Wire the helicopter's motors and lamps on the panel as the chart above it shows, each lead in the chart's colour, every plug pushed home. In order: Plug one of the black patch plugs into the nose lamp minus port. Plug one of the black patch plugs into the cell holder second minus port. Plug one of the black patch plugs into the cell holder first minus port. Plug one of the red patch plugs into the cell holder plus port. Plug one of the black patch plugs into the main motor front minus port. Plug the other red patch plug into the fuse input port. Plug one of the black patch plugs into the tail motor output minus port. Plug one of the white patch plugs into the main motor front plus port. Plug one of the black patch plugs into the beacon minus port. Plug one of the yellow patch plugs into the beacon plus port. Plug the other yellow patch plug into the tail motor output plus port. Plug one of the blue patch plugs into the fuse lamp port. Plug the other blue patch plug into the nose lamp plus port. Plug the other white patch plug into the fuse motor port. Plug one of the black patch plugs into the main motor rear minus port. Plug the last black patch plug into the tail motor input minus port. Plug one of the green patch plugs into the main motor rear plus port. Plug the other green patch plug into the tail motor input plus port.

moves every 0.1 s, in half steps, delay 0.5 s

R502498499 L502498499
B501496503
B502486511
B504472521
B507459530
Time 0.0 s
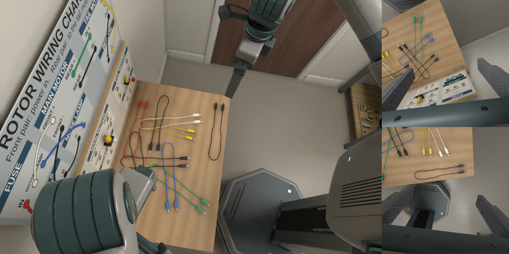C567 R545645352500600500542500591128e598592416 L481629254500600500458500409128e511575175

L508494512 B509449538
B511442543
R503500501 B511439546
B511439546
L501500496 B510444543
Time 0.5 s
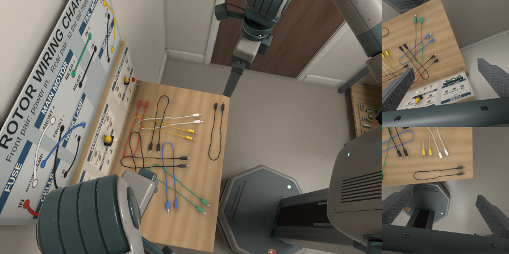C567 R543645354500600501538499592128e595592420 L483629253501600500462501408128e515575177

B509451537
B507462529
B504475519
B502489509
hold
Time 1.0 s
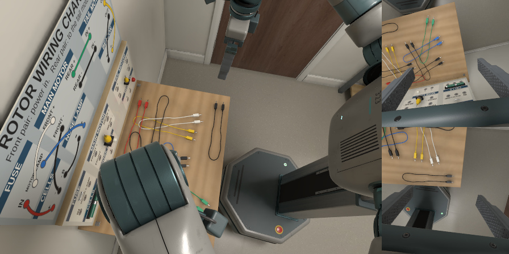C567 R537646370500600500523500597128e578592441 L494629260500600500477500403128e537575188

hold
hold
hold
hold
hold
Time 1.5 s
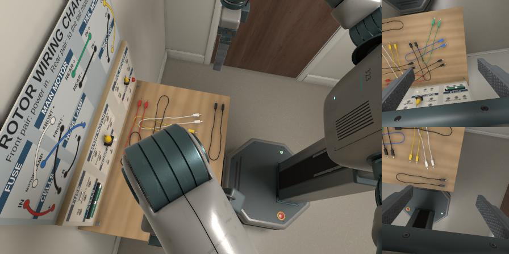C567 R532646376500600500515500599128e566592452 L499629264500600500485500401128e549575196

hold
hold
R508496499499492503500 L500504500496492501460
R515490501498484505500 L495514504489480504460
R534480505494468508500 L486536509480462509460
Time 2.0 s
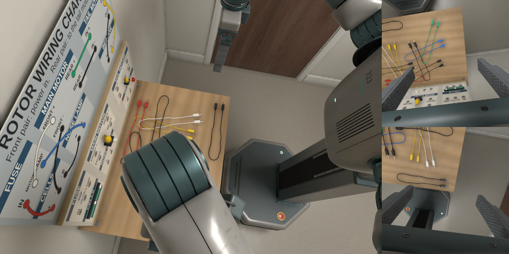C567 R532646375500600500515500599128e566592452 L498629263500600500485500401128e549575195

R552470509492456513500 L476560517471446514460
R578456511491442516500 L464590525467434520460e446492581
R598444512490434520500 L456612532464430523473e432500600
R613434515491428522500 L450628539467434527500e425514611
R620432515493426524500 L448636539469438528500e422530616
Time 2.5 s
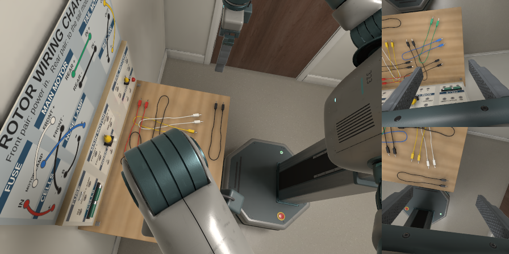C567 R533645375499600499510501599128e567592452 L498630263500600497491497400087e548574196

R610438512496430525500 L448640539474444528500e424546620
R592448508497436522500 L448642539475450530500
R565464505498450518500 L450642539477454531500
R541476502498464513500 L452642538479456531500
R523488500498478507500 L453642536480456534500
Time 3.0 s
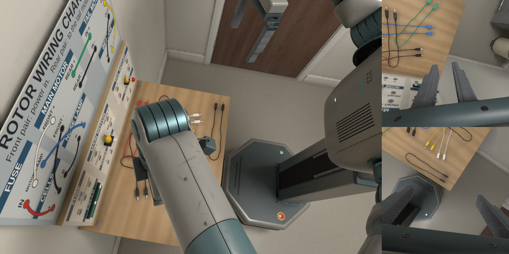C567 R550635377488599490469505595128e577591461 L490650268493596473535477409028e538573211

L453644536479456537500
L456646532479454541500
L459646529477454544500e468640626
L466638523478456546500e480646613
L474624518480458545500
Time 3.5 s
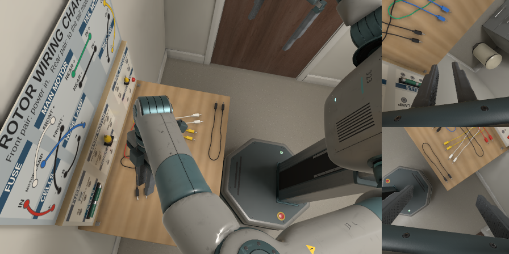C567 R564627379479596482436500577128e590590469 L479678276488588453568473432028e524584235

R503498497 L482596510484468539500
L491566505488476532500
L496536499
L499516498
hold
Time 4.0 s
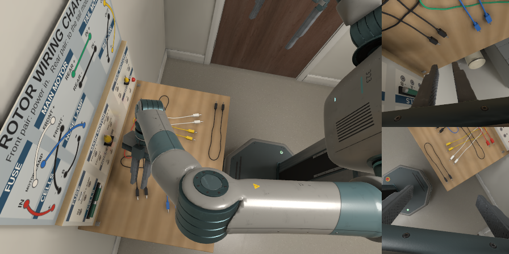C567 R565627379479596481434500575128e591590470 L471706282484575436591486461028e516608259

hold
hold
hold
hold
R503496497 L503498497
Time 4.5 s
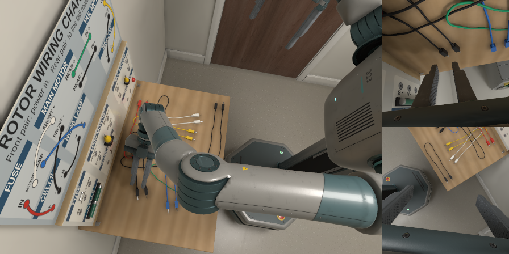C567 R565627379479596481434500575128e591590470 L469717284481567428597500474028e516623271

R504496494 L503496497
hold
hold
L503498497
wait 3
L492504490500500500496
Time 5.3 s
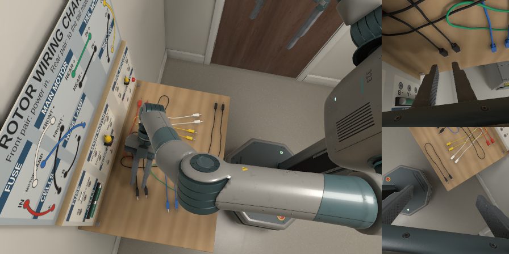C567 R565626379479596481434500575128e591590470 L469717283481567428597500474028e516623271

L481512483
L469524473
L463534466e504550492
L470536470e505552490
L480530479e504546494
L492518490
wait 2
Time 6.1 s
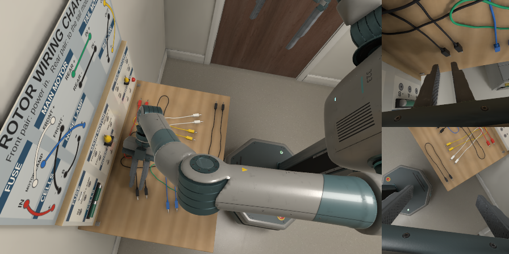C567 R565626379479596481434500575128e591590470 L466719282481567428597500474024e516624271

hold
hold
hold
L501500497
L501504497
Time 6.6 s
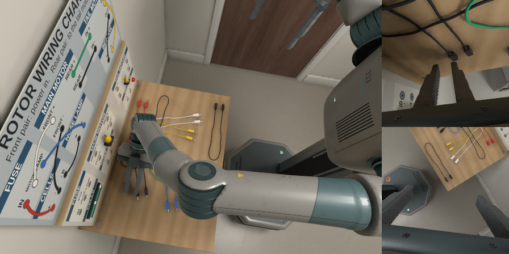C567 R565626379479596481434500575128e591590470 L462724278481567428597500474024e517631269

L502506499
L502508499
L502508499
L501508497
L501508497
L504498499
hold
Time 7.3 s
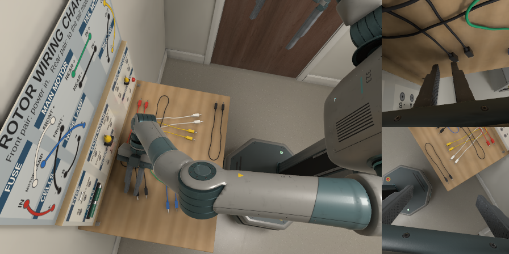C567 R565626379479596481434500575128e591590470 L462725278481567428597500474024e517632269

hold
L501498497
hold
hold
L501500497
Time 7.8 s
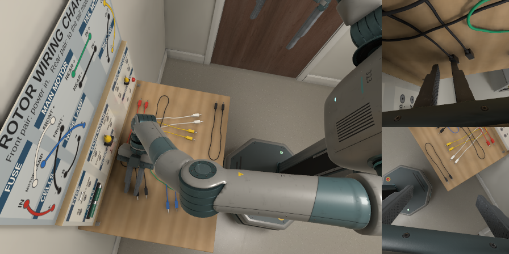C567 R566626379479596481434500575128e591590470 L462726278481567428597500474024e517633270

hold
L494500496
L488500496
L479500495
L475500494
L475500494
L477500495
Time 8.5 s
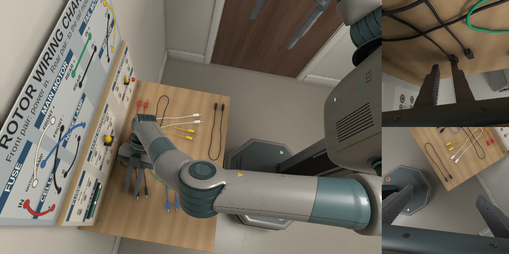C567 R565626379479596481434500575128e591590470 L462726278481567428597500474024e517632270

L484488497
L496476499
L514462510
L531454521
L539456527
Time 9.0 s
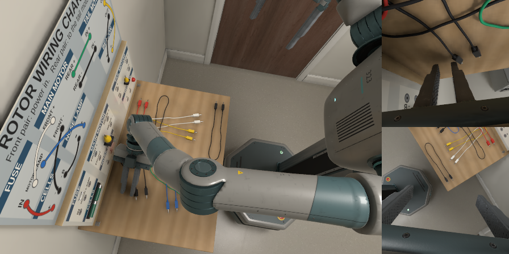C567 R565626379479596481434500575128e591590470 L458726277481567428597499474024e517634272

L538464525
L527476516
L517488507500500500500
hold
hold
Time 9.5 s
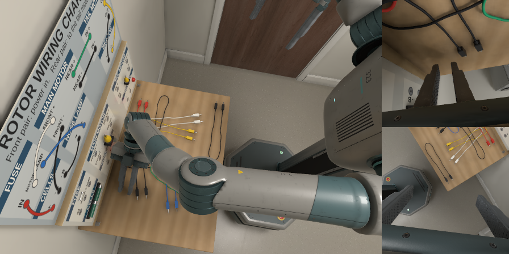C567 R565626379479596481434500575128e591590470 L458722279481567428597500474024e517631271

hold
hold
L500504494500502500500
L498512488500504500500
L498524484
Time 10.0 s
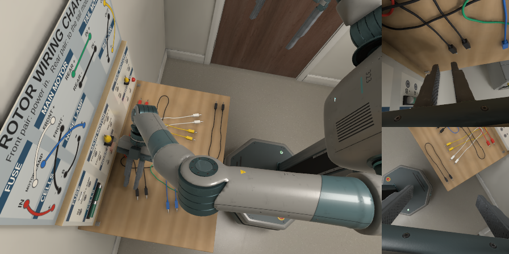C567 R565626379479596481434500575128e591590470 L463717282480567428597500474024e516626270

L498530482500506500500
L499528485
L500522489
hold
L501506497
hold
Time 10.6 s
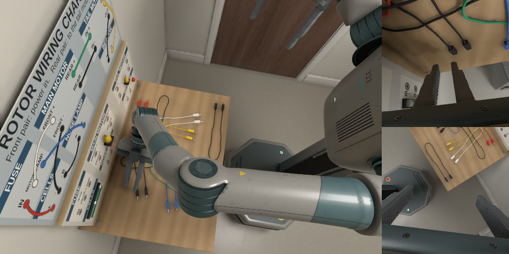C567 R565626379479596481434500575128e591590470 L462720281479567429596500472024e516627270

hold
hold
hold
L501500497
L501504497
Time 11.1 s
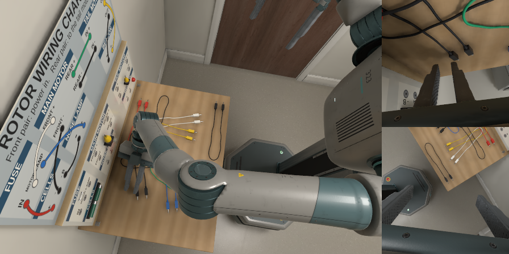C567 R565626379479596481434500575128e591590470 L462724279478567429596500471024e517630269

L501506497
L503508497
L503508497
L503508497
L502508499
L502508499
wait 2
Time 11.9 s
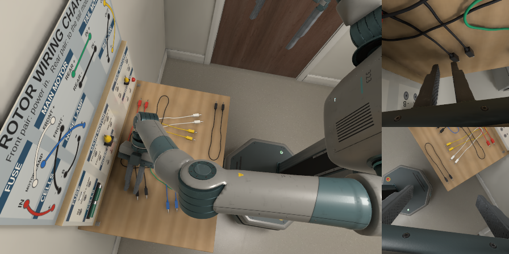C567 R565626379479596481434500575128e591590470 L462725279478567429596500471024e517631269

L501498497
hold
hold
hold
hold
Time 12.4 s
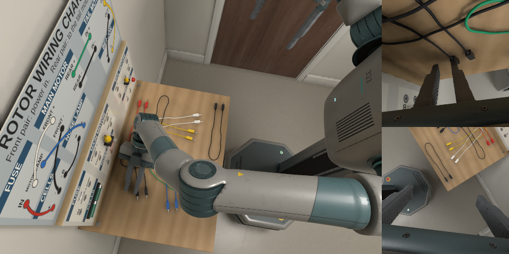C567 R565626379479596481434500575128e591590470 L462726280478567429596500471024e517632270

hold
L504500499
L501502497
L495502498
L488502496
L481502494
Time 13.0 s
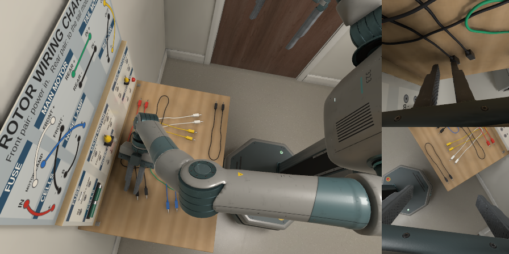C567 R565626379479596481434500575128e591590470 L462726279478567429596500471024e517632270

L476500493
L473500495
L475500494
L484490497
L497474499
L517458511
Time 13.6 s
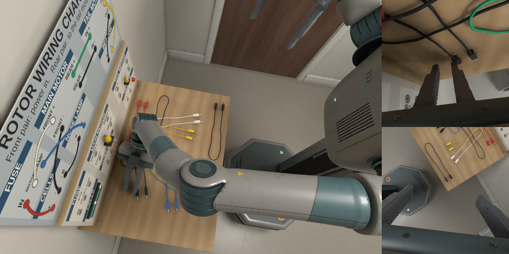C567 R566626379479596481434500575128e591590470 L460726279478567429596500471024e517633271

L532450518
L540454524
L540462522
L529474515
hold
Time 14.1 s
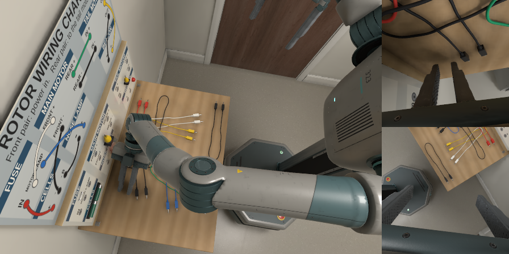C567 R565626379479596481434500575128e591590470 L456725279478567429596500471024e517633272

hold
hold
hold
L506504494500492500497
L512512485500484500497
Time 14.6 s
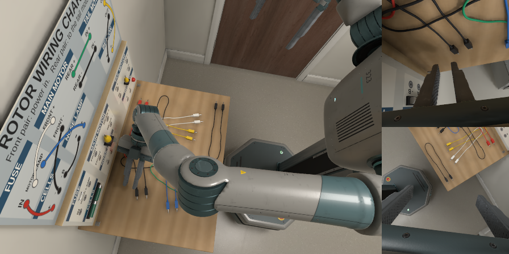C567 R565626379479596481434500575128e591590470 L462717283478567429595500470024e516626270

L519526474500470500500
L525536468500462500500
L522544471500464500500
L516542479500474500500
L511534488
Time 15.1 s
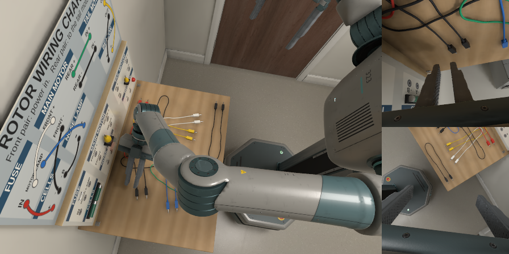C567 R565626379479596481434500575128e591590470 L463717283479567429596500472021e516626270

L506524494501494502500
hold
hold
hold
hold
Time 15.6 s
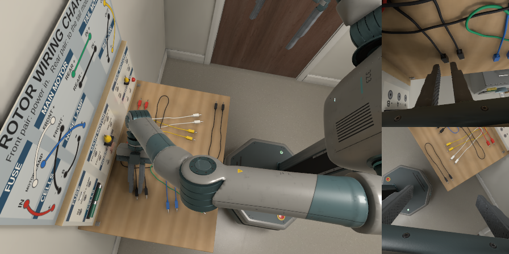C567 R565626379479596481434500575128e591590470 L467724279495567426600500493021e517634273

hold
L501502497
L501504497
L501506497
L504508499
L504508499
L504508499
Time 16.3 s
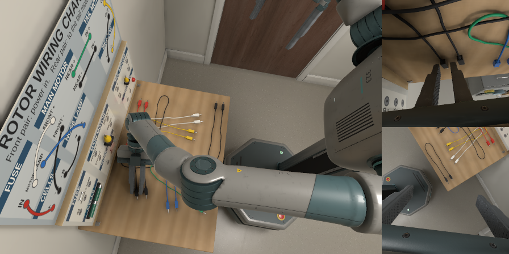C567 R565626379479596481434500575128e591590470 L467727278496567426600500495021e518637274

L501508497
L501508497
L501498497
hold
hold
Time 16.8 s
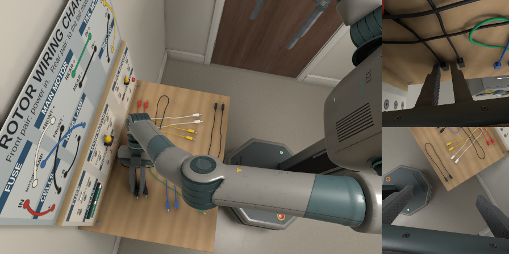C567 R565626379479596481434500575128e591590470 L467729278496567426600500495021e518638274

hold
hold
hold
L503496497
L502494495500502500479
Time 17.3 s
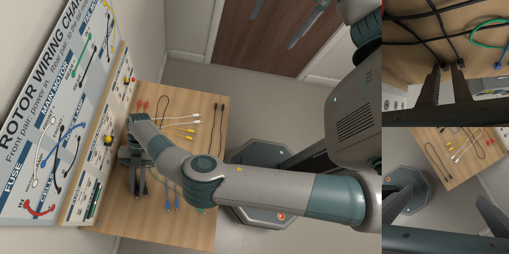C567 R565626379479596481434500575128e591590470 L467729278496567425600500495021e519638275

hold
hold
hold
hold
hold
L502490499502500499500
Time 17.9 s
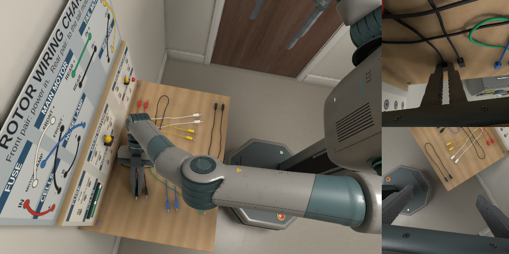C567 R565626379479596481434500575128e591590470 L467728278495567426600500494010e518638274

L502482499502504499500
L498466501508516497500
L496454506511532494500
L490442514518554491500
L488440526521576488500
L484446538522592490500
L481454549520602491500
L478466559516608497500
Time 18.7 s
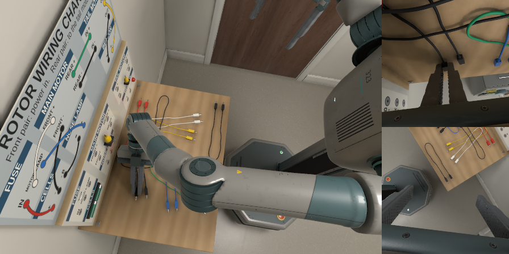C567 R565626379479596481434500575128e591590470 L467726278494568427600500491010e518635272

L476474564511610500500e511472405
L474484564505610509500e513492411
L471490561502608516500
L467494556497604522500
L462498549494596525500e518532419
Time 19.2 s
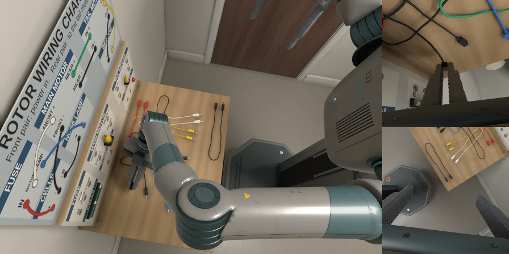C567 R565626379479596481434500575128e591590470 L463716284465577446583498444010e516617254

L461500539493576524500e517542433
L462504526497556520500e517552445
L467500514498532513500e512542462
L475498507e508534476
L486500503e504526492
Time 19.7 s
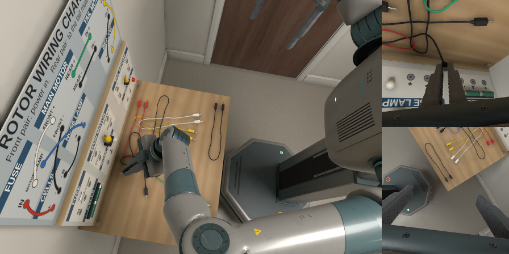C567 R565626379479596481434500575128e591590470 L457713296436575487523503403010e518613237

Le501512497
L497498499501500502500
hold
hold
hold
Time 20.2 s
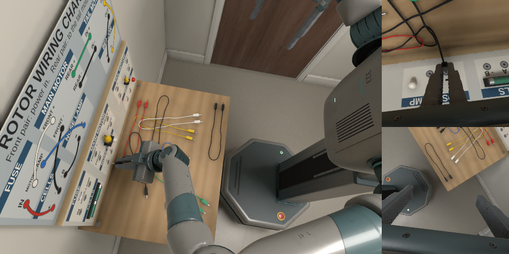C567 R565626379479596481434500575128e591590470 L450713302427567511486500401010e521620227

hold
hold
L500500500499500498500
L498502501500502494500
L492502503
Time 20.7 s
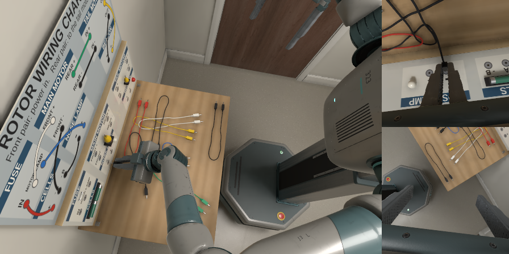C567 R565626379479596481434500575128e591590470 L449713302426566511485500401010e521622226

L490500501
L488500502499500498500
L488498502
L486498503
L483498500
L481498500
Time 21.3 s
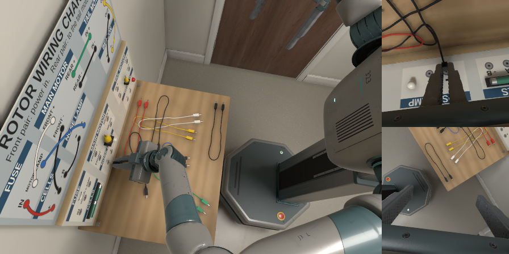C567 R565626379479596481434500575128e591590470 L448714302428568512484501401010e521621227

L481498500
L481498500
L477498502
hold
L481500500
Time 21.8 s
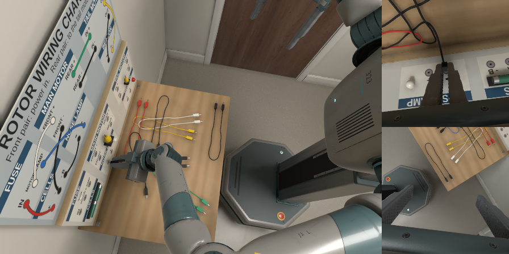C567 R566626379479596481434500575128e591590470 L446714303429569512484500401010e521621228

L489498500
L493498498
L495498498
hold
hold
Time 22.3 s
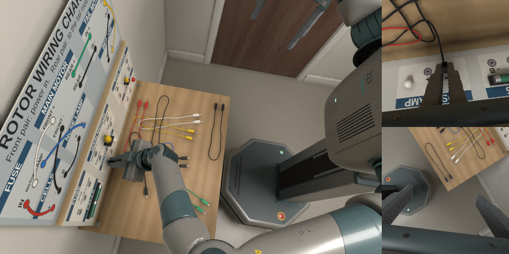C567 R566626379479596481434500575128e591590470 L444714303429570512484500401010e520620230

hold
L497498499
L501498497500500500511
hold
L504498499
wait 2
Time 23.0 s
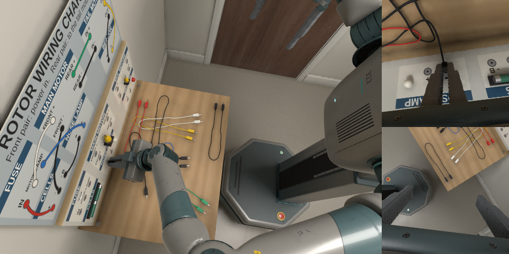C567 R565626379479596481434500575128e591590470 L444714303429569512484500401010e520620229

L508492497
L513490495
L527480493502498499500
L543470491501494497506e504476486
Re498502501 L561456487502484493500e503464490
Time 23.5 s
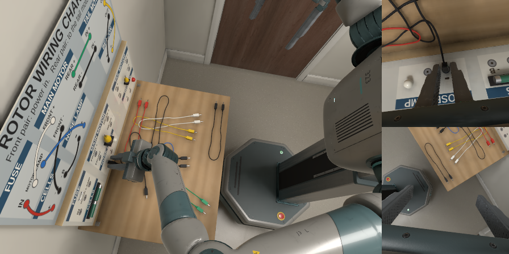C567 R565626379479596481434500575128e591590470 L444714303429570512484500401021e520620229

L576448482502470489500e501456497
L586444472504448482500e496456514
L587446465505430477500e491456535
L583460460504414475500
L576478458502404476500
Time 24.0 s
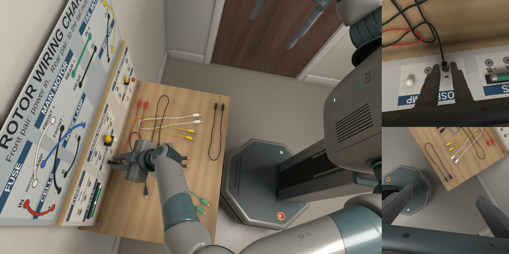C567 R565626379479596481434500575128e591590470 L448712302429570511485501401027e521619227

L564502458497396480500
L551522459495394485500
L537542461488392491500
L528554465484394497500
L521558469480398503500
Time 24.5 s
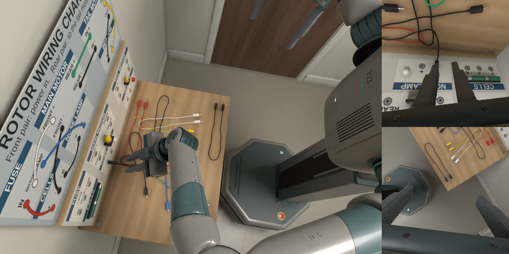C567 R565626379479596481434500575128e591590470 L463702297437577491520504402027e520610229

L516558473475402509500
L514550478472410512500
L513544483473422514500
L511530488477440512500
L507520491482460510500
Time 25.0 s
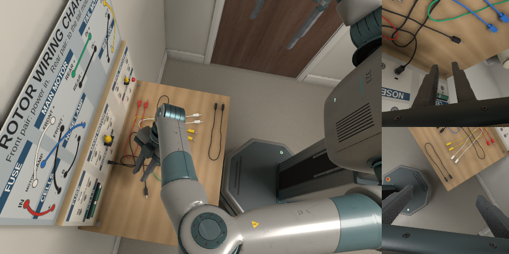C567 R565626379479596481434500575128e591590470 L472706289466581452579497439027e516617247

L506510494489478506500
L505504496495490504500
hold
hold
hold
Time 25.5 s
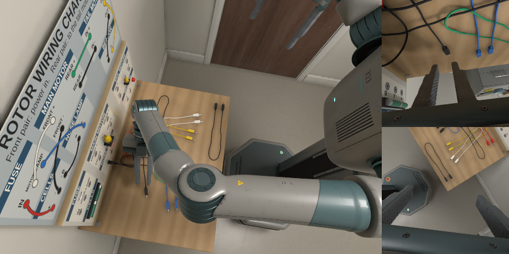C567 R565626379479596481434500575128e591590470 L474716285499569428600497495027e517633269

L502510489
L503524480
L506542470
L506552470
L506548475
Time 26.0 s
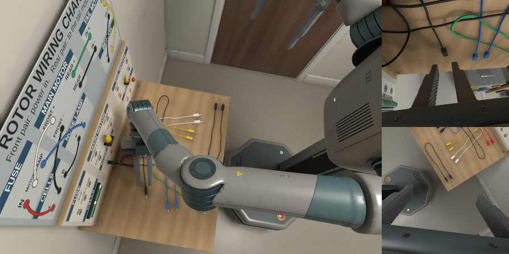C567 R565626379479596481434500575128e591590470 L474718284504566425600500505027e518636273

L505536483
L503522490
hold
L501502497
hold
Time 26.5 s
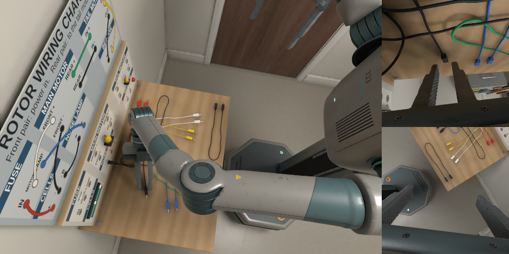C567 R565626379479596481434500575128e591590470 L475724281504566425600500505027e518639272

L502498499500500500473
hold
hold
hold
hold
hold
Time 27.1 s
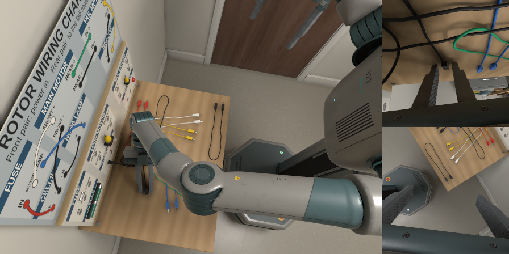C567 R565626379479596481434500575128e591590470 L475728279504566425600500505027e519642271

hold
L503498501
L503496508
L502492518
L500484525500502500500
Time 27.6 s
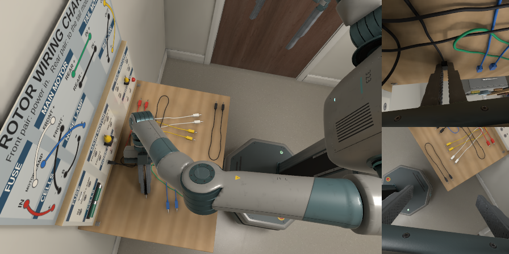C567 R565626379479596481434500575128e591590470 L475728279504566425600500505010e519642272

L497464527504510499500
L493442524508520497500
L487416511515540495500
L483402500523558492500
L474404488526576489500
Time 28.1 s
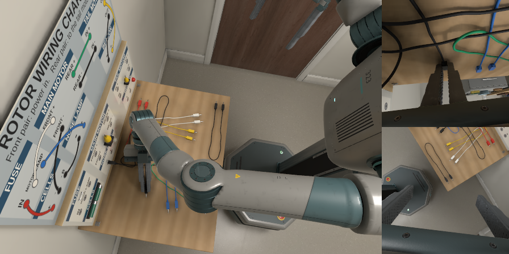C567 R565626379479596481434500575128e591590470 L475728281504566425600500505010e519642273

L467416480526588489500
L459442474521598493500
L452466472518604496500
L448490472511606502500
L446508472507606508500
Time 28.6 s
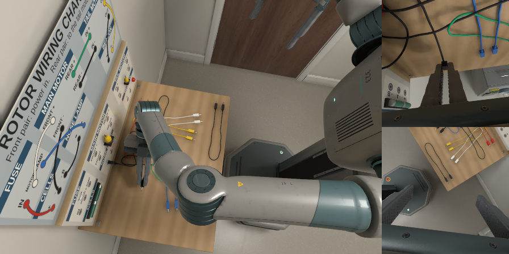C567 R565626379479596481434500575128e591590470 L472715285489572431598498482010e516631266

L445522477503606514500
L447530481499606522500
L447532489494600525500
L449528495493592528500e550552400
L454522501494572525500e542562421
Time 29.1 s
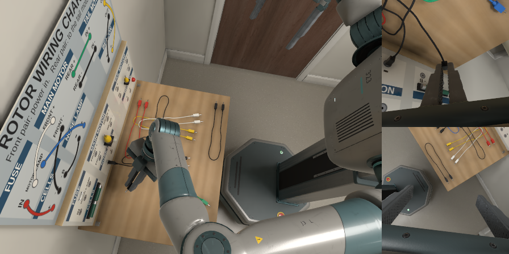C567 R565626379479596481434500575128e591590470 L463706280454580461565500424010e518614237

L458516502495552521500e534560441
L466508501496530514500e518544472
L475504502
hold
hold
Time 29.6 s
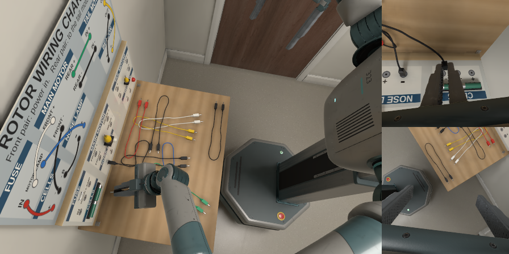C567 R565626379479596481434500575128e591590470 L452712277429571500502502400010e527617213

hold
hold
hold
hold
L499498498
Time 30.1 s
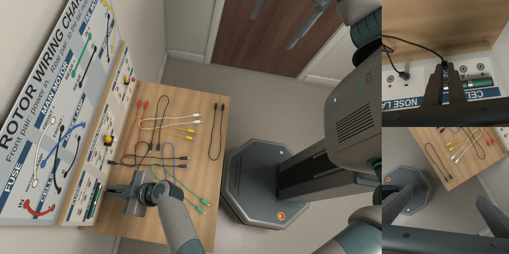C567 R565626379479596481434500575128e591590470 L446713278425566512484500401010e531624206

L496496499
L490496501
L488496502
L486496503
L486498503
L486498503
L485498501
L485496501
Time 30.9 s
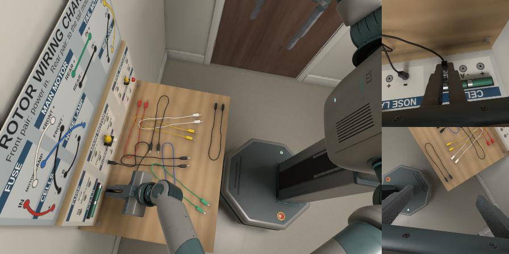C567 R565626379479596481434500575128e591590470 L445713278425565512485500401010e531625206

L483496500
L481496500
L481496500
L479496501
L479496501
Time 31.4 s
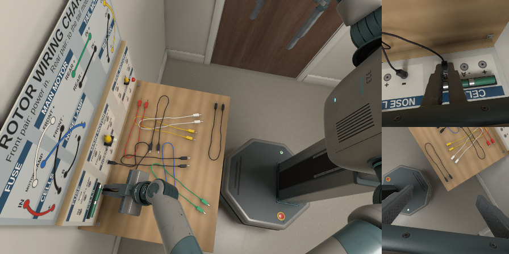C567 R565626379479596481434500575128e591590470 L443713279426566512484500401010e530624208

hold
L493496498
L497496499
hold
hold
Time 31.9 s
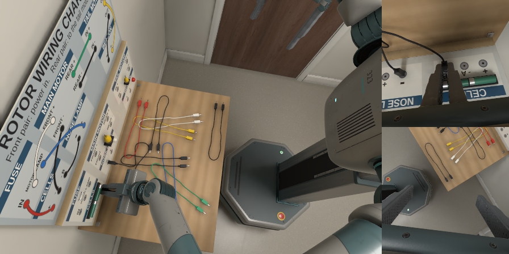C567 R566626379479596481434500575128e591590470 L441713279426567512484500401010e529624209

hold
L499498498501500502511
L502498499
L509496497500500500500
L520490497
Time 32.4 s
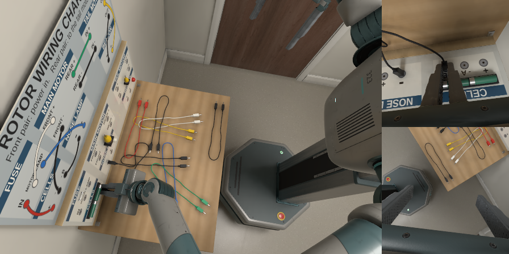C567 R565626379479596481434500575128e591590470 L440713279426566512484500401010e529624209

L534480494501500497500
L551474495504500492504
L566468496506500481500
Re497502499 L580466499510498469500e513432476
L590466509513498453500e509414488
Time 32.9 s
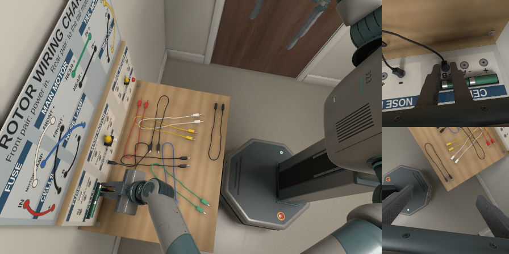C567 R565626379479596481434500575128e591590470 L440713279426566512484500401021e529624209

L599472516515496440500e504418499
L607480528515494429500e504448499
L618486541517492422500e496482508
L624496552516492418500e486500522
L628500561514492419500
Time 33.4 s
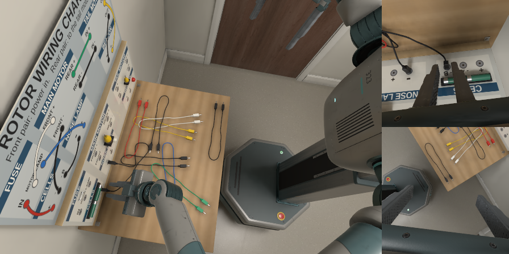C567 R565626378479596481434500575128e591590470 L449709278431571514485504401025e532619204

L629508565511492418500
L628514569507490417500
L624522569504490414500
L617526567502490415500
L606532560497490414500
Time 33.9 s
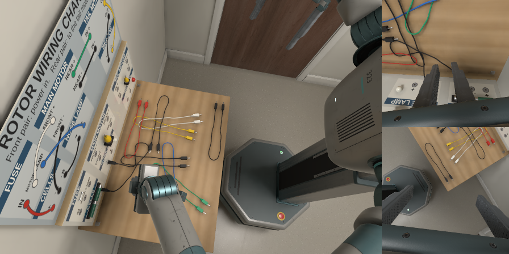C567 R565626379479596481434500575128e591590470 L470706283468593519495519402025e533609203

L593534552493490415500
L576536541491492420500
L560534532492494429500
L543526521493496443500
L529520511494498460500e489558576
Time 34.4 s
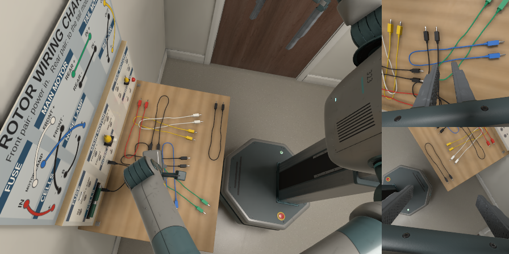C567 R565626379479596481434500575128e591590470 L494709295520595523514521403025e526615214

L517510505496498476500
L509504501498500488500
hold
hold
hold
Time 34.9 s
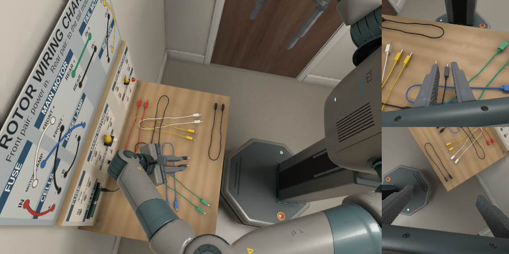C567 R565626379479596481434500575128e591590470 L508716304564574521526505404025e520632234

hold
L500512500
L500526500
L500544500501500497500
L502552499
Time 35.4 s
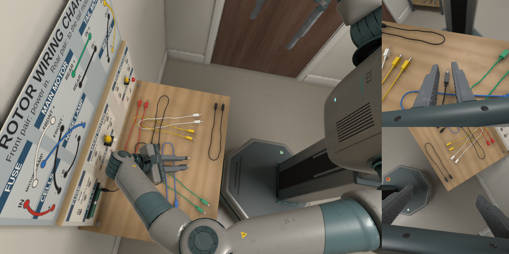C567 R565626379479596481434500575128e591590470 L510718304572567520527500404025e519636239

L503548501
L502536499
L502520499
hold
L502502499
hold
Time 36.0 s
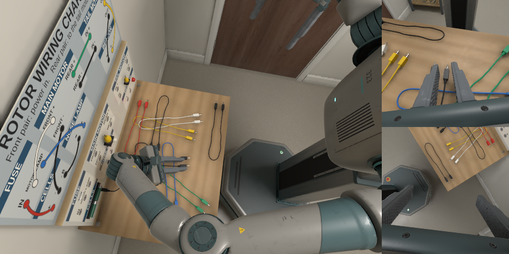C567 R565626379479596481434500575128e591590470 L510723304573566520527500404025e520640242

L502500499500500500475
hold
hold
hold
hold
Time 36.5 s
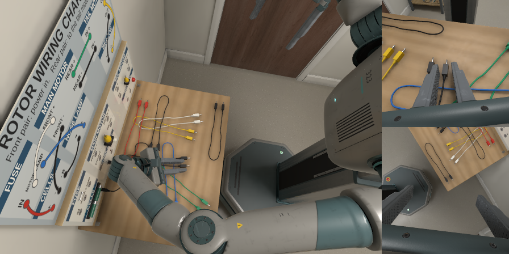C567 R565626379479596481434500575128e591590470 L510728305573566520527500404025e520644244

hold
L503490497499498503500
L501482497497496503500
L499464496492488507500
L494448494482476510500
L483432489471456519500e497406431
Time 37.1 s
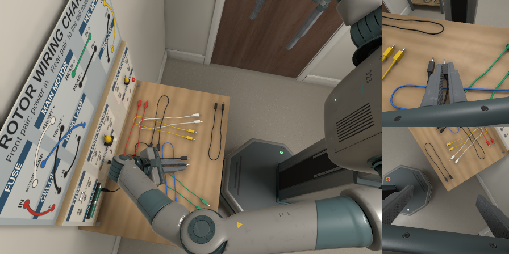C567 R565626379479596481434500575128e591590470 L510728305573565520527500404010e520644245

L474426481461438527500
L462426471454422531500
L453432462453410534500
L440444451457402534500
L429454444464398536500
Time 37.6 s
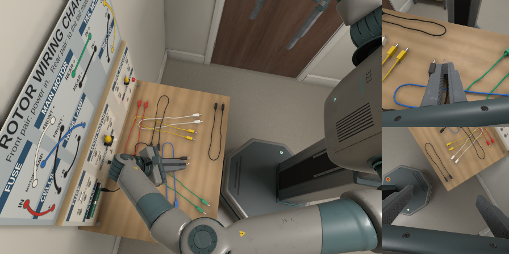C567 R565626379479596481434500575128e591590470 L509723304568570522534495406010e520639240

L420466437472394535500e540414427
L414476431479392537500e540432433
L409486428487392536500e541474428
L407492429496392535500e542500426
L406500431504394535500e540530427
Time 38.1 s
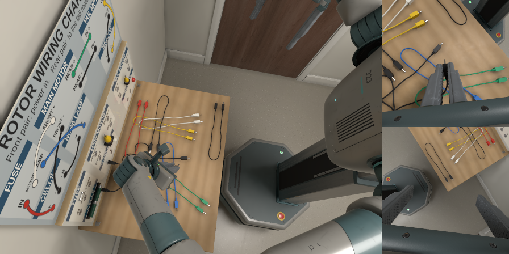C567 R565626379479596481434500575128e591590470 L500710298536589526581484443010e523615222

L405506434513394536500e540566427
L404510438522396537500e542600426
Re498504501 L402514439527398541500e544622433
L402516444536400542500e540618450
L405516449541404543500e535618467
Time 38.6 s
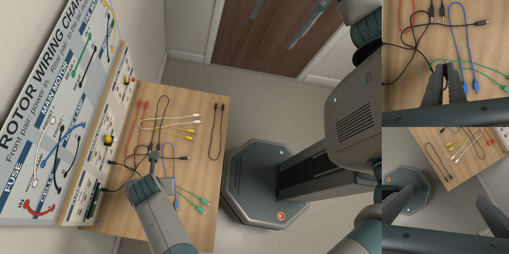C567 R565626379479596481434500575128e591590470 L482707284494596525599503513010e531603207

L410514462547410543500e526612484
L418514472546420541500e519610500
L428512481540434537500e510594511
L439510490531452527500
L454506495519470519500
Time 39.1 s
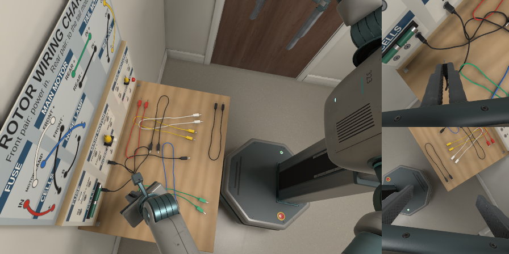C567 R565626378479596481434500575128e591590470 L463710272454586521564517575010e539620194

L468502501510484511500
L482500502504492505500
hold
hold
hold
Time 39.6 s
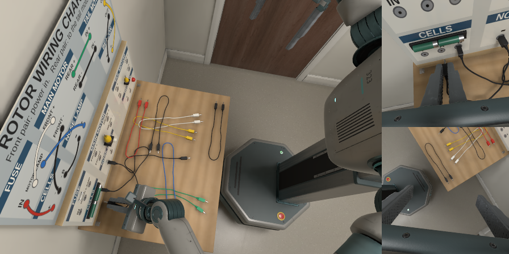C567 R565626378479596481434500575128e591590470 L448713268427567513520502598010e543639192

hold
hold
hold
L503498501
hold
hold
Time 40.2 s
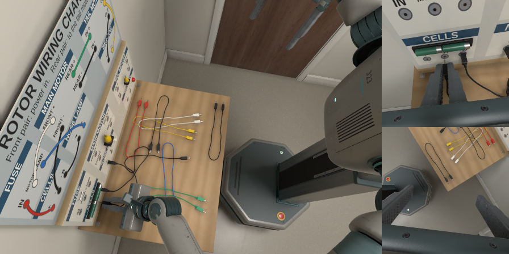C567 R565626379479596481434500575128e591590470 L444713268424564511515500599010e542642195

hold
L497498503
L492498503
L489498504
L486498503
L486496503
L485496501
L486496503
L484498503
L482498504
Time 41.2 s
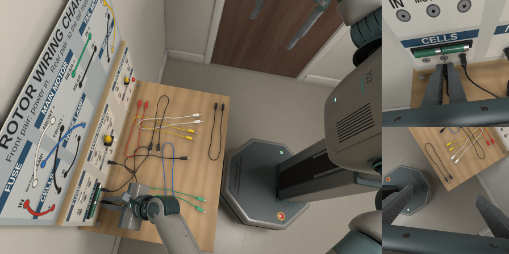C567 R565626379479596481434500575128e591590470 L443714269424565511515500599010e541642196

L482498504
L480498505
L478498504
L478498504
L484498503
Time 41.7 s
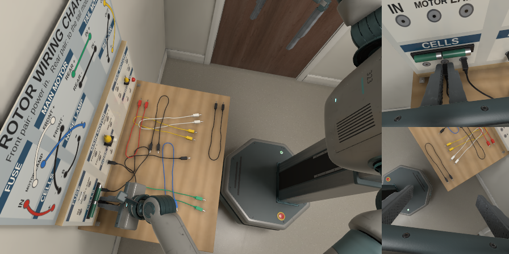C567 R566626378479596481434500575128e591590470 L440713269425565511515500599010e540642197

L500498500501500502500
hold
hold
hold
L499498503
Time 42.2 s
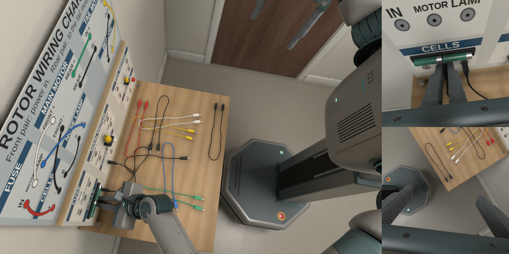C567 R566626378479596481434500575128e591590470 L439713269425566511515500599010e539642199

hold
L502498499500500500500
hold
hold
hold
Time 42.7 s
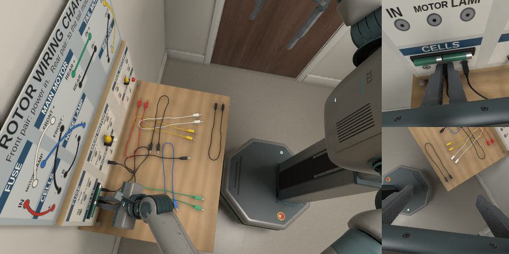C567 R565626378479596481434500575128e591590470 L439713269425565511515500599010e539642198

L502498499500500500511
L501498502501500502500
hold
hold
hold
L508494499
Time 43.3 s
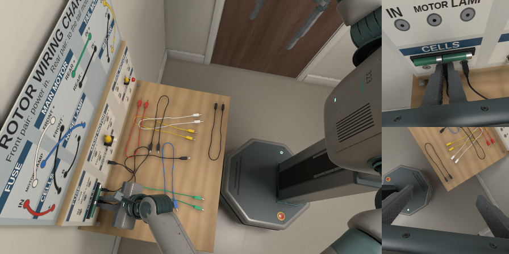C567 R565626379479596481434500575128e591590470 L439713269425565511515500599010e539642198

L516490497
L533480497500502500500
L551468499500506500500
L568454512499516496500
L582444528496528495500e520452461
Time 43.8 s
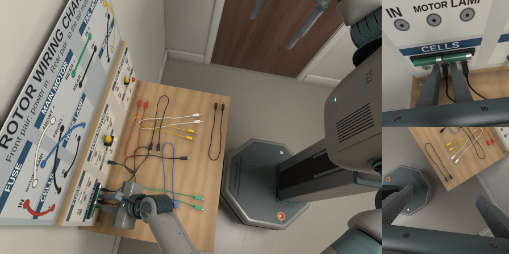C567 R565626379479596481434500575128e591590470 L439713269425565511515500599021e540643198

L585440561495540491500
L584442593494550489500
L572452625496554489500
L559464649497556491500e455458546
L543480665497554492500e440470570
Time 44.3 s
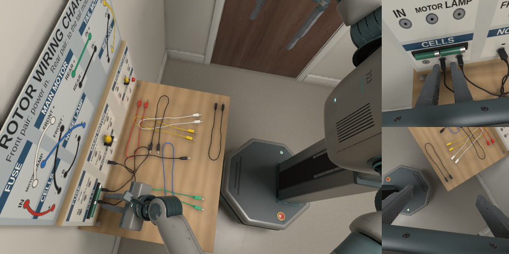C567 R565626378479596481434500575128e591590470 L447708270426565514519500598021e543641193

L531492673498552494500e431474588
L523502674501550496500e430484601
L516510672501548497500e432490609
L510518668502546499500e437496616
L507526665504546501500e440500625
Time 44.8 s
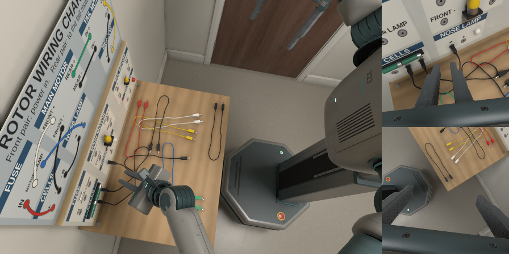C567 R565626378479596481434500575128e591590470 L461699290438570535550502586021e541632192

L505538657505548502500e446500629
L504546649508548504500e452496629
L502550625508546504500e463506619
L501548599508540506500e476532595
L498544577508536506500e494572568
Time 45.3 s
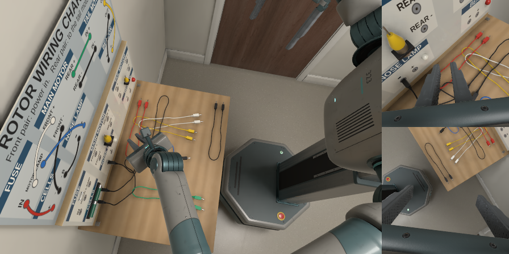C567 R565626379479596481434500575128e591590470 L464701324455572553576500565021e528628211

L502544561508532506500e508608548
L503538545508530506500
L506530530506524504500
L505518515
hold
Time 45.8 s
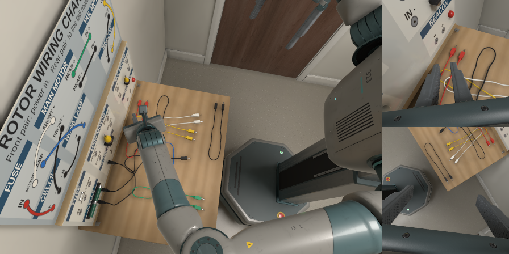C567 R565626379479596481434500575128e591590470 L464711351473569567592499538021e519629235

L503500501503502501500
hold
hold
hold
hold
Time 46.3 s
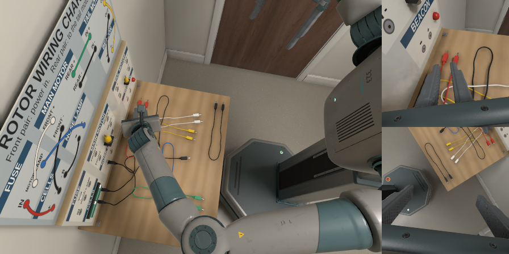C567 R565626379479596481434500575128e591590470 L464717359483566573598500522021e521645242

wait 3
L501496497
hold
hold
L498502511
L492510526498500501500
L488522549
L482530564
L484538563
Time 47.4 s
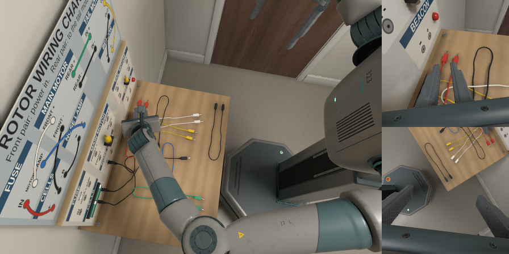C567 R565626379479596481434500575128e591590470 L464718359483565574598500522021e521647242

L488540551
L492534532500498500500
L496526518
L499514509
hold
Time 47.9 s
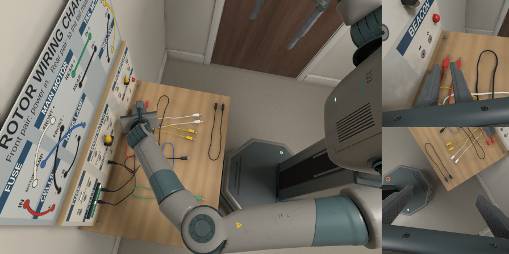C567 R565626379479596481434500575128e591590470 L462720365483566574598501521021e521650250

L502500499500500500500
hold
L504498499500500500479
hold
hold
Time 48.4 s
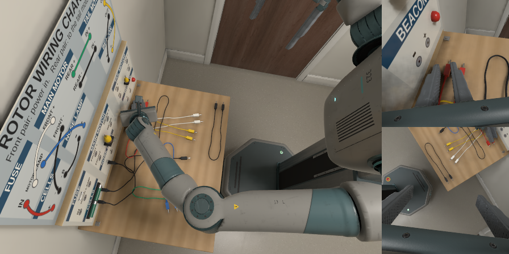C567 R565626379479596481434500575128e591590470 L460727372483566573598500522021e523655260

hold
hold
hold
L501490497
L501480497
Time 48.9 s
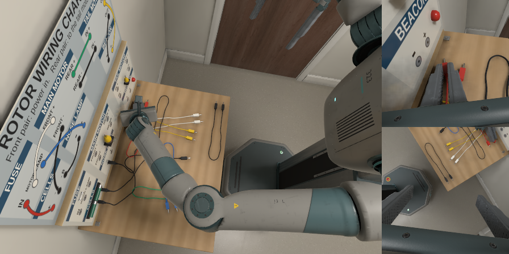C567 R565626379479596481434500575128e591590470 L460727373483566573598500522010e523656260

L501454491
L504428482
L506404462
L508392444
L509392418499498498500
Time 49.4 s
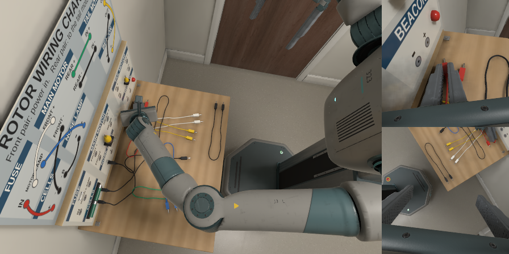C567 R565626379479596481434500575128e591590470 L460727372483566573598500522010e523655260

L511400394497494499500e497416391
L510418373497484497500e505410382
L510434361494476496500
L508456355494464494500
L504470354492456494500
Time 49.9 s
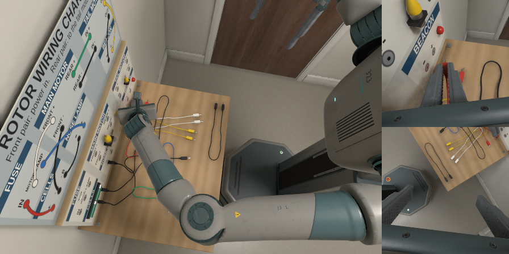C567 R565626379479596481434500575128e591590470 L460714368483566573597501523010e520646252

L504482354492450494500e535454401
L502490355492444494500e546498395
L498496350494438496500e551528397
L493500343496432499500e555538402
L489506336499428503500e557546410
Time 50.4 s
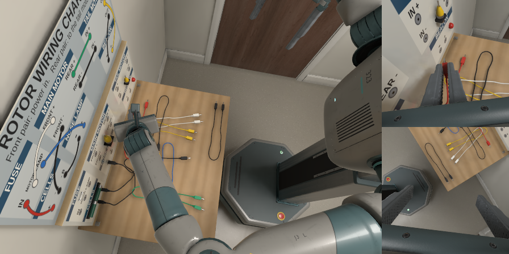C567 R565626379479596481434500575128e591590470 L461699345475568569594500534010e521627229

L488510333500424506500e558550418
L483514332503422509500e556550429
L481520333504424511500e553554441
L476528337507432513500e550546449
L469538341504444511500
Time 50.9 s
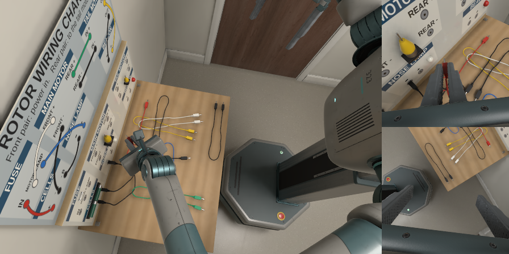C567 R565626379479596481434500575128e591590470 L461697316454573552575500566010e530624208

L460544355503460509500
L449548378502476506500
L443546410
L443538440e498508505
L448526465
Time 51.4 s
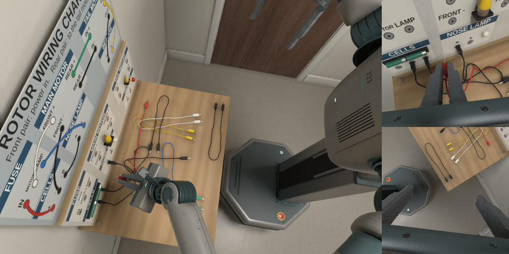C567 R565626379479596481434500575128e591590470 L458701283432569523533501594010e541633193

L463514485
L477506495
hold
hold
hold
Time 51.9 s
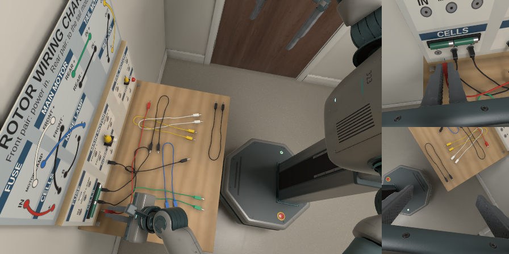C567 R565626378479596481434500575128e591590470 L448710260426566512516500599010e547638188

hold
hold
hold
L503498501
L503498503
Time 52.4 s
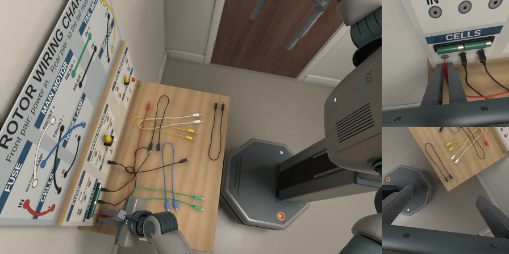C567 R565626378479596481434500575128e591590470 L443712258426566512516500599010e545638190

hold
hold
hold
hold
hold
hold
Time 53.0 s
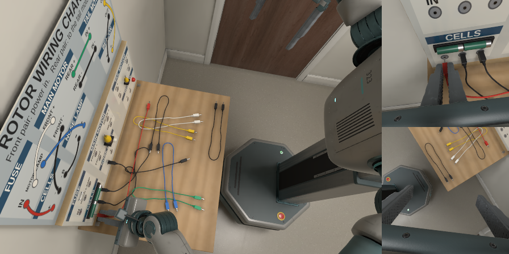C567 R565626378479596481434500575128e591590470 L443712258426566512516500599010e545638190

L502498499499498498500
L502498499498498494500
L504496499499498492500
L504496501499500492500
L504496501499500492500
L500498500
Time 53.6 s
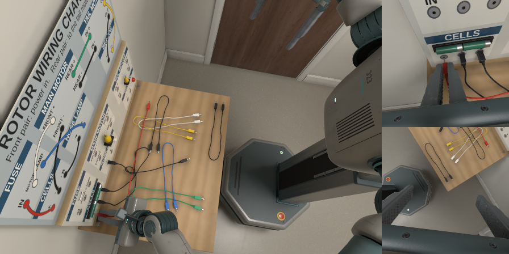C567 R565626378479596481434500575128e591590470 L443712258426566512516500599010e545639190

L496498499
L492498501
L488498502
L488498502
L486498503
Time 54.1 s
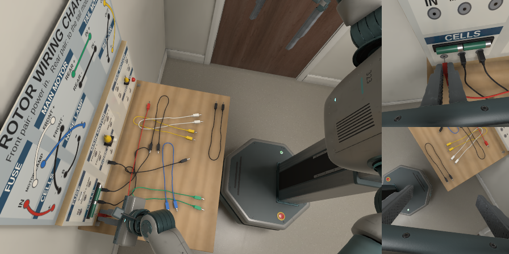C567 R565626378479596481434500575128e591590470 L443712258429570511515500599010e544637191

L486496503
L484498502
L482498502
L482498502
L480496503
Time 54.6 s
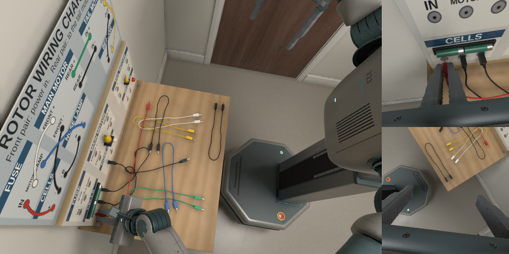C567 R565626378479596481434500575128e591590470 L441712259430570511515500599010e543636192

L480496503
L480496503
L485496501500500506500
L496496499
L498494501
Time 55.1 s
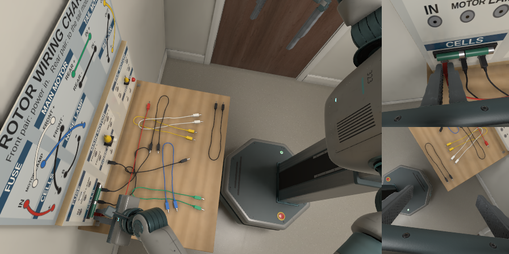C567 R566626378479596481434500575128e591590470 L439712259431571511515500599010e542636193

hold
hold
hold
L498494501501500502511
L503494501500500500500
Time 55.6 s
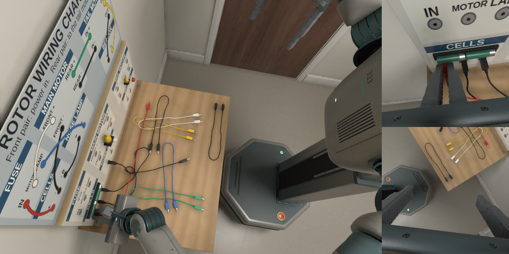C567 R565626378479596481434500575128e591590470 L438713259430571510515500599010e541636194

L510494499
L518490498e504488492
L532480495497502499500
L545470497495508498500
L564464501488522489503
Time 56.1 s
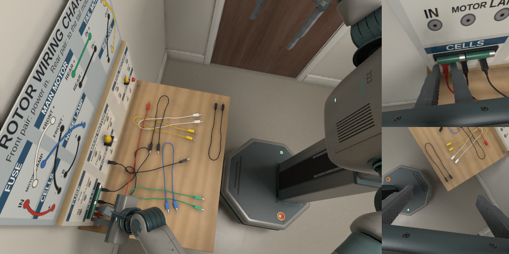C567 R565626378479596481434500575128e591590470 L438712259430570510515500599021e541637194

L579458506479536482500
L593458518471558472500
L603460534464576464500
L612468552463592460500e484418510
Re497502499 L618474569464604458500e472426529
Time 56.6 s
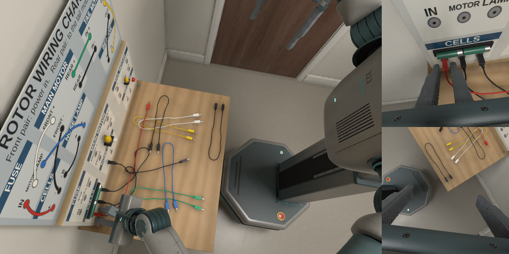C567 R565626378479596481434500575128e591590470 L443709259431571511517502598021e542634192

L624484586470612458500
L626492598477616459500
L625502607486616460500
L620510611496616463500
L615520614506616464500
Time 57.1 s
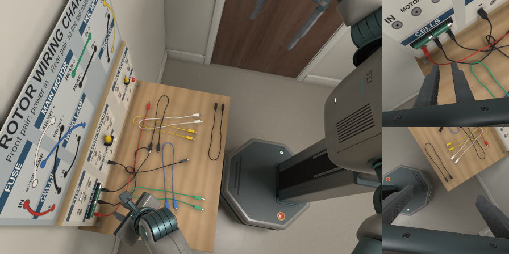C567 R565626378479596481434500575128e591590470 L461702264453586519559514580024e545621187

L610526614515616465500
L602532608526614465500
L593536601533610467500e448576605
L582542588544608468500e456592609
L572546577551604469500e462598615
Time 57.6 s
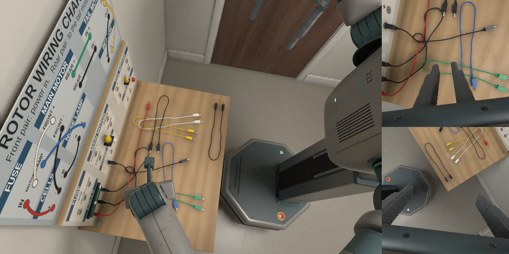C567 R565626379479596481434500575128e591590470 L484703283496596527599500514024e537615197

L559546558553594471500
L545542543552580473500
L533532527543562478500
L522524515531544485500
L513512508519524493500
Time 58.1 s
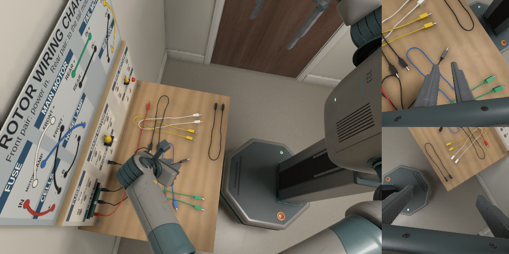C567 R565626379479596481434500575128e591590470 L502710303541586530578484440024e526627215

L507506502509512497500
hold
hold
hold
hold
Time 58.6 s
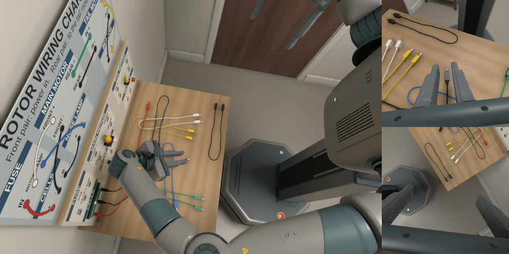C567 R565626379479596481434500575128e591590470 L510717310568568527540498408024e522644234

hold
hold
L503498497
L502498495
hold
L501498497
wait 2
L502512499
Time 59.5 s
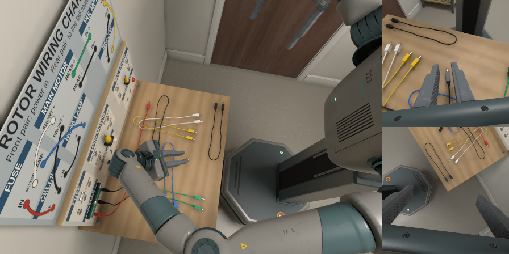C567 R565626379479596481434500575128e591590470 L510718310569567527537500407024e522646236

L502526499
L502542499
L502552499
L504548499
L504538499
L501520497
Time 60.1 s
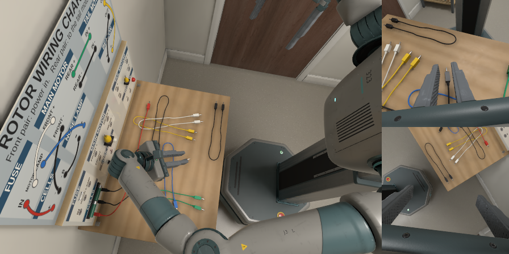C567 R565626379479596481434500575128e591590470 L510718310569567527537500407024e522646236

hold
hold
hold
L502498499501500502476
hold
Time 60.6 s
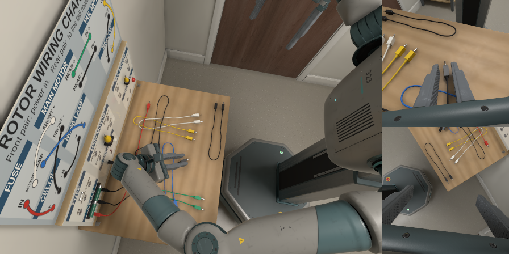C567 R565626379479596481434500575128e591590470 L510727310569567527536500407024e523651239

L502498499
L502498499500500500500
hold
hold
hold
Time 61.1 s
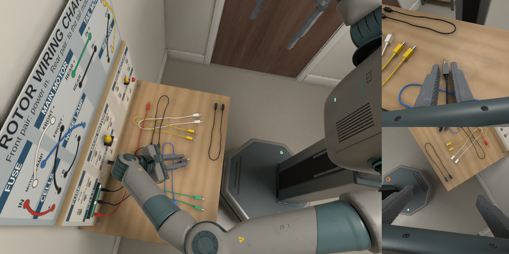C567 R565626379479596481434500575128e591590470 L510728310569567527536500407010e523652239

L502490499498498501500
L502480499496496501500
L497460499489486506500
L492442496481472511500
L482422496468452518500e497416427
L472412493457432524500e502394415
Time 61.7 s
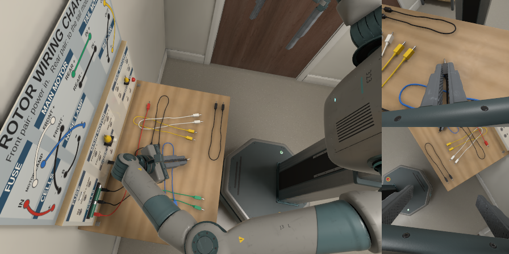C567 R565626379479596481434500575128e591590470 L510728310569567527536500407010e523652239

L458406489454414527500e504378416
L446408485454402531500e511378422
L435412483458394532500e513382436
L425418480464388532500e519388445
L416426479475386532500
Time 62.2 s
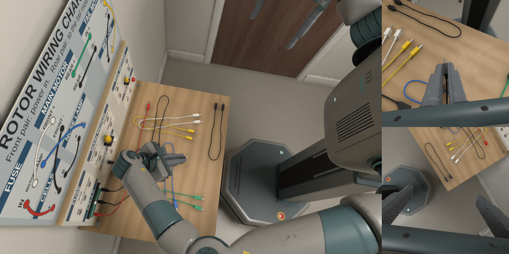C567 R565626379479596481434500575128e591590470 L508719310559575529552491415010e523644232

L411432476484386533500
L409442477494390532500
L407448476501392534500
L405458478510392535500e512492479
L403464479519392536500e508540480
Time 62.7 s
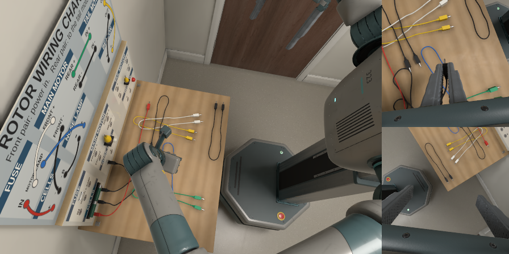C567 R565626379479596481434500575128e591590470 L496702307520593530595489471010e525620217

L402470481529392539500e506566481
Re497502499 L402478481536392542500e500574494
L404484485543396544500e496578508
L411490489545406543500e493584517
L422496496541424539500e492578524
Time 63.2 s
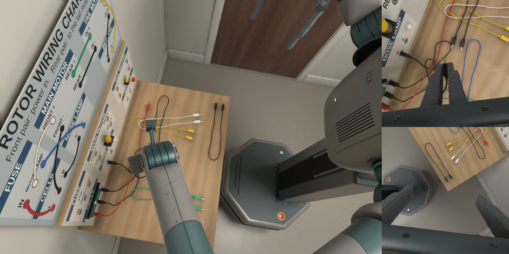C567 R565626379479596481434500575128e591590470 L477692302476594526589510544010e528607211

L435500497534444530500e490562527
L451502500522464520500e490544527
L466502501512480511500
L481498500
hold
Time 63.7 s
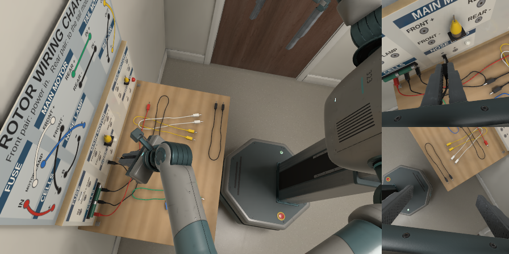C567 R565626379479596481434500575128e591590470 L458689299438576516536509593010e529620209

hold
hold
hold
L498500501
L494500500501500502500
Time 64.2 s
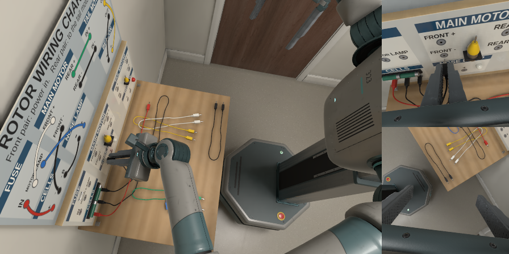C567 R565626379479596481434500575128e591590470 L450689299427567511515500599010e527629213

L490500501
L488498502
L488498502
L488498502
L487498500
L485496501
L484496502
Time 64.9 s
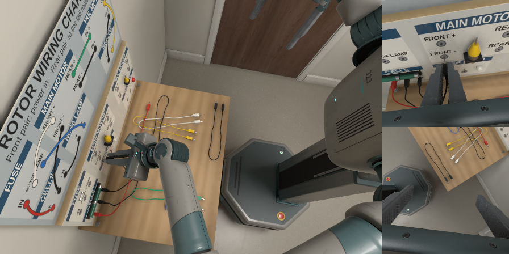C567 R565626379479596481434500575128e591590470 L448690300426567511515500599010e527629213

L482496502
L482496502
L480496503
L480496503
L480498503
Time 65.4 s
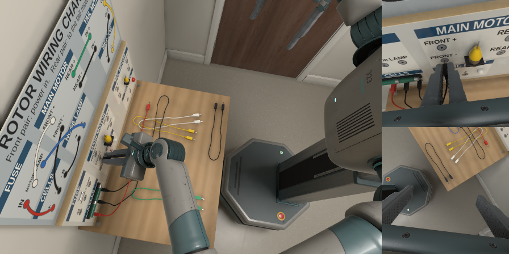C567 R566626379479596481434500575128e591590470 L446690300427567511515500599010e527629215

L490498501
L496496499
hold
hold
L496496501
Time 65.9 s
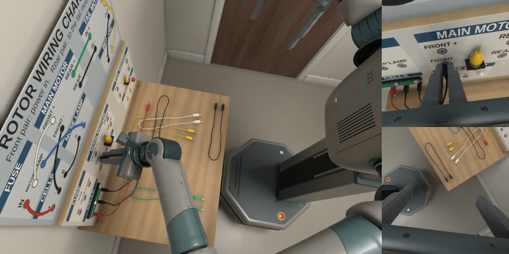C567 R566626379479596481434500575128e591590470 L444690300427568511515500599010e526629216

hold
L496496501
hold
L496496501501500504511
L498496501501500502500
L504498499500500500500
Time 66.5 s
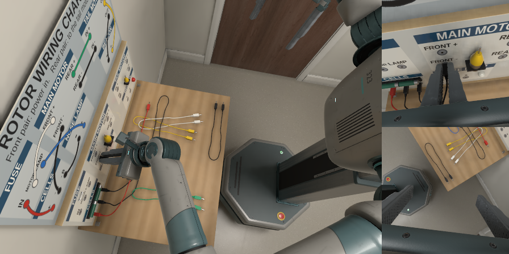C567 R565626379479596481434500575128e591590470 L444690300427567511515500599010e526629216

L511494496
L519490493
L530482496497502499500e503486490
L545474497497506497506e505474483
L563468510494520494500
L581468526491538486500
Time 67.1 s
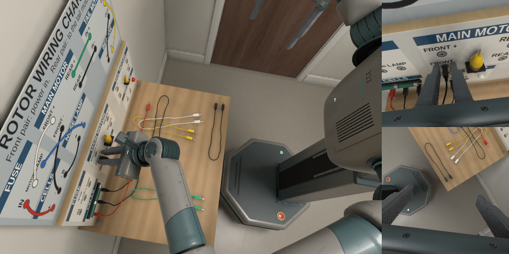C567 R565626379479596481434500575128e591590470 L443690301427567511515500599021e526630216

L587478560487560481500
Re496504499 L587498590484576478500e494454508
L574526620484586480500e480470539
L558548641487586481500e468486566
L544568648493584486500e463508583
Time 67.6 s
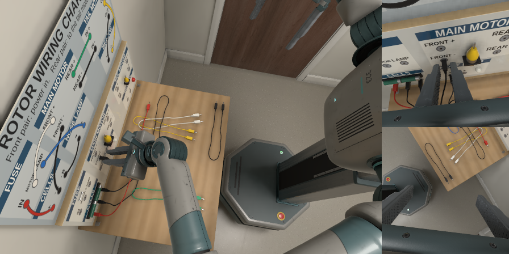C567 R565626379479596481434500575128e591590470 L449686300428568512518501598021e527626213

L531578648498580488500
L524586636502576493500e464536604
L518586623505572496500e471548599
L515586607508568497500
L511584592511566500500
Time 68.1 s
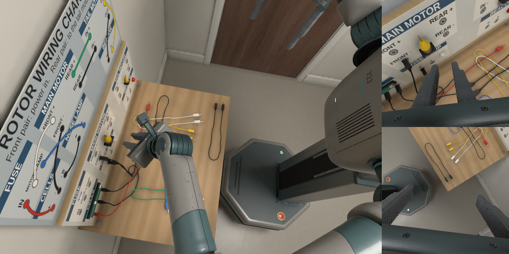C567 R565626378479596481434500575128e591590470 L465688318449579535562506578027e526619215

L508580578513564500500e506630576
L509568556513554502500e514630563
L511554537511544502500e516608552
L509532518507528502500e513568536
L507516508e507534521
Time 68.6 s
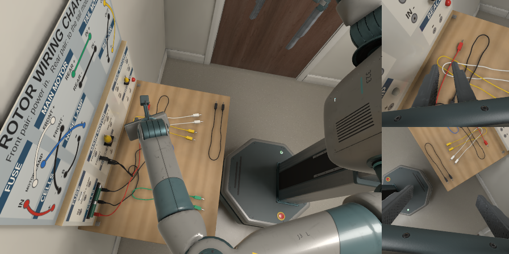C567 R565626379479596481434500575128e591590470 L469704344478581554593501537027e519626234

hold
hold
L501498497
hold
L502498499
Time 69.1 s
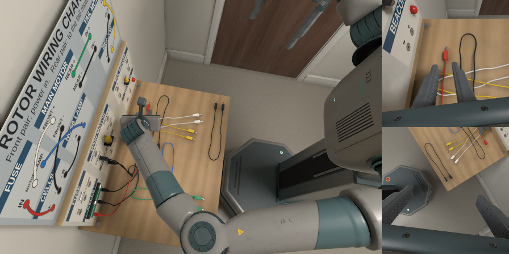C567 R565626379479596481434500575128e591590470 L470717355499577563600500502027e521646245

L501502508
L501510521
L502522542
L501532557503498501500
L501540557
L501542546
L501534532
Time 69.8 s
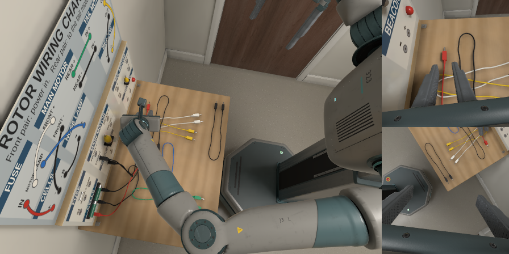C567 R565626379479596481434500575128e591590470 L471718356500577564600500500027e521648247

L502526518
L501514508
hold
L502502499
hold
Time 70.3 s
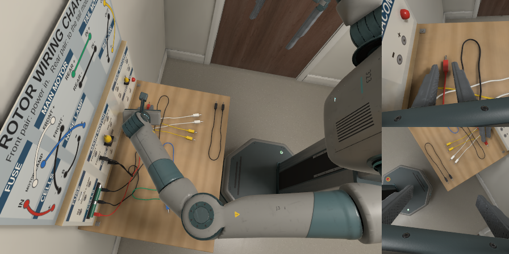C567 R565626379479596481434500575128e591590470 L470725366500577564600500500027e521652257

L504498499500500500473
hold
hold
hold
hold
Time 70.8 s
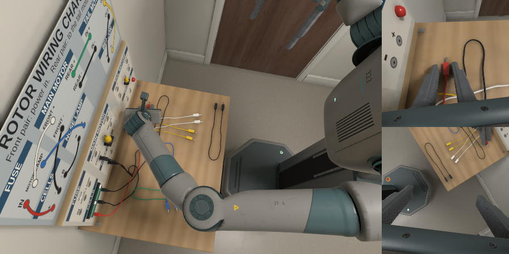C567 R565626379479596481434500575128e591590470 L470729368499576564600500501027e522655260

hold
L501490497
L501480497
L501456491
L503432484
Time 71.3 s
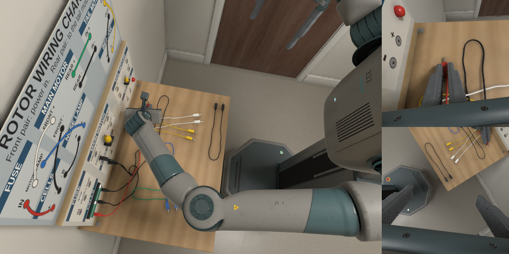C567 R565626379479596481434500575128e591590470 L470729368499577564600500501010e522655260

L502402470
L504382456497496499500
L501370438497490499500
L500372422495484498500
L500380403492476496500
L497390389492468494500e506406398
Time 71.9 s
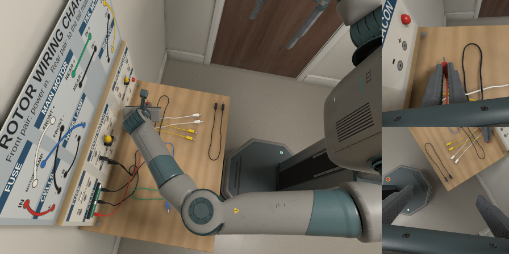C567 R565626379479596481434500575128e591590470 L470722367499577564600500501010e521652258

L495400377490460495500e514402395
L494412369490452495500
L491422361490448495500
L491428355490444495500
L487436350490442497500
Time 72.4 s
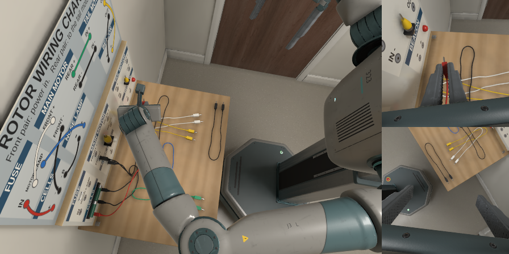C567 R565626379479596481434500575128e591590470 L470698354493579561599500511010e519636242

L485442344493440498500
L485450342496438499500e553456405
L482456341496438501500
L480466340499438504500
L473474340500436506500
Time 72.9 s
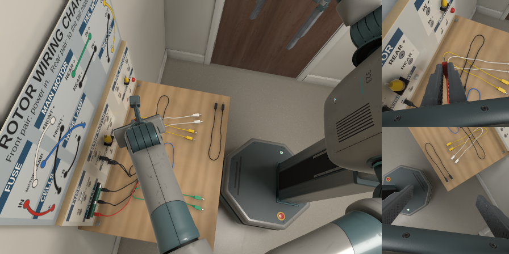C567 R565626379479596481434500575128e591590470 L468682327476583551590499543010e523618220

L469488341503434509500e552502431
L463500346504432511500e548510438
L455520355504436511500e538520453
L449538367507442513500e530532464
L441554392504456511500
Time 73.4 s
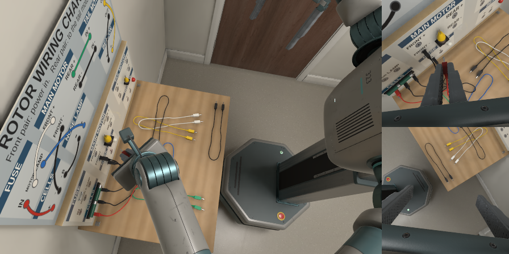C567 R565626379479596481434500575128e591590470 L464673296457583535564501577010e534609201

L436564414503468509500
L438558445
L447546470
L460526489501496502500
L474510499
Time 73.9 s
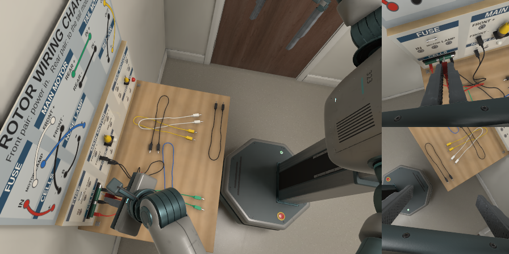C567 R565626378479596481434500575128e591590470 L455676267441579516526501597010e544612188

L487502500
hold
hold
hold
hold
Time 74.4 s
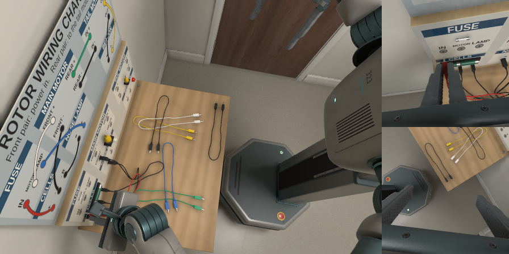C567 R565626378479596481434500575128e591590470 L444686258437577510516500599010e543618189

hold
L503496503
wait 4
L503498501499500498500
L503498501499500496500
L503498501499500492500
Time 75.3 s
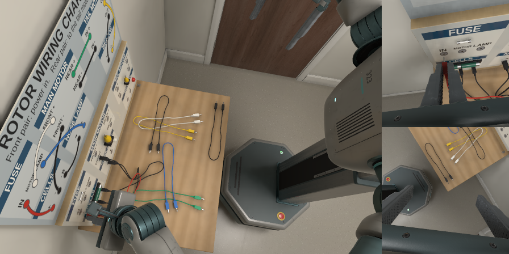C567 R565626378479596481434500575128e591590470 L443686258437577510515500599010e542618190

L504500499498500488500
L506500500498500488500
L506500500498500488500
L503498501499500490500
L496496501
L492496501e488494515
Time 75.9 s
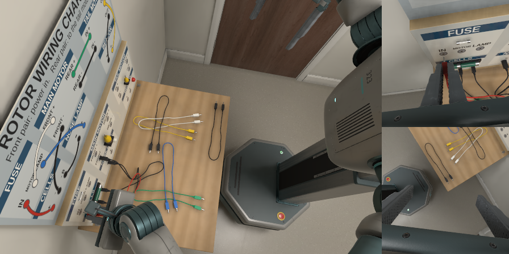C567 R565626378479596481434500575128e591590470 L443686258439579509515500599010e542618190

L488498502e488496515
L486498503e488498515
L486498503e490496514
L488498502e488500515
L487498500
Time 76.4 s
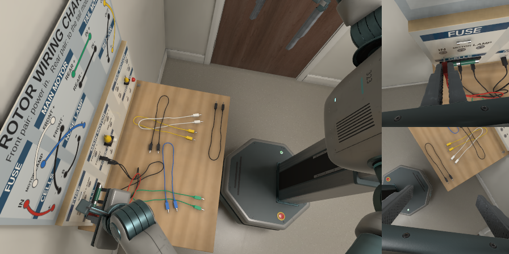C567 R565626378479596481434500575128e591590470 L443686258445583509516500599010e540617192

L484498502
L482500502
L480500503
L480500503
L478500504
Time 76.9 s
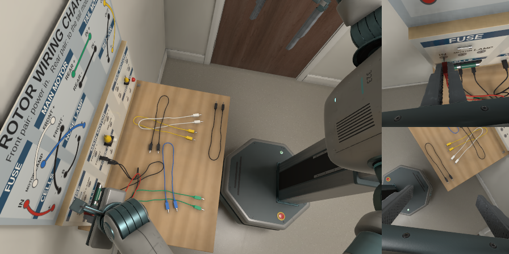C567 R566626378479596481434500575128e591590470 L441686259446583509516500599010e538615195

L476500504
hold
L498500501499500504500
L498500501
hold
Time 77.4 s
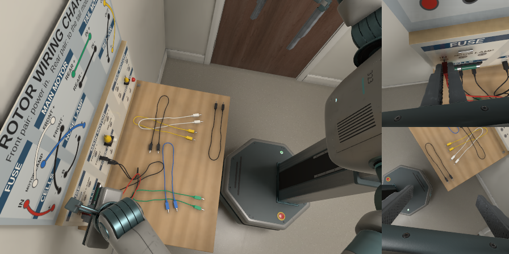C567 R566626378479596481434500575128e591590470 L439686259447584508515500599010e537616196

hold
hold
hold
hold
L491498505501502504500
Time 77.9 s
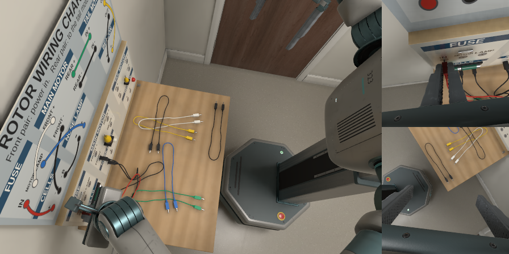C567 R565626378479596481434500575128e591591470 L439686259446584508515501599010e537616197

L487498505
L485498505
L480498505
L480498505
L479498505
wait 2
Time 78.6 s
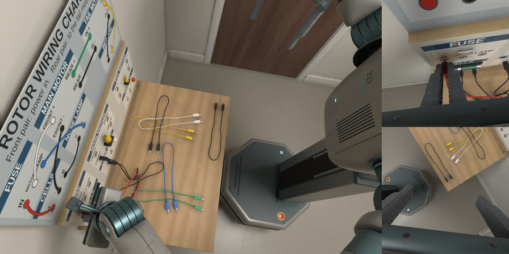C567 R566626378479596481434500575128e591590470 L439686259446584508515501599010e537616196

hold
L480498505501500504500
L480498505501500502500
L480498505500500500500
L479496507500502500500
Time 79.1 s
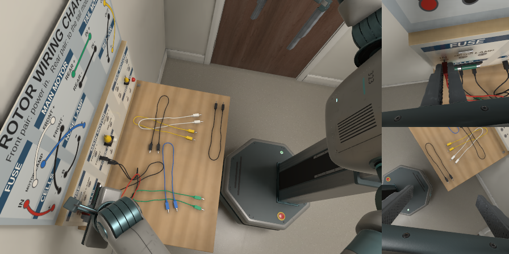C567 R566626378479596481434500575128e591590470 L439686259447585508516501599010e536616197

L479496507500502500500
L479496507500502500500
hold
hold
hold
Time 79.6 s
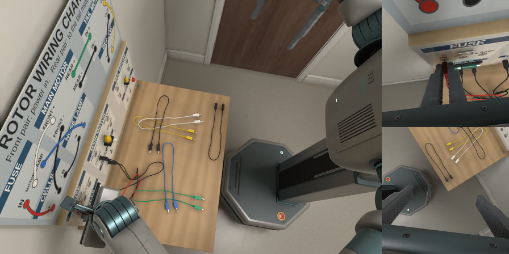C567 R566626378479596481434500575128e591591470 L439686259450586507515501599010e536615198

L481494507503500508500
hold
hold
hold
L481494507502502506500
L481494507501502504500
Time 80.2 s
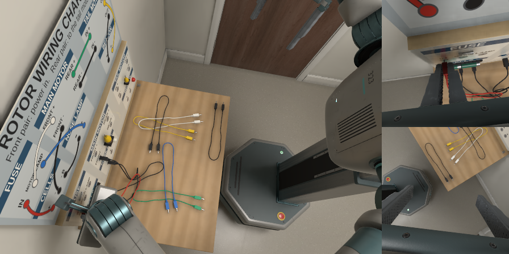C567 R566626378479596481434500575128e590591470 L439686259453588507516501599010e534615200

L479494507501502502500
L479494507500500500500
L479494507500500500500
L481492507500500500500
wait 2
L481492507
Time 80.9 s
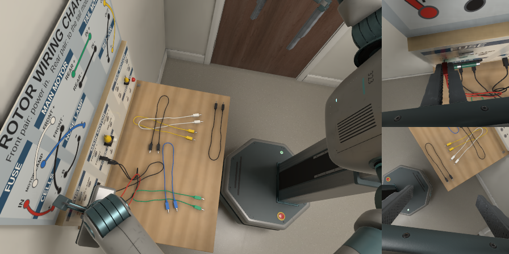C567 R566626378479596481434500575128e591590470 L439686259455589507516501599010e534615201

L481492507503502508500
hold
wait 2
L480494505503500516500
L480494505504500522500
L480496505506500530500
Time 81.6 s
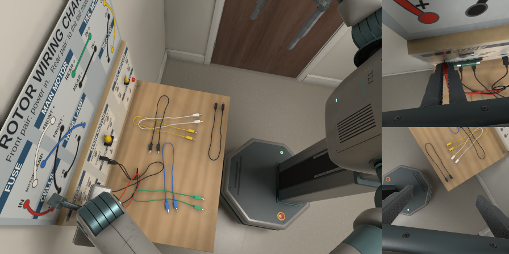C567 R566626378479596481434500575128e591590470 L439686259459591506515501599010e532614203

L482496504507502532500
L485496505507502532500
L491496505506502530500
Le512508481
hold
hold
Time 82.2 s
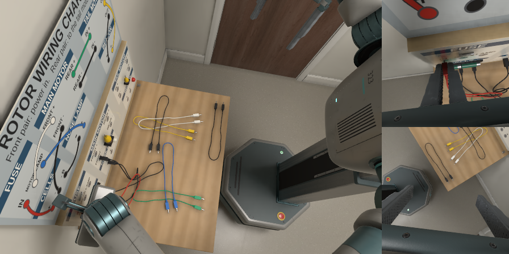C567 R566626378479596481434500575128e591590470 L438686259454588506515501599010e534615201

hold
hold
L495496504501500504511
L497498503501502504500
L504498501
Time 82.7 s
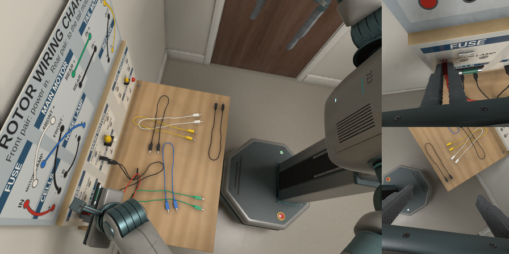C567 R565626378479596481434500575128e591590470 L437687259441580509516500599010e538617195

L513494500
L527480497498502501500
L544466497496504499500
L566456500483510495497
L584452511469518490500
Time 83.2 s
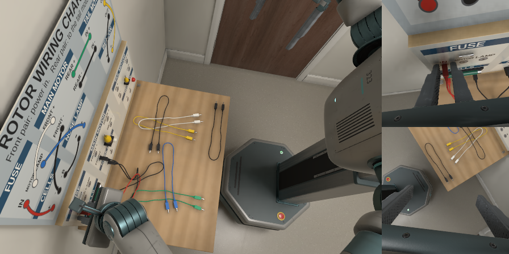C567 R565626378479596481434500575128e591590470 L437686259440580509516500599021e538617195

L597458529452528483500e482440528
L601468553438536480500
L600486579431542473500
L594504598432544469500
L584520612436542468500
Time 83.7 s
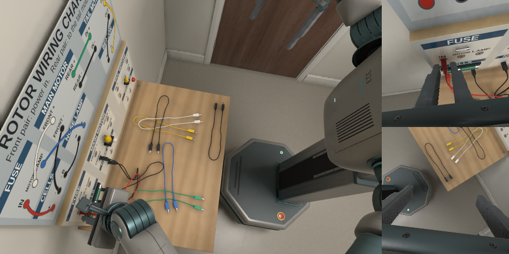C567 R565626378479596481434500575128e591590470 L442683259440580509518503598018e540615192

L577534621442540467500
L566548627446538466500e424490688
L560558629449538465500
L552564630453536463500
L549570627457536462500
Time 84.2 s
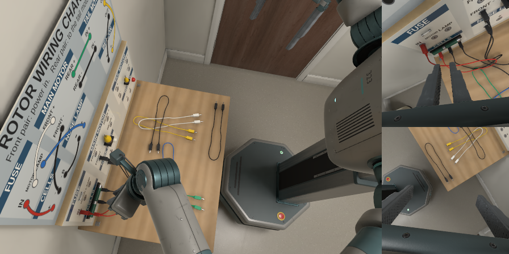C567 R565626378479596481434500575128e591590470 L461678270451587490543534584018e533604203

L544574624460536459500
L542580619461536456500
L537588612459538451500
L532594603461538448500
L529594587464538445500
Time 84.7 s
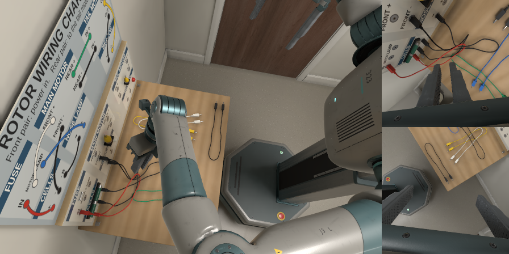C567 R565626379479596481434500575128e591590470 L473688294466588468571546553018e519602238

L525588570466536446500
L519570546474530456500
L514552527482522466500
L508528512491514480500
hold
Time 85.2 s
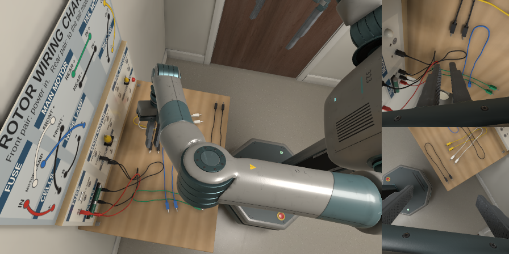C567 R565626379479596481434500575128e591590470 L480704318484584449593530520018e517616277

hold
hold
hold
hold
L501498497
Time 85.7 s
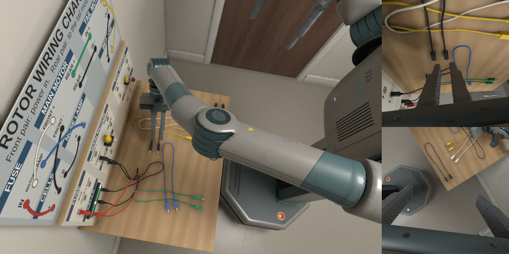C567 R565626379479596481434500575128e590590470 L484718328498577436600503499018e525633303

L501500496
L502508487
L503520478
L503534471499500498500
L504546469
L501542474
L502534480
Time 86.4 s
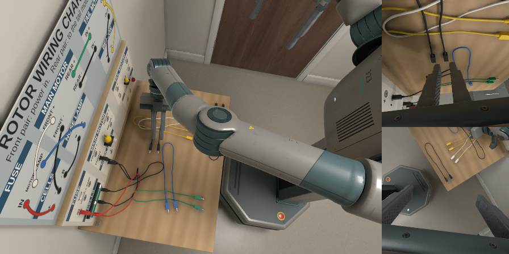C567 R565626379479596481434500575128e591590470 L484719329497577436600501498018e526634304

L502520489
hold
hold
hold
L501498497500500500482
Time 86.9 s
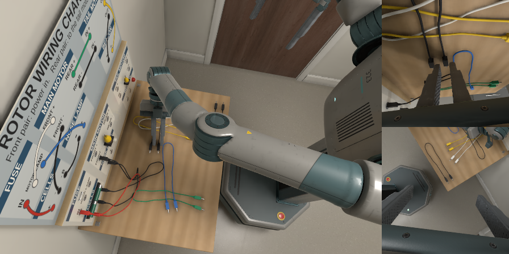C567 R565626379479596481434500575128e590590470 L484725324498577436600500498018e525637301

hold
hold
hold
hold
hold
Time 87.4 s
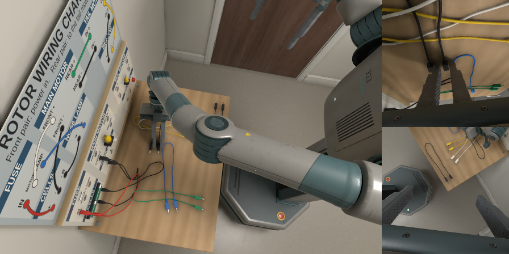C567 R565626379479596481434500575128e591590470 L484728323498577436600500498018e526639301

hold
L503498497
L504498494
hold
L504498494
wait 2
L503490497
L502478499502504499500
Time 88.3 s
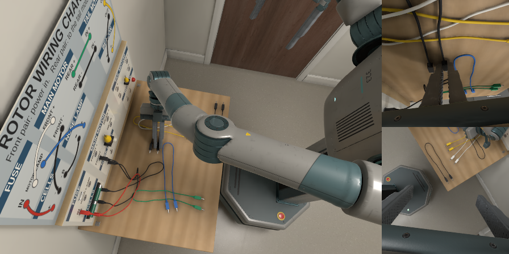C567 R565626379479596481434500575128e591590470 L484728323498576436600500498010e526639301

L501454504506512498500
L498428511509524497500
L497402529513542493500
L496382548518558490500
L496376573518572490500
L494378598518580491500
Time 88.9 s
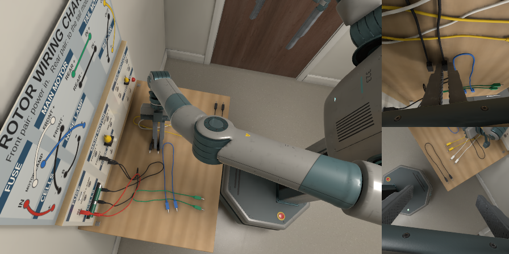C567 R565626379479596481434500575128e591590470 L484727323498576436600500497010e525638300

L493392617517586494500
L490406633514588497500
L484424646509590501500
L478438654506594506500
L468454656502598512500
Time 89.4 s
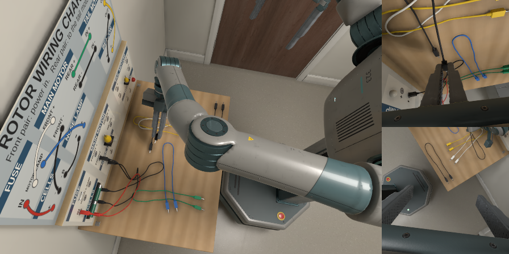C567 R565626379479596481434500575128e591590470 L483709330484582446595498468010e520621292

L458468653500602517500
L445484638497600522500
L435496616494594525500
L435504587495576523500
L440506559496556518500
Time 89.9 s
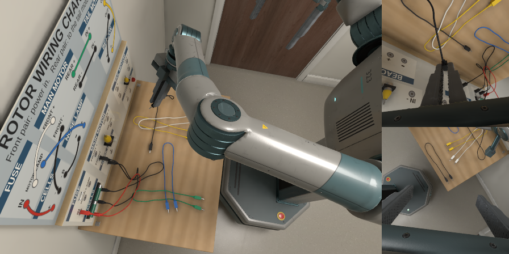C567 R565626379479596481434500575128e591590470 L480691356460587470560500420010e522606296

L454506533498532513500
L469504515500516506500
L484500503
L493498498
hold
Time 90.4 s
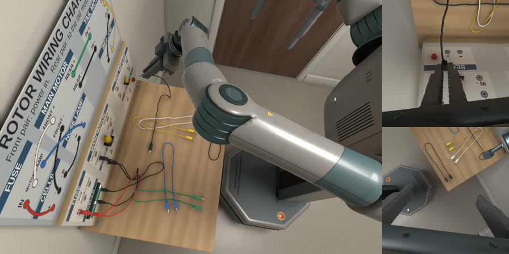C567 R565626379479596481434500575128e590590470 L469688382440580501499501400010e524606302

hold
hold
hold
L499498498
L496498499
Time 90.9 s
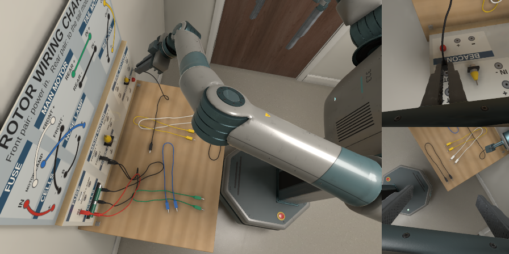C567 R565626379479596481434500575128e590590470 L463689387436577510485500401010e524608302

L492500501
L489500500501500502500
L487498500
L487498498
L487496500
L485498499
L483498500
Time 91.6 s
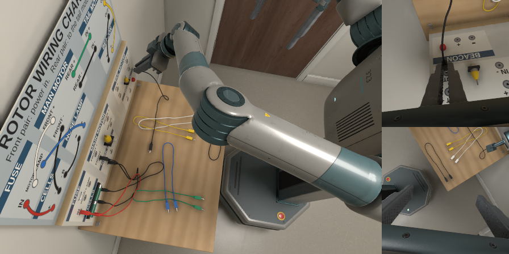C567 R565626379479596481434500575128e590590470 L462690387436577510485500401010e524609303

L481498500
L481498500
L478498499
L477498500
L477498500
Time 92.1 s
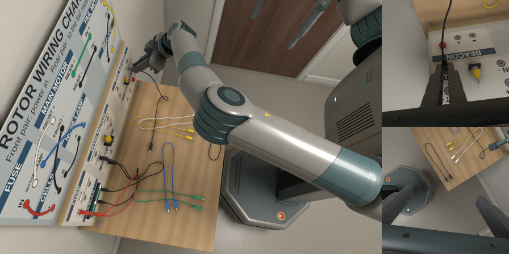C567 R566626379479596481434500575128e590590470 L459690388436577510485500401010e525610303

L487498498
L499498496501500502500
hold
hold
hold
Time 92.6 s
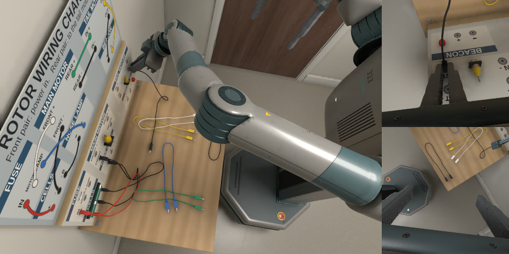C567 R566626379479596481434500575128e590590470 L457690388437577509485500401010e525611304

hold
hold
L503498497500500500500
hold
hold
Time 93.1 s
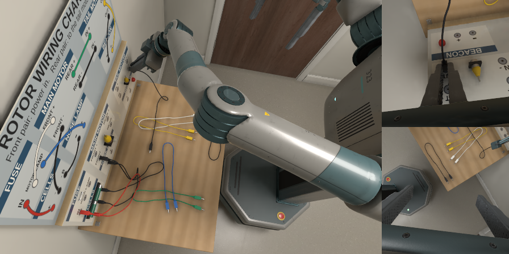C567 R565626379479596481434500575128e590590470 L457690388437577510485500401010e525610304

hold
L501498497500500500511
L501498496501500502500
L499498496501498504500
hold
L503496497
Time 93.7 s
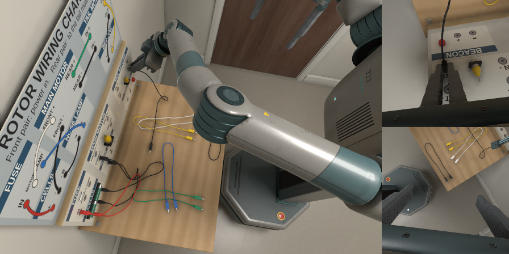C567 R565626379479596481434500575128e590590470 L457690388437577510484500401010e525610304

L509492497
L518486496
L532478493501500497500
L547470490502500493497
L567464485504500482500
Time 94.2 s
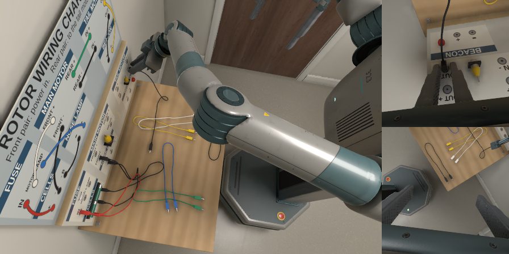C567 R565626379479596481434500575128e590590470 L457690388436576510485500401021e525610304

L581466478506498468500
L596478471508494451500
L606492465508492440500
L615510459510492431500
L619526454508492427500
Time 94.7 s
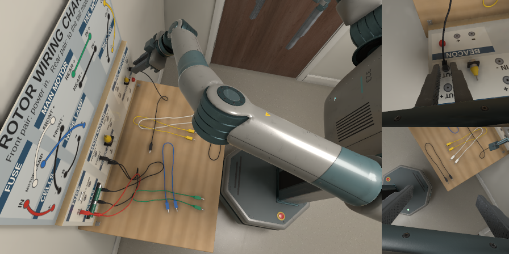C567 R565626379479596481434500575128e590590470 L461687387437577510485500401018e524607302

L621544447508492425500
L620558443505492424500
L619572441502490423500
L615580440502490423500
L607586443500490422500
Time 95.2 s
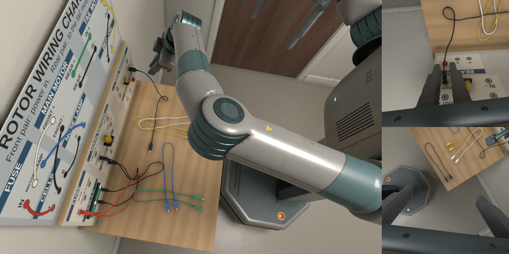C567 R565626379479596481434500575128e590590470 L479684382462592512490509401018e521603292

L597590445498490422500
L586590450494492424500
L576586456493492426500
L560576466492494431500
L546562475494496441500
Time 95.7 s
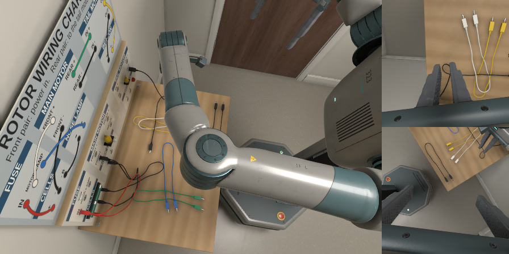C567 R565626379479596481434500575128e591590470 L502695372510598515503515401018e517617280

L531542485495498457500
L520526491496498472500
hold
hold
hold
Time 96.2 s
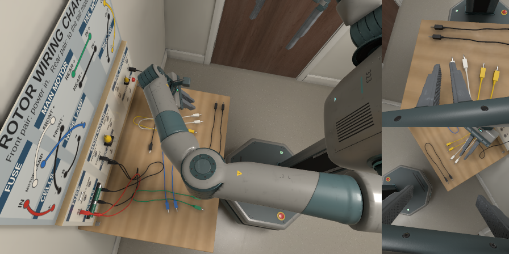C567 R565626379479596481434500575128e591590470 L518713362556582514515507401018e520640279

hold
hold
hold
hold
L502498499
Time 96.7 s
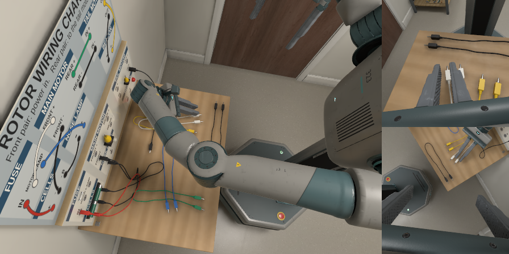C567 R565626379479596481434500575128e591590470 L522719361572568513517501401018e524649287

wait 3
L503508497
L505520496499502498500
L505536496499502496500
L507544495
L505542496
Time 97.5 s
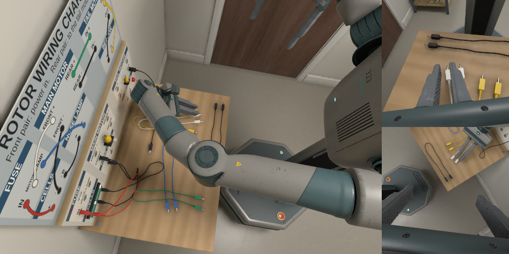C567 R565626379479596481434500575128e591590470 L522719361572569513517501401018e524649287

L503532497
L503518497500500500500
hold
hold
hold
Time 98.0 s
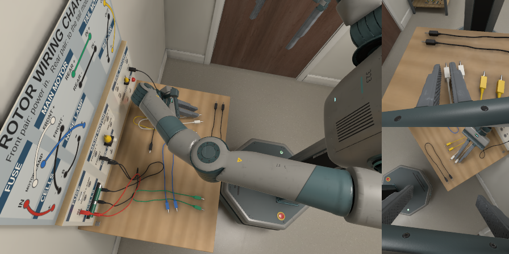C567 R565626379479596481434500575128e591590470 L522725361573567512516500401018e526652291

L503498497500500500482
hold
hold
hold
hold
hold
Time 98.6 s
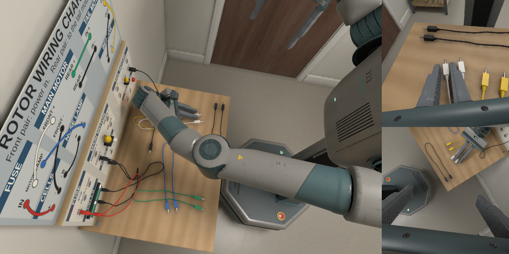C567 R565626379479596481434500575128e591590470 L522728361573567512516500401018e528655293

L503490497
L503478497499496503500
L500452494490488508500
L496428489482474515500
L493408479471460521500e451418396
L492398471466448525500e451396386
L490390459461436529500
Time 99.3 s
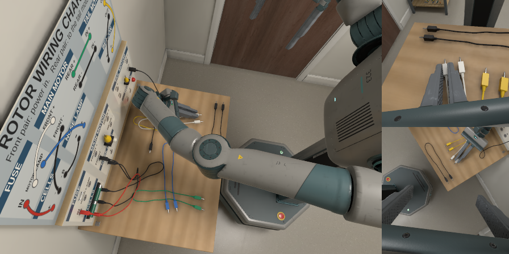C567 R565626379479596481434500575128e591590470 L522728361573567512516500401010e528655293

L486386443457422534500
L480384426456410537500
L472386408459400540500
L464394392465394540500
L455404378474388541500
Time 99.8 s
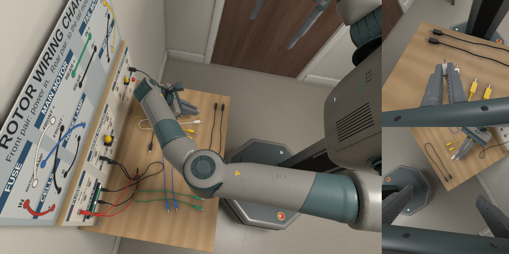C567 R565626379479596481434500575128e591590470 L521715359563576514534489407010e520643277

L444414371483386542500e540358372
L434426366491382541500e550374376
L421436367500382542500
L408448371510382541500
L394458380519384542500
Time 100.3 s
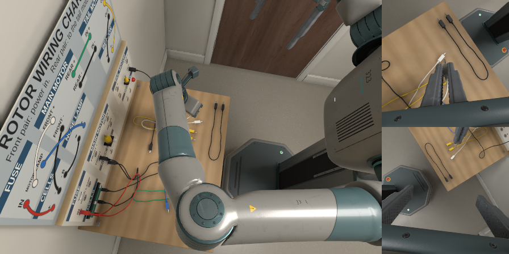C567 R565626379479596481434500575128e591590470 L516694345530594518584483448010e516612252

L377470393530388542500
L364482408537392544500
L351492427545398543500e509558448
L345500446549406542500e496570472
L343504464548418540500e485580495
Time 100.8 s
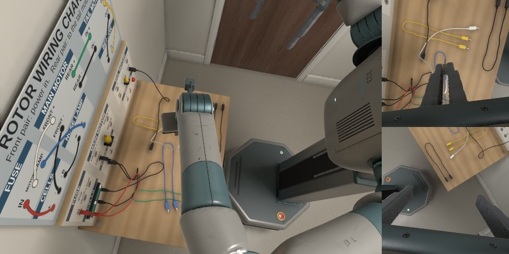C567 R565626379479596481434500575128e591590470 L502680319486597519596509525010e525589226

L355508479544432535500e479582512
L378508490535450528500e479572518
L406506497524466521500e480554526
L439502500
L465500502
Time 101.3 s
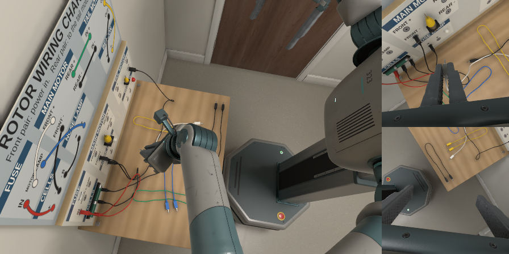C567 R565626379479596481434500575128e591590470 L475677302447583516550516585010e530594212

hold
hold
hold
hold
hold
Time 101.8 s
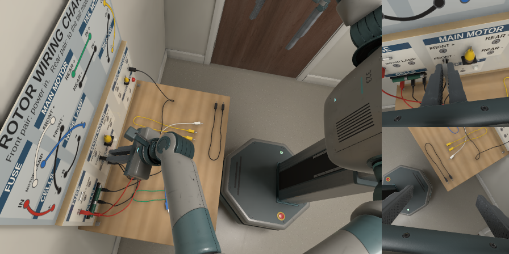C567 R565626379479596481434500575128e591590470 L451678299428569512517501599010e527606214

hold
hold
L503498501
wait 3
L502498499
L498498501502498499500
L494498500
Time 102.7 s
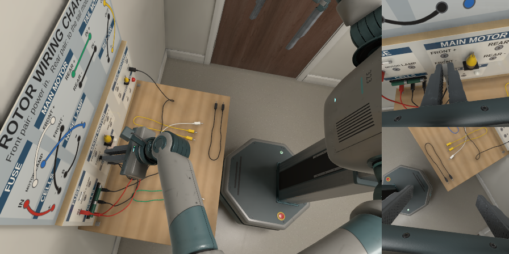C567 R565626379479596481434500575128e591590470 L449678299428568511516500599010e526606215

L490498501501498502500
L487498500
L485498501
L485498501
L487498500
L486496503
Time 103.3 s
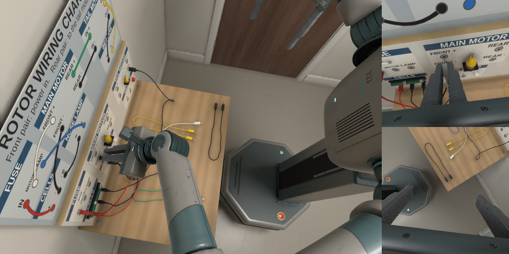C567 R565626379479596481434500575128e591590470 L448678300428568511515500599010e526607216

L484496503
L482496502
L482496502
L480496503501500502500
L480498503
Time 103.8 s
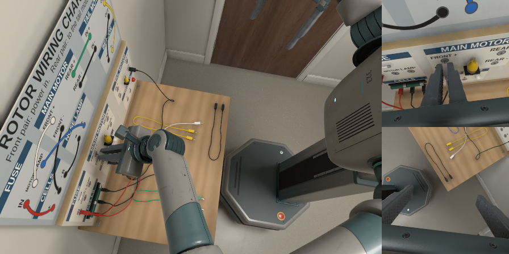C567 R565626379479596481434500575128e591590470 L446679300427568511515500599010e525607217

L480498503
L490498501
L496498499
L497496499
hold
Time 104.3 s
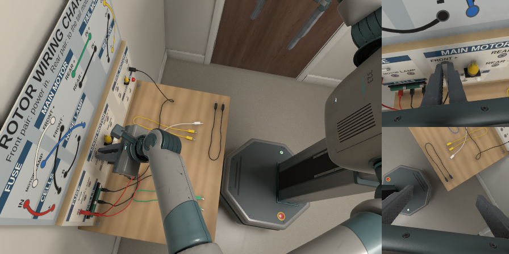C567 R566626378479596481434500575128e591590470 L444678300428569511515500599010e525607218

hold
hold
L498498501501500502511
L502498499500500500500
L511496500
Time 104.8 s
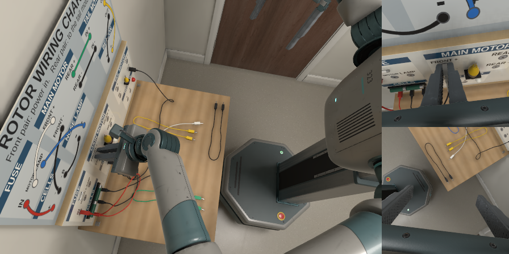C567 R565626379479596481434500575128e591590470 L443679300428569511515500599010e525607219

L520490497e502488499
L537478496500496500500
L555468493501492497497
L578460498502478493500
L596460507502462489500e489466536
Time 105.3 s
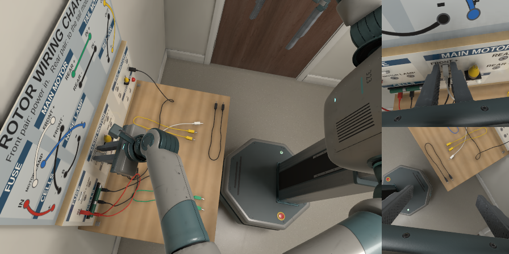C567 R565626379479596481434500575128e591590470 L443679300428568511515500599021e525608219

L613470526502442487500e470466589
L622486546501428485500e457472638
L622514569499420485500
L617538586498416488500
L604566597497418492500e467532724
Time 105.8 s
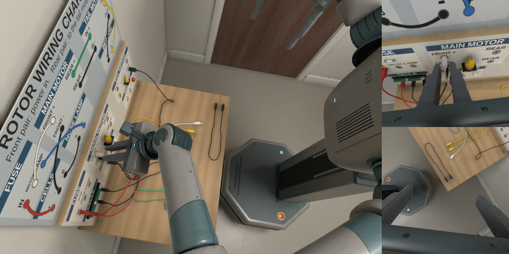C567 R565626379479596481434500575128e591590470 L452674300429570507508499600018e526604217

L590584600494422496500e485530734
L570600596494428500500e503538724
L553610590491432505500
L532620580492434507500
L516628569491438510500
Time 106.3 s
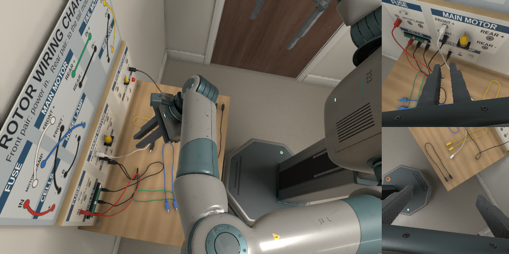C567 R565626379479596481434500575128e591590470 L474675311440576475460499592018e519601241

L500626553491444510500
L489618540491452510500
L485594524493462509500
L486568514494474508500
L491540505498486505500
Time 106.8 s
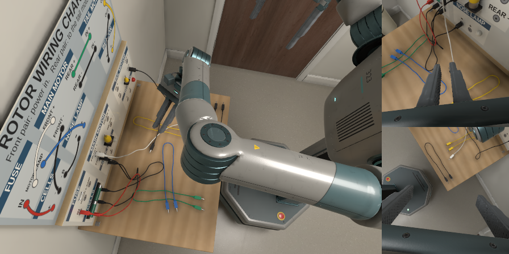C567 R566626379479596481434500575128e591590470 L485696329459573446421502562018e518612284

L494520500
hold
hold
hold
hold
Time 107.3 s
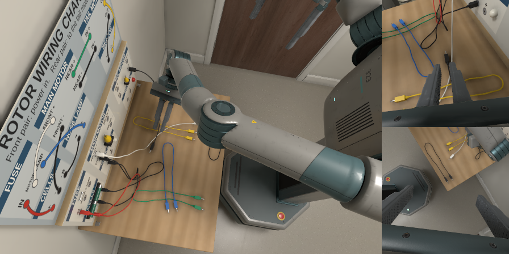C567 R565626379479596481434500575128e590590470 L484716337475568431406501535018e529635309

hold
hold
L501496496
hold
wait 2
L498504484
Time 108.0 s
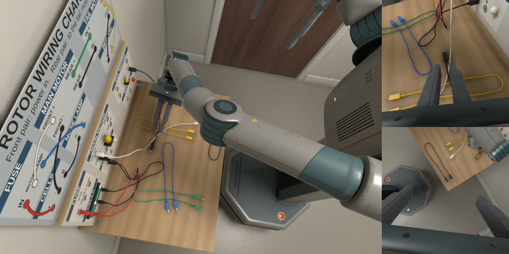C567 R565626379479596481434500575128e590590470 L483718337475568431406500535018e530638312

L493510468
L483520447499498503500
L478528431
L479536433
L483540445
L491534463
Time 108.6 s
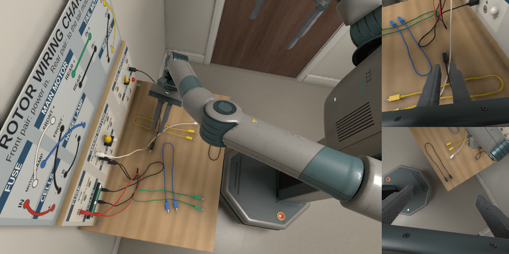C567 R565626379479596481434500575128e590590470 L482718336475568431406500535018e530638311

L496526476
L500516487
hold
hold
hold
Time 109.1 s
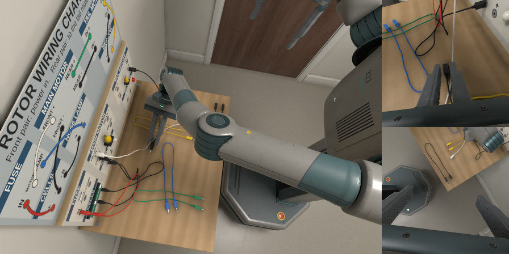C567 R565626379479596481434500575128e590590470 L478725325475567430406500534018e527640303

L501498497500500500482
hold
hold
hold
hold
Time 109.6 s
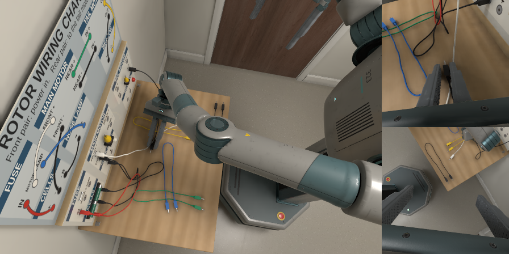C567 R565626379479596481434500575128e591590470 L478728323475567430406500534018e527642301

hold
L503488497
L503476497
L502450499502504499500
L503424501503510497500
L504396505505518496500
L505374509506524494500
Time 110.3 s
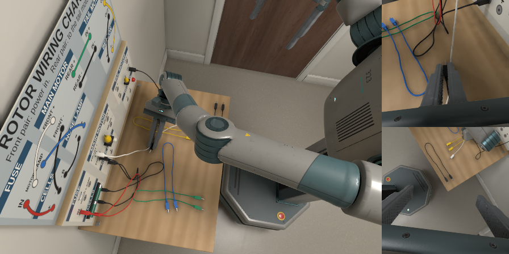C567 R565626379479596481434500575128e590590470 L478728323475567430406500534010e527642302

L505358515506530494500
L503350527508538493500
L501354544508550493500
L495366563508562493500e497384473
L488400587507574495500e503408484
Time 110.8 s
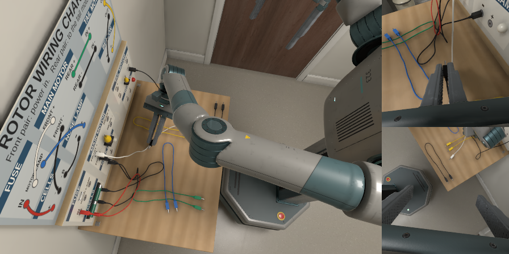C567 R565626379479596481434500575128e591590470 L478715324471568433408500540010e523634297

L481440608506582498500
L473494622505588502500
L466540626504590505500
L461582618501588510500
L460608603501582515500
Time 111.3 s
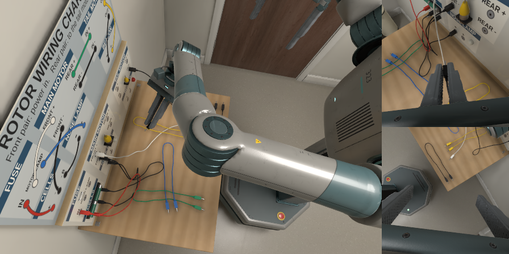C567 R565626379479596481434500575128e591590470 L477688332455573449426501567010e519611287

Re500502500 L459618582500574517500e498578505
Re500502500 L459614563498564518500e498578501
L458596544498552513500e499568503
L459574529500538511500
L467546516500524506500
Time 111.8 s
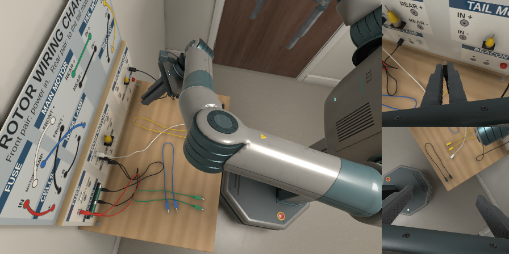C567 R565626379479596481434500575128e591590470 L471691355434573483474499597010e520606288

L475524507
L485508501
hold
hold
hold
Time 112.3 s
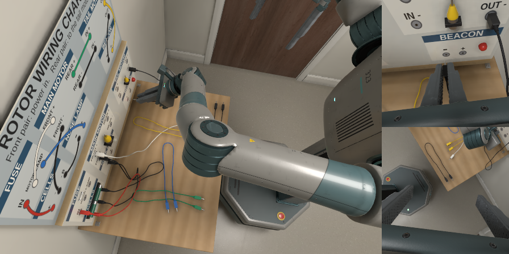C567 R565626379479596481434500575128e591590470 L462711367425566509512500599010e519619289

hold
L497498497
L491498499501498502500
L487498500
L487498500
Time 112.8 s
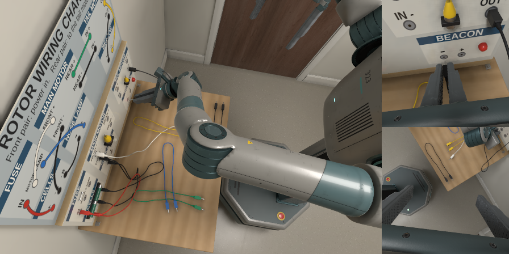C567 R565626379479596481434500575128e591590470 L460713367425565512516500599010e519622288

L487498500
L487498500
L485498501
L485498501
L484496502
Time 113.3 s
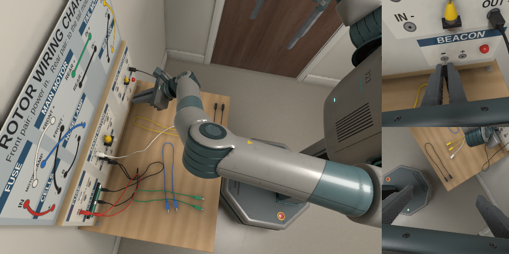C567 R565626379479596481434500575128e591590470 L458713367425565511515500599010e519623289

L481498500
L481498500
L479498501
L479498501
L479498501
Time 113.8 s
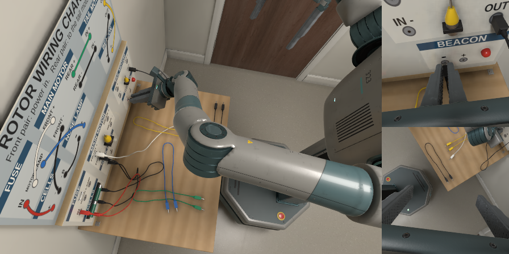C567 R566626379479596481434500575128e591590470 L456713368425565511515500599010e519623289

L487498500
L493496498
L495496498
hold
hold
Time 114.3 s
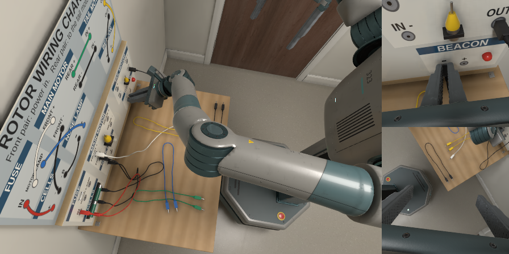C567 R566626379479596481434500575128e591590470 L454713368426566511515500599010e520624290

hold
L497496499500500500511
L501496497
L510496499
L518492496
L530482494500502500500e498480501
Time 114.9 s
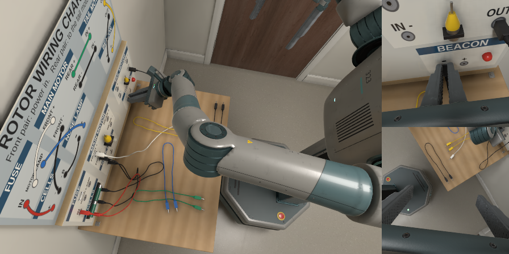C567 R565626379479596481434500575128e591590470 L454713368425566511515500599010e520624290

L543472491495506498500e497466491
Re499504503 L553458488485514493497e496442489
L563448486472526487500e498422488
L564440484458544477500e501398485
L567440480444560469500
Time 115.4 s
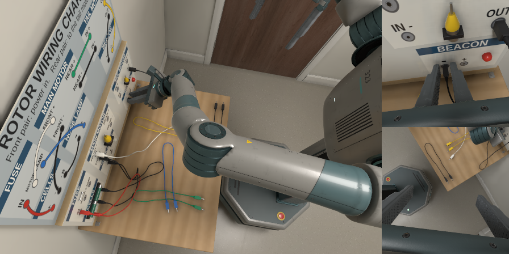C567 R565626379479596481434500575128e591590470 L454713368425566511515500599021e519624289

L568446476441572464500
L569454474440580462500
L570466471446584460500
L570476469450588460500
L573488468456592458500
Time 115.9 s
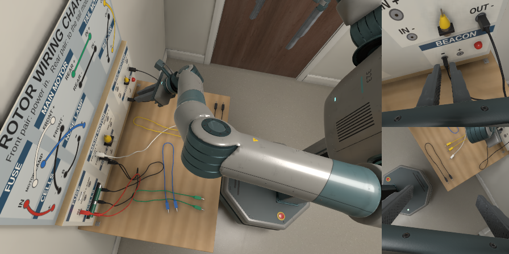C567 R565626379479596481434500575128e591590470 L464705366431571512527511596018e519611287

L575498465462596458500
L576510463468600456500e485536459
L576520458473604454500e482558462
L578528456479606452500
L576534456487608452500
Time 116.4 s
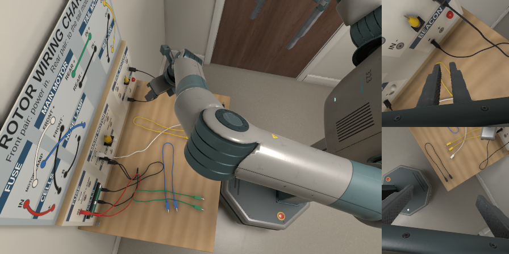C567 R565626379479596481434500575128e591590470 L477697361456589509575530560018e520594282

L575540459495608451500
L571544460504608452500
L565546462512608449500
L561548464518606449500
L554548466526604448500
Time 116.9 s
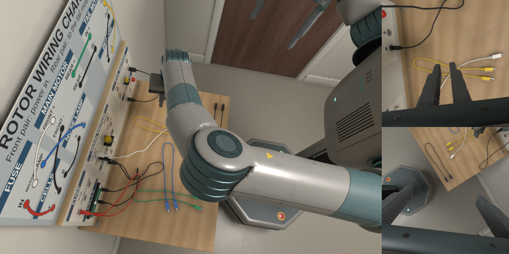C567 R565626379479596481434500575128e591590470 L491699354490599506599510492018e518599274

L549548470533600448500
L543544476537594449500
L534538482538584453500
L527528486537570460500
L519520489529552469500
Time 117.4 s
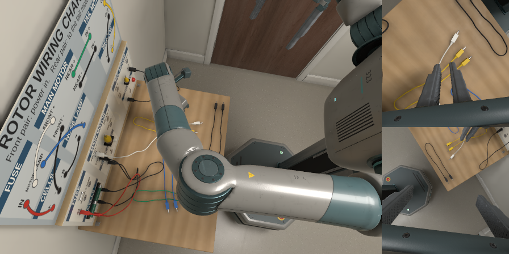C567 R565626379479596481434500575128e591590470 L504708347527596501567482427018e516617270

L514512491519534481500
L509506495511518490500
hold
hold
hold
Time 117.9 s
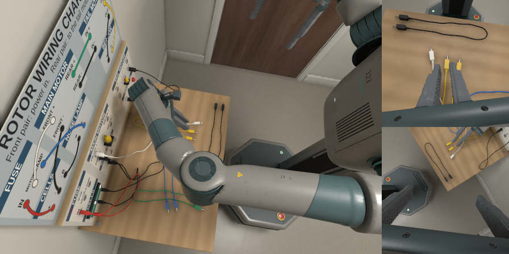C567 R565626379479596481434500575128e591590470 L512716343557582496506491401018e518637276

hold
L508510497498500501500
L514524497
L520542495499500498500
L522552496499500498500
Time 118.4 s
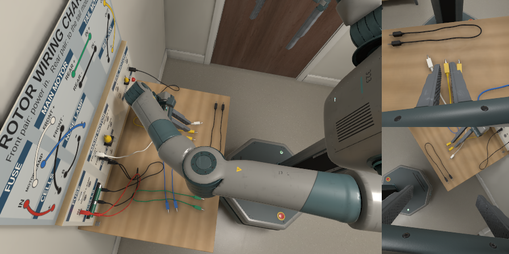C567 R565626379479596481434500575128e591590470 L513718342563577494491501400018e520641280

L518548496
L512536498
L508520497
hold
hold
hold
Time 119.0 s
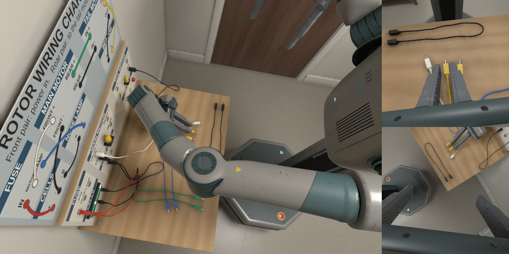C567 R565626379479596481434500575128e591590470 L515724342564577494491500400018e521644281

L501498497500500500482
hold
hold
hold
hold
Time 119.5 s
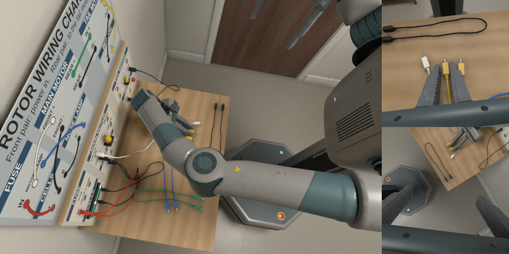C567 R565626379479596481434500575128e591590470 L517729342564576494491500400018e522647281

hold
L503492497501498502500
L504482499499496503500
L504466499492488507500e489466481
L507450502486476514500
L506434504475456526500
L507426508466436535500
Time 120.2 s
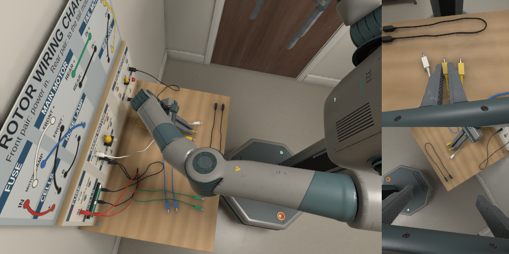C567 R565626379479596481434500575128e591590470 L517729341564576494491500400010e522648282

L501422515461420541500
L493424522461410546500
L479428531465404546500
L466434537469400545500
L454442544475398545500e503396527
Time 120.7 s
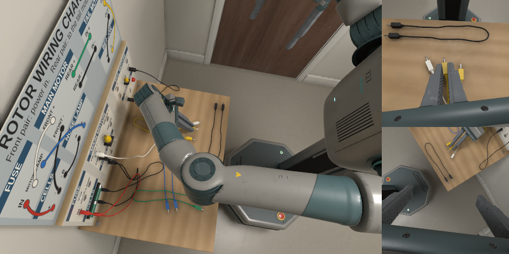C567 R565626379479596481434500575128e591590470 L517721342557582495506490401010e519640276

L445450547482396545500
L434458553488394544500
L426464556494392544500
L419472558503390544500
L413480560510390545500
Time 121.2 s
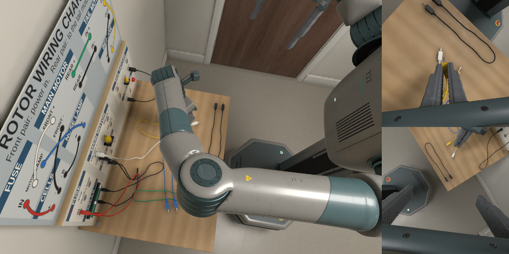C567 R565626379479596481434500575128e591590470 L514707348530595500567479429010e516619269

L409490560518390545500
L408500558524392543500e521474567
L409510553532396542500
L410520551537398540500
L414534545544400540500e505556543
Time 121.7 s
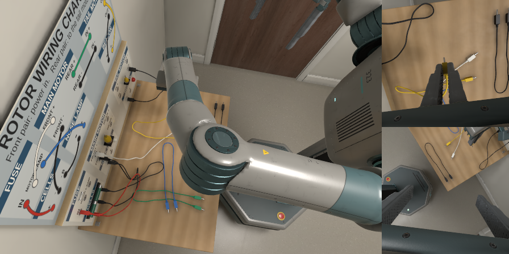C567 R565626379479596481434500575128e591590470 L500700359499600504600501494010e518602278

L417542540550404540500e495596527
L422552532553410536500e493614522
L426554526552418535500
L436546518544436529500
L447536512533454522500
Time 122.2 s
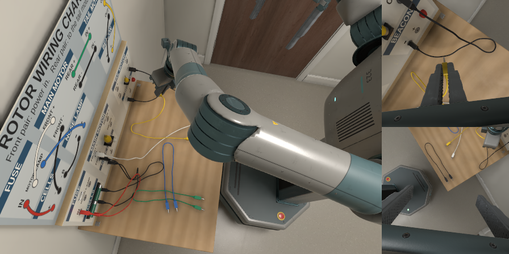C567 R565626379479596481434500575128e590590470 L481702370466594508574521564010e522597291

L462520505520472514500
L473510501
hold
L493500498503498501500
hold
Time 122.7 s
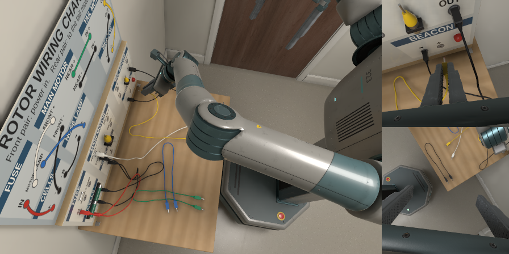C567 R565626379479596481434500575128e590590470 L466711376441580510524506597010e522614296

hold
hold
hold
hold
L497498497
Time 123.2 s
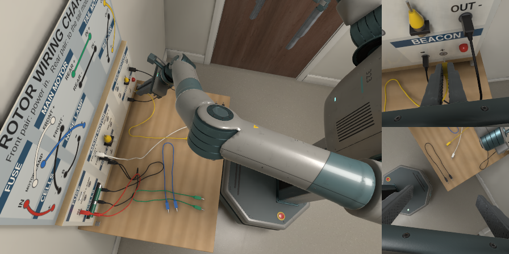C567 R565626379479596481434500575128e590590470 L462714377437577510515500599010e522620298

L493498498
L489498498
L487498500500502500500
L487498500
L487496500
L485496501
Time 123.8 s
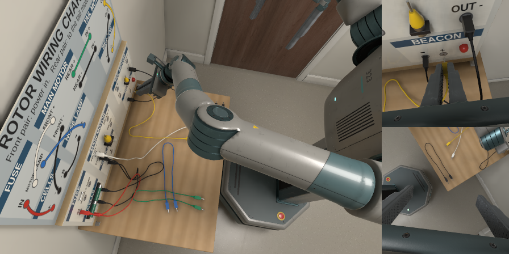C567 R565626379479596481434500575128e590590470 L461714377437577510515500599010e522620298

L485496501
L483496500
L481496500
L481496500
L479496501
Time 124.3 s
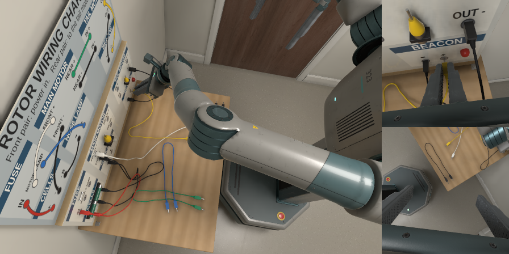C567 R565626379479596481434500575128e590590470 L459714378437577510516500599010e522621298

hold
hold
L495498498
L497496499
hold
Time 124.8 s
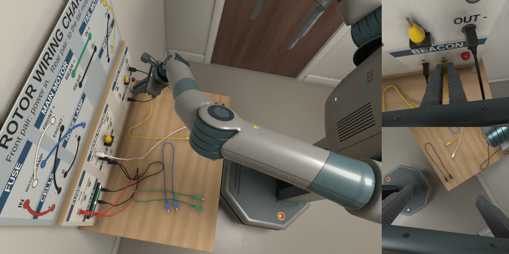C567 R566626379479596481434500575128e590590470 L457714378438578510516500599010e523622299

hold
L497496499
hold
hold
L499496498501500502511
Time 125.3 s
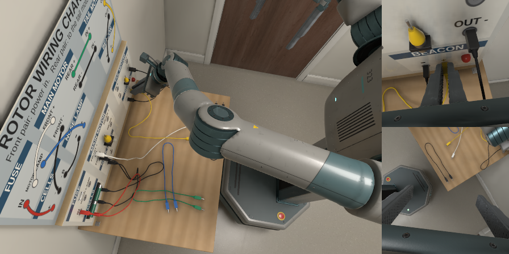C567 R565626379479596481434500575128e590590470 L456714378438578510516500599010e523623299

L501496497500500500500
L508494497
L518488496
L530474494497502499500
L541462490495508498500e493458487
L557448486486522490500
L565436481476538485503
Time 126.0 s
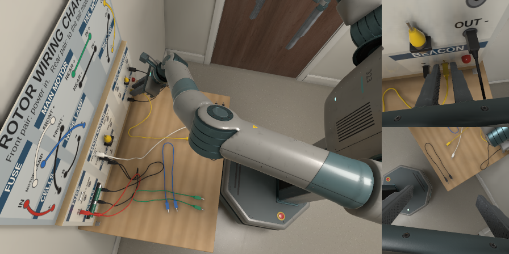C567 R565626379479596481434500575128e590590470 L456714378438577510516500599021e523622299

L572430475464558477500
L575428465455574469500
L576436456451588464500
L578448449453598462500
L579466442458604460500
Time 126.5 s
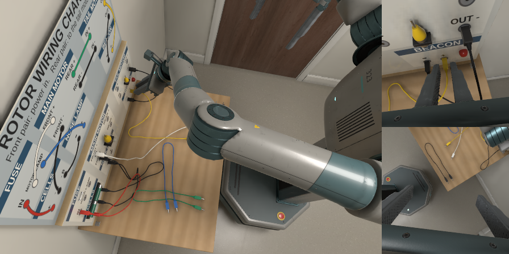C567 R565626379479596481434500575128e590590470 L461709377439579510520503598021e522616297

L581480435465608459500
L580496427473610459500
L580510425479612459500
L578522421487612458500
L576534420493614456500
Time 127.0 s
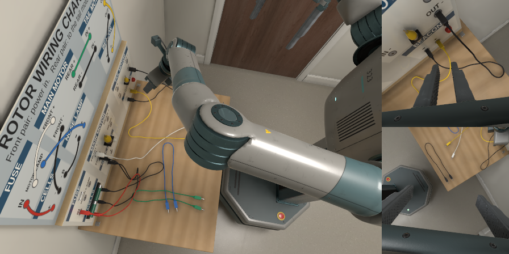C567 R565626379479596481434500575128e591590470 L475697371461591510565520573024e520601287

L573544419501616455500
L569550420509616454500
L564554424518614455500
L560558430526612455500
L555558438535608454500
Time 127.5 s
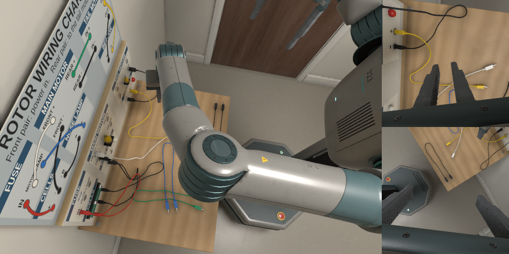C567 R565626379479596481434500575128e591590470 L490696357494599508600506506024e517603273

L546558445540606452500
L539554459543598455500
L531548468545588459500
L524536477537568466500
L517524483529548475500
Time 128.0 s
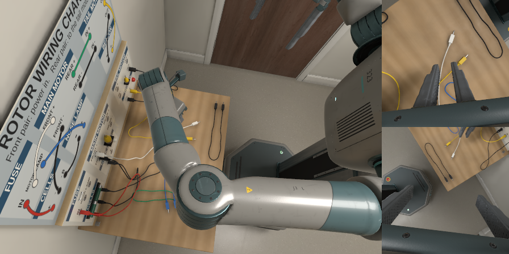C567 R565626379479596481434500575128e591590470 L503706343529596505572482434024e516620263

L511514490518530485500
hold
hold
hold
hold
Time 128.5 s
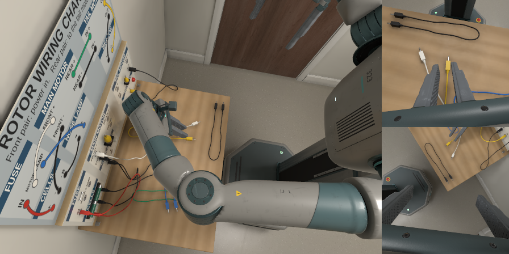C567 R565626379479596481434500575128e591590470 L510716334559581501512493401024e518639266

hold
L508510497
L516524497
L522542496500502500500
L522552496
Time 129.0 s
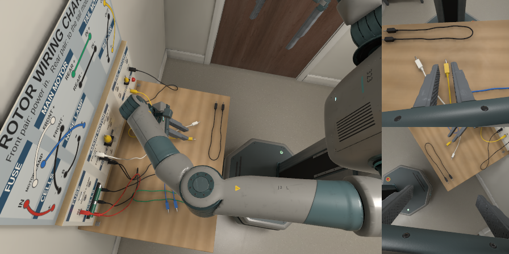C567 R565626379479596481434500575128e591590470 L511718334564577500499500400024e519642269

L518548498
L512536498
L508520497
hold
L501502497
hold
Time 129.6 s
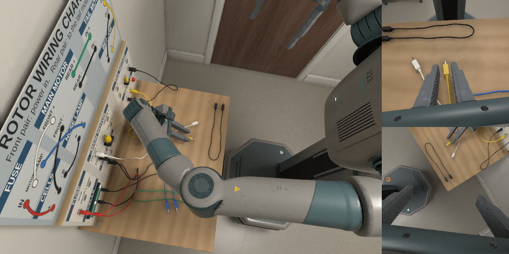C567 R565626379479596481434500575128e591590470 L514724333564577499498500400024e520646269

L501500497500500500476
hold
hold
hold
hold
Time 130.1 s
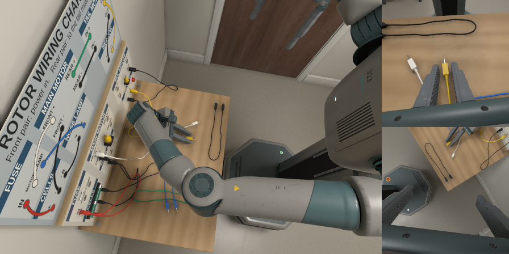C567 R565626379479596481434500575128e591590470 L515728333564577499498500400024e521648270

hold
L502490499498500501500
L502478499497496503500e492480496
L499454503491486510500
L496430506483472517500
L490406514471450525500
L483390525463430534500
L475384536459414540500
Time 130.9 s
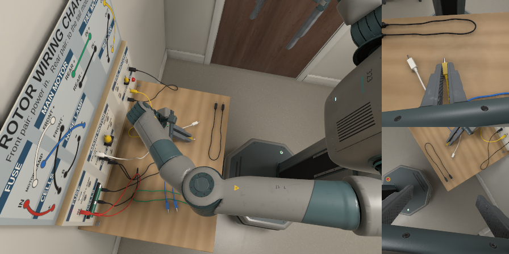C567 R565626379479596481434500575128e591590470 L515729333564577499498500400010e521649270

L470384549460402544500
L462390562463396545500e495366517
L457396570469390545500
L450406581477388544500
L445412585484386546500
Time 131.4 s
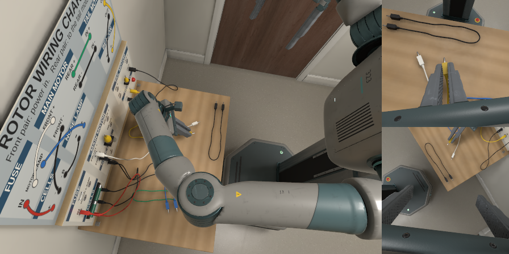C567 R565626379479596481434500575128e591590470 L513715336554584501521487403011e517635263

L440422593493384545500
L434430595499382545500
L428440597509382543500
L426448596518382545500
L424458591526384544500e534446592
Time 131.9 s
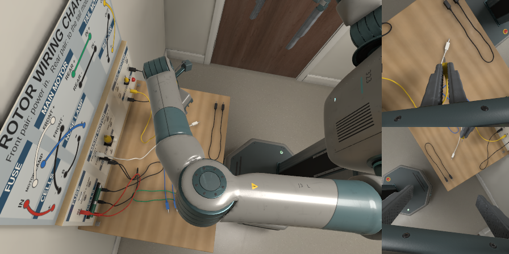C567 R565626379479596481434500575128e591590470 L505694348523597505582483446010e516609266

L424468584534388543500
L420478575542390542500
L420488567548394540500
L420496556552402539500
L422502544551412537500e516532562
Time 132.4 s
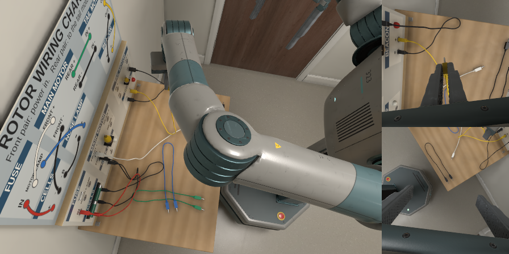C567 R565626379479596481434500575128e591590470 L492681367488599508597510522010e521592282

L428504532545430531500e505548543
L438504522536448523500e499554532
L453504510522468515500
L470502504
hold
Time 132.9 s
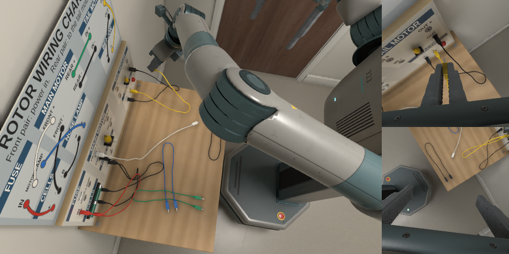C567 R565626379479596481434500575128e590590470 L476678382454588510550516585010e527587298

L495498498
L499498496
hold
hold
hold
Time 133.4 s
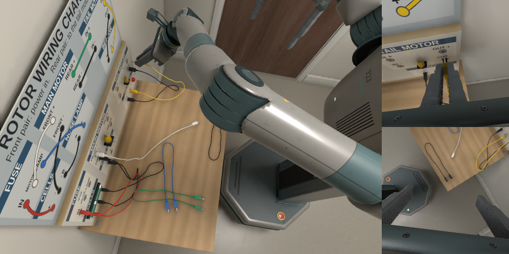C567 R565626379479596481434500575128e590590470 L464679387438578510516501599010e527594304

hold
hold
hold
hold
hold
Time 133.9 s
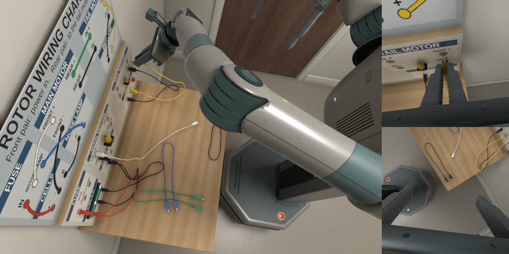C567 R565626379479596481434500575128e590590470 L463679387437577510516500599010e527594304

L499498498
L493498498
L489498500
L487498500
L487498500
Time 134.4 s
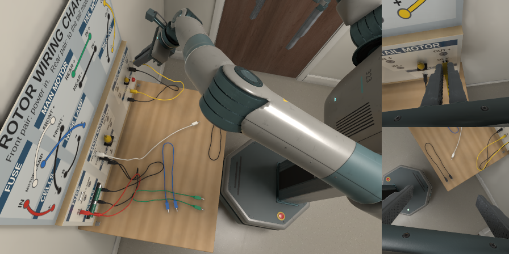C567 R565626379479596481434500575128e590590470 L463679387437577510515500599010e527594304

L487496500500498500500
L487496498
L485496501
L484496502
L481498500
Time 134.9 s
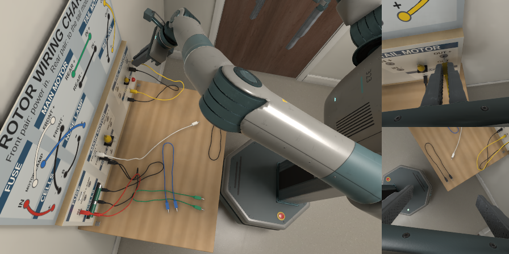C567 R565626379479596481434500575128e590590470 L461679387437577510515500599010e527595305

L484498502
L479498501
L479498501
hold
L489498500
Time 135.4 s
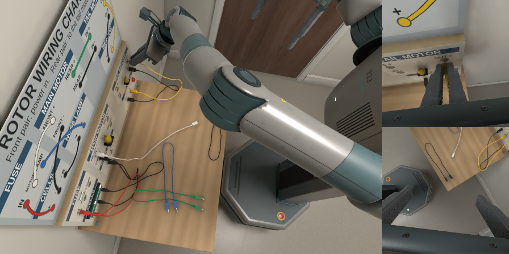C567 R566626379479596481434500575128e590590470 L459679388438578509515501599010e527597306

L496498499
L497498499
hold
hold
hold
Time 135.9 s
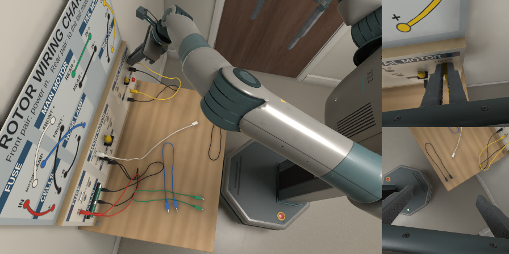C567 R566626379479596481434500575128e590590470 L457679388438578508514501599010e528599307

L499498498501500502511
L501496497500500500500
L508494497
L518488496
L531476491500502500500
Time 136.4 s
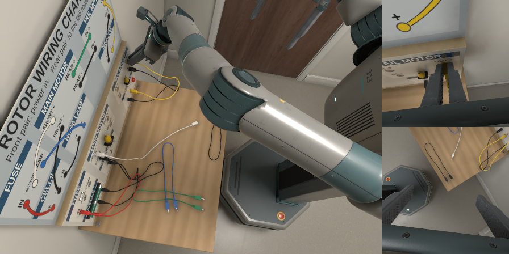C567 R565626379479596481434500575128e590590470 L457679388438578509514501599010e527598306

L546468486497504499500
L562458472494508494497
L576456456488514489500
L585460430481524483500
L591468404476530481500e490432412
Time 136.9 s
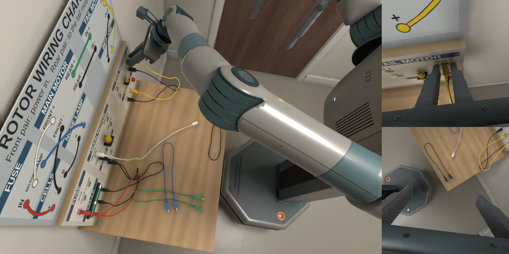C567 R565626379479596481434500575128e590590470 L458678388438578508514501599021e527598306

L585482381476532479500e488438394
L578498366476532479500
L568514355477532478500
L561526349480530479500
L554534345483528481500
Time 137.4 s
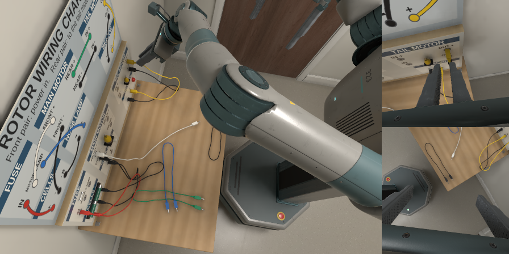C567 R565626379479596481434500575128e590590470 L469672382441581509522505598018e527587298

L549540345483526483500e493500371
L545546346483526483500e496506374
L542550347485526482500e500512375
L538552349486526484500e503520372
L535556348488526483500e509526374
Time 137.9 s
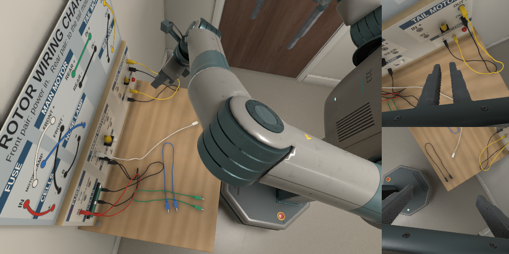C567 R565626379479596481434500575128e591590470 L484671358454588507544515589018e524577275

L533560348488526483500e513530375
L532564351490526482500e517550367
L531566353490526482500e520568364
L530568356490526484500e526576364
L527572359490528484500e532588368
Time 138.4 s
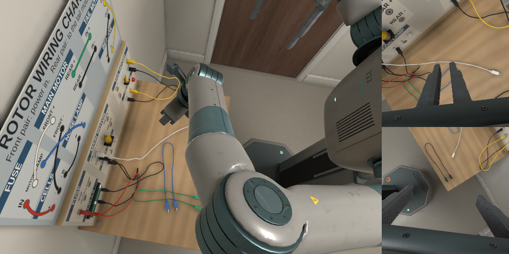C567 R565626379479596481434500575128e591590470 L492680328465594505561518577018e524578249

L527578359490530482500e537590377
L525586366491534480500e541596388
L523590373492536477500e540586408
L522592388492538477500
L519586409493538479500
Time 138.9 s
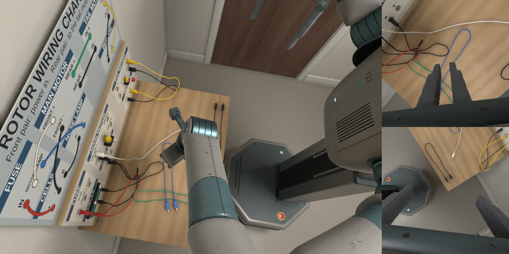C567 R565626379479596481434500575128e591590470 L498693299476597504576516564018e527587222

L515572433494532483500
L511552458495524487500e503540490
L507528476
hold
hold
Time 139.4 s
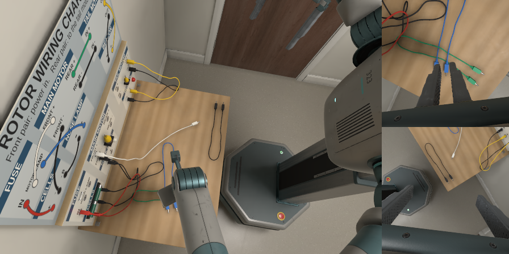C567 R565626378479596481434500575128e591590470 L502710273491600502590507544018e535604200

hold
L502498499500500500500
hold
hold
L503496501495500498500
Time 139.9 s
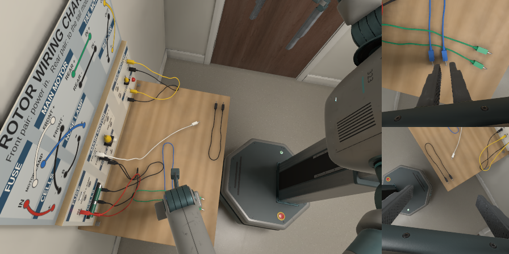C567 R565626379479596481434500575128e591590470 L504720264500600500596500529018e537611197

L501490502486500496500
L500476506471500491500
L498462511456502488500
L495448523443502484500
L492440531434502481500
L492450537429500480500
L492472539427500479500e435512720
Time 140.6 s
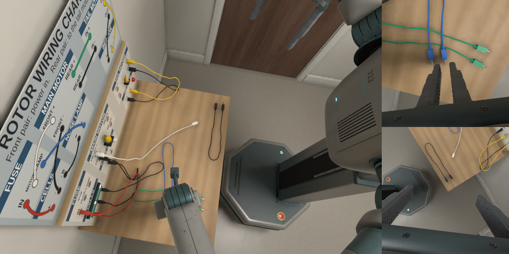C567 R565626378479596481434500575128e591590470 L504719264501600496596500529018e536611198

L495506534432502482500e451546710
L496534525439502483500e468572692
L497542516454502489500e483576644
L501540508469502492500
L501526502484502497500
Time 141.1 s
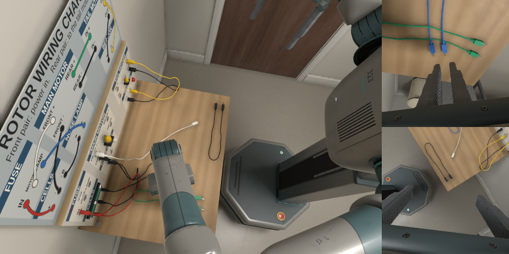C567 R565626379479596481434500575128e591590470 L503711269513590458596500528018e522605225

hold
hold
hold
L502500499500500500500
hold
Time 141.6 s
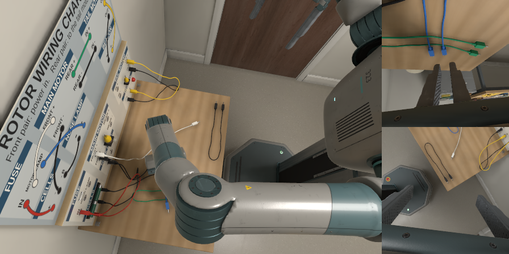C567 R565626379479596481434500575128e591590470 L502716273521568430596499528018e516616259

hold
L504510488500498500500
L507522478500496500500
L509538471
L509548471500496500500
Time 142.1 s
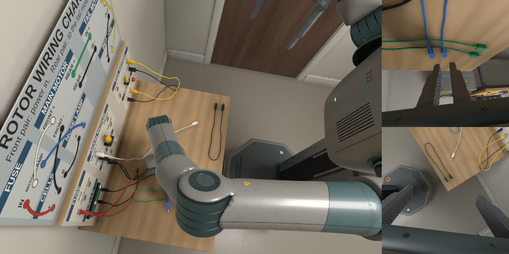C567 R565626379479596481434500575128e591590470 L502718273520567429596500527018e515618261

L507546478
L505536485e503540490
L504520492
L502510495
hold
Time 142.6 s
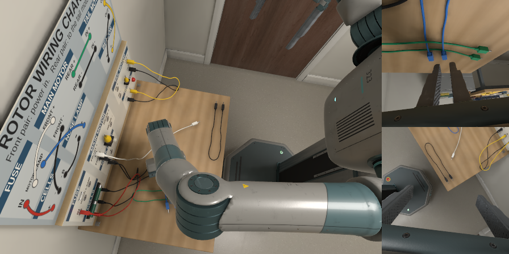C567 R565626379479596481434500575128e591590470 L502722270522567429596500529018e516620260

hold
hold
L501498497500500500482
hold
hold
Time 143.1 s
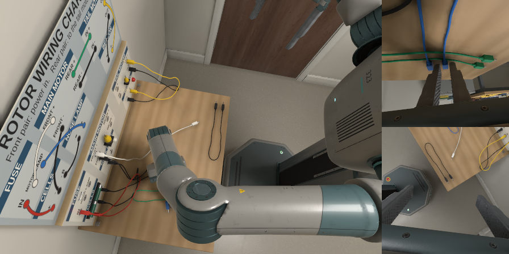C567 R565626379479596481434500575128e591590470 L503728268522567429596500530018e516626258

hold
L502498499
hold
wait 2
L501498502
L499498509
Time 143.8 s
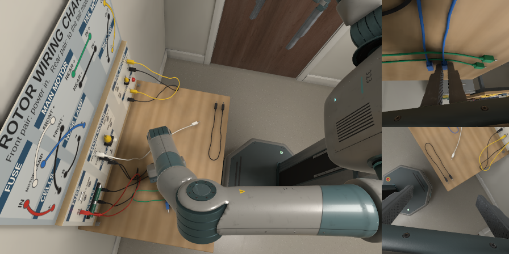C567 R565626379479596481434500575128e591590470 L503728268522567429596500530010e516626258

L495492517
L494484525
L490464527504506501500
L489442523508514499500
L484410514514528497500
L479384507521542495500
L469366502528558494500
L460362499530572494500
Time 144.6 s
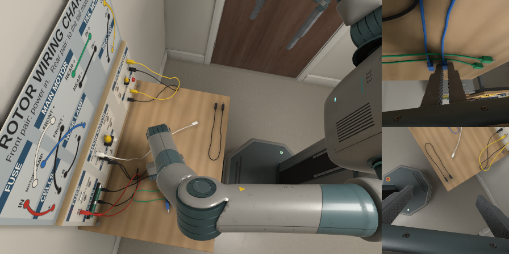C567 R565626379479596481434500575128e591590470 L502727270522567429595500530010e516626260

L442368499530586496500e530372405
L427380498527596497500
L410396498523604500500
L398416500519610506500
L390440501513614512500e543480377
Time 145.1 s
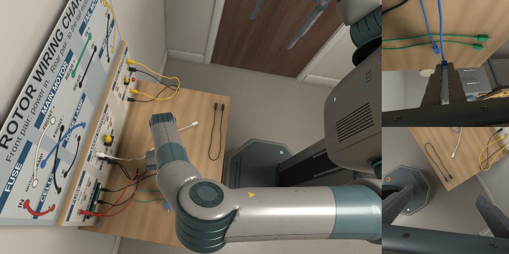C567 R565626379479596481434500575128e591590470 L498710274509574433600496509010e516610254

L384460503507616519500e542510377
L383478505499616526500e539532387
L383492510492614532500e539558387
L391504511487604536500e533572401
L401512514486594539500
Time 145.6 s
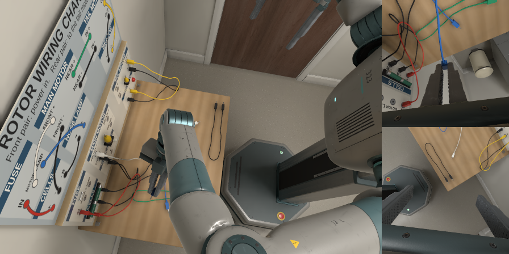C567 R565626379479596481434500575128e591590470 L483687274473585454584498446010e523589233

L417512512489574534500e520570442
L434512511490554527500e514560461
L455508510495532517500e505550479
L470504506e500530494
L484500503499506504500e496518501
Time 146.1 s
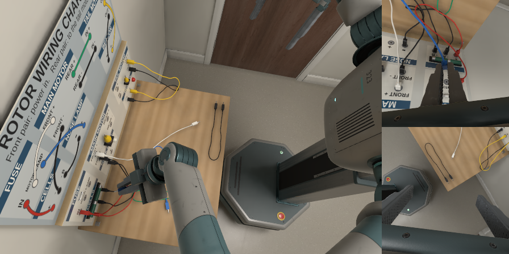C567 R565626379479596481434500575128e591590470 L460683275438578490522506403010e531594210

Le496506506
hold
hold
hold
hold
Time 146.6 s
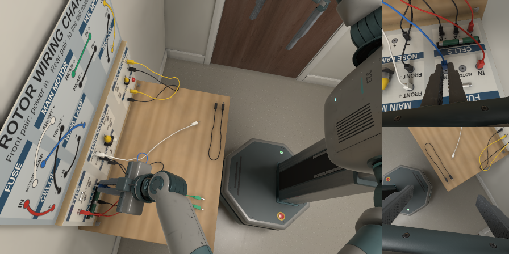C567 R565626378479596481434500575128e591590470 L447685278426566511485500401010e534605202

hold
L503498501
L503498503
hold
hold
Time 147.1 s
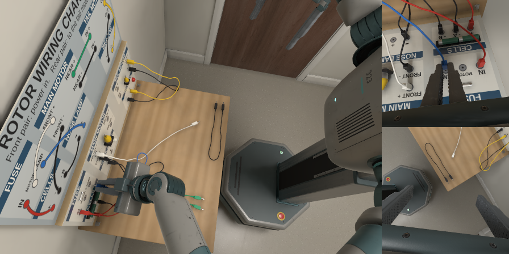C567 R565626379479596481434500575128e591590470 L446685278425566512485500401010e534605202

hold
hold
hold
hold
hold
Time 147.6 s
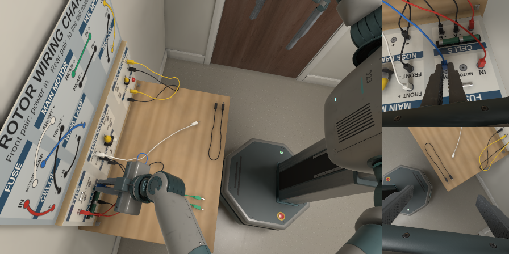C567 R565626379479596481434500575128e591590470 L446685278425566512485500401010e534605202

hold
hold
L500498500
L496500499
L491500499
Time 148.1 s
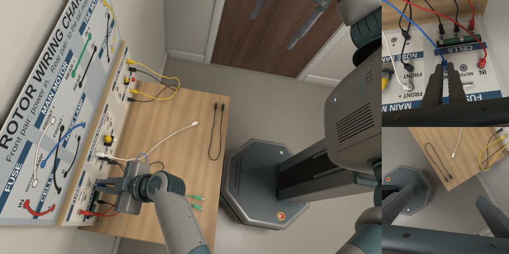C567 R565626379479596481434500575128e591590470 L446685278425566512485500401010e534605202

L489500500
L488498502
L488498502501500502500
L488498502
L488498502
L485498501
L484498502
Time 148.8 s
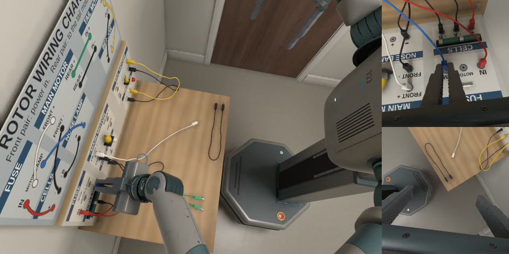C567 R565626379479596481434500575128e591590470 L444686278426566512485500401010e533605203

L480498503
L482498502
L480498503
hold
L484498502
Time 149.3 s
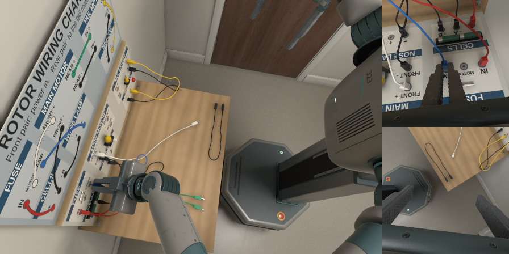C567 R566626378479596481434500575128e591590470 L442686278425566512485500401010e532606204

L496498499
L497498499
hold
hold
hold
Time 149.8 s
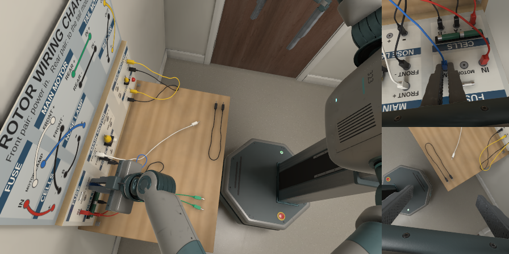C567 R566626378479596481434500575128e591590470 L440686279426566512485500401010e531605206

L500498500500500500511
L503498501
L509496501
L518490498
L534478494502498499500
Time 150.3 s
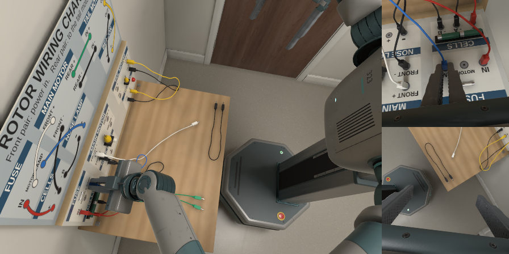C567 R565626379479596481434500575128e591590470 L440686279426566512485500401010e532606205

L550470491504492494508
L567466487510474486500
L581466484515456476500e503460508
L591472483518432466500e490456527
L600482482521414459500e479454550
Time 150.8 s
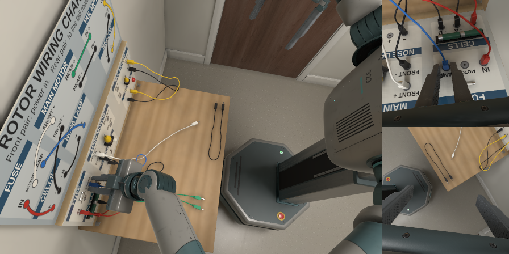C567 R565626379479596481434500575128e591590470 L441685279426566512485500401021e532605205

L605500484521400457500
L609516485517390458500
L610536487510384463500
L612554488503380467500
L607574492495376474500e447540608
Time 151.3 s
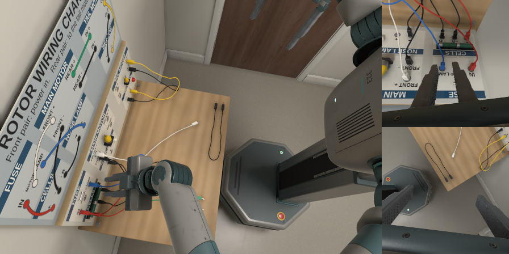C567 R565626378479596481434500575128e591590470 L455679276433574500511509401029e534600203

L604592493487376481500
L591608493478378486500
L579618495471384491500
L564620494467394497500
L550616497466408499500
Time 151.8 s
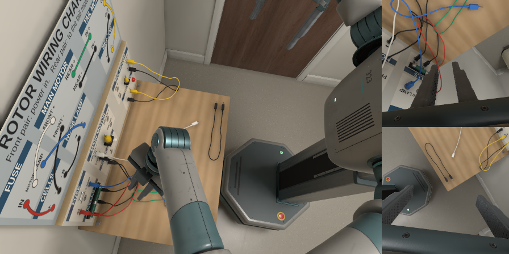C567 R565626379479596481434500575128e591590470 L475685273467589470577507437029e527597216

L535594496471430502500
L525570498479452501500
L514540497488474502500
hold
hold
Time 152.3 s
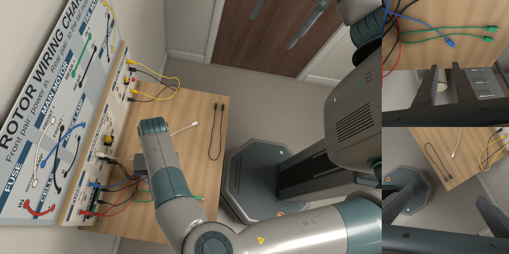C567 R565626379479596481434500575128e591590470 L491707272510583445599496512029e518612237

L502500499
L502500499500500500500
hold
hold
L505510490
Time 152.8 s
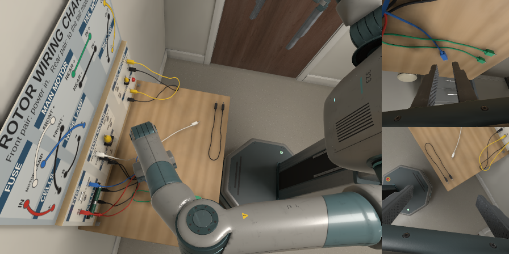C567 R565626379479596481434500575128e591590470 L495718272525576440592500539029e517626248

L506524481
L510540473
L510550473503498501500
L509546478
L505536485
L506522492500500500500
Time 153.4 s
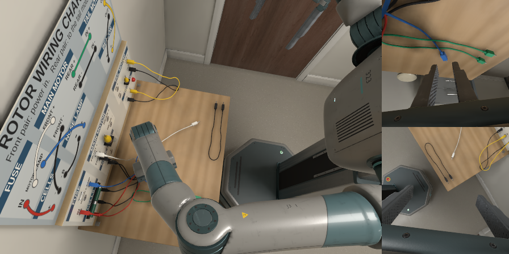C567 R565626379479596481434500575128e591590470 L495719272525576440592500539029e517626248

hold
hold
hold
L501498497500500500471
hold
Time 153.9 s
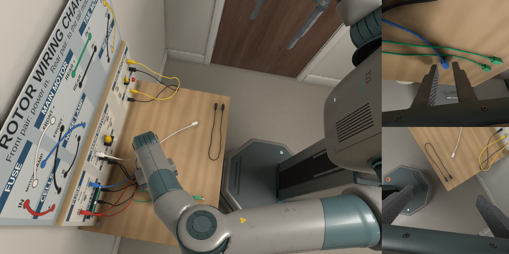C567 R565626379479596481434500575128e591590470 L496727268526577441592500540029e517631245

hold
hold
hold
hold
L499498504
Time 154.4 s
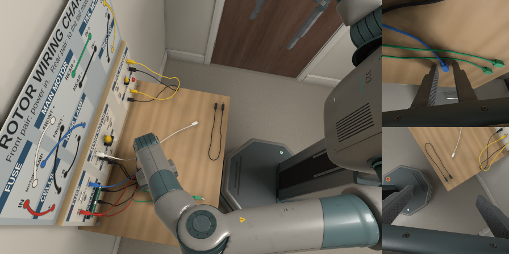C567 R565626379479596481434500575128e591590470 L496729267526576441592500540022e518632246

L497496510
L493494517
L491486522501502502500
L492466524501508502500
L491442522500518500500
L493418517500538500500e494434502
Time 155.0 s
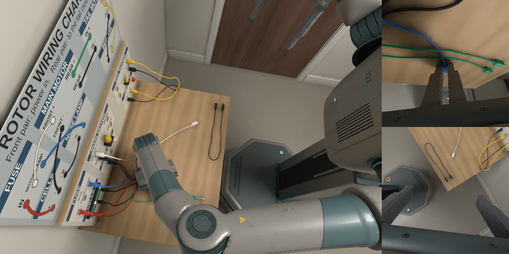C567 R565626379479596481434500575128e591590470 L496728268526576441592500540010e518632246

L495402515500556500500e494416500
L490398520500578500500
L488402532500592500500
L483414548499604498500
L478426565498608501500
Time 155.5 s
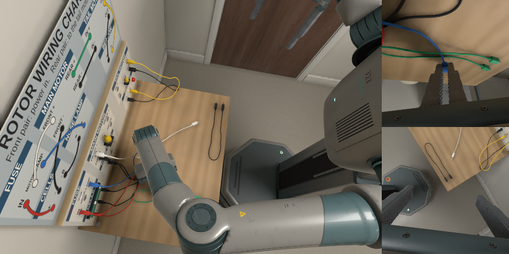C567 R565626379479596481434500575128e591590470 L494723272522577440594500535010e517630249

L475438579498612501500
L474448588498612501500
L471460593500614500500
L468472596500616500500e509452484
L462484596500616500500e510460469
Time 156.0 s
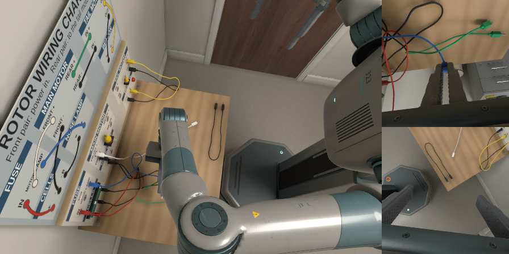C567 R565626379479596481434500575128e591590470 L491705278486577438598500478010e516612247

L457494594500614500500e511472458
L448512586500604500500e508510438
L436526576501590502500e505536437
L421544558503568501500e501554449
L408558539503548501500e497558473
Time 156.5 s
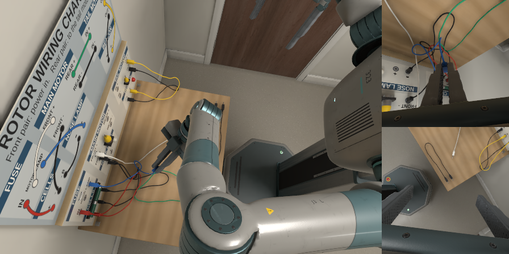C567 R565626379479596481434500575128e591590470 L485696296446576465554500416010e518600248

L398568519503528501500e495574485
L398572500e495586487
L409562488
L424546484
L447526487
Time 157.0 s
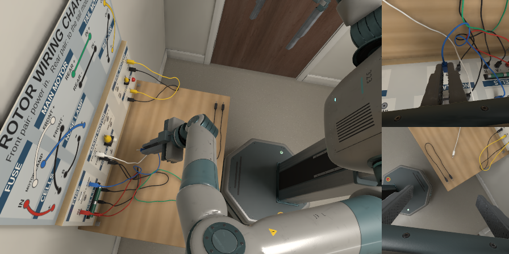C567 R565626379479596481434500575128e591590470 L473700312436577504494499400010e519600239

L466512493
hold
hold
hold
hold
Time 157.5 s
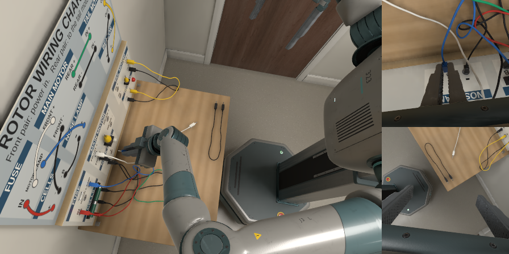C567 R565626379479596481434500575128e591590470 L455712312436576510484500401010e518613237

hold
hold
L501498497
L501498496
hold
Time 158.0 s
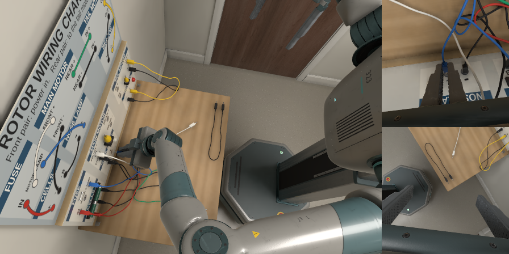C567 R565626379479596481434500575128e591590470 L451714312436576510485500401010e518615238

hold
hold
hold
L500500500499502498500
L497500499498502494500
L496500499499502492500
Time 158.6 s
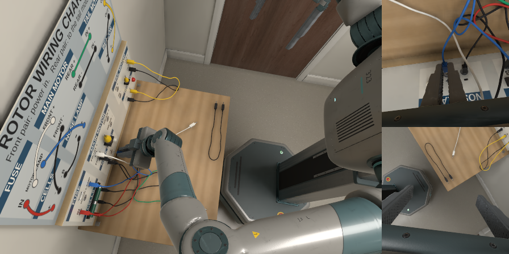C567 R565626379479596481434500575128e591590470 L451714312436576510485500401010e518615238

L492498501
L490498501501500496500
L488498502
L485498501
L485498501
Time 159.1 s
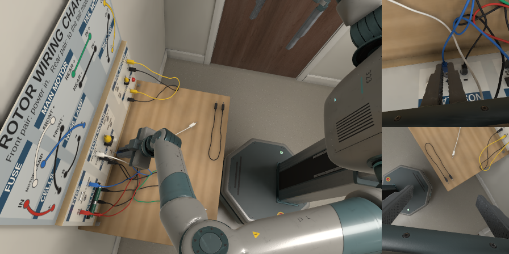C567 R565626379479596481434500575128e591590470 L451714312437577510484500401010e518615238

L479498501
L479500501
L481500500
L479500501
L479500501
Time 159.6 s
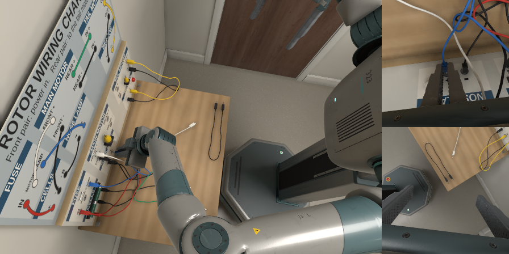C567 R566626379479596481434500575128e591590470 L449714312440579510484500401010e518614239

L479500501
L489500500
L493498498
L496498499
hold
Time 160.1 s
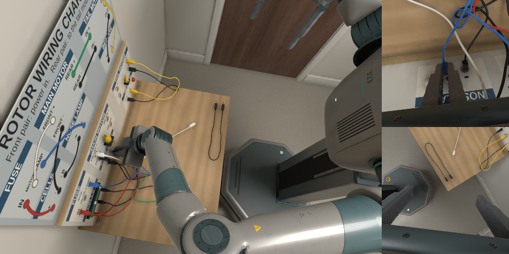C567 R566626379479596481434500575128e591590470 L447714312440580510484501401010e517614241

L496498499
hold
hold
L497498499501500502511
L500498500500500500500
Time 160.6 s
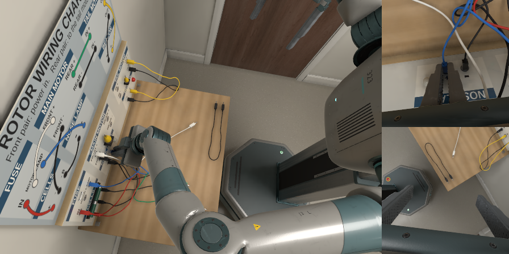C567 R566626379479596481434500575128e591590470 L446714313440580510484500401010e517614241

L506494498
L518488498
L530474494502498499500
L542458492504496499506
L550436493511488494500
L559414492517480488500e514442461
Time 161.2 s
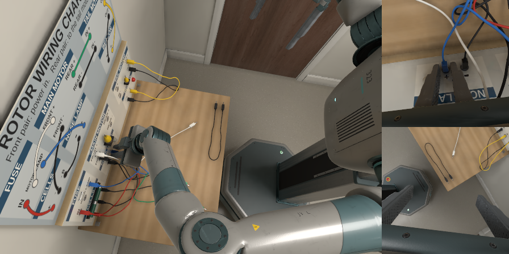C567 R565626379479596481434500575128e591590470 L446714313440579510484500401021e517614241

L562390495527468480500e518430460
L565370498534456475500
L568360501540446469500
L572358504543438466500
L576364511547430460500
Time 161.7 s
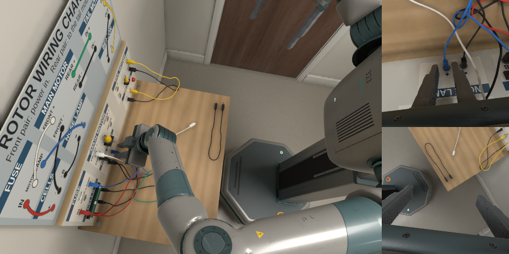C567 R565626379479596481434500575128e591590470 L451708312441580510486502401027e518610237

L581372518548420456500e522444477
L585388525548412449500e516450492
L588406533545406446500e511458502
L585432538542404445500e504474511
L581454544538404444500e498486518
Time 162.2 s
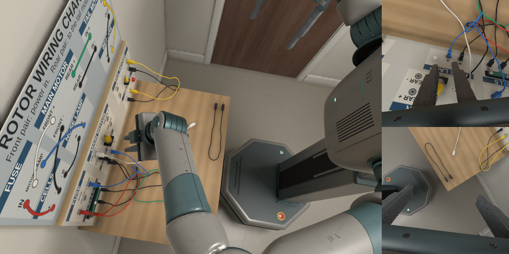C567 R565626379479596481434500575128e591590470 L463685312451586513517524405027e523596228

L577480545533402442500e492496526
L574498548526400440500
L572520549521400440500
L569538552515400440500
L565556551510400439500
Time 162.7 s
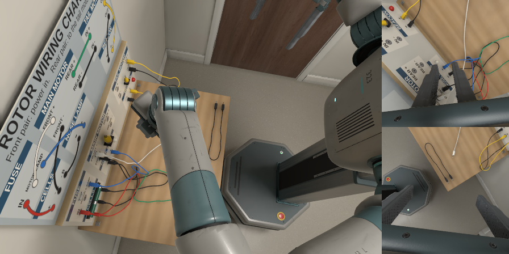C567 R565626379479596481434500575128e591590470 L479664317471594518575535443027e526587225

L561570553503398437500
L557584552498398435500e474552552
L554594551494398434500e474554558
L548602547488402436500e475566555
L545606543482404436500e476572559
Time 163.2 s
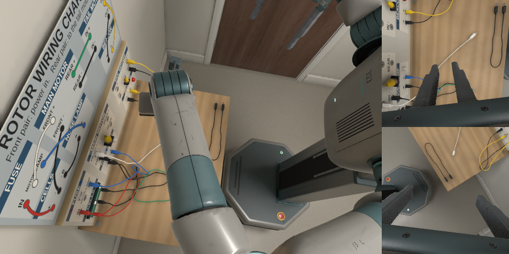C567 R565626379479596481434500575128e591590470 L493664326495597524599503510027e524587230

L541612539477406436500
L536616536470406434500
L532618531466406434500
L528616526462410433500
L524608519462418439500
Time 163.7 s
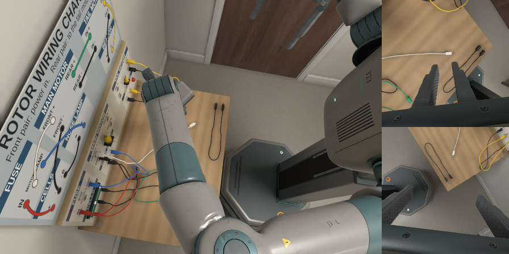C567 R565626379479596481434500575128e591590470 L504680337520594528563466570027e519597240

L518594515464430445500
L514570510470448458500
L510548505477462472500
L507526502486478484500
hold
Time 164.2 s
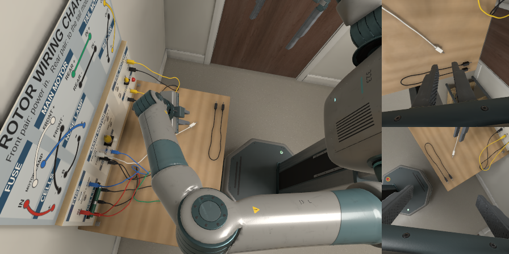C567 R565626379479596481434500575128e591590470 L511703344543585530491472595027e516614252

hold
hold
hold
L510510503
L517524507
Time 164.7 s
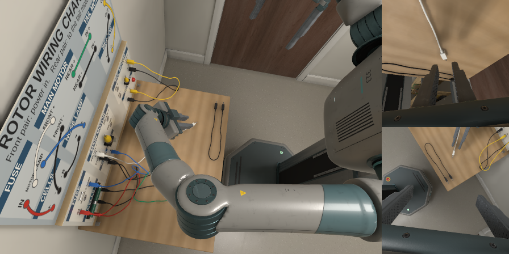C567 R565626379479596481434500575128e591590470 L513718346555577531452499588027e516626260

L525542510
L527550510502500499500
L522548507
L514538504
L507522502
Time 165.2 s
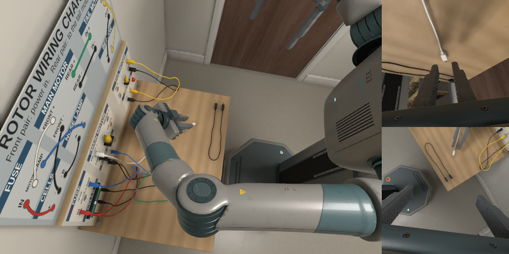C567 R565626379479596481434500575128e591590470 L514719347556577531451500587027e516627261

L504510499501500502500
hold
hold
hold
L501498497500500500473
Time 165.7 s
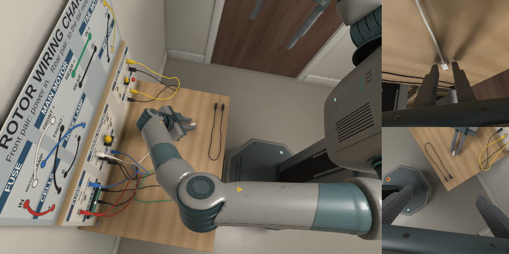C567 R565626379479596481434500575128e591590470 L518728349556576532451500587027e517633263

hold
hold
hold
hold
hold
L499498496
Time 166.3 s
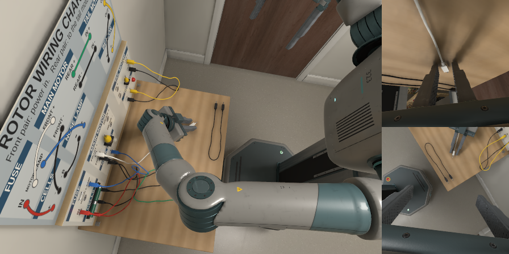C567 R565626379479596481434500575128e591590470 L518729349556577532451500587016e517634263

L493496492
L483490489
L477482483501502502500
L478464480505510509500
L483444476512520517500
L494420472522538533500
Re497504499 L503400467530554544500e496406436
L506390458537570557500e501394423
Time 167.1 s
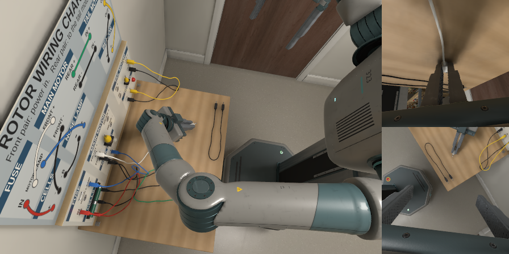C567 R565626379479596481434500575128e591590470 L517728348556577532451500587010e517634263

L507386447539582563500
L500388434538590565500
L490392423534594566500
L479400412528596568500
L472406404524598568500
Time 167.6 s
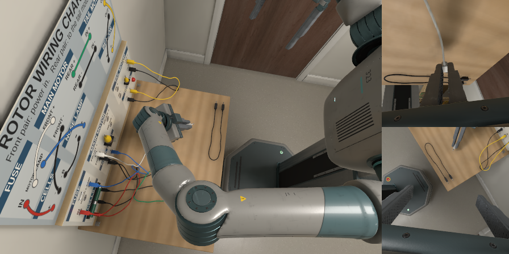C567 R565626379479596481434500575128e591590470 L514718344549581531467485593010e516624255

L463414396517600566500e542440396
L457420390511602566500
L446430383502604567500
L438436380498606566500
L430446379492606567500
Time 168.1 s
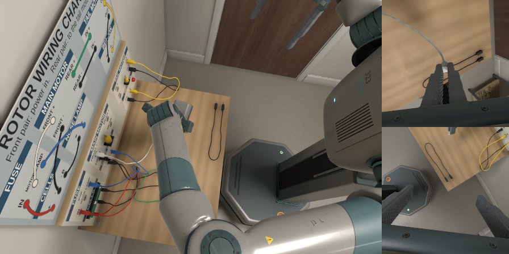C567 R565626379479596481434500575128e591590470 L513696331527592529536462585010e519604236

L424454380485604565500e553488411
L418464382478604565500e551490423
L413474386473602562500e547498430
L407484393468602560500e541506441
L403494400461600558500e534508452
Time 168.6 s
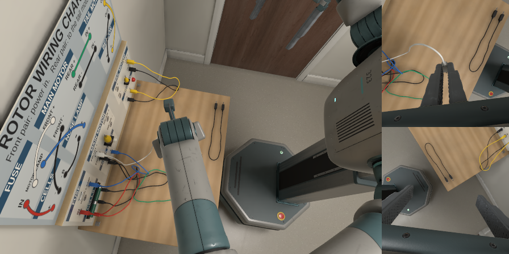C567 R565626379479596481434500575128e591590470 L503681310502597526593489534010e529594214

L398506409455598558500e524510466
L395516418450598558500
L391526432445596555500
L390536446440592553500
L389544461437586550500
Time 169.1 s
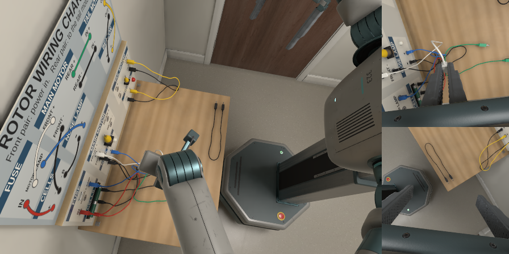C567 R565626379479596481434500575128e591590470 L487674287477595521588530464010e539593198

L391548475440578547500e469522532
L404542487449562537500e465518540
L420532494461546529500e467516539
L442518499477528519500e476508530
L465508502e481510524
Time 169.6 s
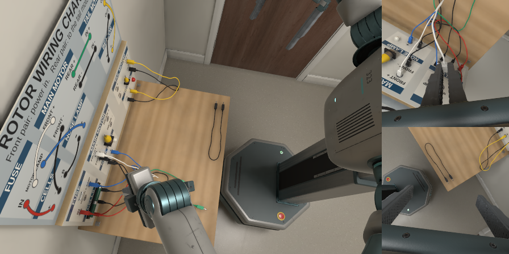C567 R565626378479596481434500575128e591590470 L466678271453587514531531410010e542596193

L484502502
hold
L499498503
hold
hold
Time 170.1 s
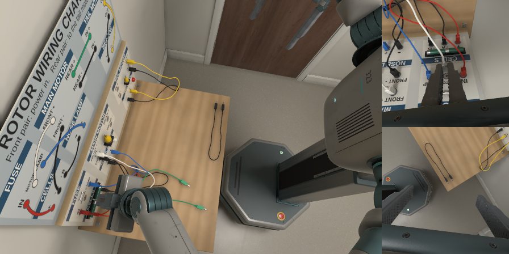C567 R565626379479596481434500575128e591590470 L447686268438578510487502401010e537599199

hold
hold
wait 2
L503496501
hold
hold
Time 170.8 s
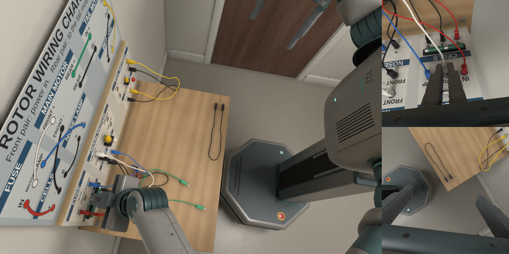C567 R565626379479596481434500575128e591590470 L444686268437577510484500401010e536600200

hold
L498498501
L494498502
L490498501
L488498502
L488498502
L488498502
L486498503
L486496503
L484496503
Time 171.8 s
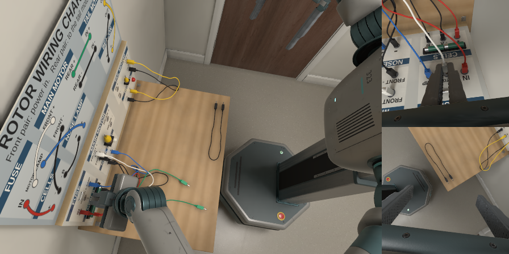C567 R565626379479596481434500575128e591590470 L443686268437577510484500401010e535600201

L482496502
L480496503
L482496502
hold
L486496503
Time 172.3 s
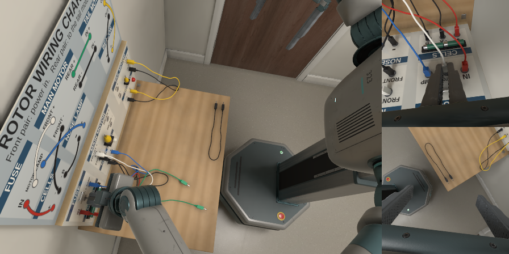C567 R566626378479596481434500575128e591590470 L441687269438578510485500401010e534600203

L496496501
L502496499
hold
hold
hold
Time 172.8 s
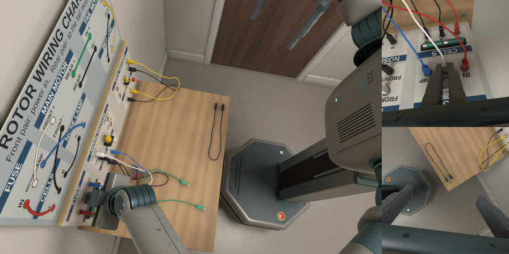C567 R566626378479596481434500575128e591590470 L439687269438578510484500401010e533600204

L501496502500500500511
L501498502
L506494500
L515492499
L528480496500502500500
L546470499500506500500
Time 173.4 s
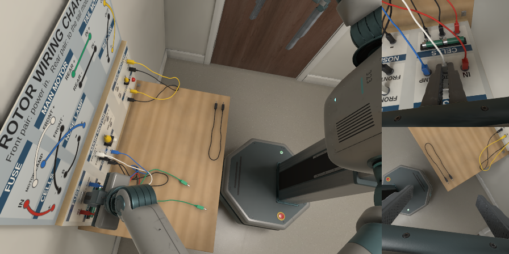C567 R565626379479596481434500575128e591590470 L439687269437577510485500401010e533600204

L568458506499514496500e530488460
L589452517498524494503e537488453
L611454537499538490500
L624460556498548488500
L632474579498552488500
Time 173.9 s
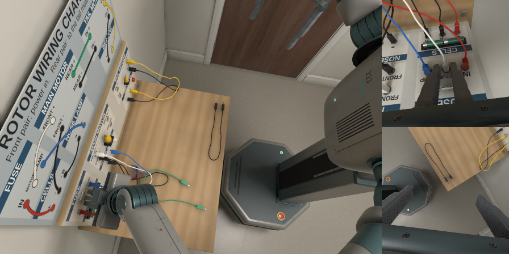C567 R565626379479596481434500575128e591590470 L440686269438578510484500401021e534600203

L631488594499552490500
L631504607499550492500e494486513
L627512614500548494500
L625520619501546496500
L618526619502544495500
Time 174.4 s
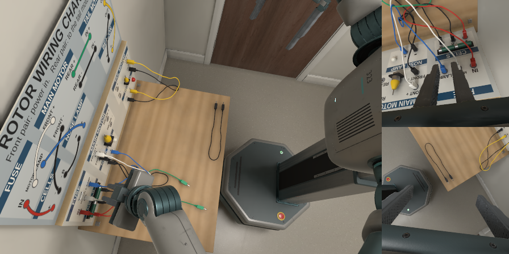C567 R565626378479596481434500575128e591590470 L457678273443580520467500405024e542596194

L615532623503542497500e455512558
L613536623505540496500e451516564
L612540624506540498500
L608542621506538498500
L606546622506538500500
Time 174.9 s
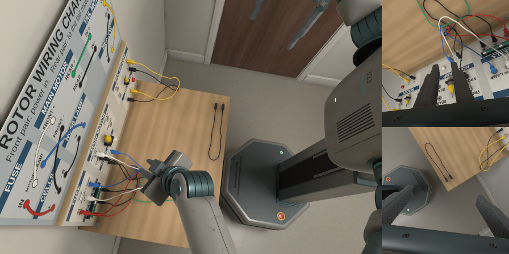C567 R565626379479596481434500575128e591590470 L482678294457583536438501421024e541594195

L605548624508540499500
L603552623509540501500e449558595
L600554622511540502500
L599560620512542504500
L598566620514544504500
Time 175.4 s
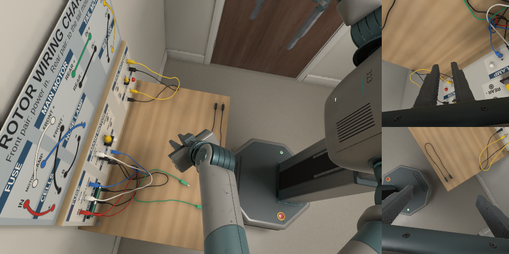C567 R565626379479596481434500575128e591590470 L503685318469582548419504441024e532598207

L594572615515548505500
L588578611517550507500
L579582597520552510500
L568580580522550509500
L550566557520542508500
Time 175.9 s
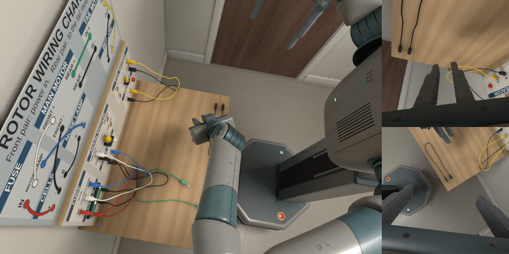C567 R565626379479596481434500575128e591590470 L523696342483579558406506465024e522610225

L533548535515532505500
L519528517510518505500
hold
L504504501
hold
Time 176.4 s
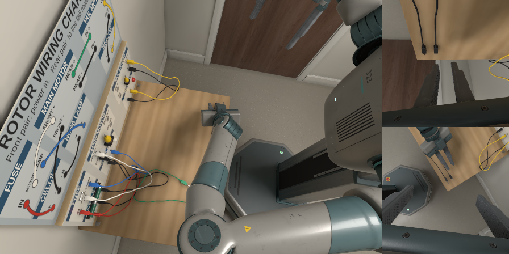C567 R565626379479596481434500575128e591590470 L539711364502572570400503499024e518628243

hold
hold
hold
L501498497
hold
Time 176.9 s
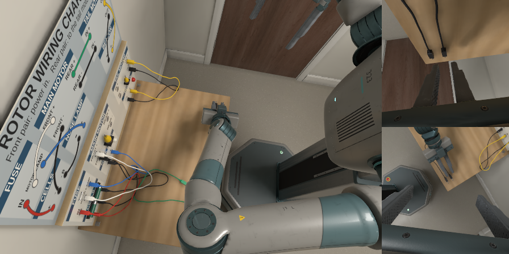C567 R565626379479596481434500575128e591590470 L544718369510567574401500513024e518633246

hold
L501510504500502500500
L502524512
L503542520
L505552521500502500500
L503548516
L503536509
L503520503
hold
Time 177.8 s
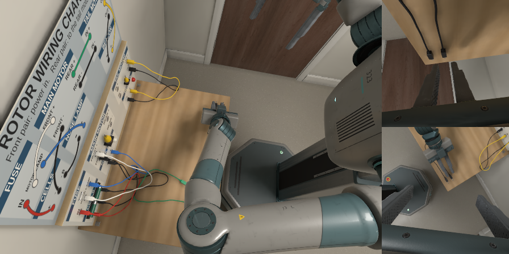C567 R565626379479596481434500575128e591590470 L544719369510567574401500514024e518634247

L501502497
hold
L501498497500500500476
hold
hold
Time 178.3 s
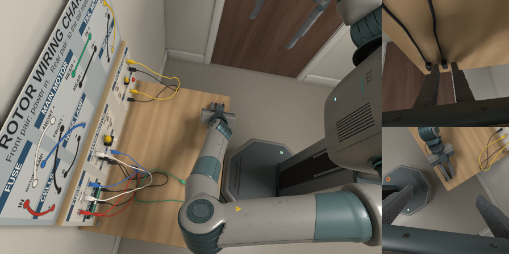C567 R565626379479596481434500575128e591590470 L544728373511567573401500515024e519641251

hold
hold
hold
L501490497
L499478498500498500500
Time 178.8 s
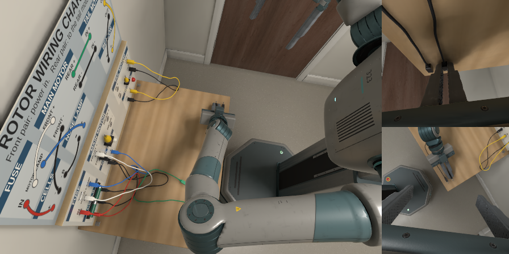C567 R565626379479596481434500575128e591590470 L544728373511567573401500515010e519641251

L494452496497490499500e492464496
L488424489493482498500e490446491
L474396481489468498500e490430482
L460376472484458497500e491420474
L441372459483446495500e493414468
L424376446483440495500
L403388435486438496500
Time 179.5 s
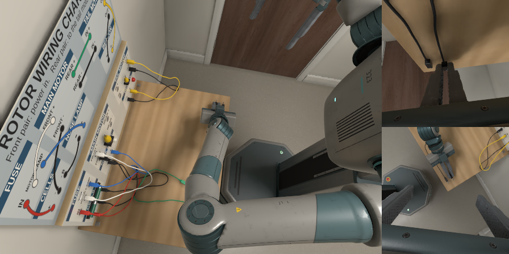C567 R565626379479596481434500575128e591590470 L543724372509568573401501512010e518639251

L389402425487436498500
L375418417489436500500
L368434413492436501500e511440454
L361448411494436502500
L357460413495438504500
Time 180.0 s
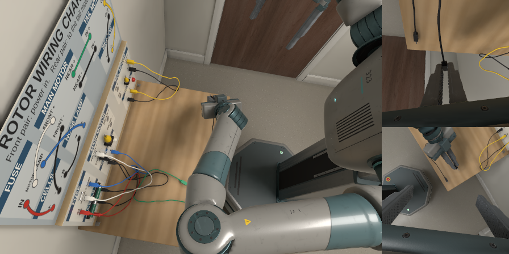C567 R565626379479596481434500575128e591590470 L533701366489575565402503480010e517625246

L353474414498438505500
L347484416501436508500
L345496421504432511500
L342508426505430515500
L346516438506430517500
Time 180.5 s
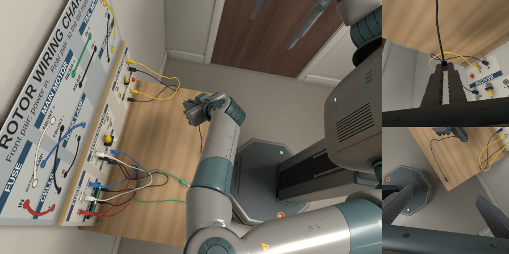C567 R565626379479596481434500575128e591590470 L508687350464579550420501440010e518611236

L356522451509434518500e486544545
L378522467508446516500
L404518481507460514500
L435512491504476511500
L461506497
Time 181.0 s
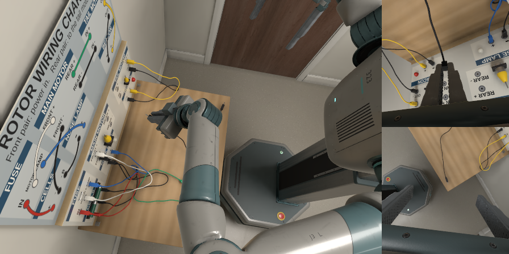C567 R565626379479596481434500575128e591590470 L477685334442576529454499411010e520612232

L480502498501494504500
hold
hold
L502498499500500500500
hold
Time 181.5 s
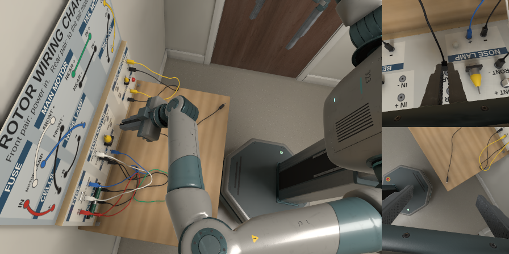C567 R565626379479596481434500575128e591590470 L455689329429569512483500401010e518619240

hold
L502496499
L498496501499500496500
L496496499500500494500
L492496501500500494500
L489498500
L487498500
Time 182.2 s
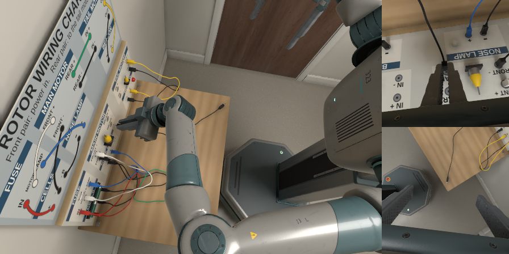C567 R565626379479596481434500575128e591590470 L454690329428568511485500401010e517620241

L485498501
L485496501
L484496502
L482496502
L482496502
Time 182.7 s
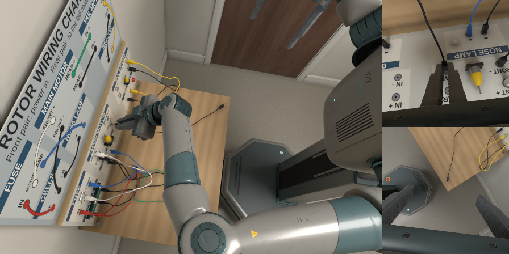C567 R565626379479596481434500575128e591590470 L452690329430571511485500401010e517619242

L482496502501502502500
L477496502
L477496502
hold
L490496501
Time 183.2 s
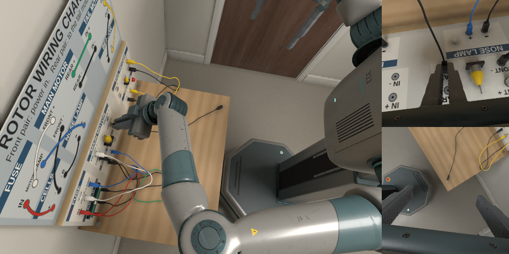C567 R566626379479596481434500575128e591590470 L450690330431571510485500401010e517619243

L494496500
L496496499
hold
hold
hold
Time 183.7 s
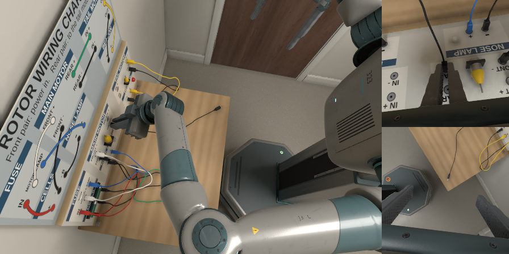C567 R566626379479596481434500575128e591590470 L448690330432572511484500401010e517619244

hold
hold
hold
hold
hold
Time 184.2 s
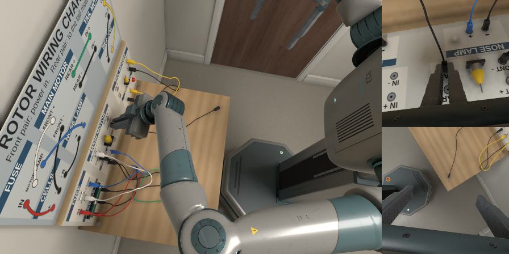C567 R565626379479596481434500575128e591590470 L448690330431572511484500401010e517619244

L498498501501500502511
L500498500500500500500
L508496499
L520490495
L535478492501500497500
L550470493504500494500
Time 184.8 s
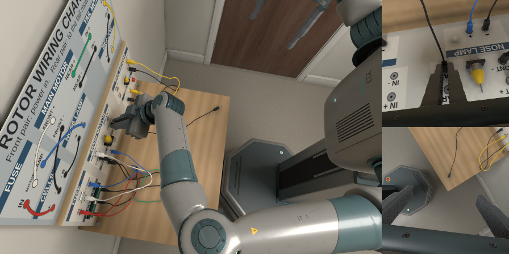C567 R565626379479596481434500575128e591590470 L448690330431572511484500401010e517619243

L571462496509498484503
L589460500515494471500
L615466513525490455500
L633476523530488441500
L650494540532486429500
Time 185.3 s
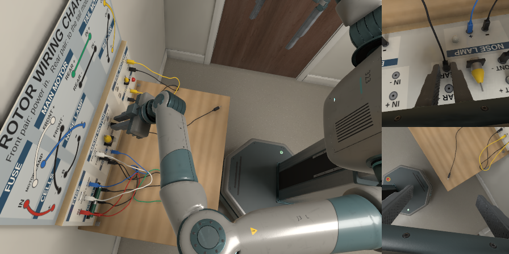C567 R565626379479596481434500575128e591590470 L450689330432572511484500401021e517618243

L657510553532484423500
L661530564530482422500
L659546573525482421500
L654560577521482422500e494572542
L649570579517482422500e496584548
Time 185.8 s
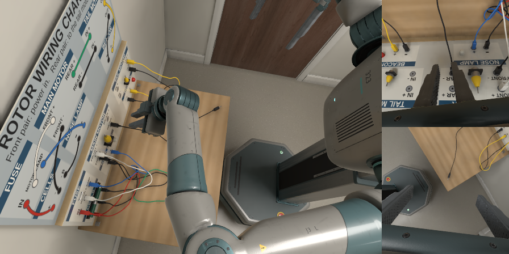C567 R565626379479596481434500575128e591590470 L468682331447583517490514401024e518614237

L642580577513482421500
L632588572507482419500
L619592566503482418500
L603590559501484419500
L587586548499486424500
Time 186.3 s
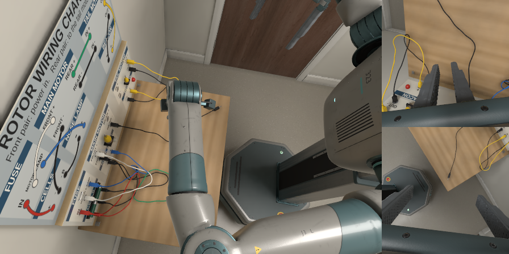C567 R565626379479596481434500575128e591590470 L498688343490595531514532406024e518621239

L568576536496488429500
L548558523495490444500
L530540513497494461500
L517522505498496477500
hold
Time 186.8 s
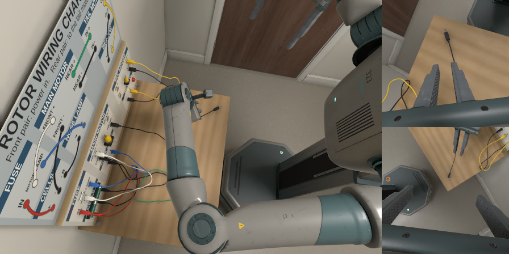C567 R565626379479596481434500575128e591590470 L523706358537586536541520411024e519642251

hold
hold
hold
L515504505
L527512512
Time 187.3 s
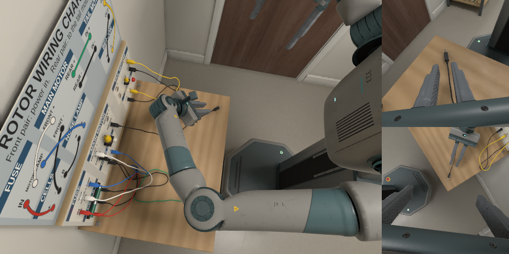C567 R565626379479596481434500575128e591590470 L532717363563568538551501414024e523658260

L548524523
L561534529501498502500
L559540530
L548542523
L533536516
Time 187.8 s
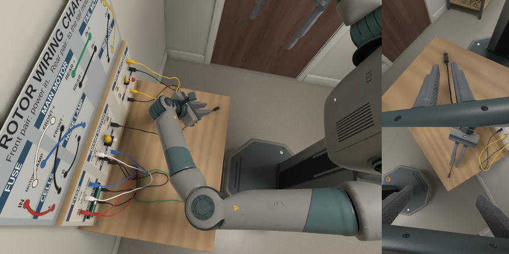C567 R565626379479596481434500575128e591590470 L533718363564567538551500414024e524659261

L520526510
L512516504
hold
hold
hold
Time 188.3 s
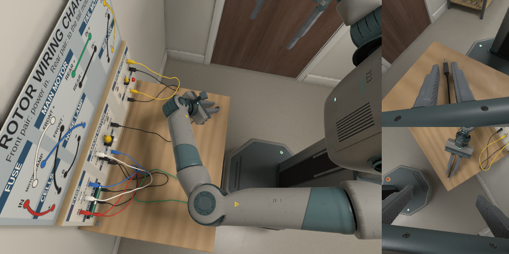C567 R565626379479596481434500575128e591590470 L543725369563567538552500414024e526664263

L502498499500500500476
hold
hold
hold
hold
hold
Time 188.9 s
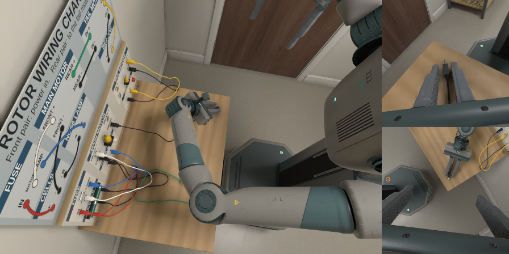C567 R565626379479596481434500575128e591590470 L545728370563567539552500414024e527666264

L501490497500498500500
L501478497496496501500
L494452496489484504500
L485424495479470507500e467428473
L470400494469450513500e455388463
L452384491461432516500
L433382485457416517500
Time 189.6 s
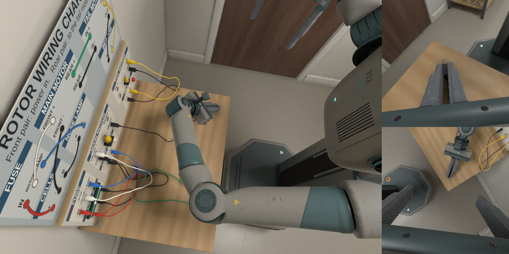C567 R565626379479596481434500575128e591590470 L545728370563567539552500414010e527666264

L417386481458406519500
L394396476462396520500
L374406472467388522500
L353420469474382524500
L338430468484376527500
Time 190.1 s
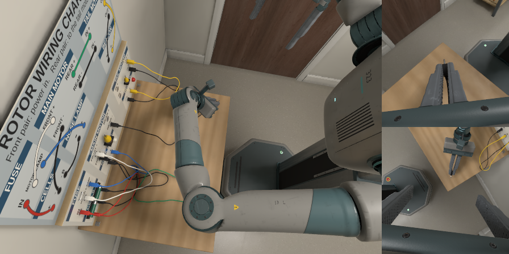C567 R565626379479596481434500575128e591590470 L541714370549577541570492429010e521651259

L329446467495374529500
L325460466505376532500
L328474469517378536500
L331488473525382540500
L343500477534388541500e498544541
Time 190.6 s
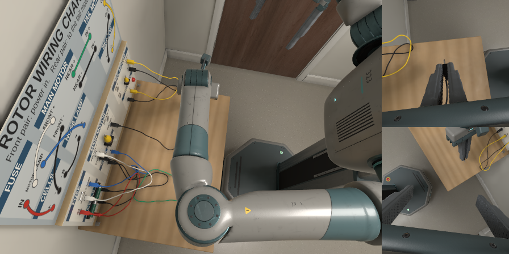C567 R565626379479596481434500575128e591590470 L519695365508592539600493494010e516620255

L356508483538396542500
L377510488537414538500
L400512493530434532500
L428508496521456522500
L454506497
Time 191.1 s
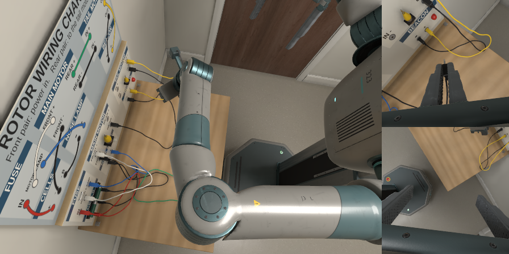C567 R565626379479596481434500575128e591590470 L485687359460587527570510570010e516612257

L476504498
hold
hold
hold
hold
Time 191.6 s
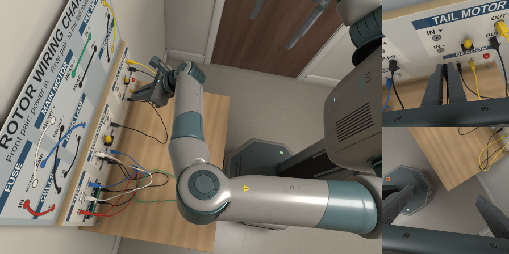C567 R565626379479596481434500575128e591590470 L461689357430570513520502598010e516622266

hold
L501498497
L497498499
L493498498
L489498500
L487498500
L487498500
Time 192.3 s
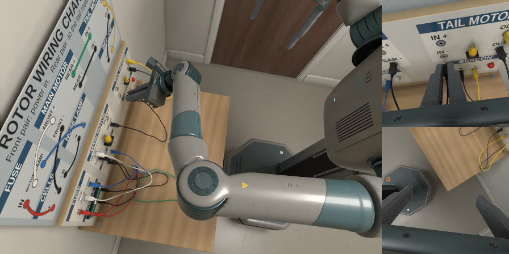C567 R565626379479596481434500575128e591590470 L458690358428568511516500599010e516624267

L487496500
L487496500
L485496501
L483496500
L481498500e500498513
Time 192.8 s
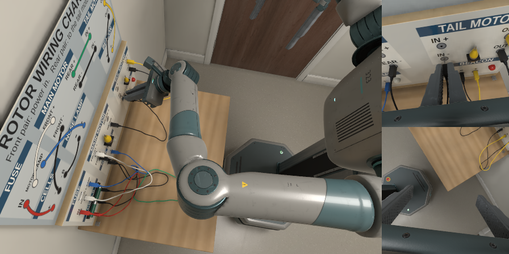C567 R565626379479596481434500575128e591590470 L456690358428568511516500599010e516625268

L481498500
L479498501
L479498501
hold
L493498498
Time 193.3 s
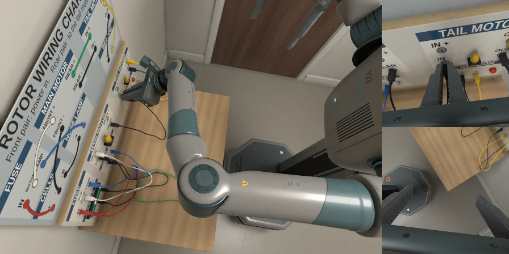C567 R566626379479596481434500575128e591590470 L454690358428569511516500599010e516625269

L497498497
hold
hold
hold
L497498499501500502511
L500496500500500500500
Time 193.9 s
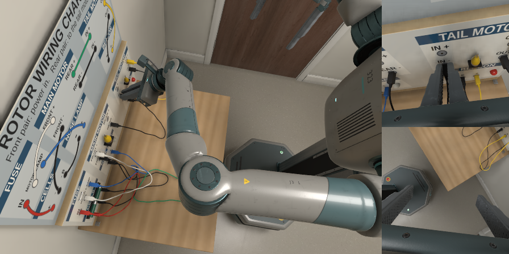C567 R566626379479596481434500575128e591590470 L452690358428569511516501599010e516624270

L508494499
L520488495
L533480492497502499500
L547472488493506498506
L560466483481518494500
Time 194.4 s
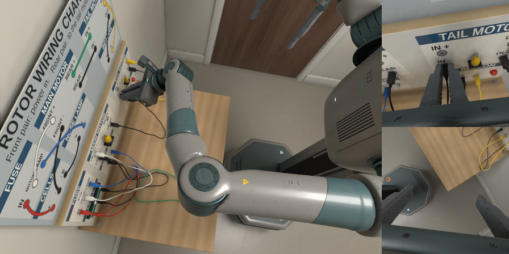C567 R565626379479596481434500575128e591590470 L452690358428568511516500599021e516624269

L570462477466532489500
L580464468447550481500
L583468458432564475500e504406486
L586478444424576472500e506406487
L587488435423584468500e508416480
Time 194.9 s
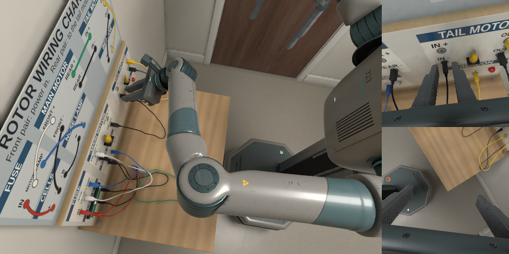C567 R565626379479596481434500575128e591590470 L456688358429569511517501599027e516622268

L589498422426590465500e508432469
L588508414431594461500e508448461
L588518406437598459500
L586524400442600455500
L582532397450602454500
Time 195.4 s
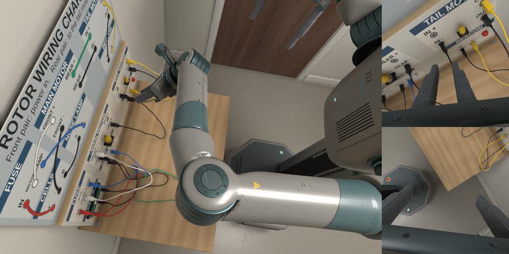C567 R565626379479596481434500575128e591590470 L470682352440580507549530582027e516608265

L579538394456602452500
L577546392461602450500
L572550392465604449500
L566556394473606446500
L561560396478608444500
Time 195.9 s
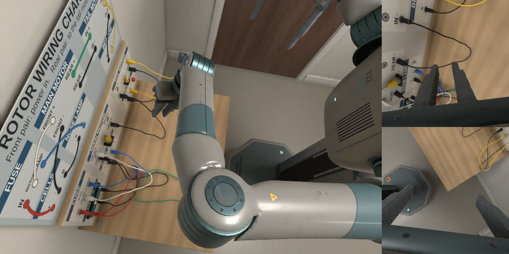C567 R565626379479596481434500575128e591590470 L487683336463593497591537518027e517597256

L554564400486608441500e504550450
L547564405492608441500
L538564415500606439500
L530564424505604437500
L520566436511604435500
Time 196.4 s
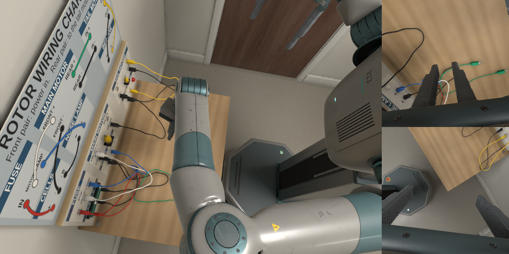C567 R565626379479596481434500575128e591590470 L502692315490599488584502446027e518600243

L510564445517602435500
L502560459520594438500
L496552470522582443500
L495538480518564455500
L495526487514544467500
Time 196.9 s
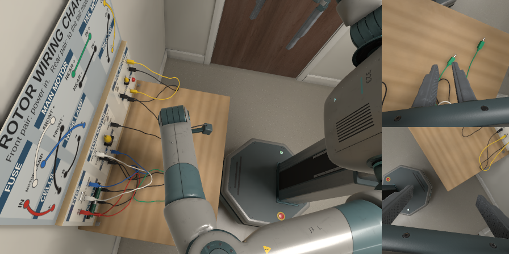C567 R565626379479596481434500575128e591590470 L510705297518596479521476405027e519611234

L497514492509526482500
L501506496
hold
hold
hold
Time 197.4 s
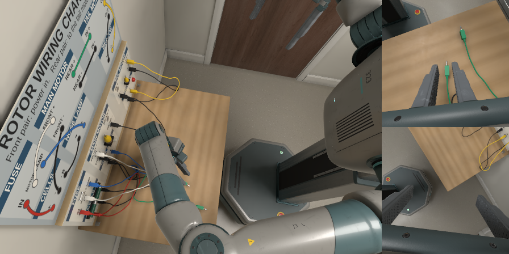C567 R565626379479596481434500575128e591590470 L511717289542586473456493411027e518626238

L502512499500506500500
L502526499498510501500
L502542499498512501500e497520529
L502550499498512501500
L502546499
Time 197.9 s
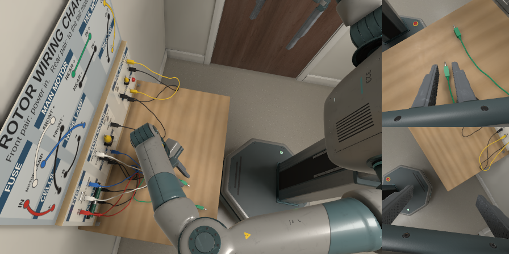C567 R565626379479596481434500575128e591590470 L510718289546584471446500416027e518629240

L502536499
L502522499
hold
hold
hold
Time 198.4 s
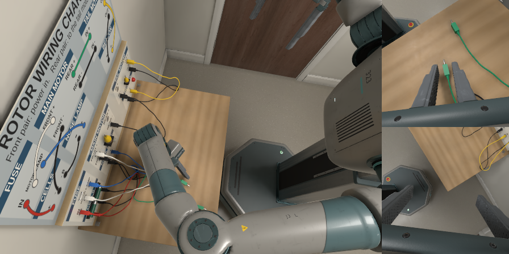C567 R565626379479596481434500575128e591590470 L510725289544584467440500420027e518631243

L502498499501500502473
hold
hold
hold
hold
hold
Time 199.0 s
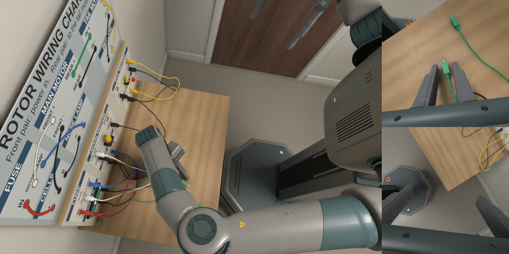C567 R565626379479596481434500575128e591590470 L510729289543584466439500420027e518634245

L504492499500498500500
L506480498499496503500
L512460498497486510500
L521440499492472520500
L532422501486450533500
L540408505482430545500
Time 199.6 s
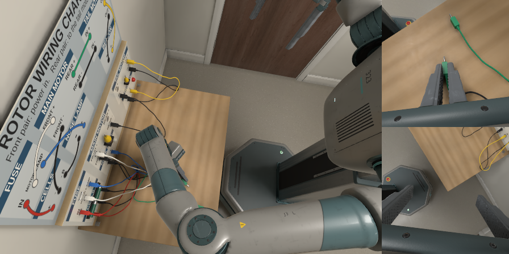C567 R565626379479596481434500575128e591590470 L510729289543584467439499420010e518634244

L539402509479414554500e507410449
L531402517480404558500e510406456
L514406523483398559500e508408476
L498412530488394557500e509416484
L478416540494392555500e508424497
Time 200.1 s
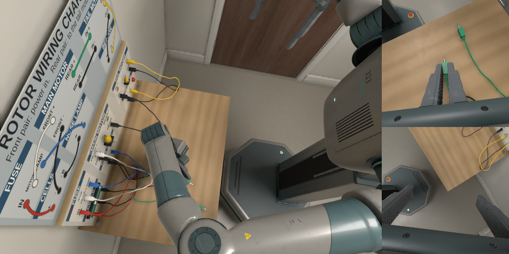C567 R565626379479596481434500575128e591590470 L513719289538587469455488412010e518628239

L463420547498392554500e506430506
L448426552503390552500e505440513
L437432556507390550500e504444522
L423436559514388550500
L412440563519386548500
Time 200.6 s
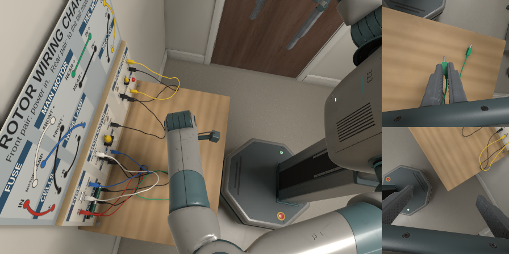C567 R565626379479596481434500575128e591590470 L517701293518596477526472408010e520609231

L406448563525386546500
L402454564529388545500
L399462561534390543500
L396466560538392542500e494494532
L395474556543392538500e494500530
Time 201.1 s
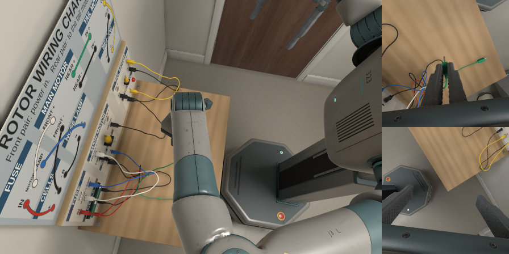C567 R565626379479596481434500575128e591590470 L505687304497599486588495453010e521597233

L396480554549394536500e492510526
L400488548554396532500
L405494542557398531500
L413500535561404527500
L418504527557412524500
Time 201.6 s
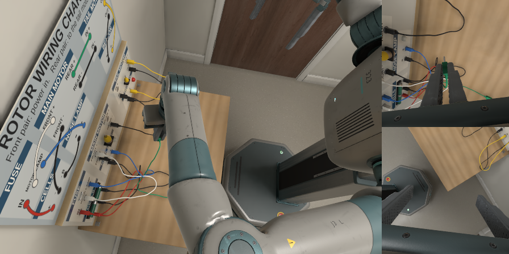C567 R565626379479596481434500575128e591590470 L485679317475597495592525529010e521593239

L428506519549430519500
L439506513537448515500
L457504509522468509500
L472502504513484506500
L485498501
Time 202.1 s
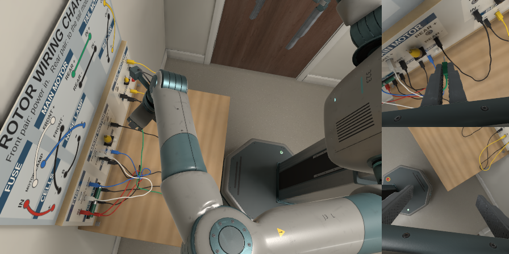C567 R565626379479596481434500575128e591590470 L465678326456589505544517588010e519597243

L494498500
hold
hold
hold
hold
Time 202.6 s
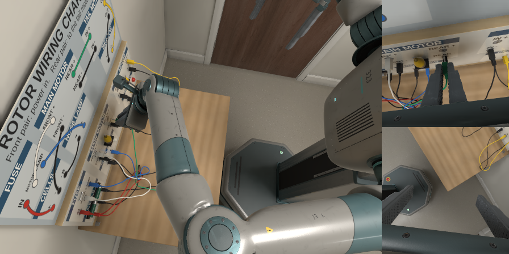C567 R565626379479596481434500575128e591590470 L455679329447584509516500599010e518604244

L501498497
L497498499500498500500
L494496500
L490496501
L487496500
L487498500
L487498500
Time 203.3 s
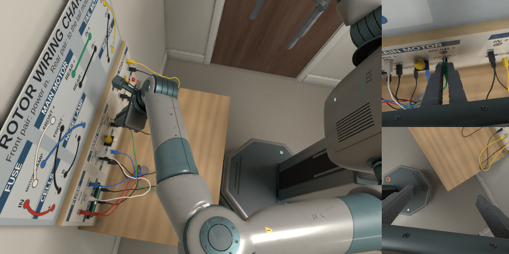C567 R565626379479596481434500575128e591590470 L454679329446584509516499599010e518605244

L487498500
L485498501
L484498502
L481498500
L481498500
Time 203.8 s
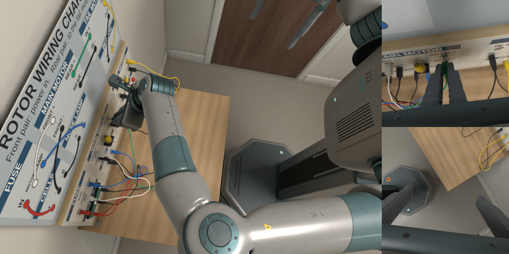C567 R565626379479596481434500575128e591590470 L452679329446584508515500599010e517605245

L477498502
L477498502
hold
L497500499500500500500
L497500499501500504500
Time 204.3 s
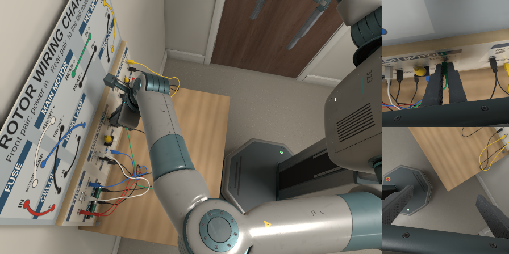C567 R566626379479596481434500575128e591590470 L450679330447585508515500599010e517605247

hold
hold
hold
hold
hold
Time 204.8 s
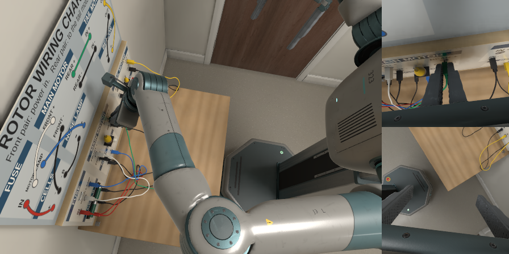C567 R566626379479596481434500575128e591590470 L450679330449586508515500599010e517606248

hold
L492498501501500504500
L487498500
L484498502
L482498502
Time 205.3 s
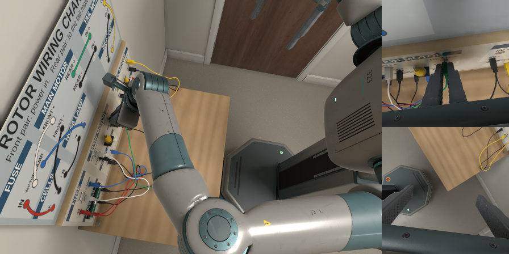C567 R565626379479596481434500575128e591590470 L450679330448585508515500599010e517606247

L479498501
hold
L479498501
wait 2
L479498501502500506500
L479496501501500502500
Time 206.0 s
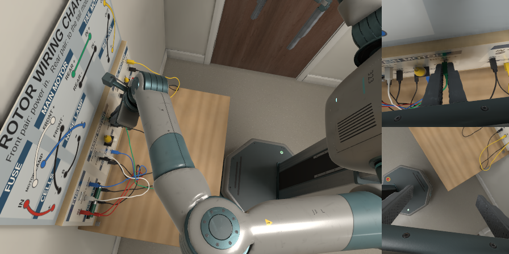C567 R566626379479596481434500575128e591590470 L450679330449585508514500599010e517606248

L479496501500500500500
L480496503502500499500
L480496503502500499500
L479494501502500499500
hold
hold
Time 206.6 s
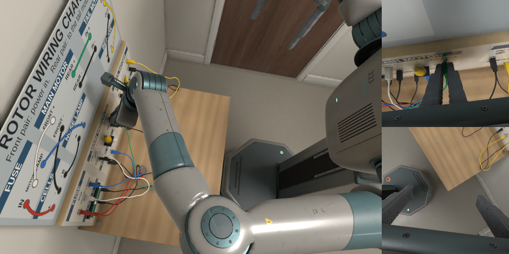C567 R566626379479596481434500575128e591590470 L450679330450586507515500599010e517606248

hold
hold
hold
L480494503501500504500
hold
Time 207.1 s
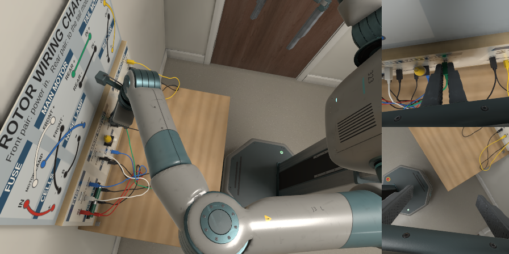C567 R566626379479596481434500575128e591590470 L450679330455589507514500599010e517606250

L480494503501500502500
L480492503502500499500
L479492501502500499500
L480492503502500499500
hold
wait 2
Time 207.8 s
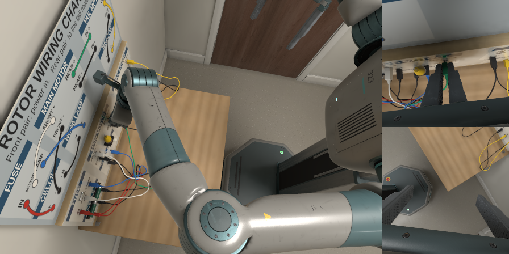C567 R566626379479596481434500575128e591590470 L450679330457590506514500599010e517606251

hold
L481492500503500514500
L481494500504500522500
L481496500506500530500
L481496500507502532500
L484496502507502532500
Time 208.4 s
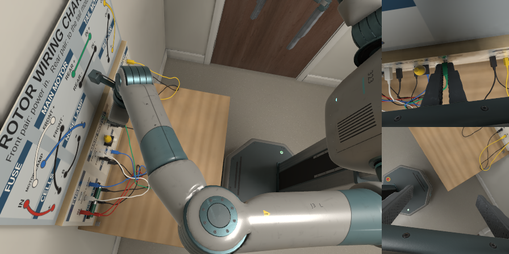C567 R566626379479596481434500575128e591590470 L450679330460592506514500599010e516606252

L492494501506502528500
L492494501505500521500e500500494
Le501498496
hold
hold
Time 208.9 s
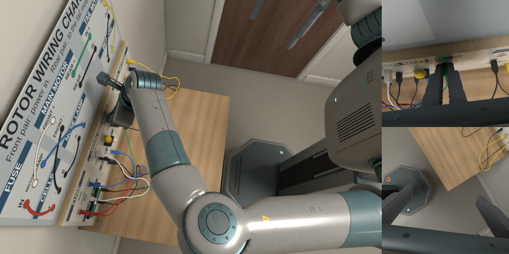C567 R565626379479596481434500575128e591590470 L448680330450586507515500599010e517606249

hold
L494496500502500506511
L496496499
L506496498
L514490497501500502500
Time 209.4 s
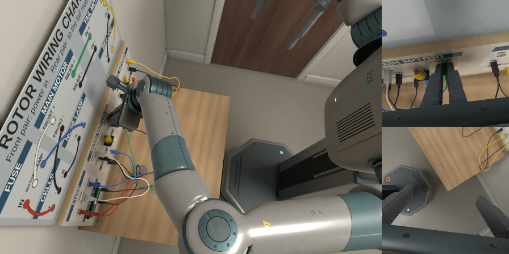C567 R565626379479596481434500575128e591590470 L448680330443581509515500599010e517606247

L528478494498504501500
L545466488495508498506
L570450482485520493500
L591440474474536486500
L613436465463556479500
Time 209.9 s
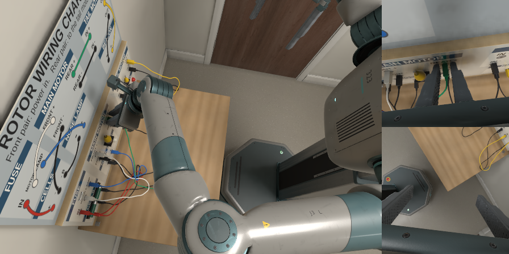C567 R565626379479596481434500575128e591590470 L448679330441580509515499599021e517606246

L624440454452574472500e526422459
L628454442448588467500e527430457
L627470434449596463500
L623494423453602462500
L619514416458606460500
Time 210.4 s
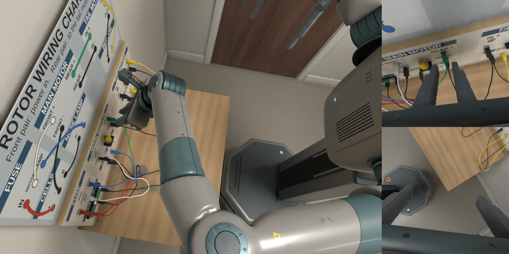C567 R565626379479596481434500575128e591590470 L459671328445583509527507596027e519600242

L610536408464608458500
L602552405470610456500
L593568404478610455500
L582582403484610455500e508562444
L574592404492610452500e507570449
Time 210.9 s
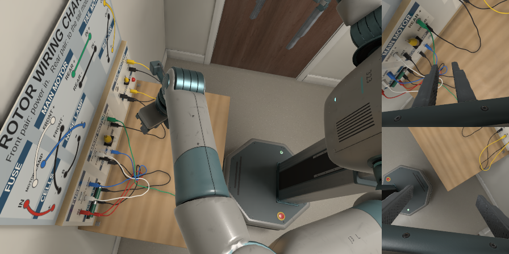C567 R565626379479596481434500575128e591590470 L483665316469595505579523557027e524587232

L564600405498610452500
L555606409506608451500
L544608414512608451500
L533610420519606451500
L524608430524606449500
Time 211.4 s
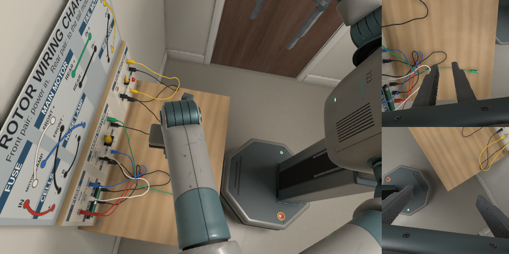C567 R565626379479596481434500575128e591590470 L501677298499600499599500484027e527594219

L513606440533604448500e489594523
L502600451536600447500e481592547
L494586464540592450500
L491572474537580455500
L490552484532560465500
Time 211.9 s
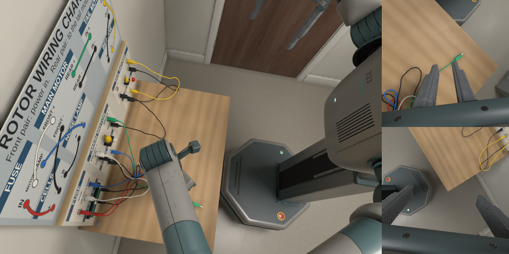C567 R565626379479596481434500575128e591590470 L510698281530595494558477422027e528611211

L492536490524542477500
L495520493514524486500
hold
hold
hold
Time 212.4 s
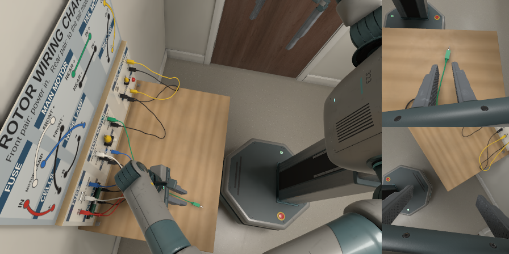C567 R565626379479596481434500575128e591590470 L510716272556582489493491401027e525629219

hold
hold
hold
hold
L504498501
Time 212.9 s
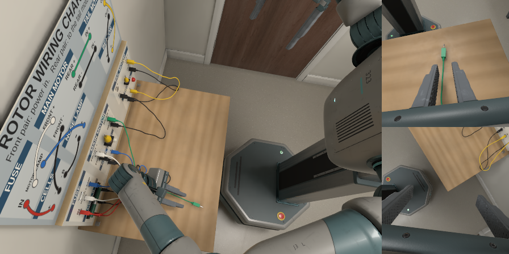C567 R565626379479596481434500575128e591590470 L509720271562578487479500402027e523635224

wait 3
L514502497500502500500
L530508494
L551516488499504498500
L565524486499504498500
L563532486
L553536488499502498500
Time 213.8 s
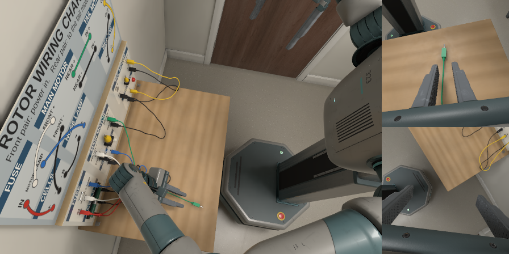C567 R565626379479596481434500575128e591590470 L509720271561578487479500402027e523635224

L537534491
L521526495
L514516497
hold
hold
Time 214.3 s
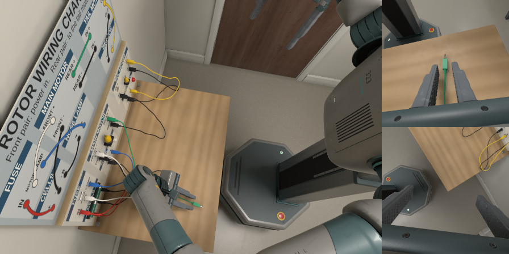C567 R565626379479596481434500575128e591590470 L519724269561577485476500403027e526637219

hold
L502498499500500500473
hold
hold
hold
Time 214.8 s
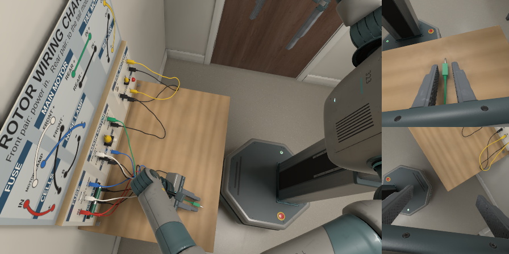C567 R565626379479596481434500575128e591590470 L523729269562577484476500403027e527640218

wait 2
L500490500e499492503
L500478500499496503500e497482499
L498454505493486511500
L496432512484472521500
L488404526473450533500
L480384541465430544500
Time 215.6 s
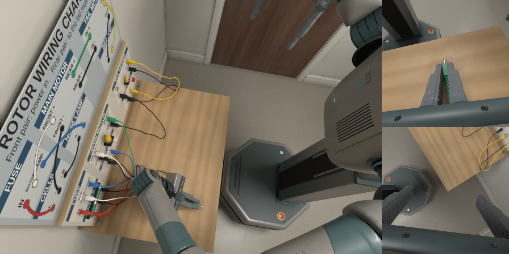C567 R565626379479596481434500575128e591590470 L523728268562577484476500403010e527640218

L472376559463414551500e497396486
L465378574464406555500
L458386591468400554500
L452396604472396554500
L446406619480394552500
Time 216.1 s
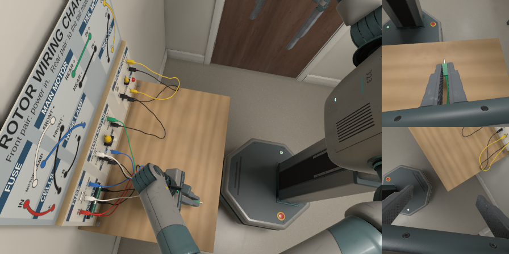C567 R565626379479596481434500575128e591590470 L521717271554583487494488401010e527632214

L441416627486394551500e475420579
L434426638495392551500e475424592
L430434644503390550500
L424442646509390550500
L422450646517390549500
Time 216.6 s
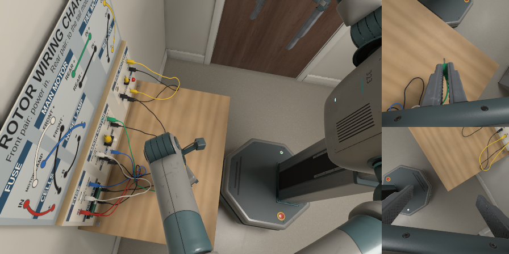C567 R565626379479596481434500575128e591590470 L513695287527596492561476424010e526612215

L417458644523392547500
L414466641531392546500
L412474635539392544500
L410482625545394543500
L410492612553396543500e491520590
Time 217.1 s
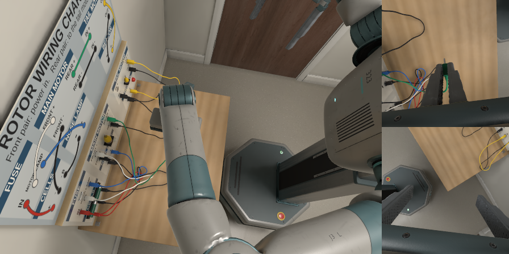C567 R565626379479596481434500575128e591590470 L499681315497600498599503488010e521597233

L409500598557398541500
L409506579561406540500
L414510562561416536500
L422510542550434529500
L433508528539452520500
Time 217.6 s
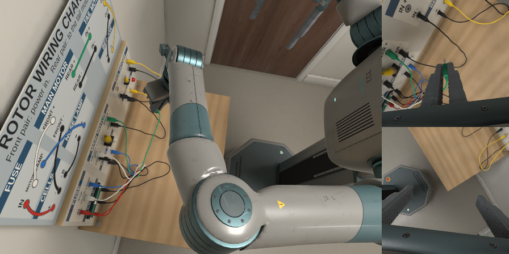C567 R565626379479596481434500575128e591590470 L481676342466594505576525560010e518593254

L452506515524472513500
L470504506
L484500502
hold
hold
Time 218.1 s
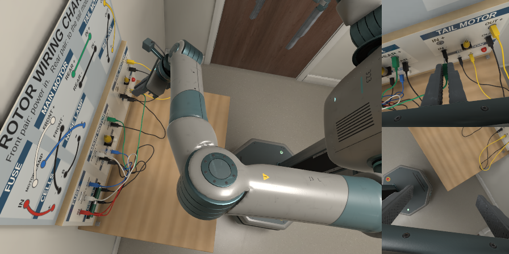C567 R565626379479596481434500575128e591590470 L464677356440580510524507597010e517601267

hold
hold
hold
hold
L502498495
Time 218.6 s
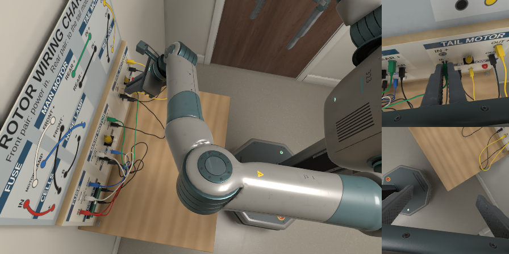C567 R565626379479596481434500575128e591590470 L459678358436576510516500599010e516606270

hold
hold
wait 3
L499498498
L495498498
L491500499499498498500
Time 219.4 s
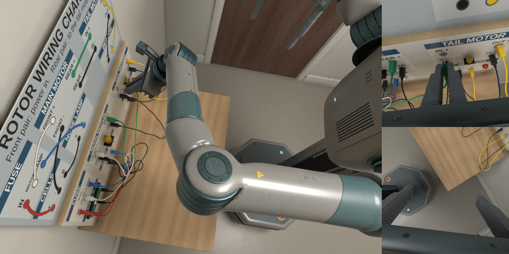C567 R565626379479596481434500575128e591590470 L459678358436576510516500599010e516606269

L489500498
L487498500
L487498500
L485496501
L487498500
L485496501
L485496501
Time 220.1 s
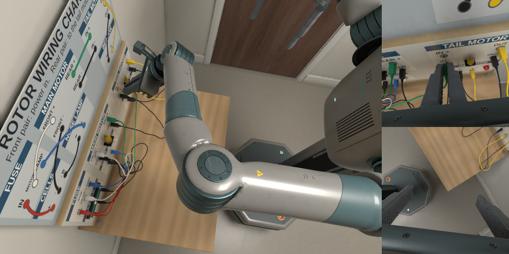C567 R565626379479596481434500575128e591590470 L457679358437577509515500599010e516606270

L481496500
L481496500e501502508
L479496501e501498510
L479496501e501504508
Le500506506
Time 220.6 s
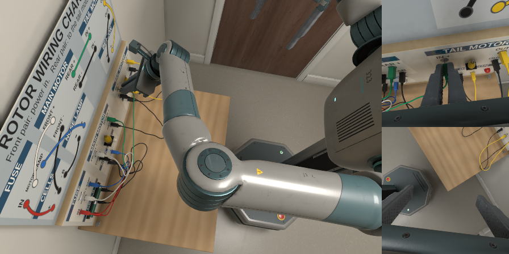C567 R566626379479596481434500575128e591590470 L455679358437577509515501599010e516607271

L487496500
L495496498
L497496497
hold
hold
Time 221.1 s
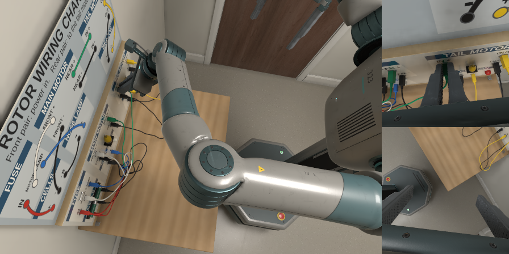C567 R566626379479596481434500575128e591590470 L452679358438578509515501599010e517607272

hold
L499496498501500502511
L501496497500500500500
L508494497
L517490494
L533476491497504499500
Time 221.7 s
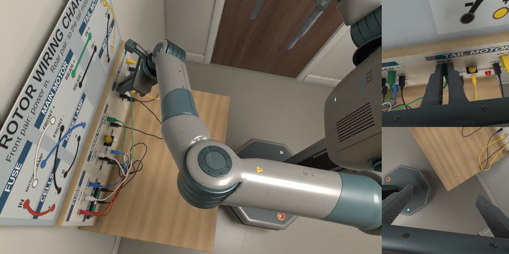C567 R565626379479596481434500575128e591590470 L452679358438578509515500599010e516607272

L547464488494510500500
L564452482482524498500
L576446475469540496500e509434471
L587438465455560493500e513416466
L598436453442578493500e519408457
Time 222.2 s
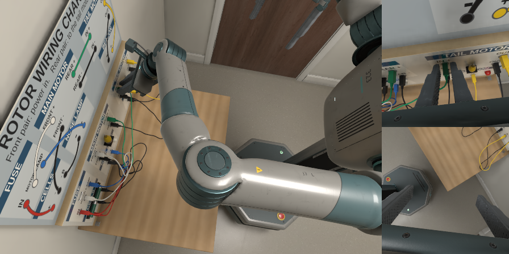C567 R565626379479596481434500575128e591590470 L453678358438578509515501599021e516607272

L605436437435592491500e522408441
L611438423433600490500e527412431
L614440409435606489500e530416417
L619442399437608488500
L621444392438610488500
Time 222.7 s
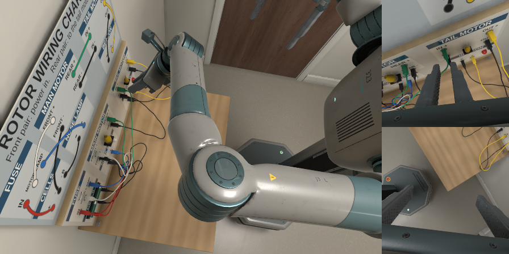C567 R565626379479596481434500575128e591590470 L466668354441580510538517591021e518596266

L619448386443610488500
L616452383445610488500
L612456380449612488500
L612458378451614488500e552474382
L610460379455618486500e554486381
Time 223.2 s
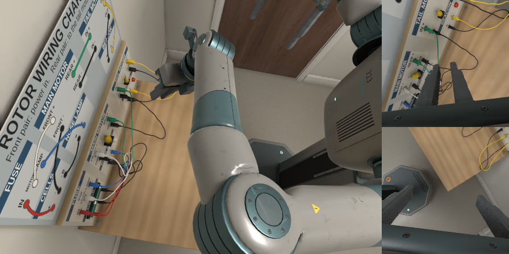C567 R565626379479596481434500575128e591590470 L488657339452587509584543532021e523578252

L604464381457618486500e552496384
L598466387461620486500e551510391
L590470394466620487500e547520399
L581476404467620486500e541526411
L571480418472620487500e533532425
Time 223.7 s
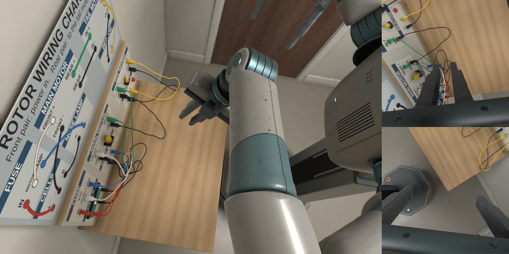C567 R565626379479596481434500575128e591590470 L510647316465593508580534451021e532570229

L558484431476620485500e524534441
L547488447480616486500e513534459
L537490460483606487500e505530473
L526492472488582489500
L519496481491558493500
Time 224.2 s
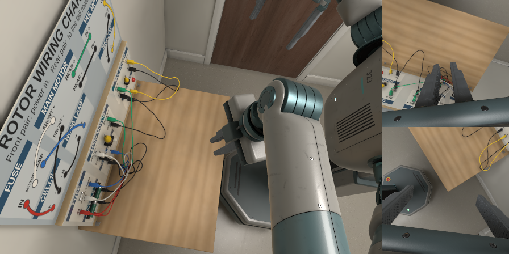C567 R565626379479596481434500575128e591590470 L528641295479598507518511402021e542571207

L511496490494534496500
hold
hold
hold
hold
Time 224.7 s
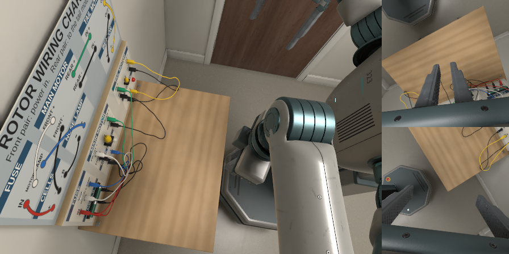C567 R565626379479596481434500575128e591590470 L535639286492600506450501413021e546576198

hold
hold
L503500501
hold
hold
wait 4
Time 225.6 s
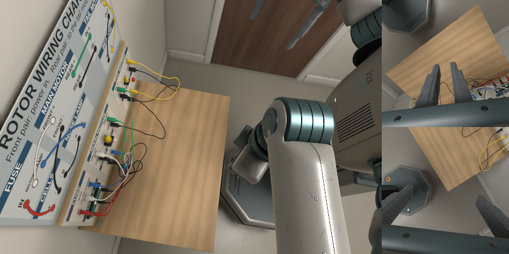C567 R565626379479596481434500575128e591590470 L536639285494600504441500419021e545578198

hold
hold
hold
hold
hold
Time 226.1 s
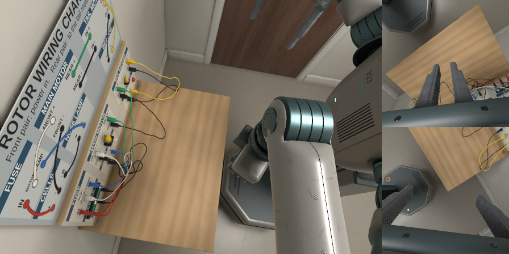C567 R565626379479596481434500575128e591590470 L536639285494600504441500419021e545578198

hold
hold
hold
hold
hold
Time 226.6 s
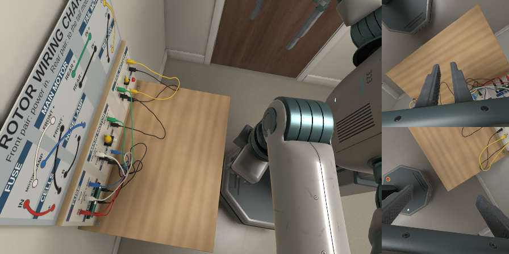C567 R565626379479596481434500575128e591590470 L536639285494600504441500419021e545578198

done
